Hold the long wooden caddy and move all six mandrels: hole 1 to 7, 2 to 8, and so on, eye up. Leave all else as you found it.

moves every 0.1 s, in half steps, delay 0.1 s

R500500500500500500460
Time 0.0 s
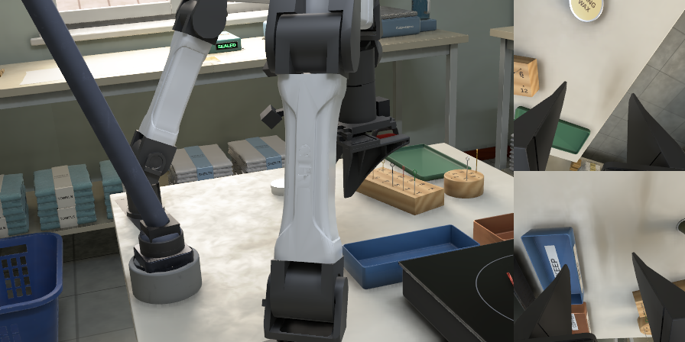C519 R521588488499600496454503589075 L514588579499600499455501590075

R515494507508504497460 L504500499498508494500
R538486515518508494460 L512502496495522486500
R563480526533512491470 L520502490494538477500
R585480535545518487500 L526502488493548470500
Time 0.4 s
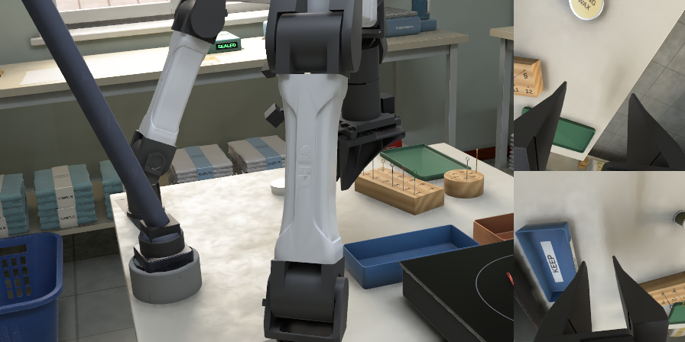C519 R526587490501600505458496591018 L516588579505600496465505594075

R598484540551520485500 L529500486491556464500
R600490543553520484500 L530498483490560463500
R590496539547518486500 L532500482490562463500
R570498529536514489500 L533500481490562463500
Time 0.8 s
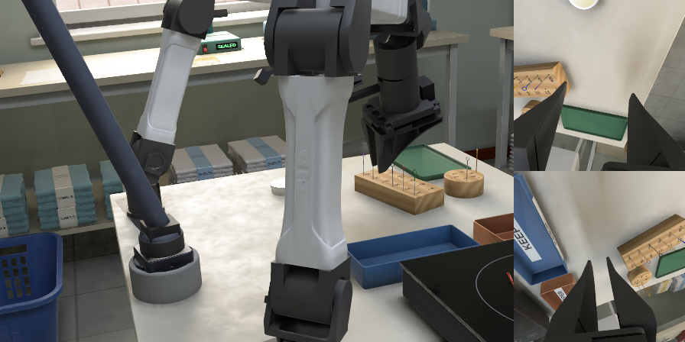C519 R542585498512593533468472590018 L521588576523596486501514599075

R543496516521508492500 L534502483490560463500
L534502485490560463500
L532502487490560463500
R502498499503498500500 L531502485489560461500
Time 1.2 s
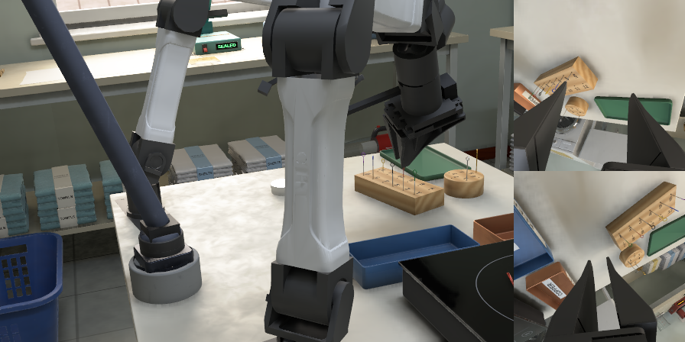C519 R548585500517590541470465589018 L527589574535589470539516591075

L532508482489560461500
L530518483490560463500
L528532485490558465500
L524542485491552470500
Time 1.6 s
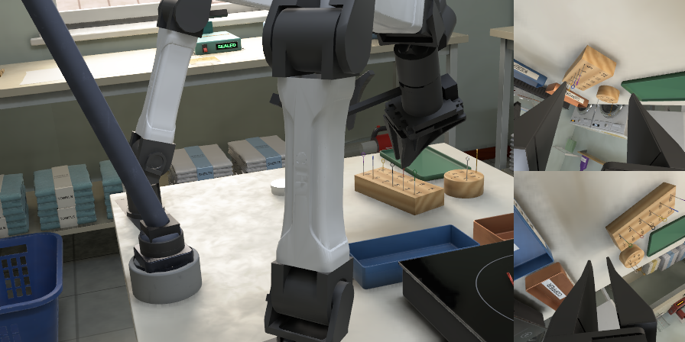C519 R548585500516590541470465589018 L532591571540578452570508571075

L518542487491542474500
L512536489494530482500
L508522494496518488500
L503512498
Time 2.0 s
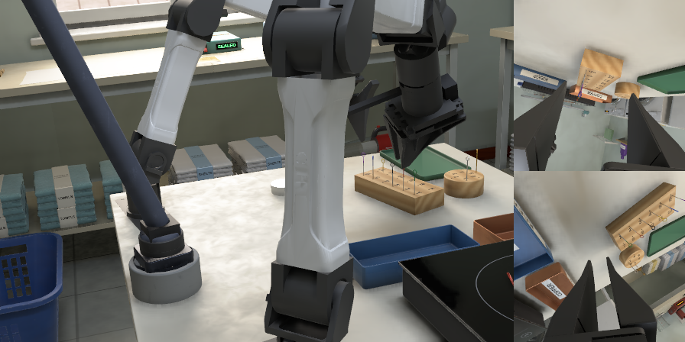C519 R548585500516590541470465589018 L535597569538571441584500555075

hold
hold
L502510499498502501500
L515524489496508498500
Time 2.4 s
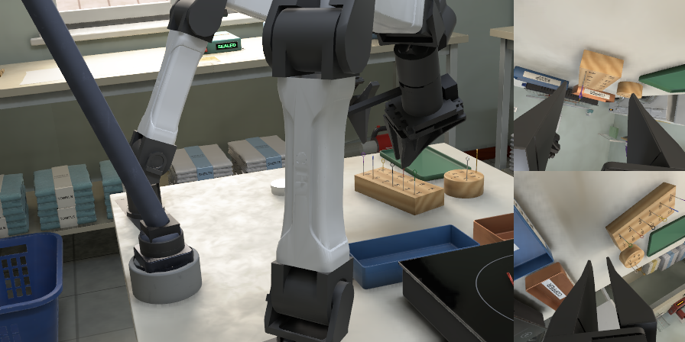C519 R548585500516590541470465589018 L535597569538571441585500553075

L527540483494516495500
L537548476494520492500
L541548471494520492500
L535536473493516493500
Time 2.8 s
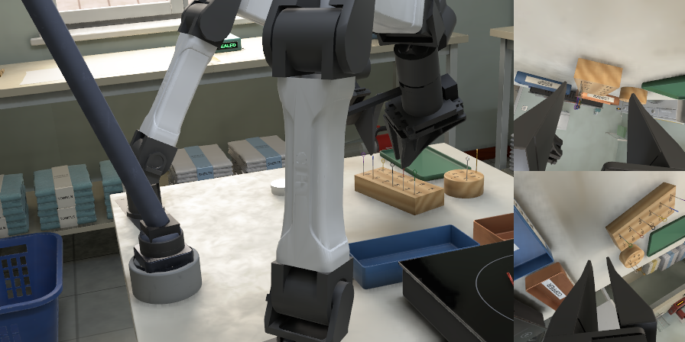C519 R548585500516590541470465589018 L540605565534568435589499545075

L525524480
L516514488498506497500
hold
hold
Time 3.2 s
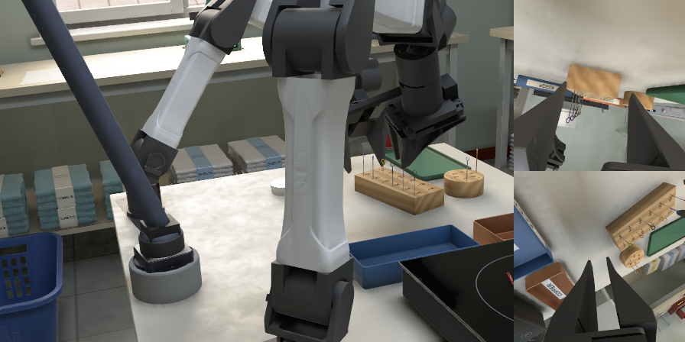C519 R548585500516590541470465589018 L542608563532566432591498541075

hold
L500498497504496499500
L498496494510490500500
L491494491514484502500
L492490489517480503500
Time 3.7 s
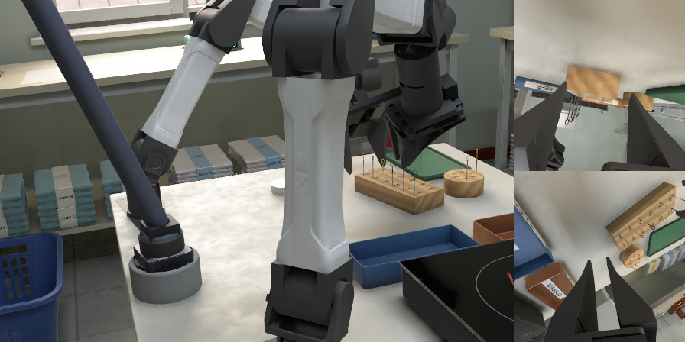C519 R548585500516590541470465589018 L542608562534568435590497544075

L495490489516482501500
L497492490513486501500
hold
hold
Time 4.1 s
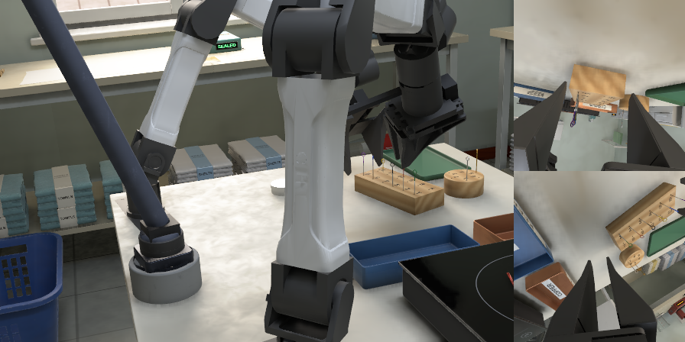C519 R548585500516590541470465589018 L541606560539574445585495552075

hold
L505512486499502498500
L510524476496504498500
L512530469493506497500
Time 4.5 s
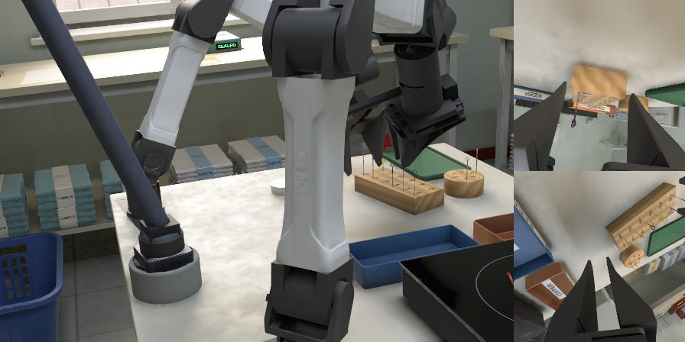C519 R548585500516590541470465589018 L542607559539574445585494552075

L511528475
L506520484496504501500
L500512490
hold
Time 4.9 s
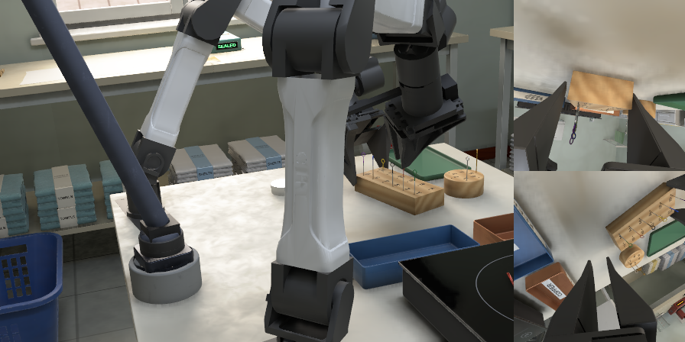C519 R548585500516590541470465589018 L543611556538572442586494550075

L501506494
hold
hold
L500502500504508502500
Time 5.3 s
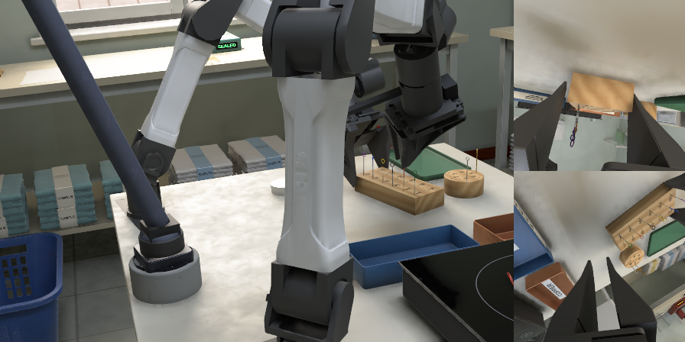C519 R548585500516590541470465589018 L543611556538572442586495550075

L498500504508514504500
L498498504508514504500
hold
L498500501
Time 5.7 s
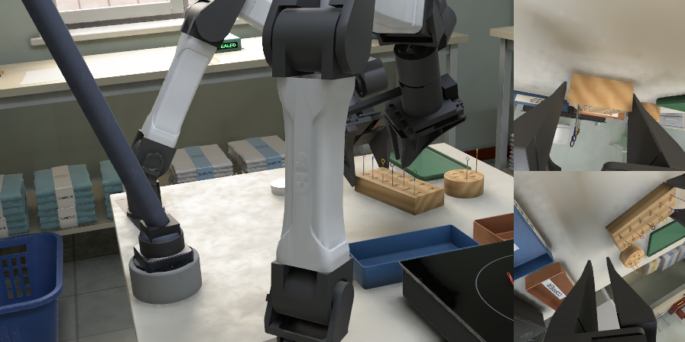C519 R548585500516590541470465589018 L543611556533574442589494544075

hold
hold
L500502497500500503497
hold
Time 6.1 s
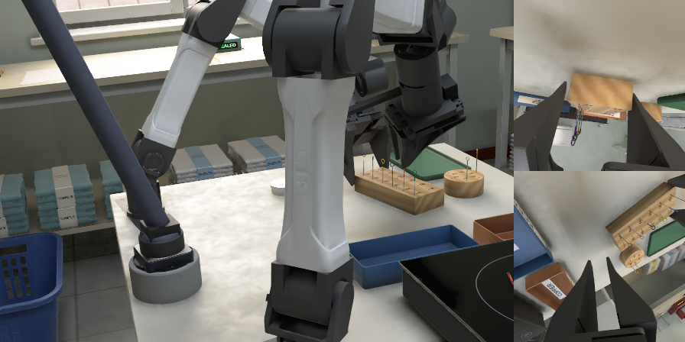C519 R548585500516590541470465589018 L543611556533575442590494544075

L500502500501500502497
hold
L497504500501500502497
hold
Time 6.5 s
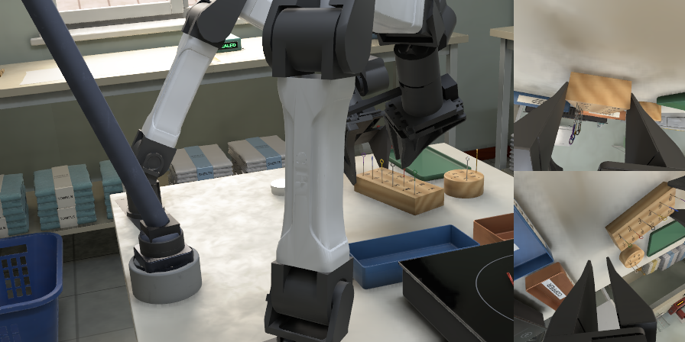C519 R548585500516590541470465589018 L543610557533575442590494544071

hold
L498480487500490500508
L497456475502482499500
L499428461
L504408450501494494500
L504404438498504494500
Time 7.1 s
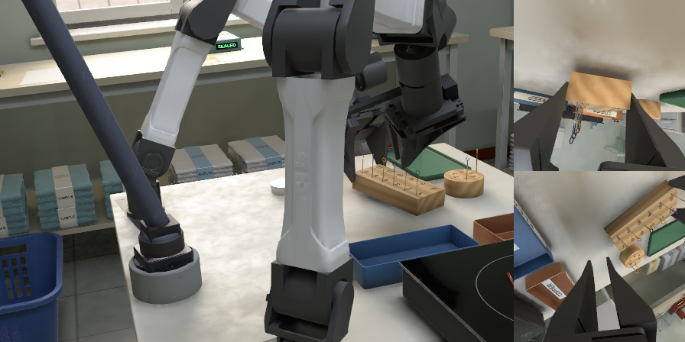C519 R548585500516590541470465589018 L542605553536576446586495551071

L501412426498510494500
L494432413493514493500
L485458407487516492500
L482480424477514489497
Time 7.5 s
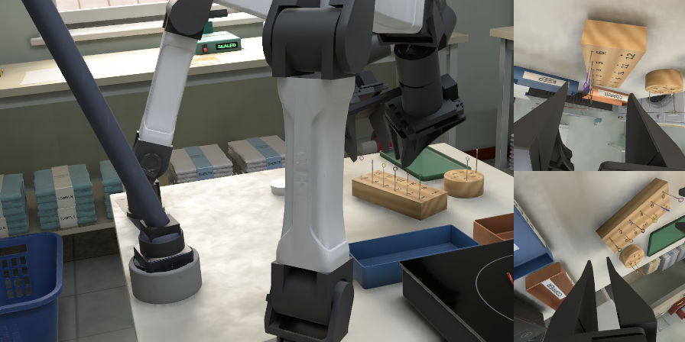C519 R548585500516590541470465589018 L542592540536574442588493546069

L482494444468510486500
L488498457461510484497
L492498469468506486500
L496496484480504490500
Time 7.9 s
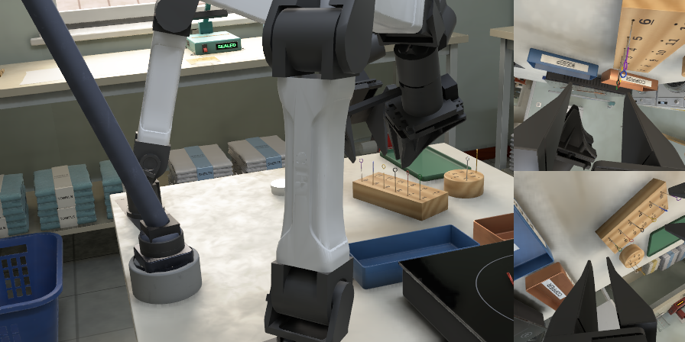C519 R548585500516590541470465589018 L540591531537559428591494542063

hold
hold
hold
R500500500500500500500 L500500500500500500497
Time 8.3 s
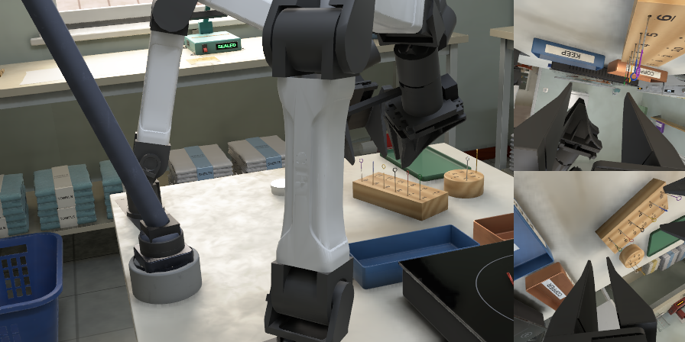C519 R548585500516590541470465589018 L539591529538554425591494541063

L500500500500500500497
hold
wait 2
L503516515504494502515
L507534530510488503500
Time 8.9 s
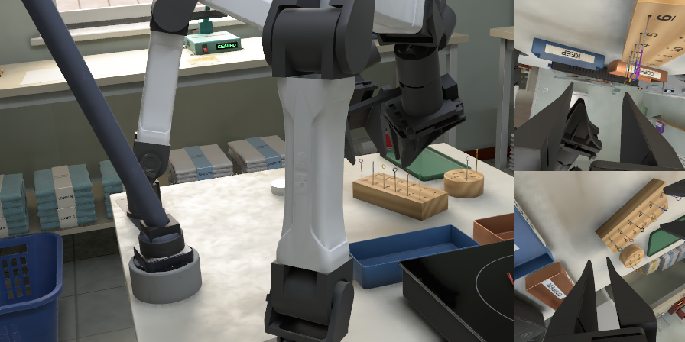C519 R548585500516590541470465589018 L540591530538555425591494541062

L510552542515484504500
L515560548519484506500
L518564549521484505500
L518566549521482505500
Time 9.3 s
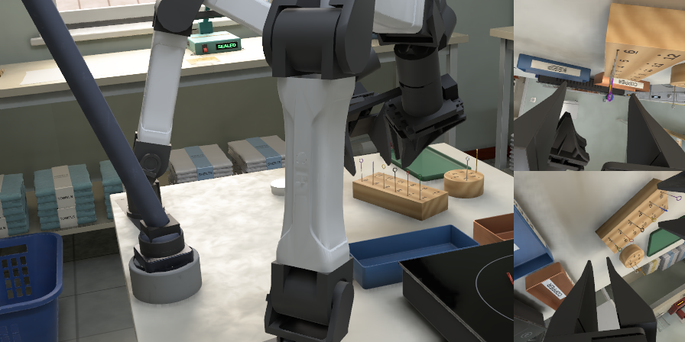C519 R548585500516590541470465589018 L542600537543562435587491548075

L518564542519484506500
L519558533516486506500
L514546522512490503500
L503544518510492507500
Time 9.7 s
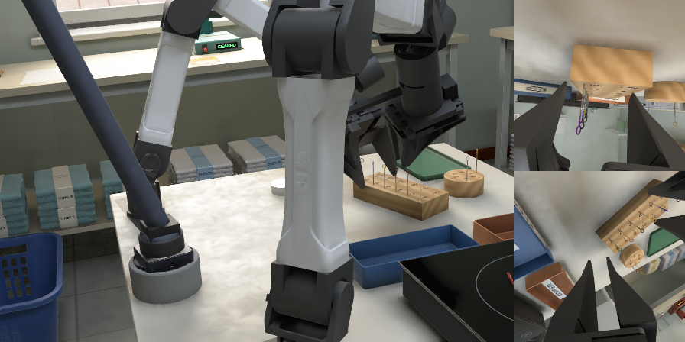C519 R548585500516590541470465589018 L547606542549567444583484553075

L491540509505494511500
hold
hold
hold
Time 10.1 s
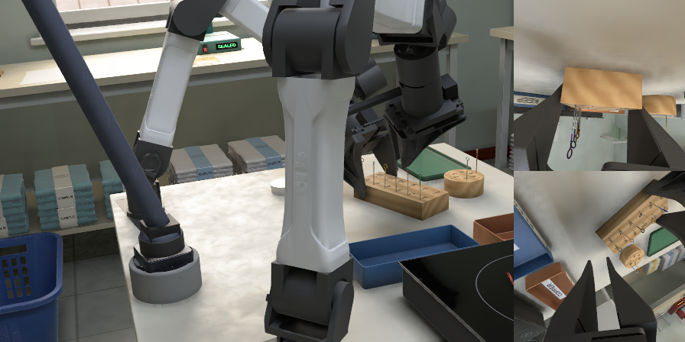C519 R548585500516590541470465589018 L546611544547570447582486555075

L497504502
L492494516500498503500
L487482529500496503500
L479470542498494504500
L475466548496492505500
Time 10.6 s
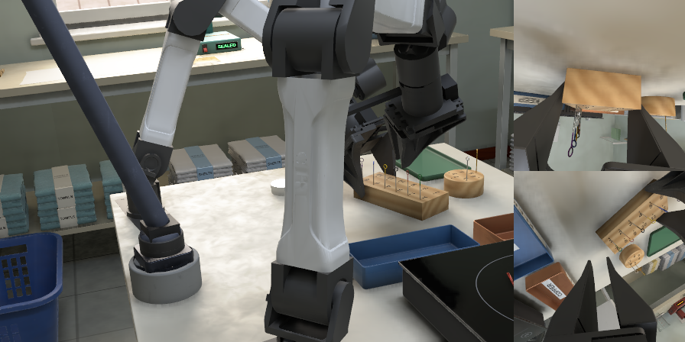C519 R548585500516590541470465589018 L544610547547571447582488556075

L479468540496492505500
L484474529495494504500
L492482516497496502500
hold
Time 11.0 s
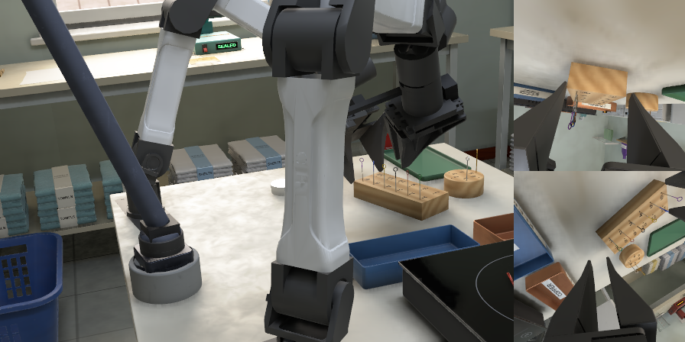C519 R548585500516590541470465589018 L541606553546572448580492560075

hold
L502490503
L503492500
L503500493499500498500
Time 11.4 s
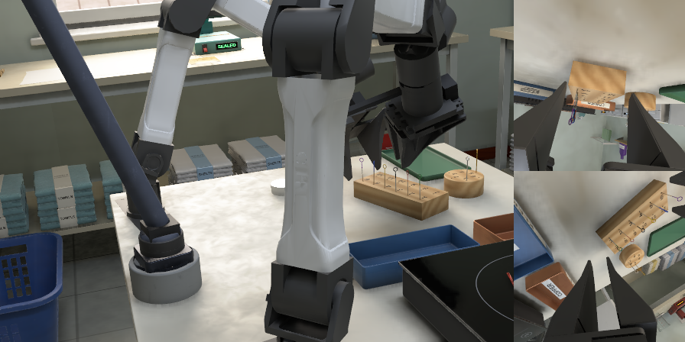C519 R548585500516590541470465589018 L540606553546572448580493560075

L504508485498502501500
L506514481
L508522477498504501500
L510526480
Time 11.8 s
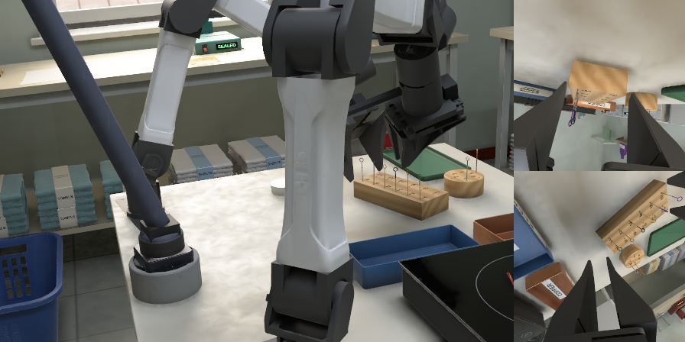C519 R548585500516590541470465589018 L541607550545571447580493559075

L508526484498502501500
L505520489498502501500
hold
hold
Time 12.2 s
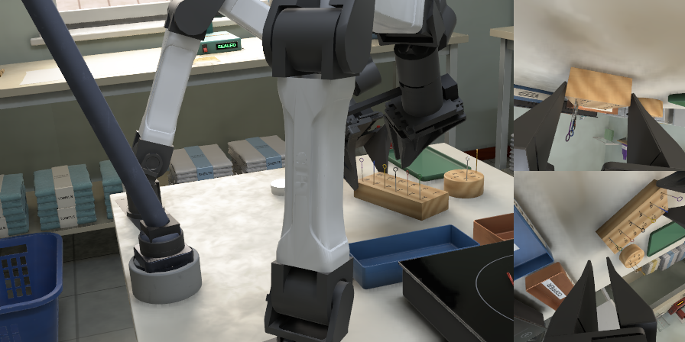C519 R548585500516590541470465589018 L543610549545571446581494558075

L500504497
hold
L500504497498500501497
L500504497498500501496
L501502494500502500497
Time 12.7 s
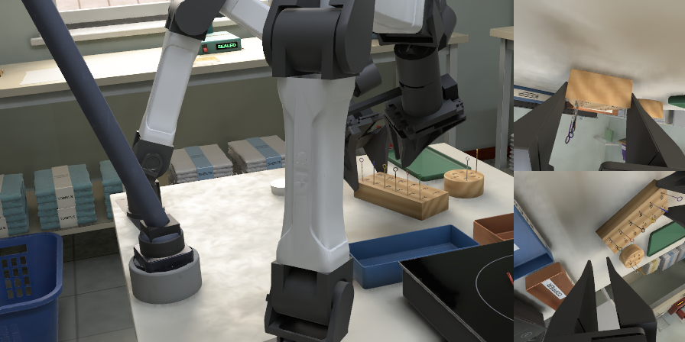C519 R548585500516590541470465589018 L543610549544571446581494559071

hold
L500502497500500500497
hold
L500502497500500500508
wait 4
R505502476493502500500 L500476490500506497500
R507504455484504499500 L500450480500510497500
R508504443480506500500 L504426468500514497500
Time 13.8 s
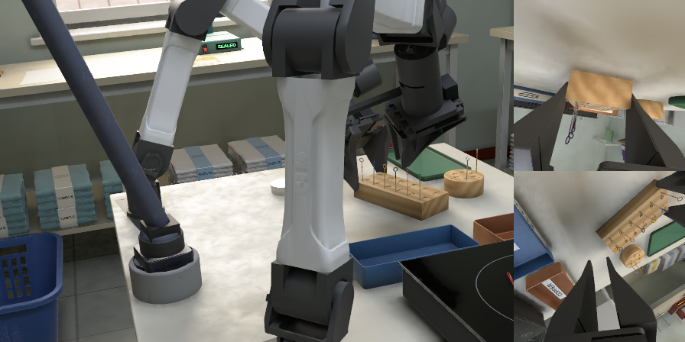C519 R548585498516591539471467590018 L542609548543572445582494557070

R506502446483506500500 L510410456501516494500
R503502463488504501500 L514410441500520493500
R500500480 L511422426497526492500
L501448416493530493500
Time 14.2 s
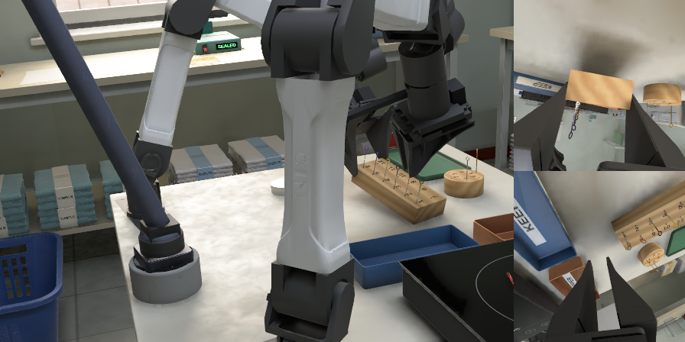C519 R549586491517594530473475593018 L543599541538573442587495550070

R500498493 L492468414486532491500
L491476430475528486500
L497474448464522481500
L496480456459516480500
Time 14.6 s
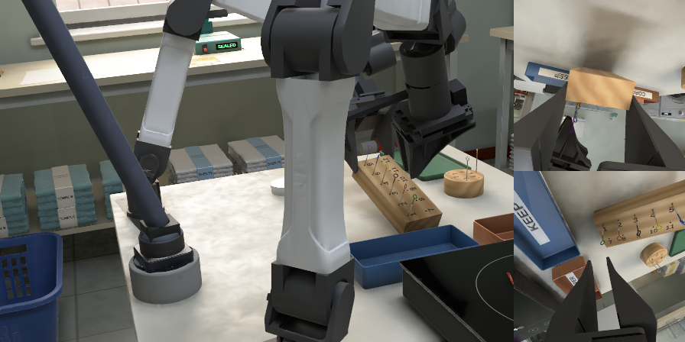C519 R549586490517594530474475593018 L542595530531567432593494536070

L496484464454514481500
L496484471458510483500
L498480477463508487500
L500482483476506490500
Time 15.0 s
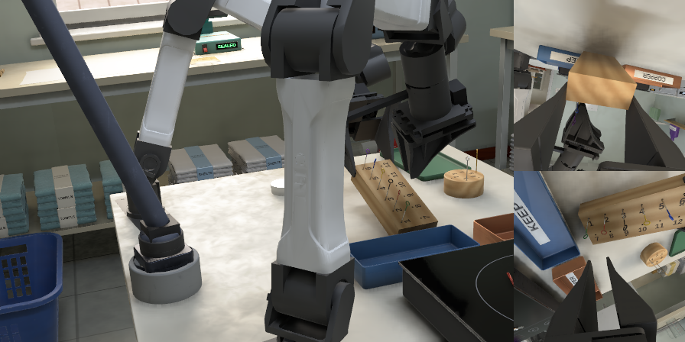C519 R549586490517594530474475593018 L541595525531546417595494532070

hold
L500486490489504495500
hold
hold
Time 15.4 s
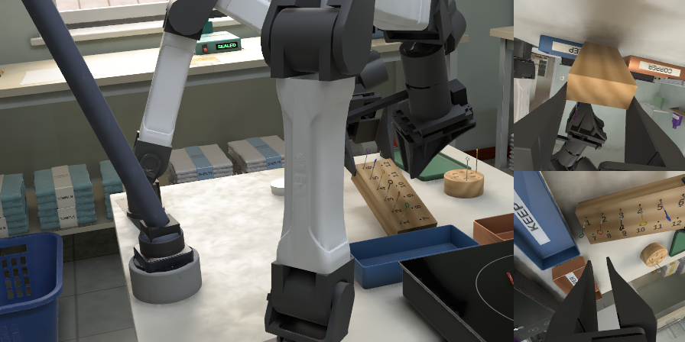C519 R549586490517594530474475593018 L541595525531543415595494531070

R499504496500506507500
R498508497502512516500
R495512494502520526500
R496516491501522532500
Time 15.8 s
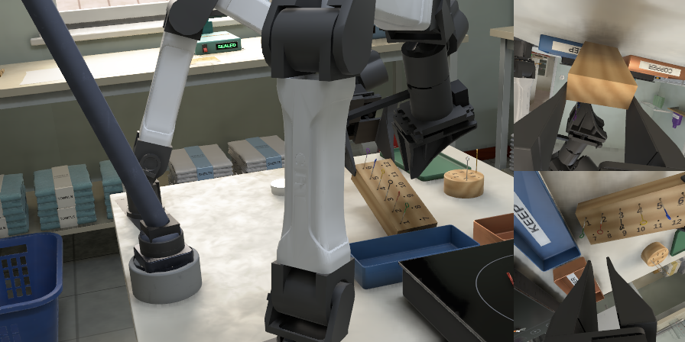C519 R549586490514594530479473594018 L541595524531543415595494531070

R496518488502524533500
R496516488502524533500
R495516489503524535500
R495516489503524535500
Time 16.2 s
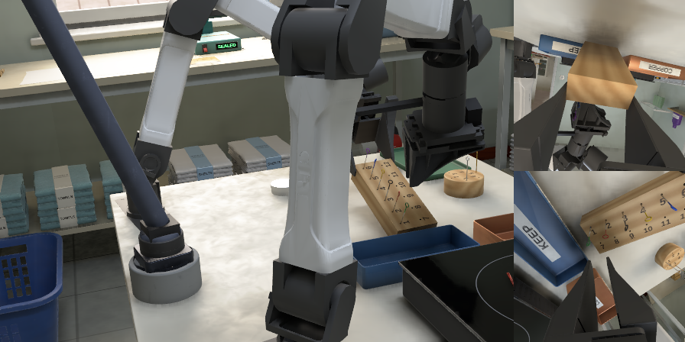C519 R549589488500595530497470595018 L541595524531543415595494531070

R495518489503524535500
R494518492502524533500
R493526497501522529500
R494536505502518523500
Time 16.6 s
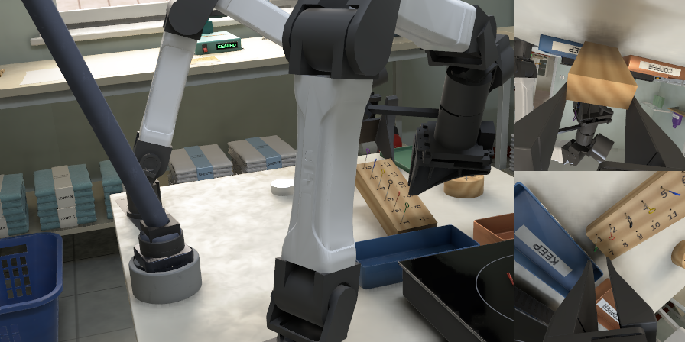C519 R548591487486593533516469594018 L541595524531543415595494531070

R490544510502512516500
R487544512
R493536510500502503500
R494526509
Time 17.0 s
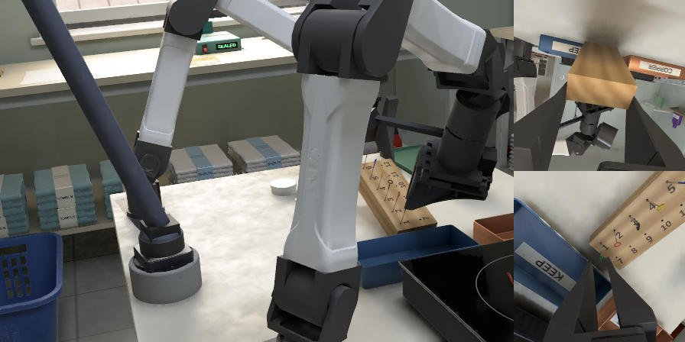C519 R546598489481592535525470592018 L541595524531543415595494531070

R497516507
hold
hold
hold
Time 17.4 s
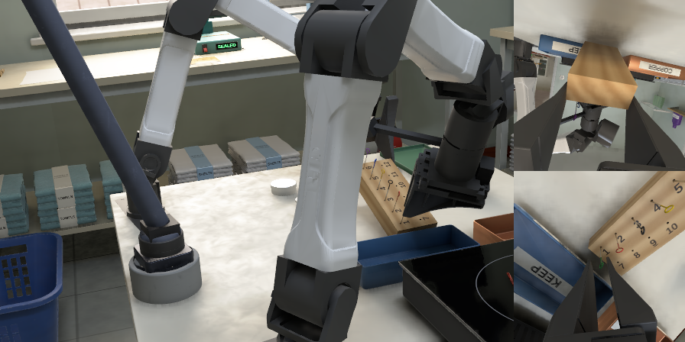C519 R546600489481592535525470592018 L541595524531543415595494531070

R494502505498502501500
R491496509496504501500
hold
hold
R502498503
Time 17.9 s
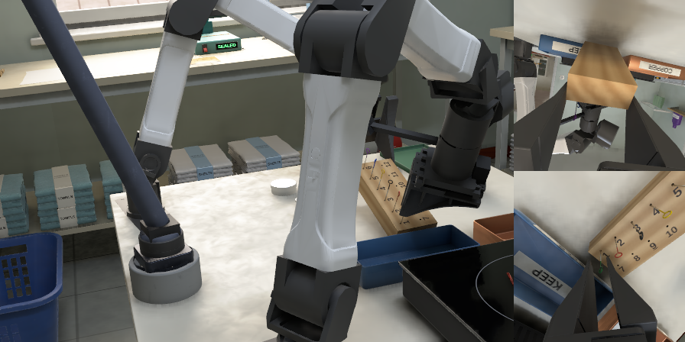C519 R545600490480592534526472592018 L541595524531543415595494531070

R502498503500500500482
hold
hold
hold
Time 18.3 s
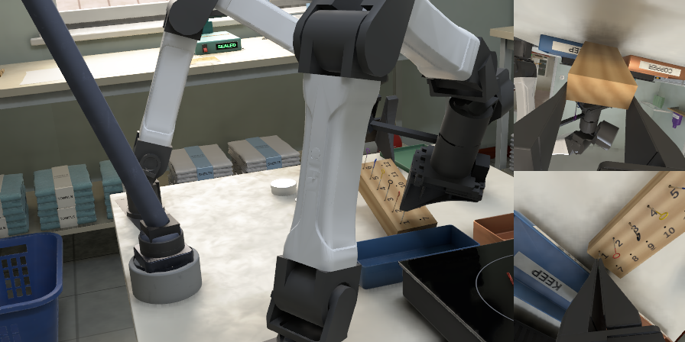C519 R545599490481592534526471592001 L541595524531543415595494531070

hold
R500508503
R500514503
R500516503
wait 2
R505494496500500500500
R509474491
R508456487
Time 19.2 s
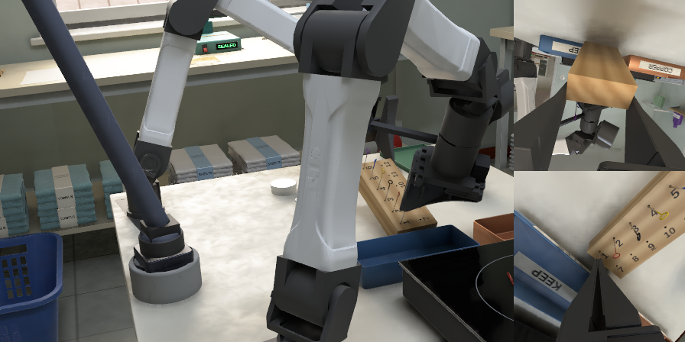C519 R545598490480592534526472592001 L541595524531543415595494531070

R510448483502500499500
R519456489
R530470498502500499500
R543482511
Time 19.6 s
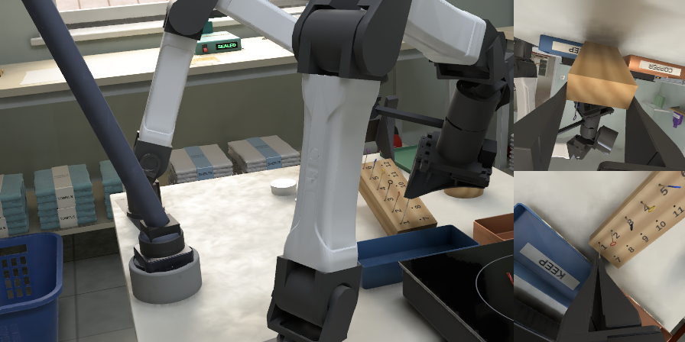C519 R549591488481592534526471592001 L541595524531543415595494531070

R546496519
R535506521500500500500
R522510516
R511508509
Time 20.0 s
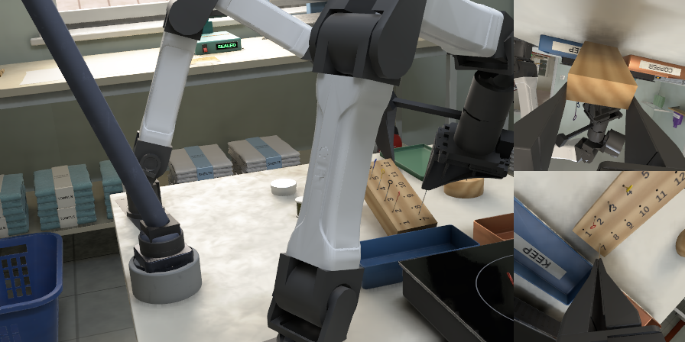C519 R554592491481592534526471592001 L541595524531543415595494531070

hold
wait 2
R506500501500502500500
R506502501497506500500
hold
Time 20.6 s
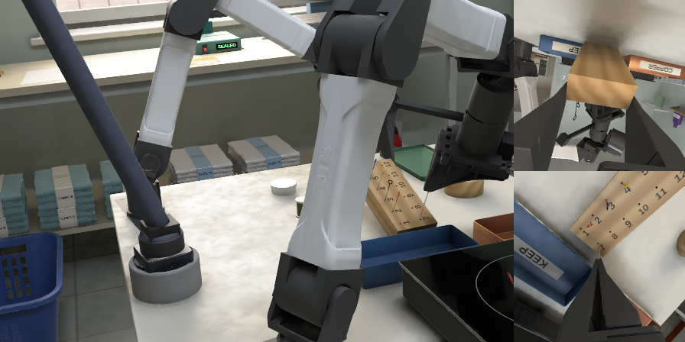C519 R554592491481592534527472592001 L541595524531543415595494531070

hold
hold
R500502500498504501500
R499504498498506504500
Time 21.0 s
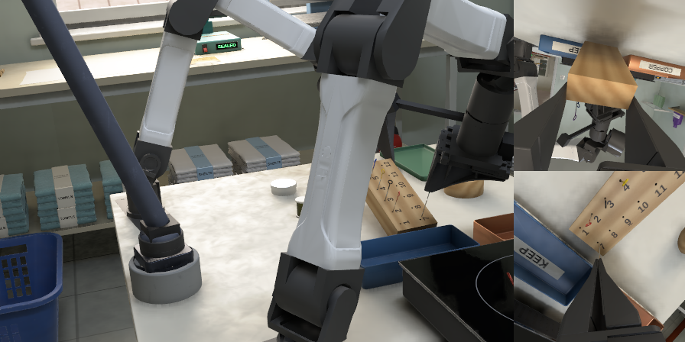C519 R555592492481592533528473592001 L541595524531543415595494531070

hold
R497504500
hold
hold
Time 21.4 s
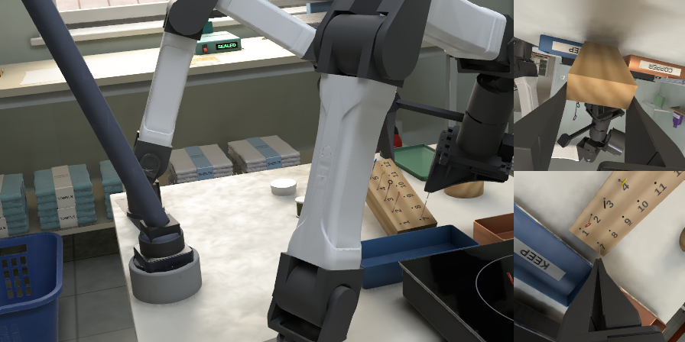C519 R554593492481592533530474592001 L541595524531543415595494531070

R500510500497500502500
R498516501496500505500
R500520500
R498516501498500504500
R499512498497500502500
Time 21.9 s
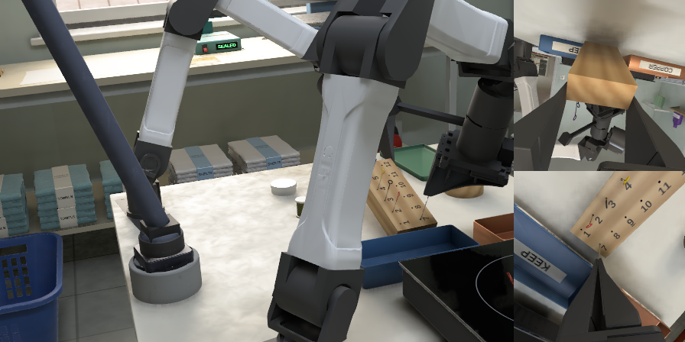C519 R554594492479592532531475592001 L541595524531543415595494531070

R499510498
hold
hold
R495518506500496497500
R489528513504492492500
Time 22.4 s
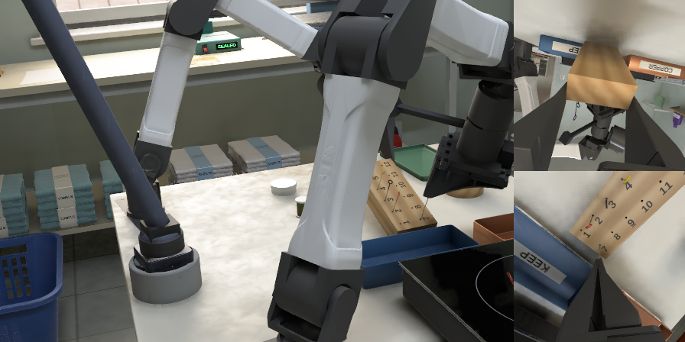C519 R554595492479592532530475592001 L541595524531543415595494531070

R489532513506490491500
R491524511505492494517
hold
hold
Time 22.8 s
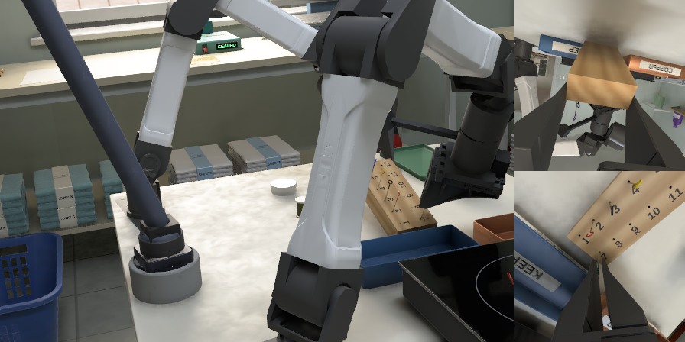C519 R553599494481592534525471592018 L541595524531543415595494531070

hold
R497502500
hold
hold
hold
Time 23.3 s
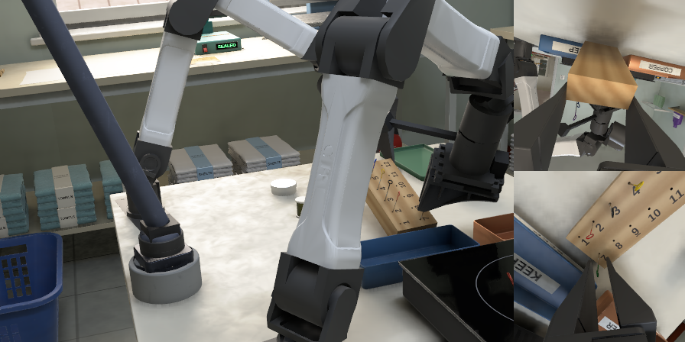C519 R553600494481592534525472592018 L541595524531543415595494531070

R506478491500496497500
R510460483502494496500
R498450487503488493500
R483454493504484492500
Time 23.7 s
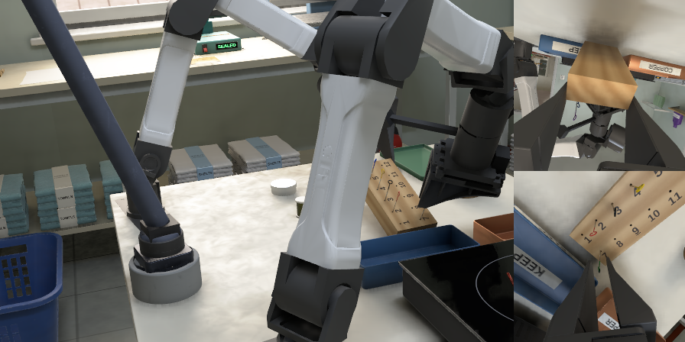C519 R553596492481592533522471593018 L541595524531543415595494531070

R466464500506482491500
R455476506505480489500
R454490508503480490500
R463508510501480492500
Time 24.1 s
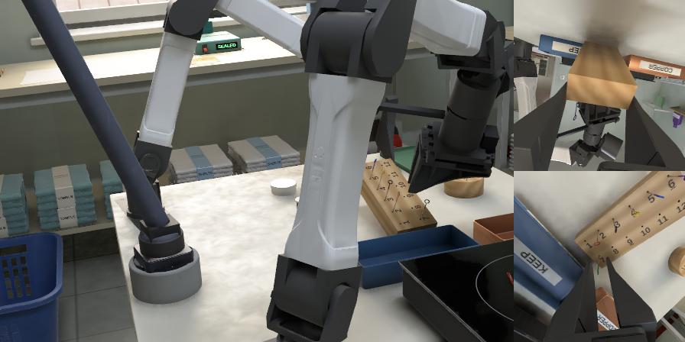C519 R546591493482592534508467594018 L541595524531543415595494531070

R475522510501484494500
R481530511501488494500
R488530511
R494526509
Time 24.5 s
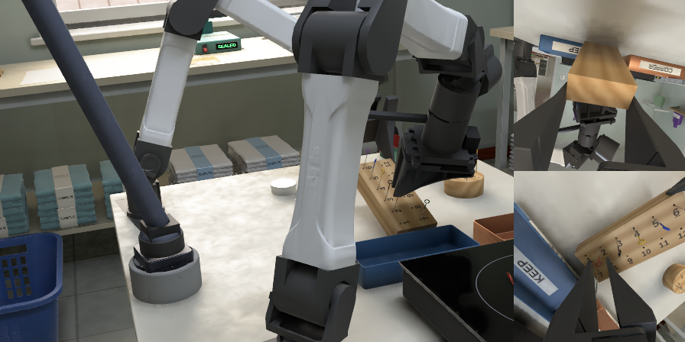C519 R543595495482593533502466594018 L541595524531543415595494531070

R499518506
R500512503
hold
hold
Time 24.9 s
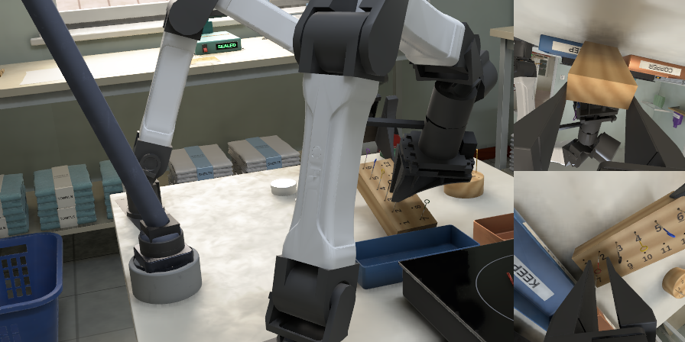C519 R543596496482593534501466594018 L541595524531543415595494531070

R506506498500500503500
R510504497502500503500
R509502499
hold
hold
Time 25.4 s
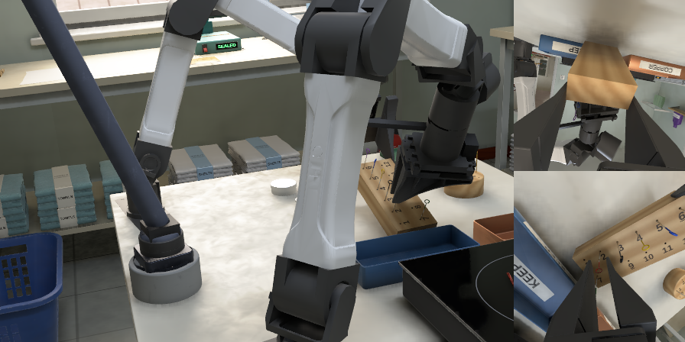C519 R544596495481592534501465594018 L541595524531543415595494531070

hold
R504502502500500500482
hold
hold
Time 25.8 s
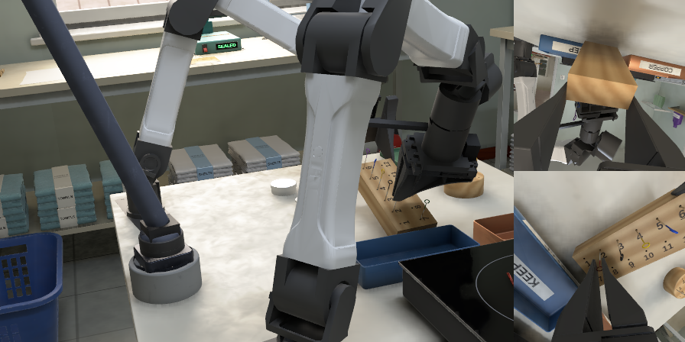C519 R544597495481592534501465594006 L541595524531543415595494531070

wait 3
R505486496
R507472490
R510460483
R510454480502500499500
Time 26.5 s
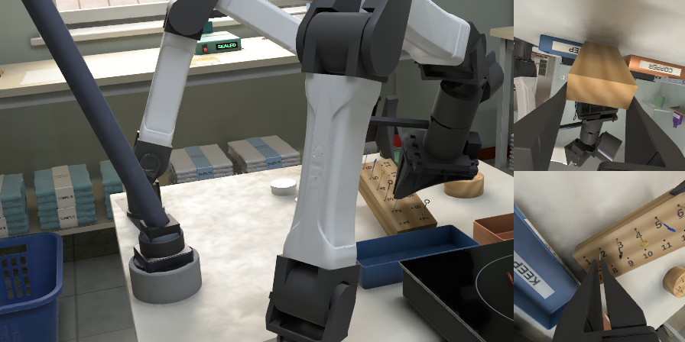C519 R544594494481592534502466594006 L541595524531543415595494531070

R519460486
R530472498500500497500
R541484510
R546496519
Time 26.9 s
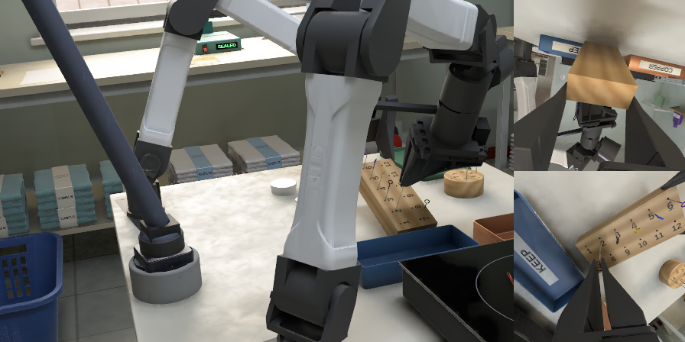C519 R548588493481592534501465594006 L541595524531543415595494531070

R537506518
R525510514
hold
hold
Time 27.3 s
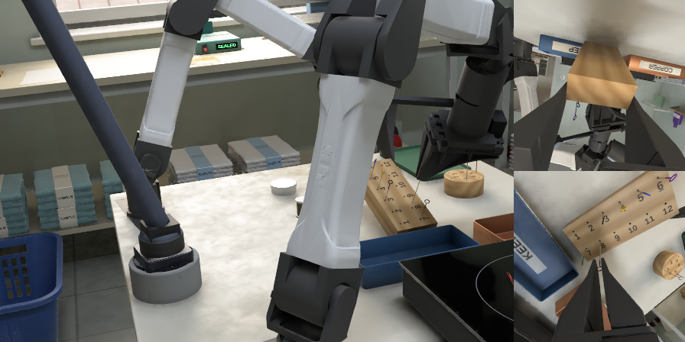C519 R553589496482592534501465594006 L541595524531543415595494531070

hold
R504496499502500499500
R504494499
hold
hold
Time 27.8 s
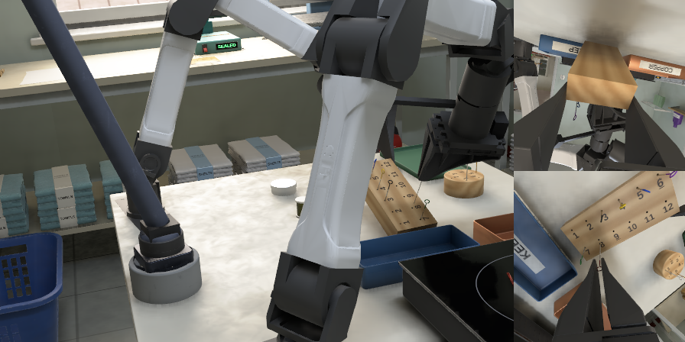C519 R554589496482592535501465594006 L541595524531543415595494531070

hold
R498506504499504506500
R496514508497508510500
R497514507497508510500
hold
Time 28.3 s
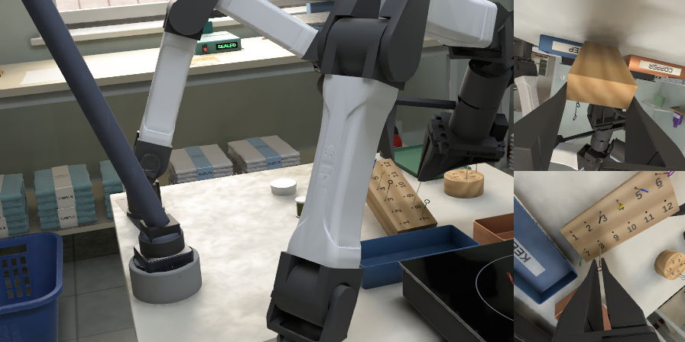C519 R553590497480592534505466594006 L541595524531543415595494531070

R501506502
R501504502
hold
hold
R500502503
R500500503
hold
hold
hold
R500500503
R500498503501500502500
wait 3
R500506503500500503500
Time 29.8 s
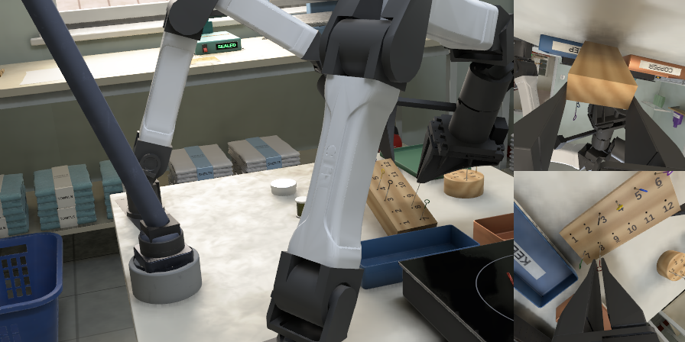C519 R553590497479592534506466594006 L541595524531543415595494531070

R501514502496500505500
R503518500
R500522500496500505500
R500524500
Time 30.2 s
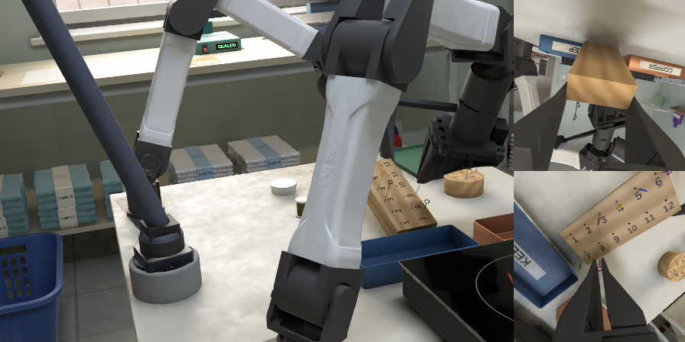C519 R553590497478592534507467594006 L541595524531543415595494531070

R500524500495500504500
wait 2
R501504502499500498500
R501486502503500498500
R501484502504498495500
R500486503504496495500
hold
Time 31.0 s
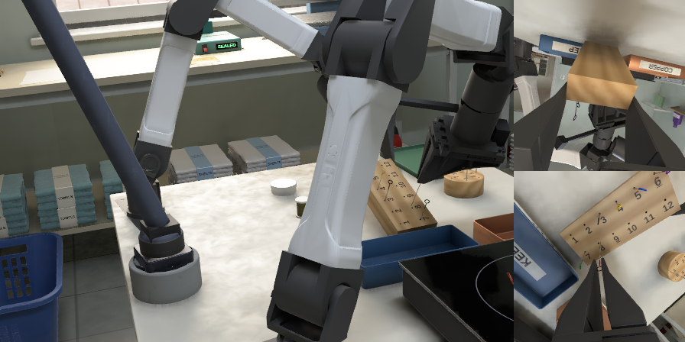C519 R553590497477591534506466594006 L541595524531543415595494531070

hold
hold
R503486498504494492500
R505486496503492490500
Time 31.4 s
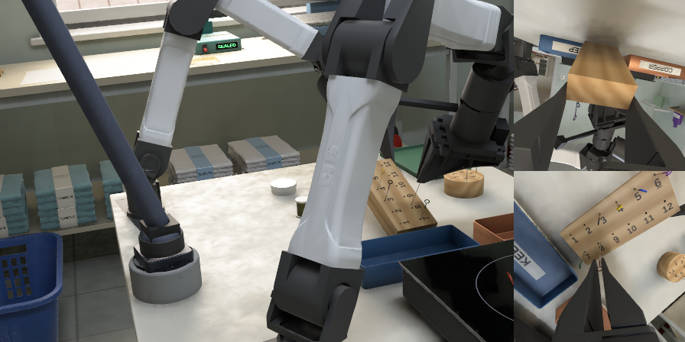C519 R553590497478591534505466594006 L541595524531542415595494531070

R502488499504492492500
hold
hold
R499496498
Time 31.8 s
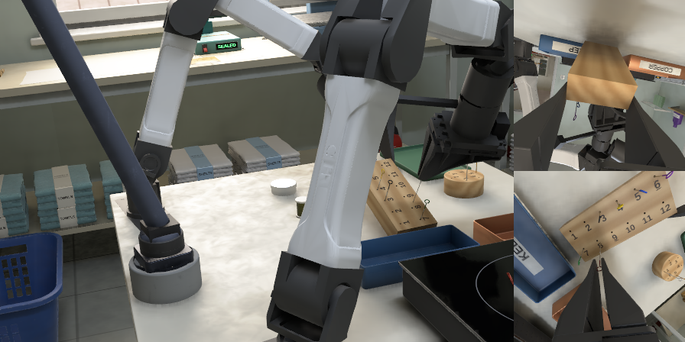C519 R553589497479591535501464593006 L541595524531542415595494531070

hold
hold
R497500500500498500500
R498502497
R498504497498500501500
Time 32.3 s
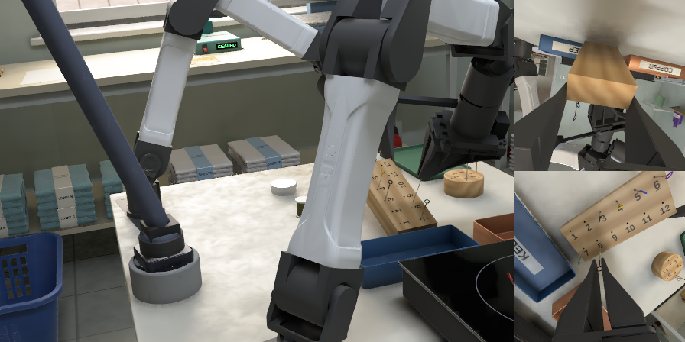C519 R553589496479591535501464593006 L541595524531542415595494531070

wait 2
R499510498497500502500
R498518501495500504500
R500524500495500506500
R500524500495500506500
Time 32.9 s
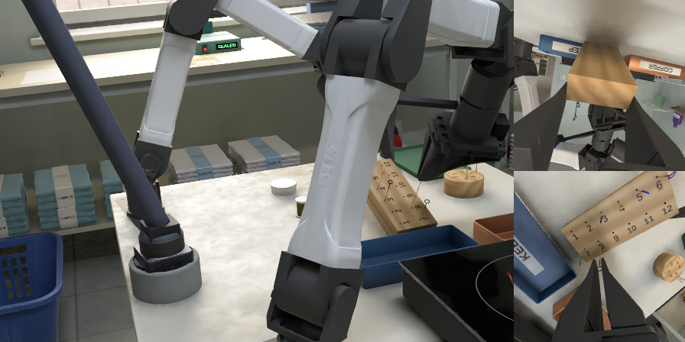C519 R553590496478592534501466594006 L541595524531542415595494531070

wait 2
R500506500
hold
R498506501
R493514507500500497500
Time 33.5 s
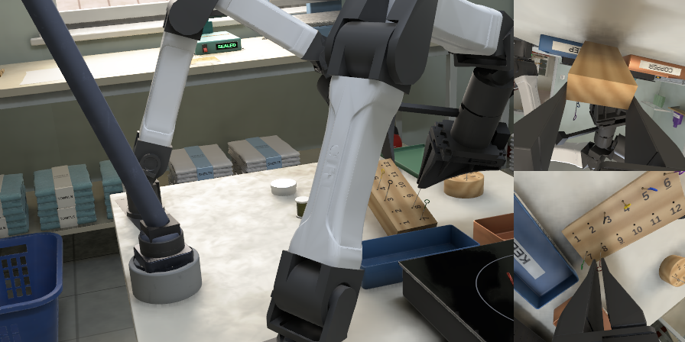C519 R553592497477592533502467594006 L541595524531542415595494531070

R489522515503502493500
R488524514503502490500
R491516511504502492512
hold
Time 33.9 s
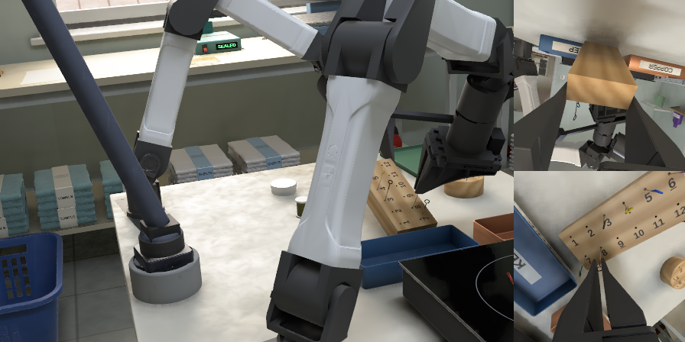C519 R552596498481592534501466594013 L541595524531542415595494531070

R496502505
hold
hold
hold
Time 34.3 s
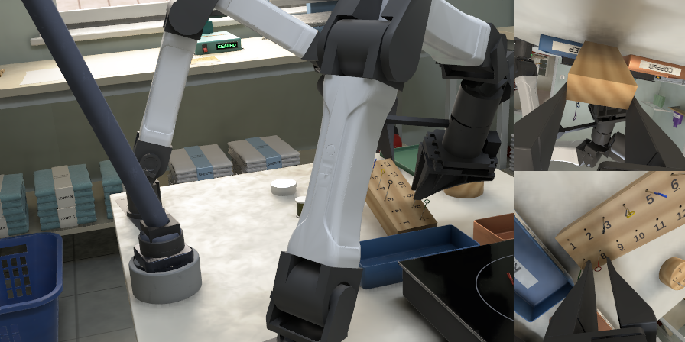C519 R552597499481592534501465594018 L541595524531542415595494531070

R504476492
R508458484
R495452486
R481456494
R465464503502500499500
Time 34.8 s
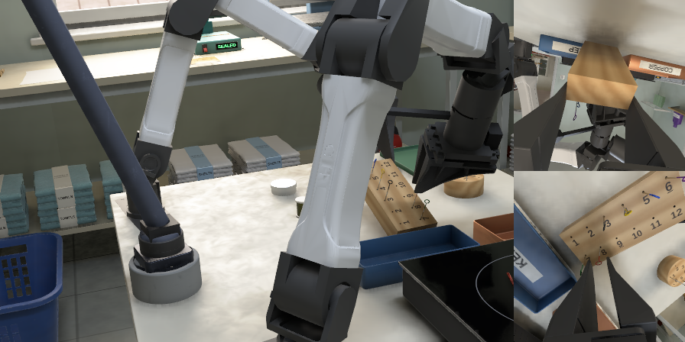C519 R551592497481592534501466594018 L541595524531542415595494531070

R458472513
R455490516
R463506514
R476524515
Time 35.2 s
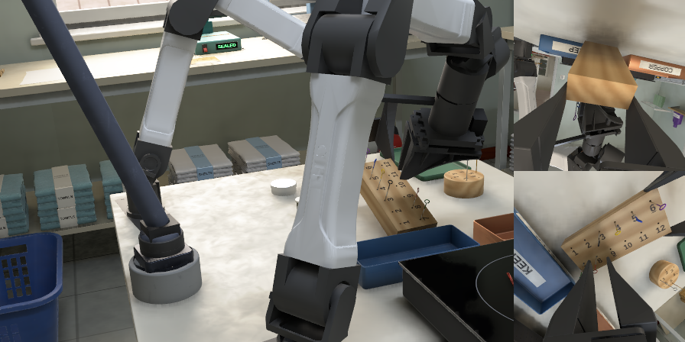C519 R545588499481592535501465594018 L541595524531542415595494531070

R486534515497500500500
R492532513
R494528509
R496520505
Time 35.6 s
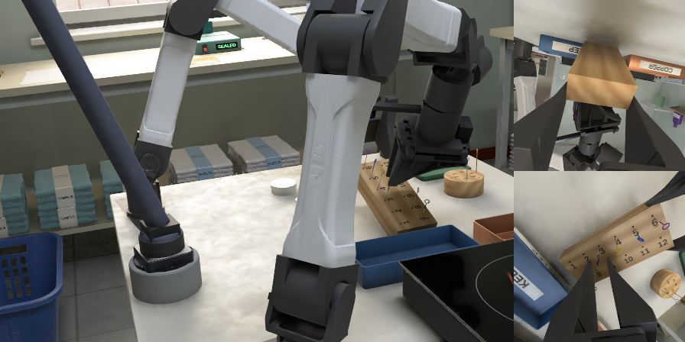C519 R542592501482592534501465594018 L541595524531542415595494531070

hold
hold
R499508498
R499508498498500501482
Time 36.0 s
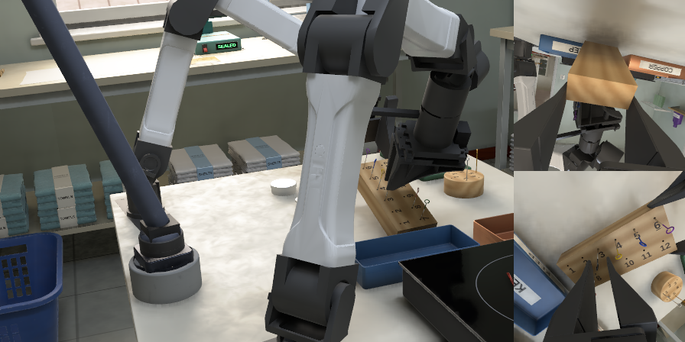C519 R542593502481592534501465594018 L541595524531542415595494531070

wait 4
R498508501
R500510503500500500500
hold
hold
R505492496
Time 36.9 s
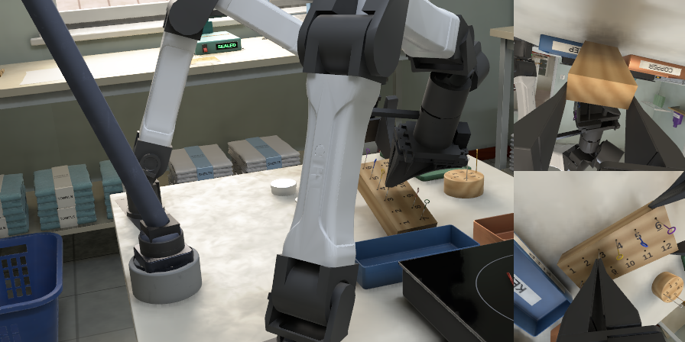C519 R542594502481592534501465594001 L541595524531542415595494531070

R509472489502500499500
R508454484
R510444483
R519452489
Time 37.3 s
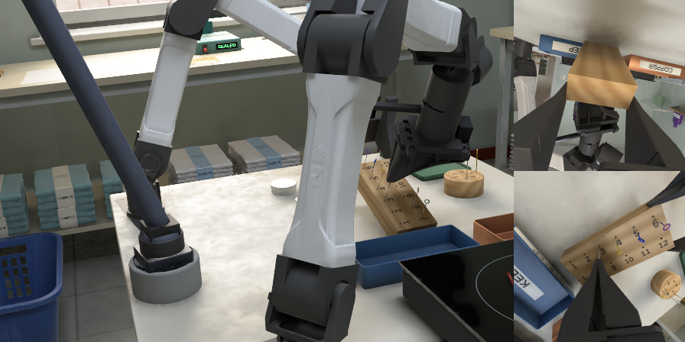C519 R543589499481592534501465594001 L541595524531542415595494531070

R529468499
R540482511
R542494521500500500500
R534506520
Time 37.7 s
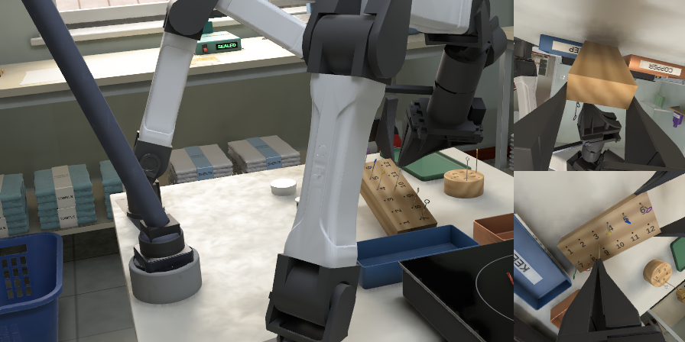C519 R549584500482592535500464593001 L541595524531542415595494531070

R521510515
R510508507
hold
hold
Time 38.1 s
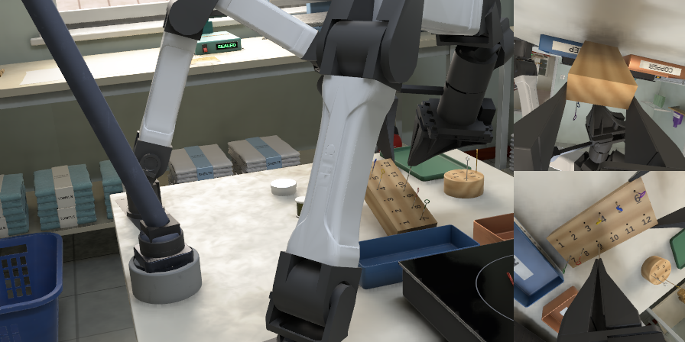C519 R551586502482592534500465594001 L541595524531542415595494531070

hold
R504502499499500498500
R506504498
R508504497
R503502498499500498500
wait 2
R502504499498504501500
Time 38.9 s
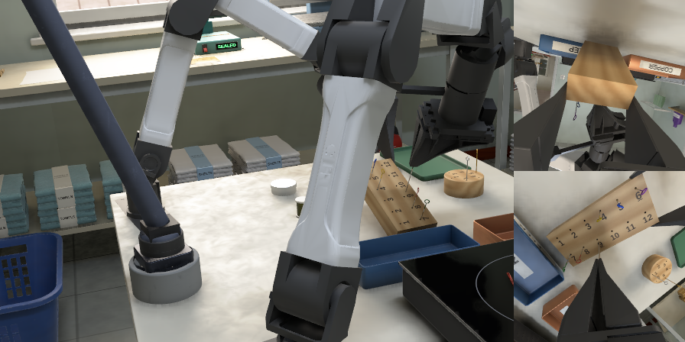C519 R552586502483592534500466594001 L541595524531542415595494531070

R497504500498508504500
hold
hold
R499500498498502501500
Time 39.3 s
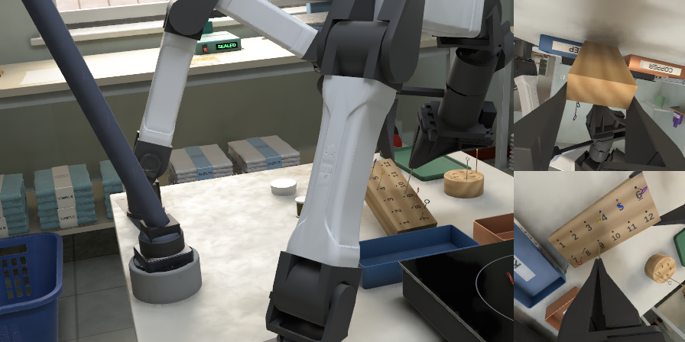C519 R551587502482593533504467594001 L541595524531542415595494531070

hold
hold
R502498499
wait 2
R500498503500504500500
R501498504500508503500
hold
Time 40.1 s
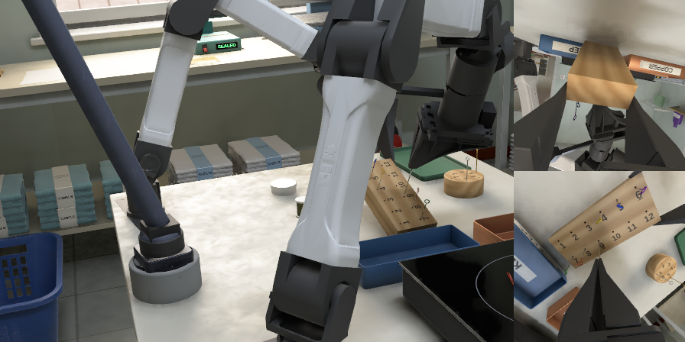C519 R551586502482593533506467594001 L541595524531542415595494531070

R500498503
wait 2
R501506502498500501500
R501514502497500502500
R503518500495502504500
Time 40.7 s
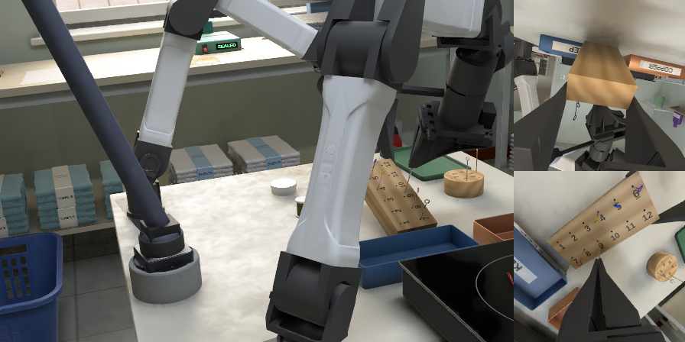C519 R551587502482593533507468594001 L541595524531542415595494531070

R502518499495502504500
R503514498
hold
R500510500
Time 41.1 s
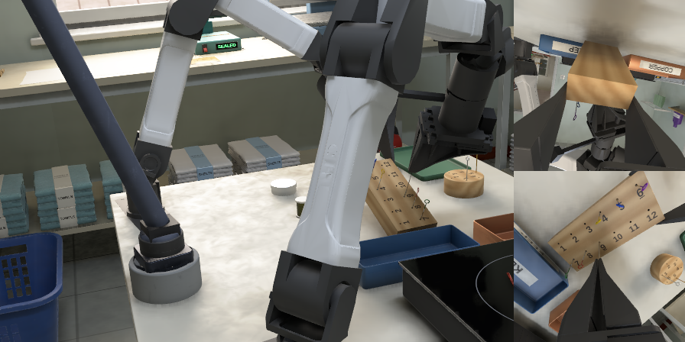C519 R551588502480593532508469595001 L541595524531542415595494531070

hold
hold
hold
R502512499497500502500
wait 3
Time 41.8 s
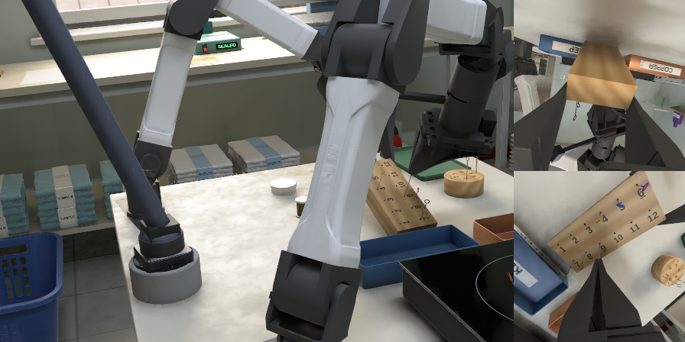C519 R551589503480593531509470595001 L541595524531542415595494531070

R497514502504494495500
R494524509507488490500
R494528509507488490500
R496522508506490491517
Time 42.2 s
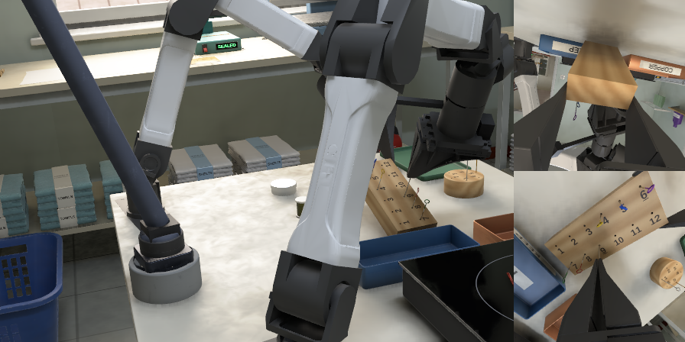C519 R550592504481592533503467594001 L541595524531542415595494531070

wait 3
R500498500
hold
hold
R507476493502496496500
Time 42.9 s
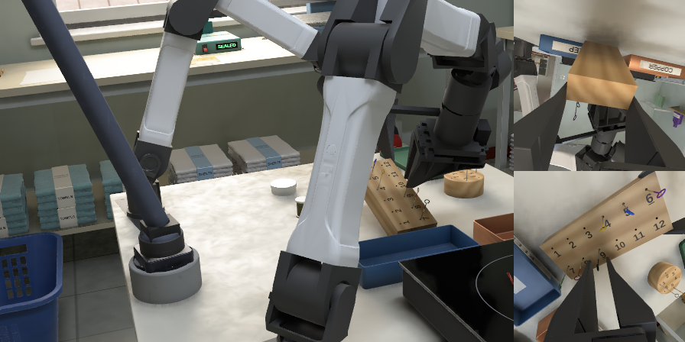C519 R550594504482592534501465594018 L541595524531542415595494531070

R511458485502494496500
R498450487503488493500
R481454494503484490500
R464466501503482490500
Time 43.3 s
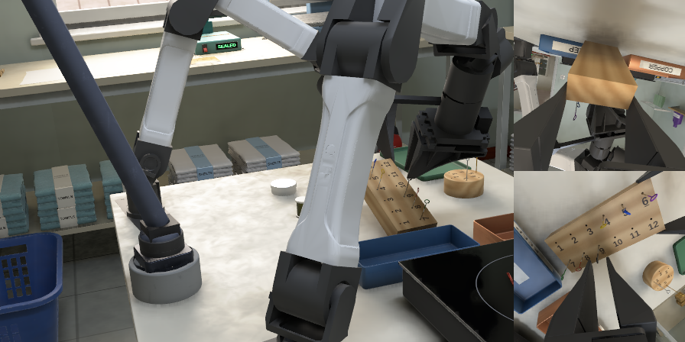C519 R549587503482592534493465593018 L541595524531542415595494531070

R448480510503480490500
R449494515503478490500
R458510513501478492500
R472524513503482493500
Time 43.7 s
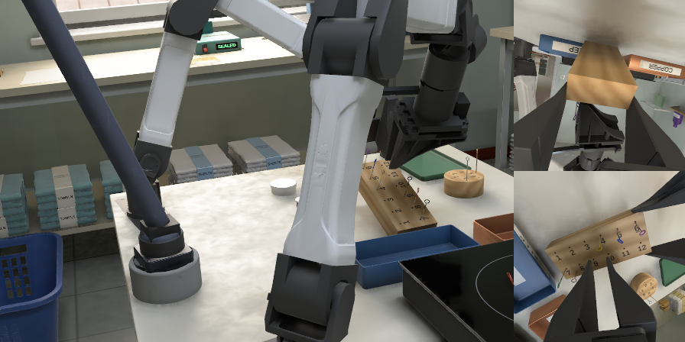C519 R542586505483593533481464591018 L541595524531542415595494531070

R485532513501488494500
R494532512
R498526511
hold
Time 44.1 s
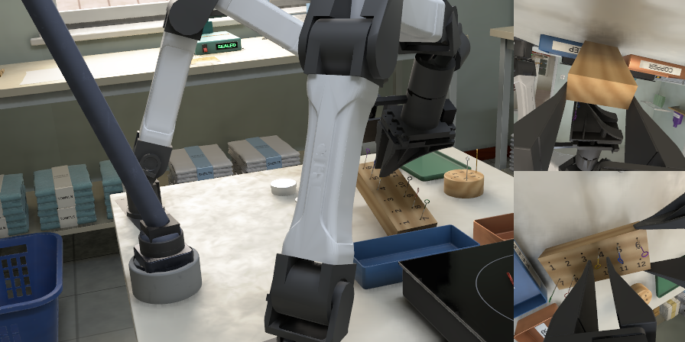C519 R540590507483593533476463590018 L541595524531542415595494531070

hold
hold
R500510497501498502500
R504510495
R502508496
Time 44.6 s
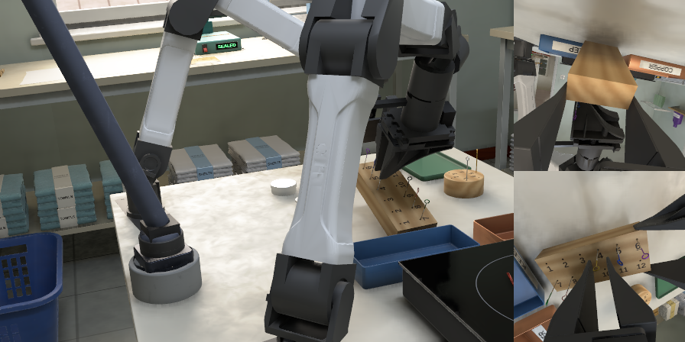C519 R540592507483593534475463590018 L541595524531542415595494531070

hold
R502502499501500502500
R502502499501500502482
hold
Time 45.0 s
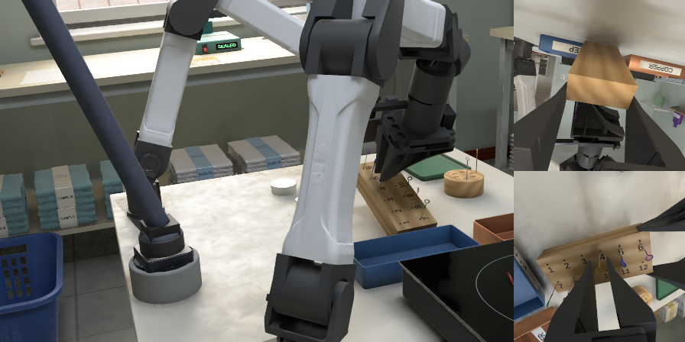C519 R540592507482592534475462589017 L541595524531542415595494531070

hold
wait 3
R501488494
R505474489
R507460483502500499500
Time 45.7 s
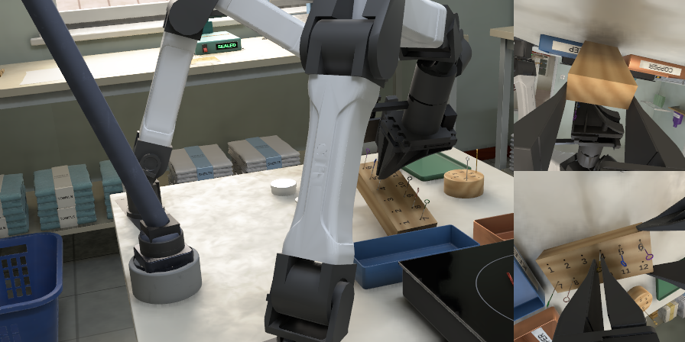C519 R540591507482592534476462589006 L541595524531542415595494531070

R510450480
R518456487
R529468499500500500500
R540482511
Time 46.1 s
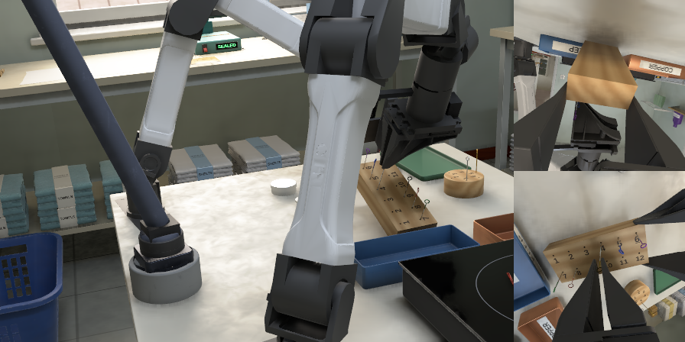C519 R543584504482592534476462589006 L541595524531542415595494531070

R544496517
R533506515
R521512512
R509508509
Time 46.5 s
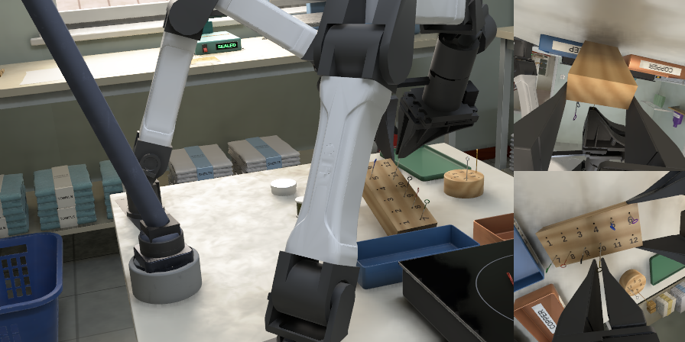C519 R549584506483592534476462589006 L541595524531542415595494531070

hold
R504500502
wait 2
R500502503500504503500
R497502502498510504500
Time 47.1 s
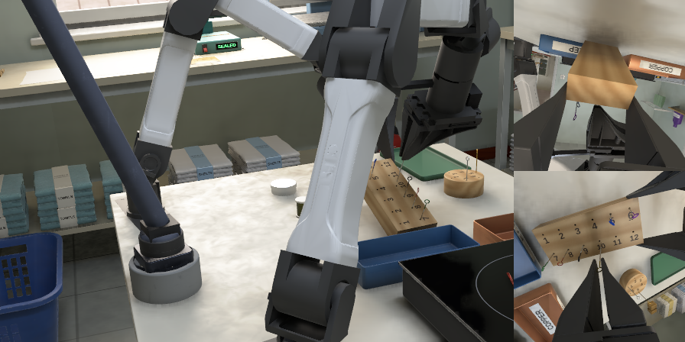C519 R549584507482592534476462589006 L541595524531542415595494531070

R498502501496510505500
hold
hold
R500502500
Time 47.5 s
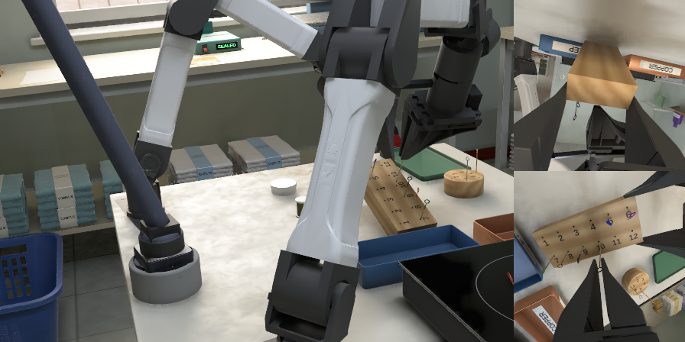C519 R549584507482593534480463591006 L541595524531542415595494531070

hold
hold
R503500500502498499500
R503498500503496498500
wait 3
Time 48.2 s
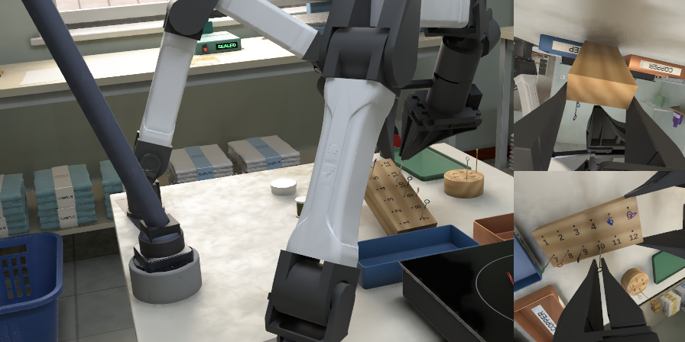C519 R549584507482592534478463590006 L541595524531542415595494531070

R500508500498498501500
R498518501495500504500
R502524499
R503524500495500504500
hold
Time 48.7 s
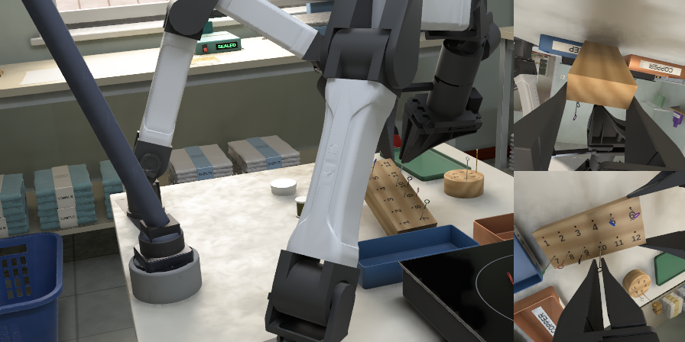C519 R549586507482593533479464591006 L541595524531542415595494531070

R502514499
hold
hold
R495520506500496500500
R492530513503494498500
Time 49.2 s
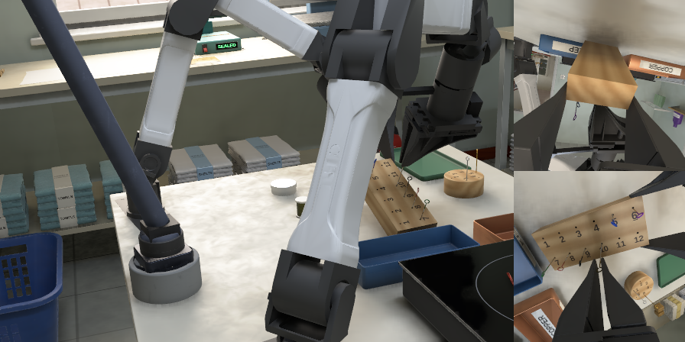C519 R549587508481593532478464591006 L541595524531542415595494531070

R493532515505492496500
R492528513505494496512
hold
hold
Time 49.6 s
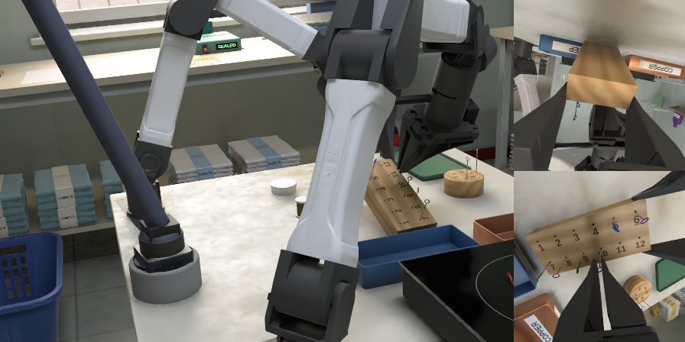C519 R548591510482592534475462589018 L541595524531542415595494531070

hold
hold
hold
R505482494500498497500
R511462487501496494500
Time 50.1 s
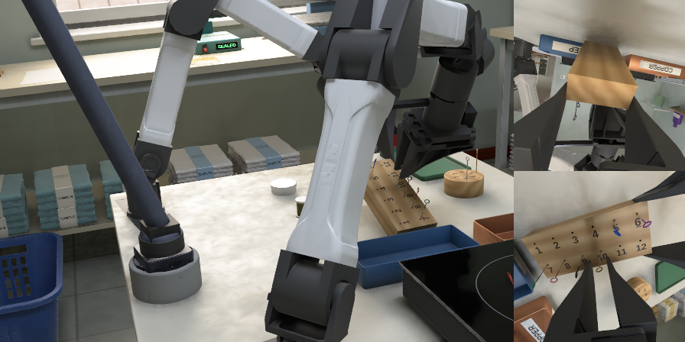C519 R548591509482592534475462589018 L541595524531542415595494531070

R495452489503494490500
R479454495506492488500
R464460501507492485500
R450472506505490486500
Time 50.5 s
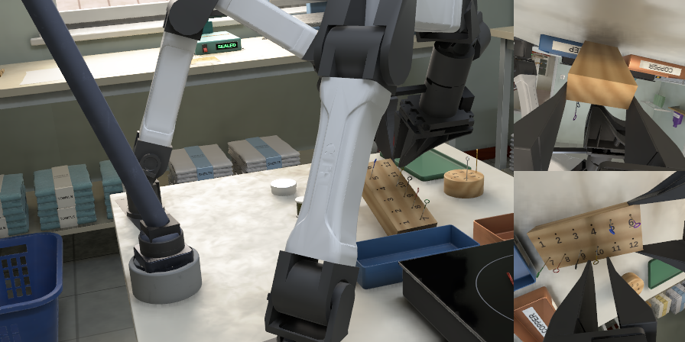C519 R546585509486592536469462587018 L541595524531542415595494531070

R452490512504490485500
R465508513503490488500
R481526514502492489500
R489534513501494492500
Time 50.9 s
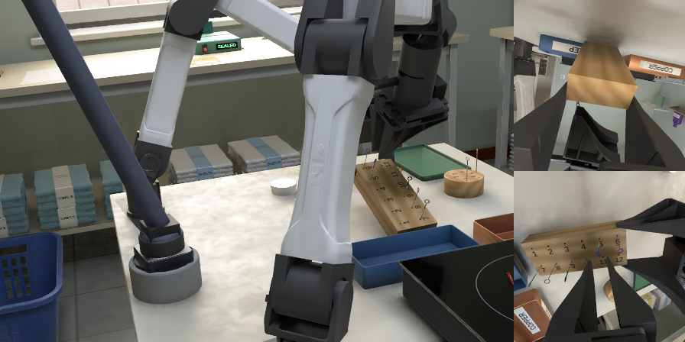C519 R539585511490592537461462584018 L541595524531542415595494531070

R495530511
R499522508
R499514506
hold
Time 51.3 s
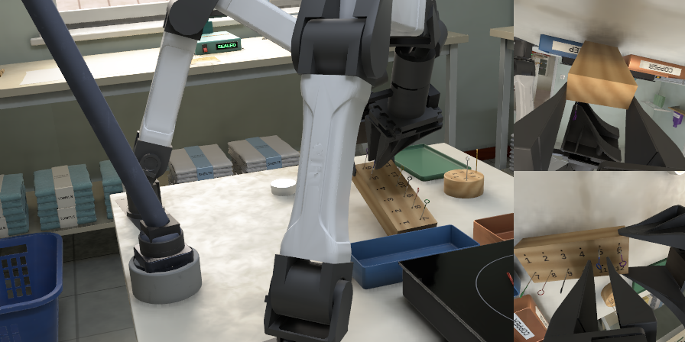C519 R539589513492592538459462583018 L541595524531542415595494531070

hold
hold
R498508501497500500482
hold
hold
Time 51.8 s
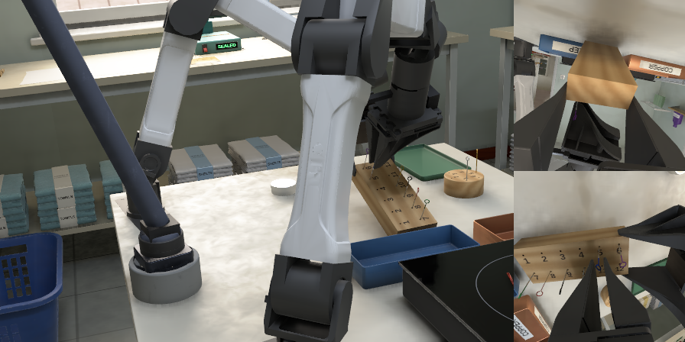C519 R539589513492592537459463583001 L541595524531542415595494531070

hold
R500506500
R501510502
R500512503498500501500
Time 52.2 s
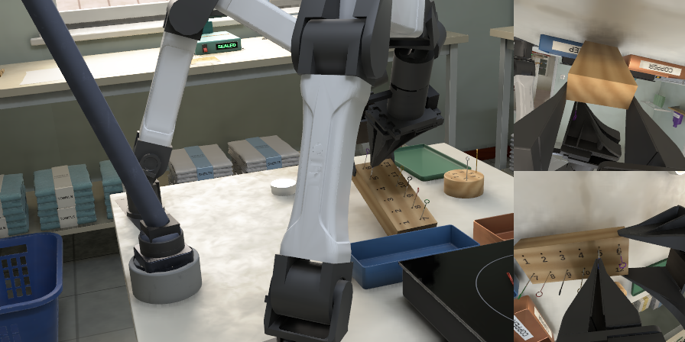C519 R539589513492592538459463583001 L541595524531542415595494531070

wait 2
R504490495500500500500
R511468487
R509452481
R511444477502500499500
R517454486
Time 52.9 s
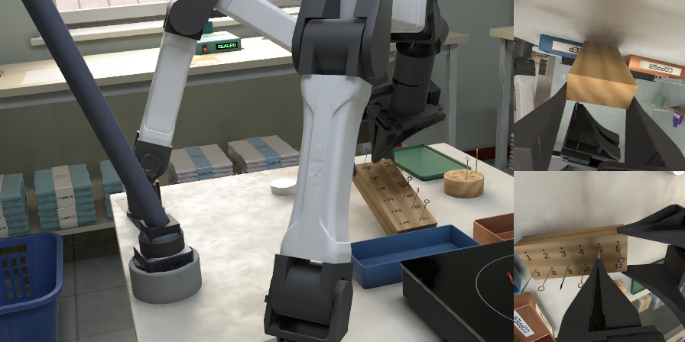C519 R540585511491592537459463583001 L541595524531542415595494531070

R528468497500500497500
R538482512
R545496522
R536508523
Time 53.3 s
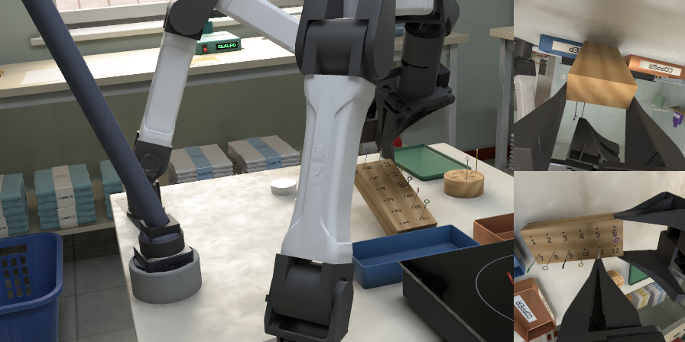C519 R544579511493592538459463583001 L541595524531542415595494531070

R523514518
hold
hold
R502500503
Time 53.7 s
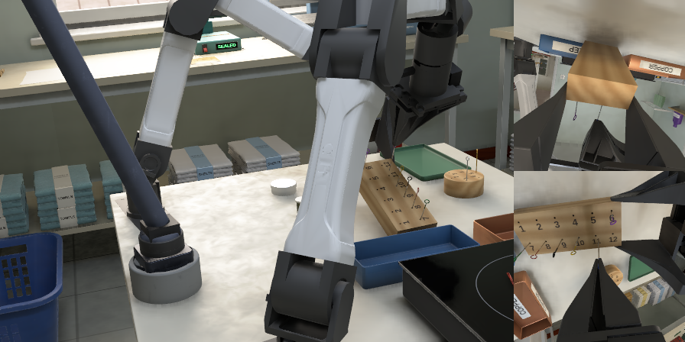C519 R548581514493593537459463584001 L541595524531542415595494531070

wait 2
R501498502502500499500
R501494502
R503494500502500499500
hold
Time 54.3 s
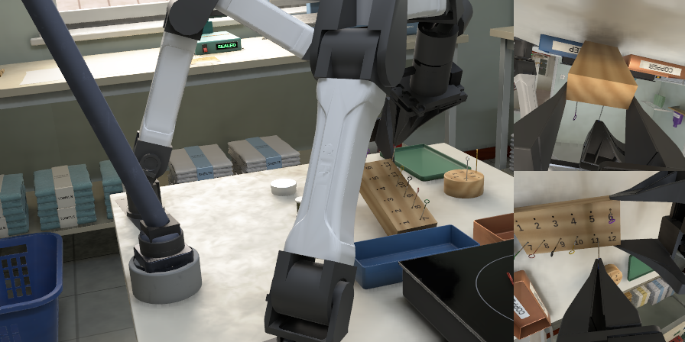C519 R548581514493592538459463583001 L541595524531542415595494531070

hold
R499502498500500500500
R496506495498500501500
R498508494
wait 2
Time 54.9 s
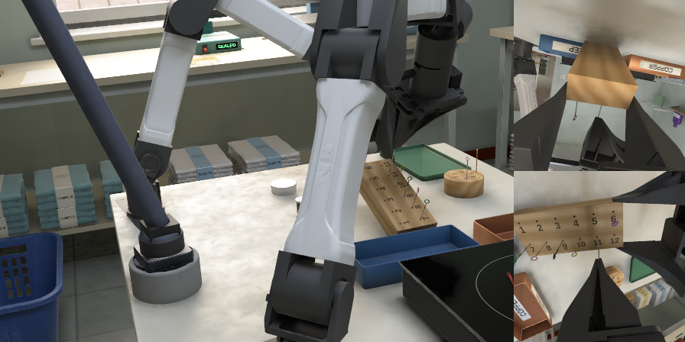C519 R548582514492593537459464584001 L541595524531542415595494531070

R500496500500500500500
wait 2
R501504502500500500500
R500512503498500501500
R500516503497500502500
R501518502
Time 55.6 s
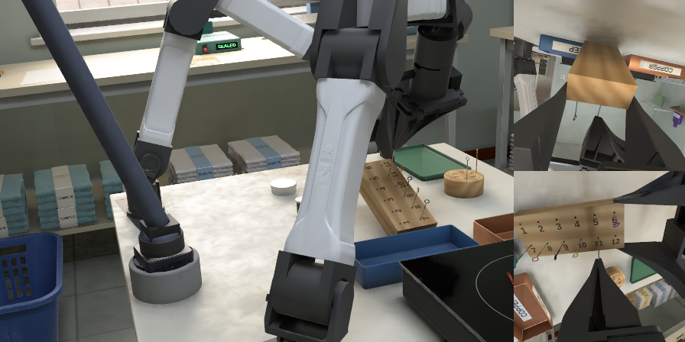C519 R547583514492593536459464584001 L541595524531542415595494531070

R500516500497500502500
hold
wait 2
R500512500
hold
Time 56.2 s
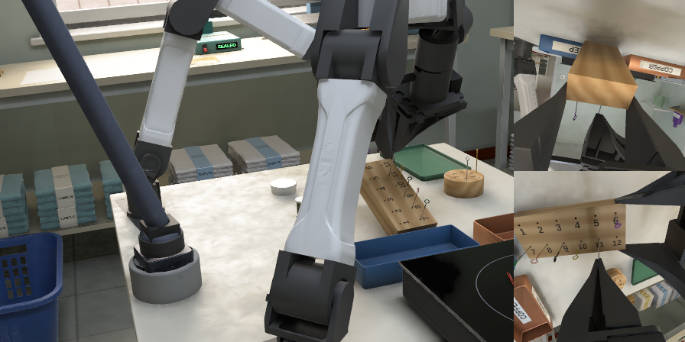C519 R548584514491593536459464584001 L541595524531542415595494531070

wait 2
R499496498500500500500
R499486498503500498500
R498482501505496496500
R503480500505494494500
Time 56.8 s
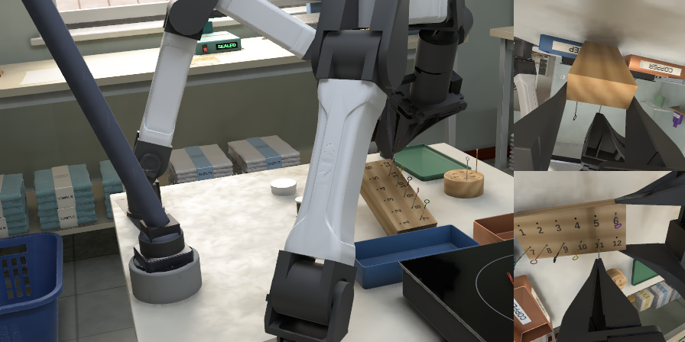C519 R547583514491593536459464584001 L541595524531542415595494531070

hold
hold
R501486502
hold
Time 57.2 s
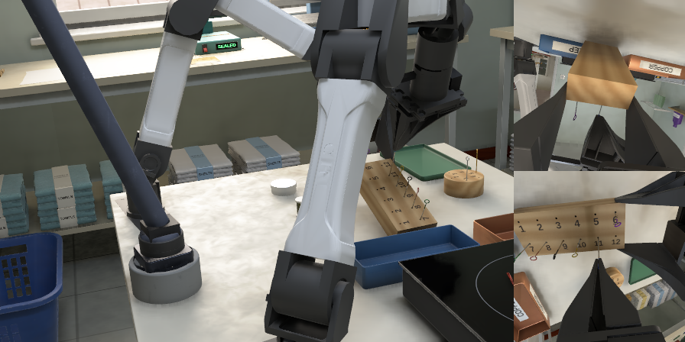C519 R548583514492593536457464583001 L541595524531542415595494531070

hold
hold
R500488503503502498500
R501488504503504500500
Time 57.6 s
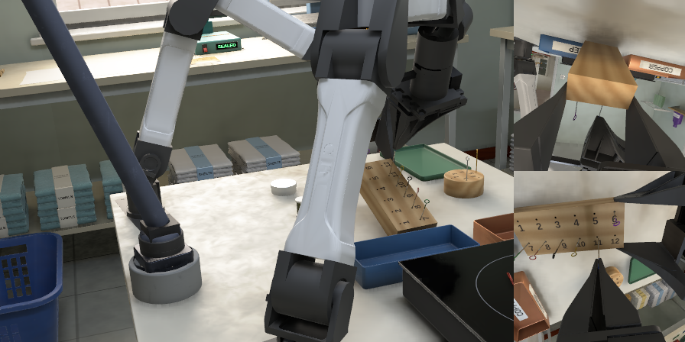C519 R548582514492593537457463583001 L541595524531542415595494531070

hold
hold
hold
R498506501500500500500
R498516501497500502500
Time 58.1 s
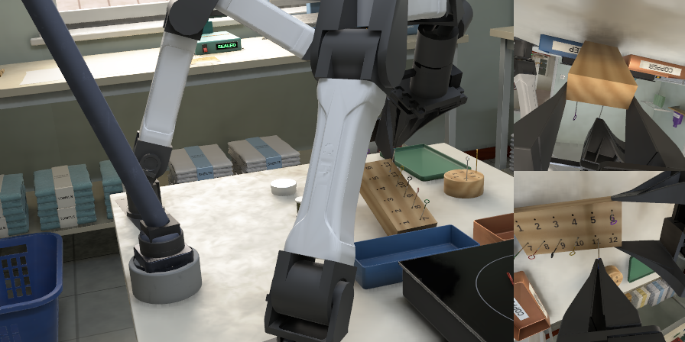C519 R548582514492593537458463583001 L541595524531542415595494531070

R500522500495500504500
R500524500495500504500
R498522501
hold
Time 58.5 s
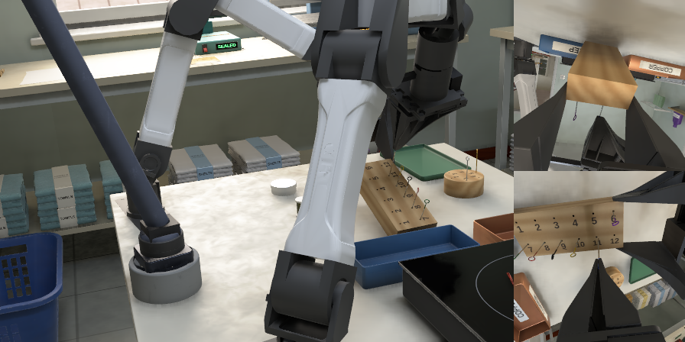C519 R548583514492593537458464583001 L541595524531542415595494531070

hold
R497498500502500499500
R497478500505500496500
R498478497
R496486495
R495492496502500499500
hold
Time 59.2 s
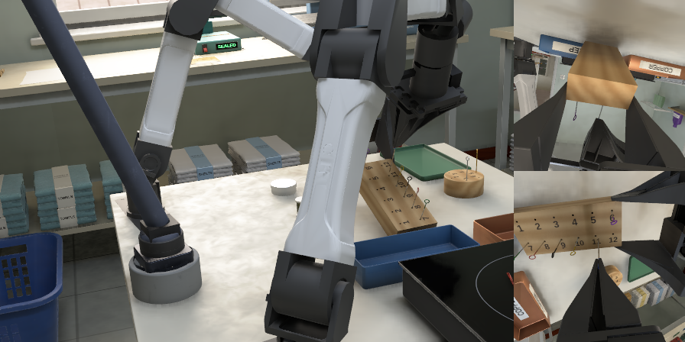C519 R547582514493592538458463583001 L541595524531542415595494531070

hold
R498504501500500500500
R500514503497500502500
R500518503
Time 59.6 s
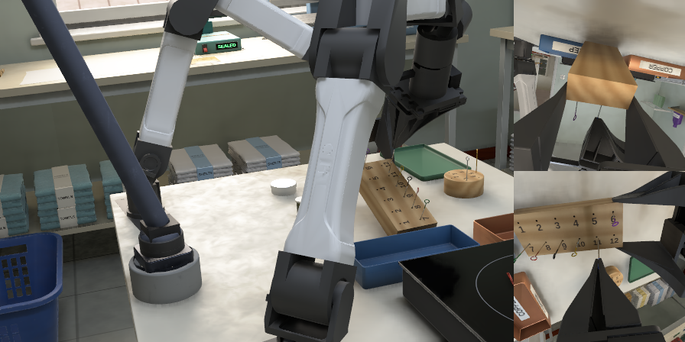C519 R547582514492593537458463583001 L541595524531542415595494531070

R498520501495500504500
hold
hold
hold
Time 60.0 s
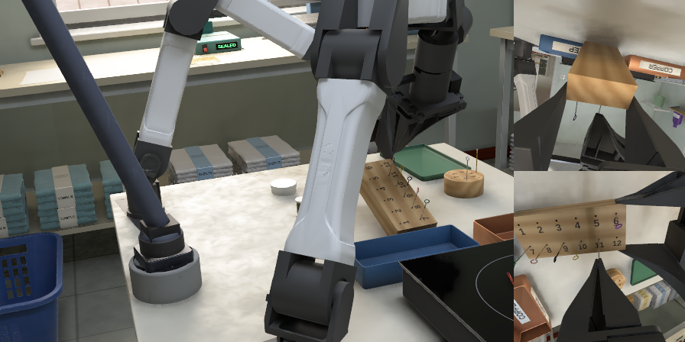C519 R547584514491593536459464583001 L541595524531542415595494531070

hold
R498510501
R498512501
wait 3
R498498501500500500500
R498486501503500498500
R500482503505498496500
R502480503505494494500
hold
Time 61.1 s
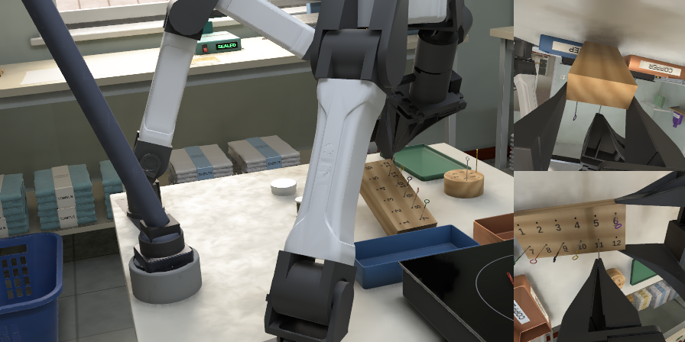C519 R547583514492593536457464583001 L541595524531542415595494531070

hold
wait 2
R501490504
R504490505
R504490505505500496500
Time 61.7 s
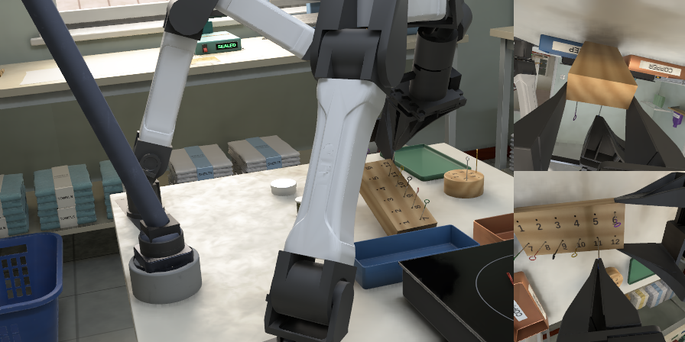C519 R548583514492593537456464582001 L541595524531542415595494531070

hold
hold
hold
hold
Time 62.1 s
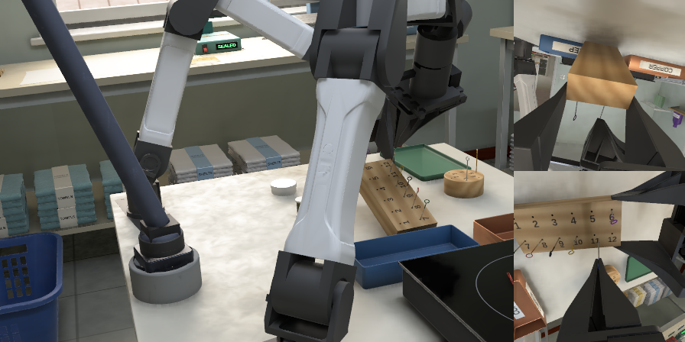C519 R548582515493592538456463582001 L541595524531542415595494531070

R498502494498498501500
R496508491496496501500
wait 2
R499504496
hold
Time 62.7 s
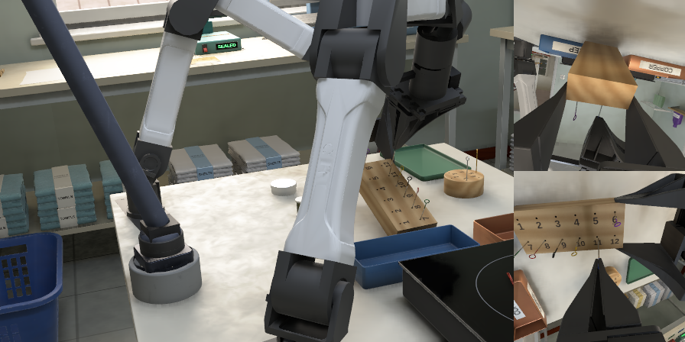C519 R548582514492593537455464581001 L541595524531542415595494531070

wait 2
R501496502502500499500
R504492505503500498500
R502492506
hold
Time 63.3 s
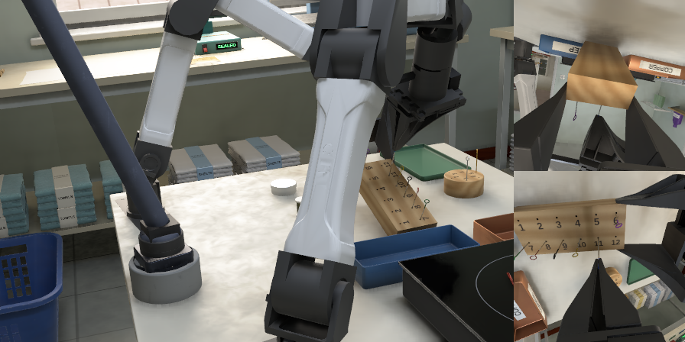C519 R548583514492593537455464581001 L541595524531542415595494531070

hold
hold
R502506503500500500500
R502516503497500502500
R501520504
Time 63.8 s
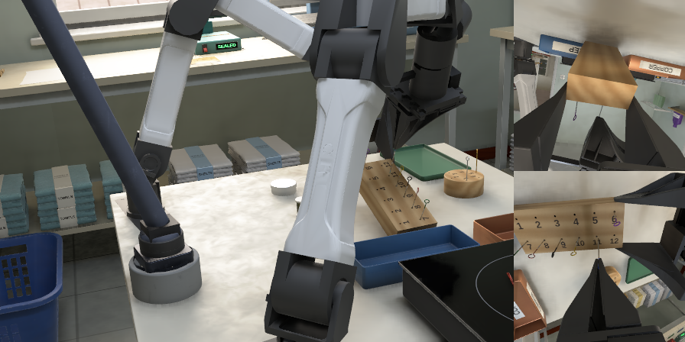C519 R548583514492593537455464582001 L541595524531542415595494531070

R500520503497500502500
R501520502
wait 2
R501498502502500499500
R502480499505500496500
R499480498504502499500
R495486496503504500500
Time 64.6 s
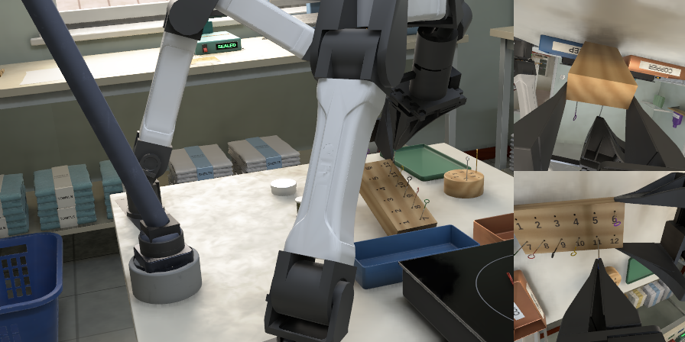C519 R548582514493592538455463581001 L541595524531543415595494531070

hold
hold
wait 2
R501504502498502501500
R501514502497502502500
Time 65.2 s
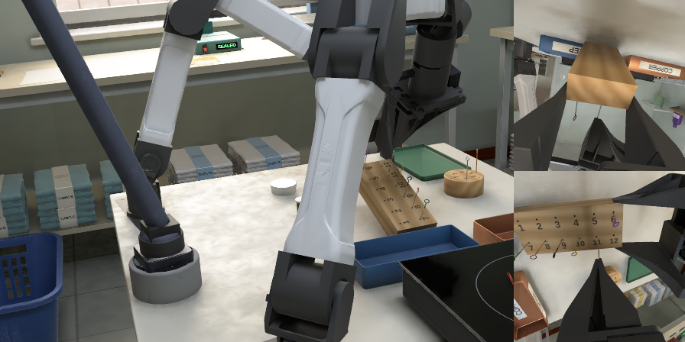C519 R547582514493592538456463582001 L541595524531543415595494531070

R503520500
R501522502495500504500
hold
hold
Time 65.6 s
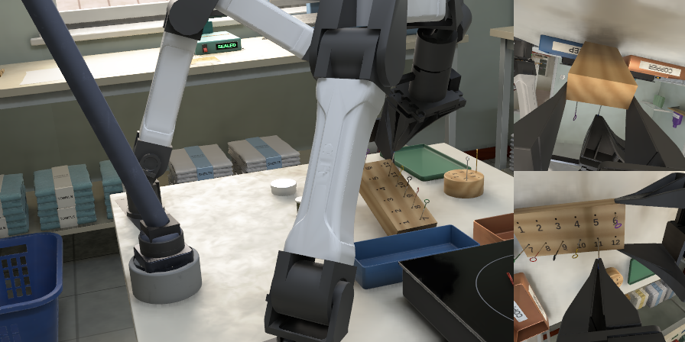C519 R548584514491593536457464583001 L541595524531542415595494531070

hold
hold
R496516508500502500500
R492524516502504499500
R492530516
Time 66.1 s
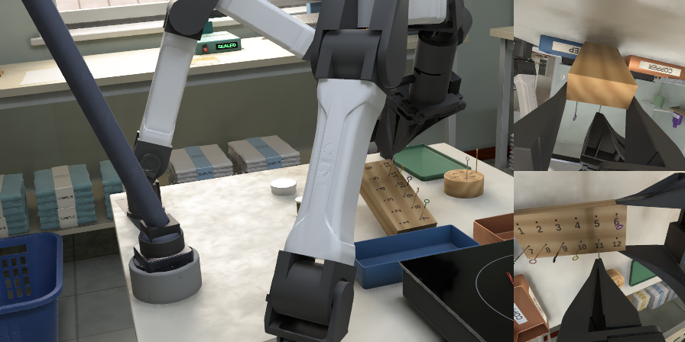C519 R547585515492593536457464583001 L541595524531542415595494531070

R492522513502504499517
hold
R496504505
R497500502
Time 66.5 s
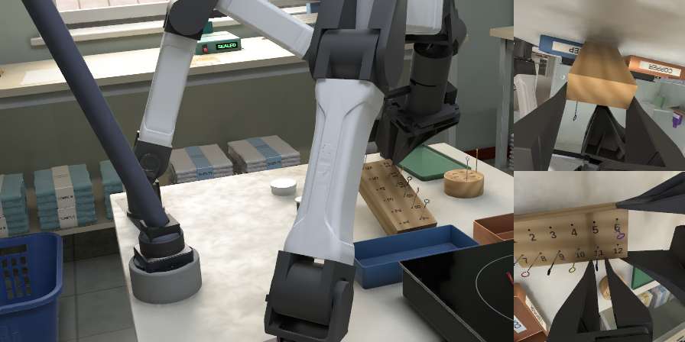C519 R546589516493593537459463584018 L541595524531542415595494531070

hold
hold
hold
R499486496501506504500
R501474492500514507500
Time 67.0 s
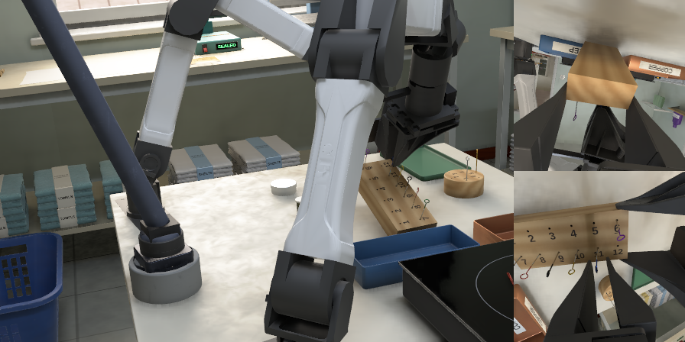C519 R547589516493593537459463584018 L541595524531542415595494531070

R500464490498518511500
R502460489499522513500
R490458493499528516500
R475460496497534520500
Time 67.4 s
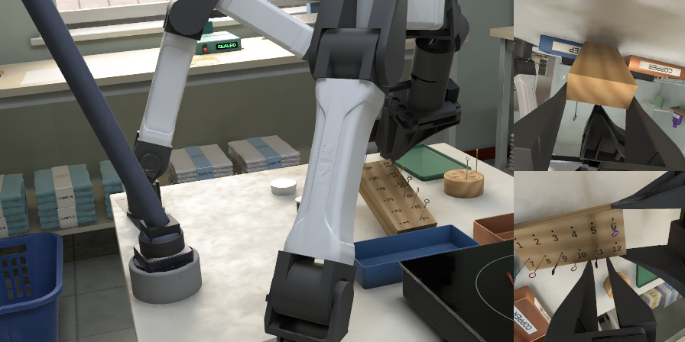C519 R546585514490593536471463588018 L541595524531542415595494531070

R470466502496538522500
R465474506496540525500
R457488512496540525500
R453502514494540526500
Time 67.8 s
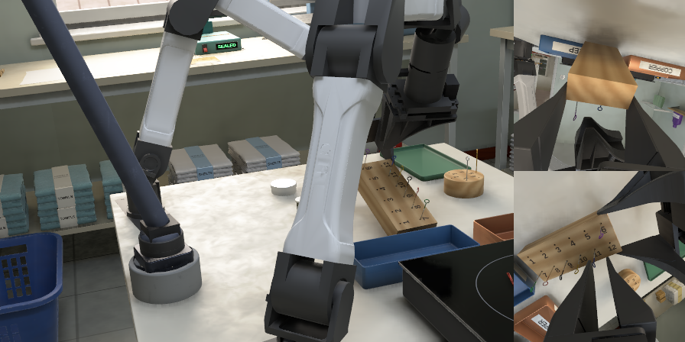C519 R541580515486592537496462593018 L541595524531542415595494531070

R464518519493538525500
R480530517495536524500
R489532513496526518500
R490526510497514510500
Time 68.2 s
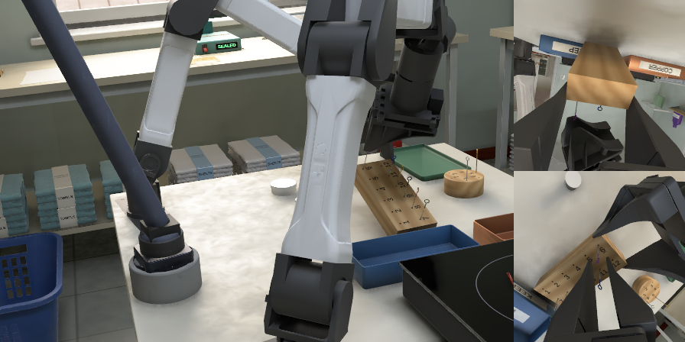C519 R536584518481591537522468592018 L541595524531542415595494531070

R496514505
hold
hold
hold
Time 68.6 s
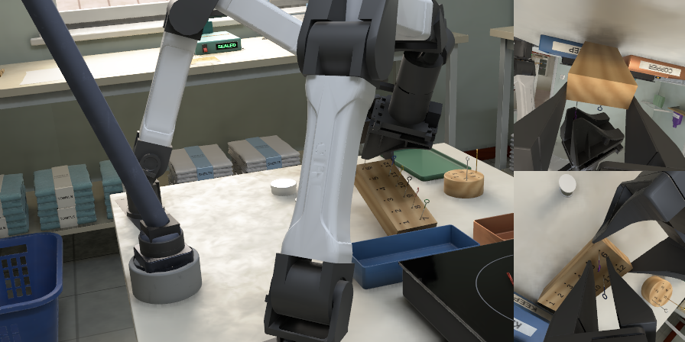C519 R536586518481591537526469591018 L541595524531542415595494531070

R497504500498500501482
hold
hold
hold
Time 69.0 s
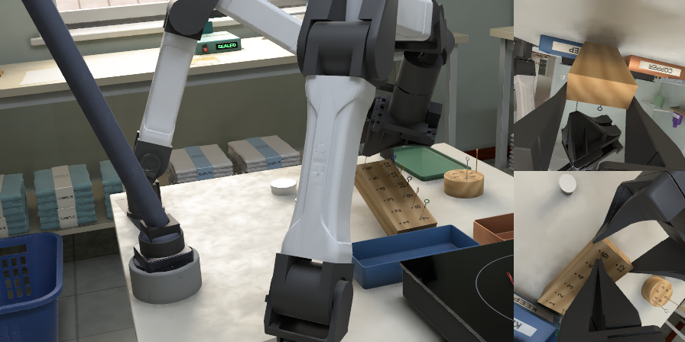C519 R536586518481591537526469591001 L541595524531542415595494531070

hold
R497508502
R498512504
hold
hold
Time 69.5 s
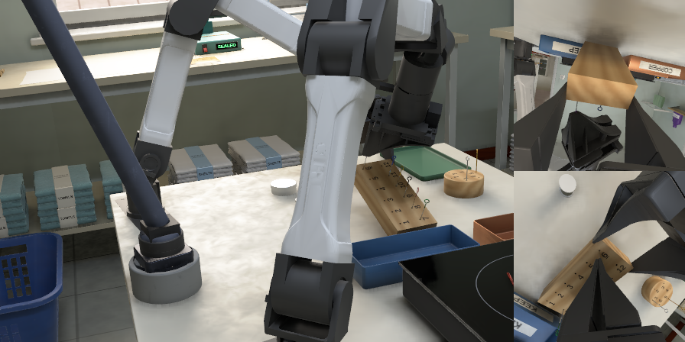C519 R536586519481591537526469591001 L541595524531542415595494531070

R502490496500500500500
R508470487502500499500
R507454483
R512444482
R520452490496500498500
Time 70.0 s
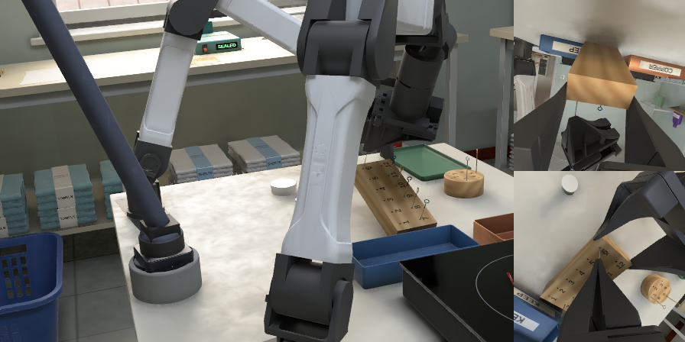C519 R537581516481591536526469592001 L541595524531542415595494531070

R531464502492502496500
R541482515492502496500
R542500521494500499500
R533512518
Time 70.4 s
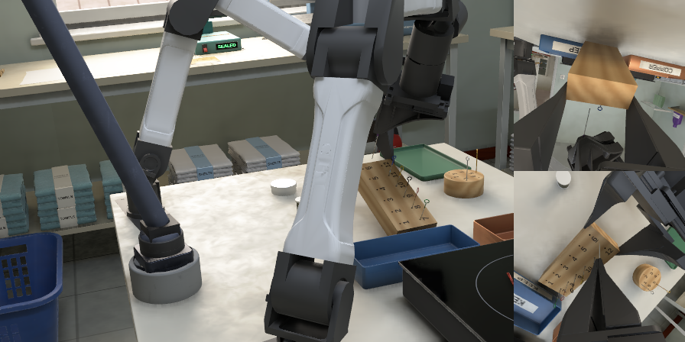C519 R542577518482593533526472592001 L541595524531542415595494531070

R521516512
hold
R505504504
hold
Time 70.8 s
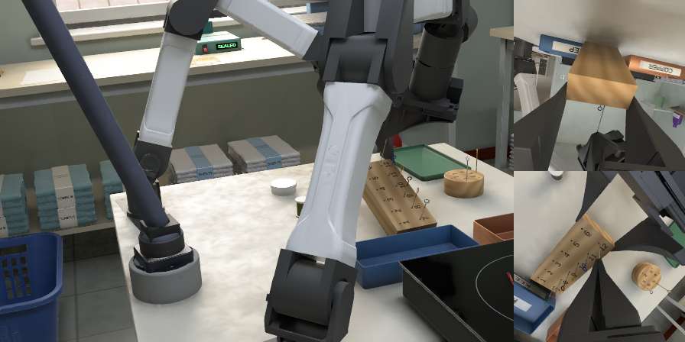C519 R545578520482593532526473593001 L541595524531542415595494531070

hold
R504504499
R506504498499500498500
hold
R504504499
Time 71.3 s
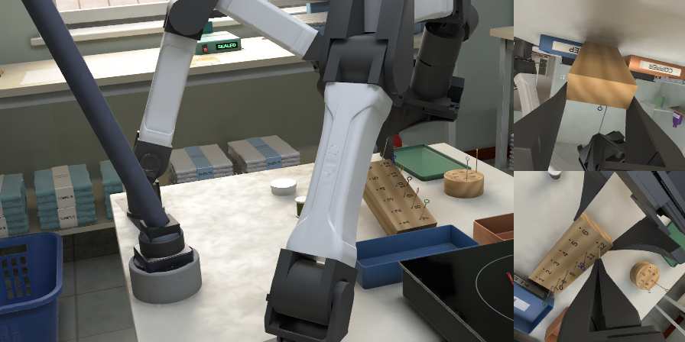C519 R545578520483593533526472593001 L541595524531542415595494531070

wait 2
R502506499497506502500
R500508500494510505500
R500510497494510505500
hold
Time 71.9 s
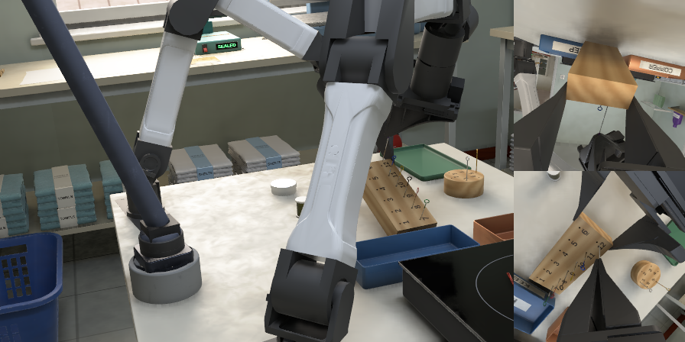C519 R545579520482593532529474592001 L541595524531542415595494531070

hold
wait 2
R499502498500498500500
R496500498503494500500
R498500497503494500500
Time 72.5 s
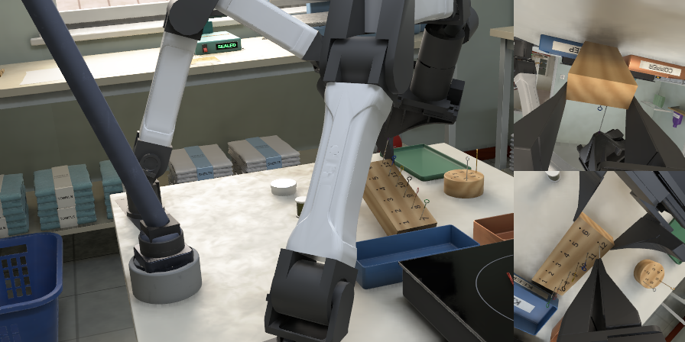C519 R545579520482593532530475592001 L541595524531542415595494531070

R496498498
hold
hold
R502494499500504500500
R505494496497508500500
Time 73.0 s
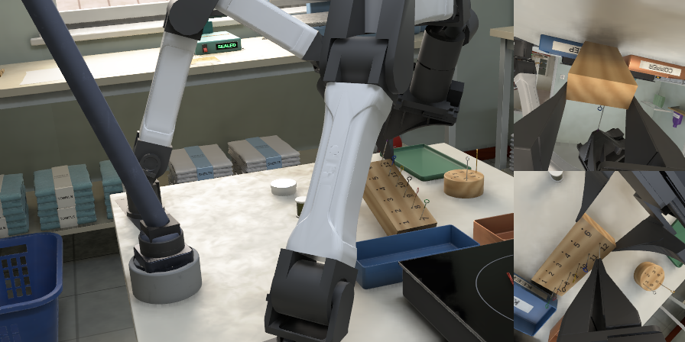C519 R545579519481593532529474592001 L541595524531542415595494531070

hold
R502494496
hold
hold
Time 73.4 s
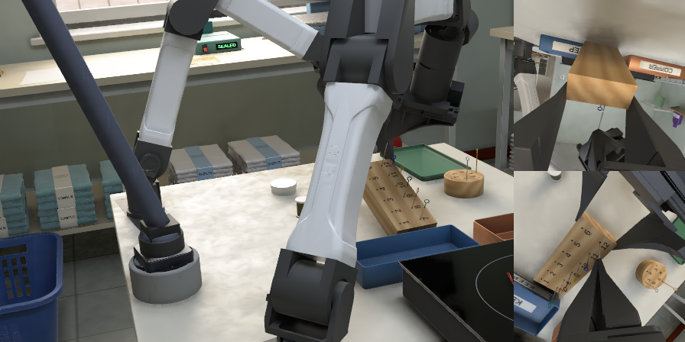C519 R545579519482593531531476592001 L541595524531542415595494531070

R503494500500506500500
R504496502500510503500
R504496502500510503500
R500496500498506501500
R502496499
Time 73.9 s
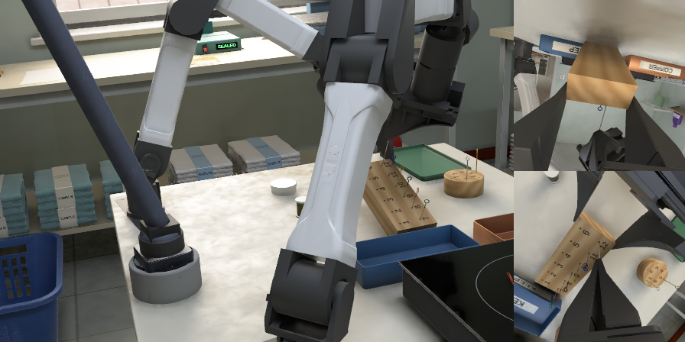C519 R545579520482593531535477591001 L541595524531542415595494531070

hold
hold
hold
R501496502501504502500
R501494504
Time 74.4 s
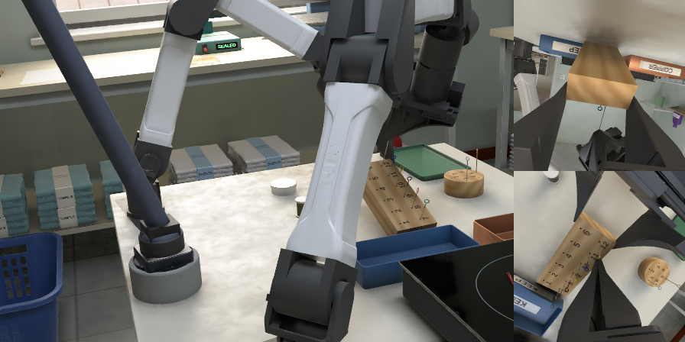C519 R545579519482593531536477591001 L541595524531542415595494531070

R498496504502504503500
hold
R500496503501502502500
hold
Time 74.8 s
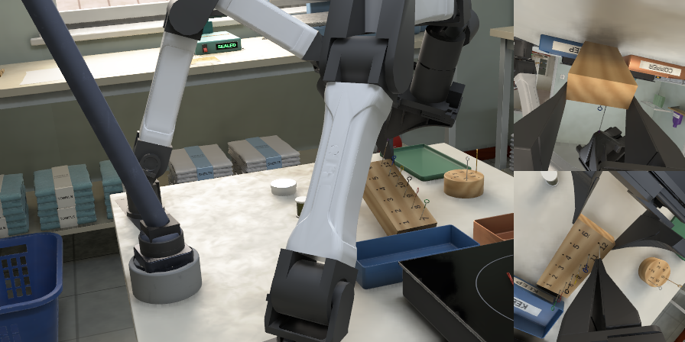C519 R545579520481593531537478590001 L541595524531542415595494531070

hold
hold
R502498499502498499500
R500498497502494499500
hold
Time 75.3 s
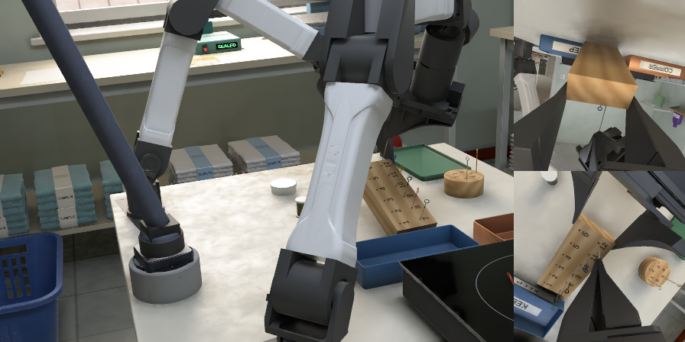C519 R545579520481593531536477590001 L541595524531542415595494531070

hold
hold
R500506500498500501500
R499514498497500502500
R503518498
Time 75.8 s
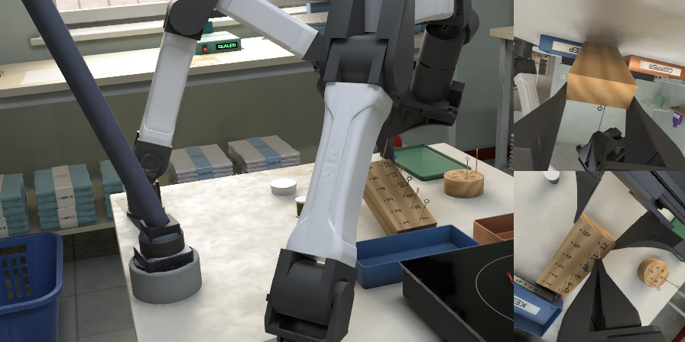C519 R545579520481593531535477591001 L541595524531542415595494531070

R504518499497500502500
R501516502497500502500
hold
hold
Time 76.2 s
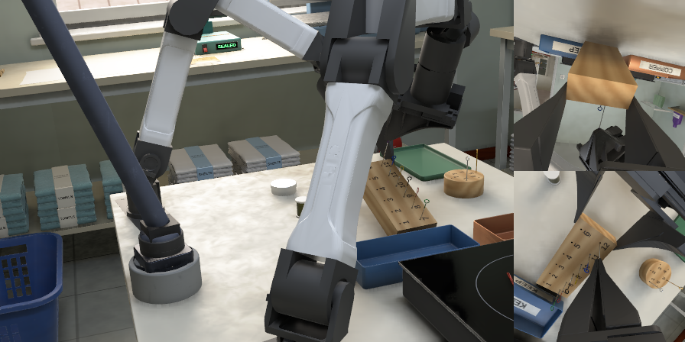C519 R545580520480593530535478591001 L541595524531542415595494531070

hold
R500496500500500500500
R500482500503500498500
R503480500503504498500
R503484500502506499500
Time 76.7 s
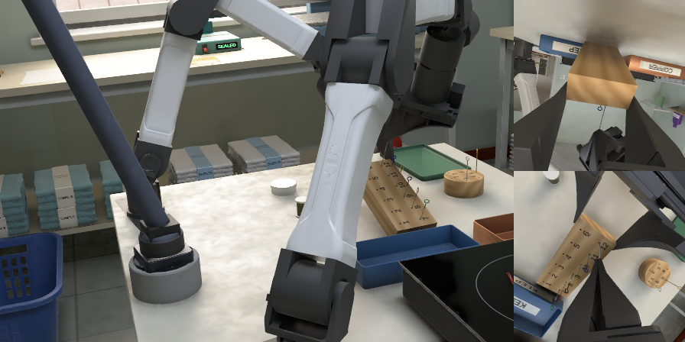C519 R545579520481593531536477590001 L541595524531542415595494531070

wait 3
R501498502502500499500
R502508503498500501500
R502514503
R501518504497500502500
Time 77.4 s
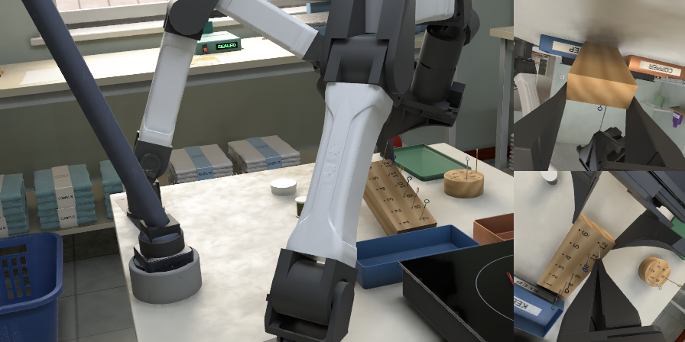C519 R545579520481593531537478590001 L541595524531542415595494531070

R501518504
hold
R503514500
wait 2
R498492501503500498500
R498476501506500495500
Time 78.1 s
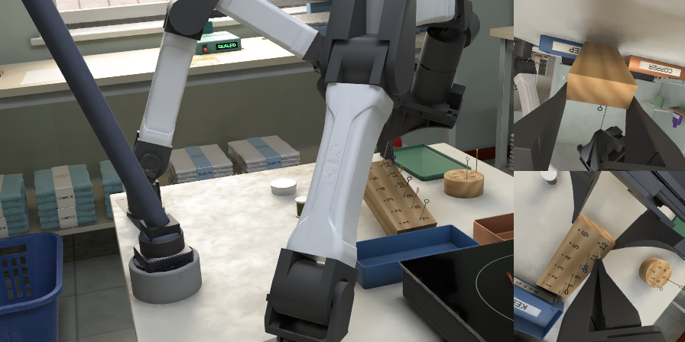C519 R545580520481593531537478590001 L540595524531542415595494531070

R499476498
R499486496503502498500
hold
hold
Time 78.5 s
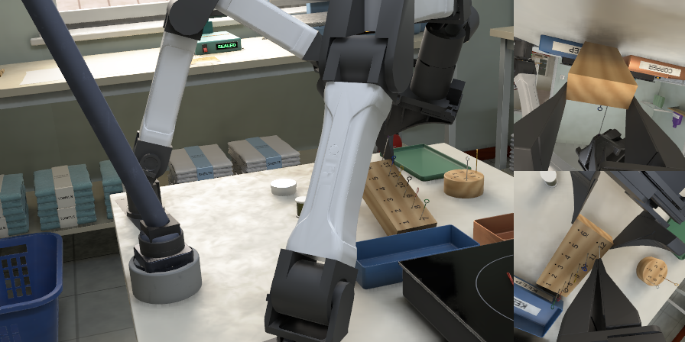C519 R545578520482593532538476590001 L540595524531542415595494531070

hold
R501508502498500501500
R501520502497500502500
R500526503495500504500
R502528503495500504500
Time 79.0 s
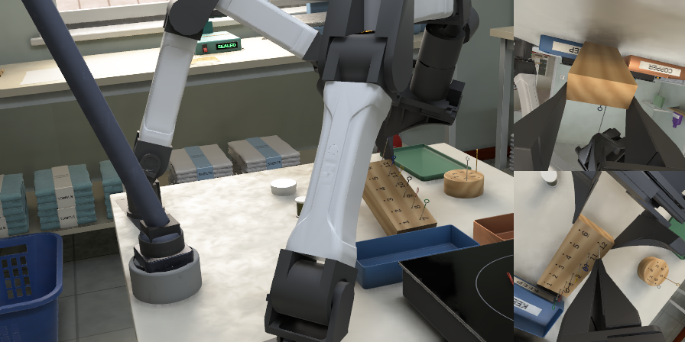C519 R545579520481593532538477590001 L540595524531542415595494531070

hold
R500516503
hold
hold
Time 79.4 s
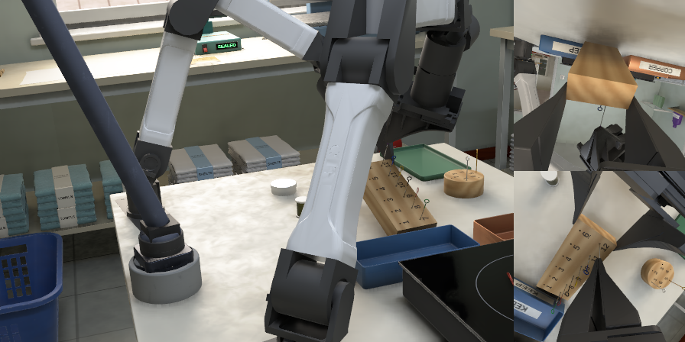C519 R545581520480593531538479590001 L540595524531542415595494531070

R496520505503490493500
R490528510507482485500
R493530510508480484500
R494520509507484485517
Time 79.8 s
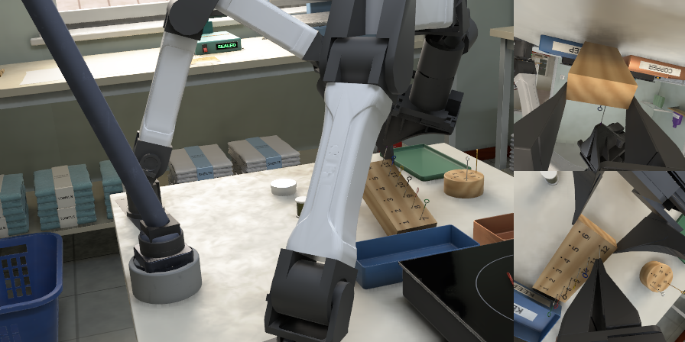C519 R544584521482593531531475592001 L540595524531542415595494531070

R498508504
hold
hold
hold
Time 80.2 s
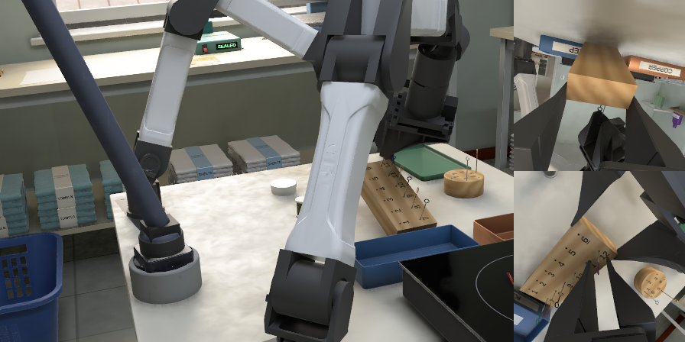C519 R543587522484593532526472593017 L540595524531543415595494531070

hold
R506476491502500499500
R514456482 L501486492495502496500
R515448472498496494500 L503488498503500500500
R515450462496492488500 L506490505512498503500
R509468454492488481500 L509490516523496508500
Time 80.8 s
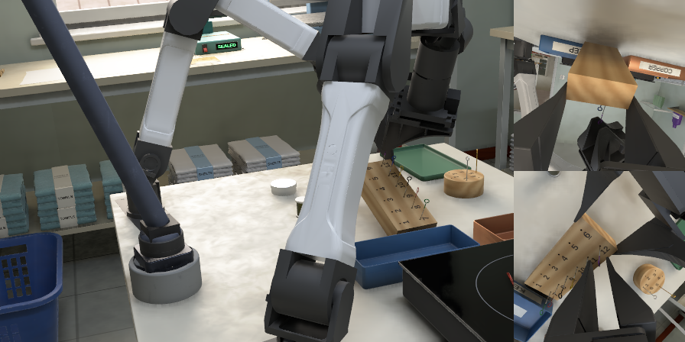C519 R545581519485594531524473593017 L540595524530544415595494531070

R504486455489484481540 L510490525531494509500
R505498462489486481540 L515492538535492511500
R502504469491488484540 L516496550535488511500
R498504480493492490526 L518498563527486510500
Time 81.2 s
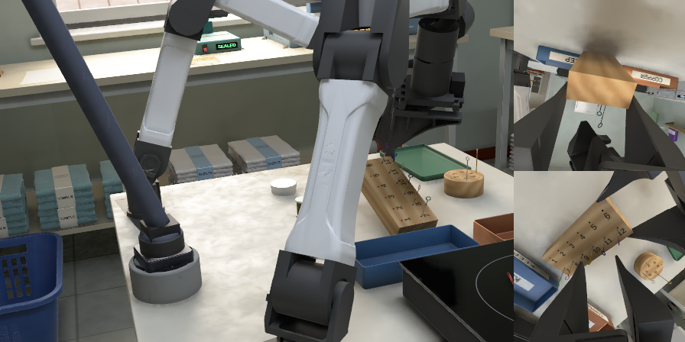C519 R546579512493597525514476596060 L542594529529560426594495533070

L518502569515484507500
R496498495 L514514574507484503500
L509530575503484500500
L505542573503486500500
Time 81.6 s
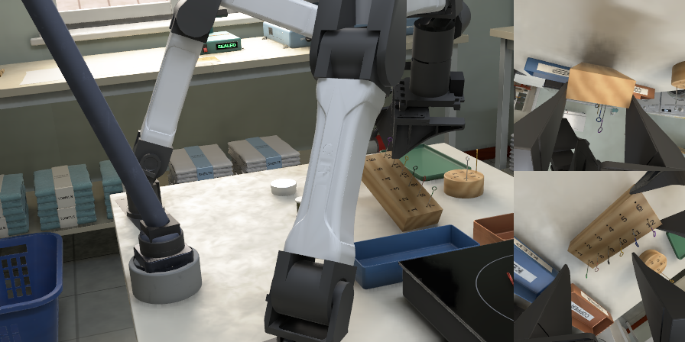C519 R546580511495597523511478597075 L543596540532568434591496540070

L504554571504488499500
L504562566506490501500
L503564562504490502500
L503552549504492502500
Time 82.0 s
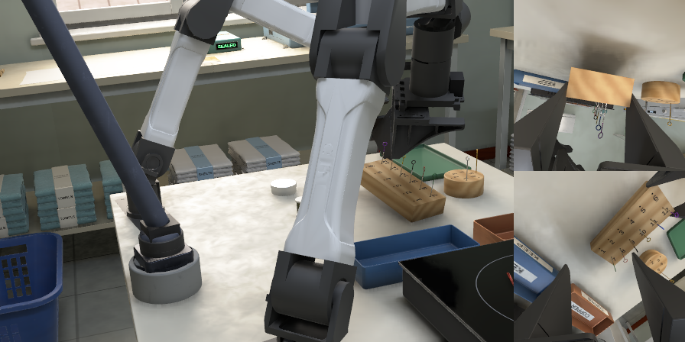C519 R546580511495597523511478597075 L544605551536569437589496546070

L503536535503492500500
L502518520
hold
L496514508502498503500
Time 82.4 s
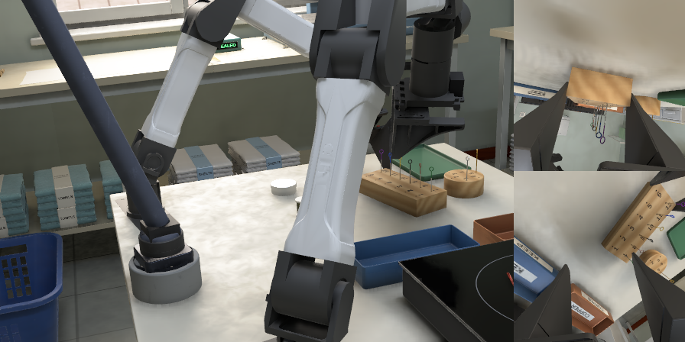C519 R546580511495597523511478597075 L545610555538569439587495548070

hold
L496514508502498503510
hold
hold
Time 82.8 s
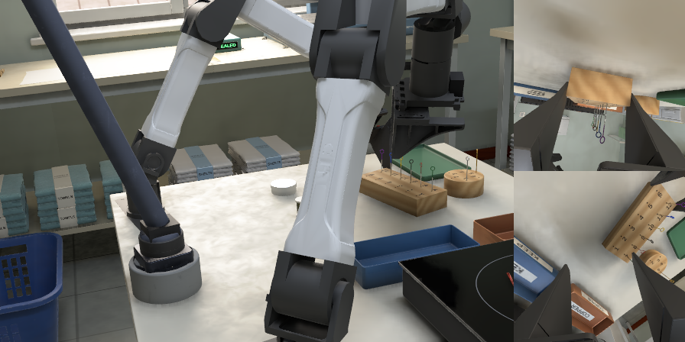C519 R546580511495597523511478597075 L545610556538570439587495548075

hold
L496510508
L494496516500498500500
L489476525499500498500
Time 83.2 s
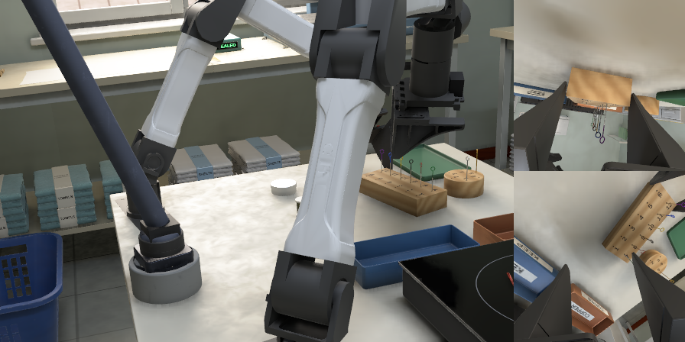C519 R546580511495597523511478597075 L545610556538570439587495549075

L481454538
L475432548
L475420548
L476420542
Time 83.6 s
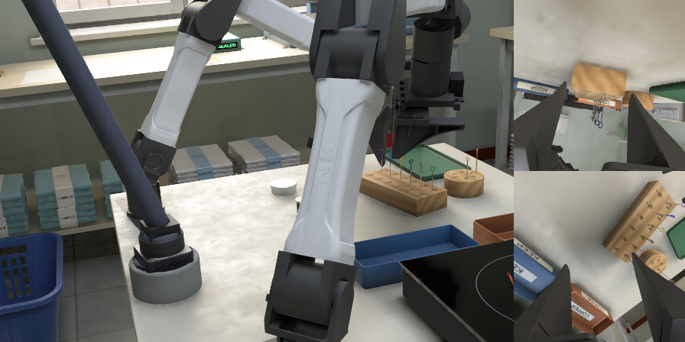C519 R546580511495597523511478597075 L541603562538569439587495549075

L482434530
L487452519
L493470510
L496482505500500497500
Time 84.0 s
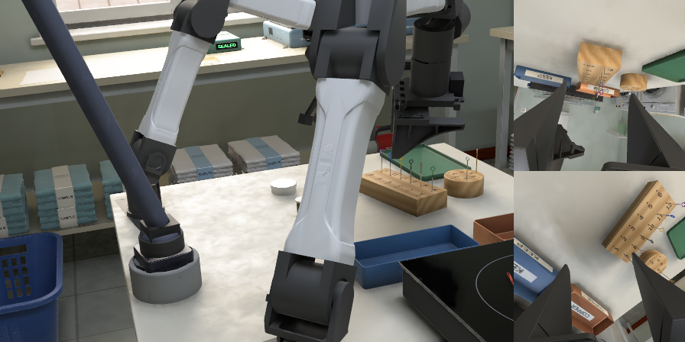C519 R546580511495597523511478597075 L538593567538569439587495549075

hold
hold
hold
hold
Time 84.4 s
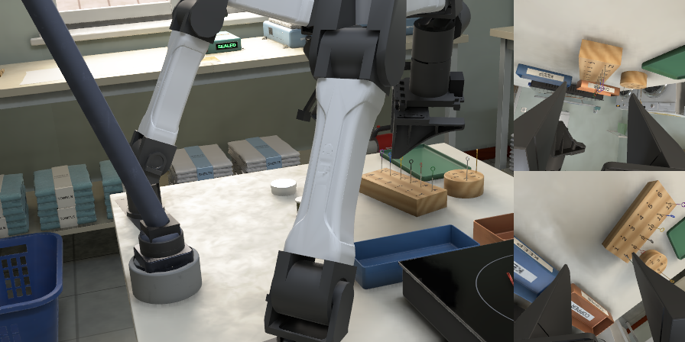C519 R546580511495597523511478597075 L538593568538569439587495549075

hold
hold
hold
hold
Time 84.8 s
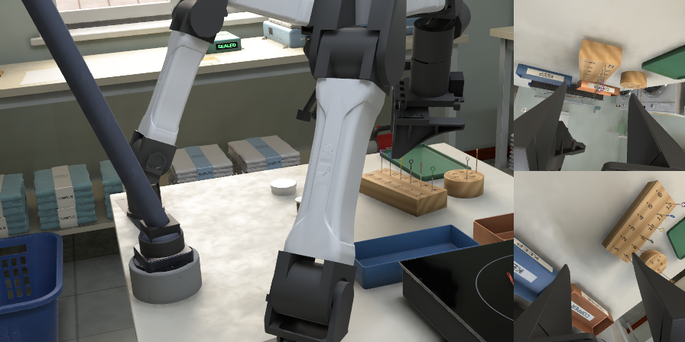C519 R546580511495597523511478597075 L538593568538569439587495549075

hold
hold
hold
hold
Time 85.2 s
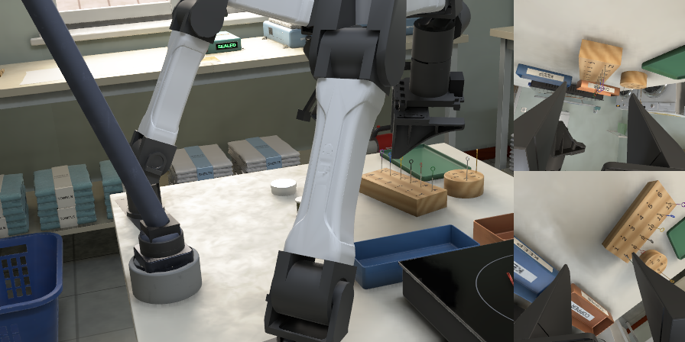C519 R546580511495597523511478597075 L538593568538569439587495549075

done
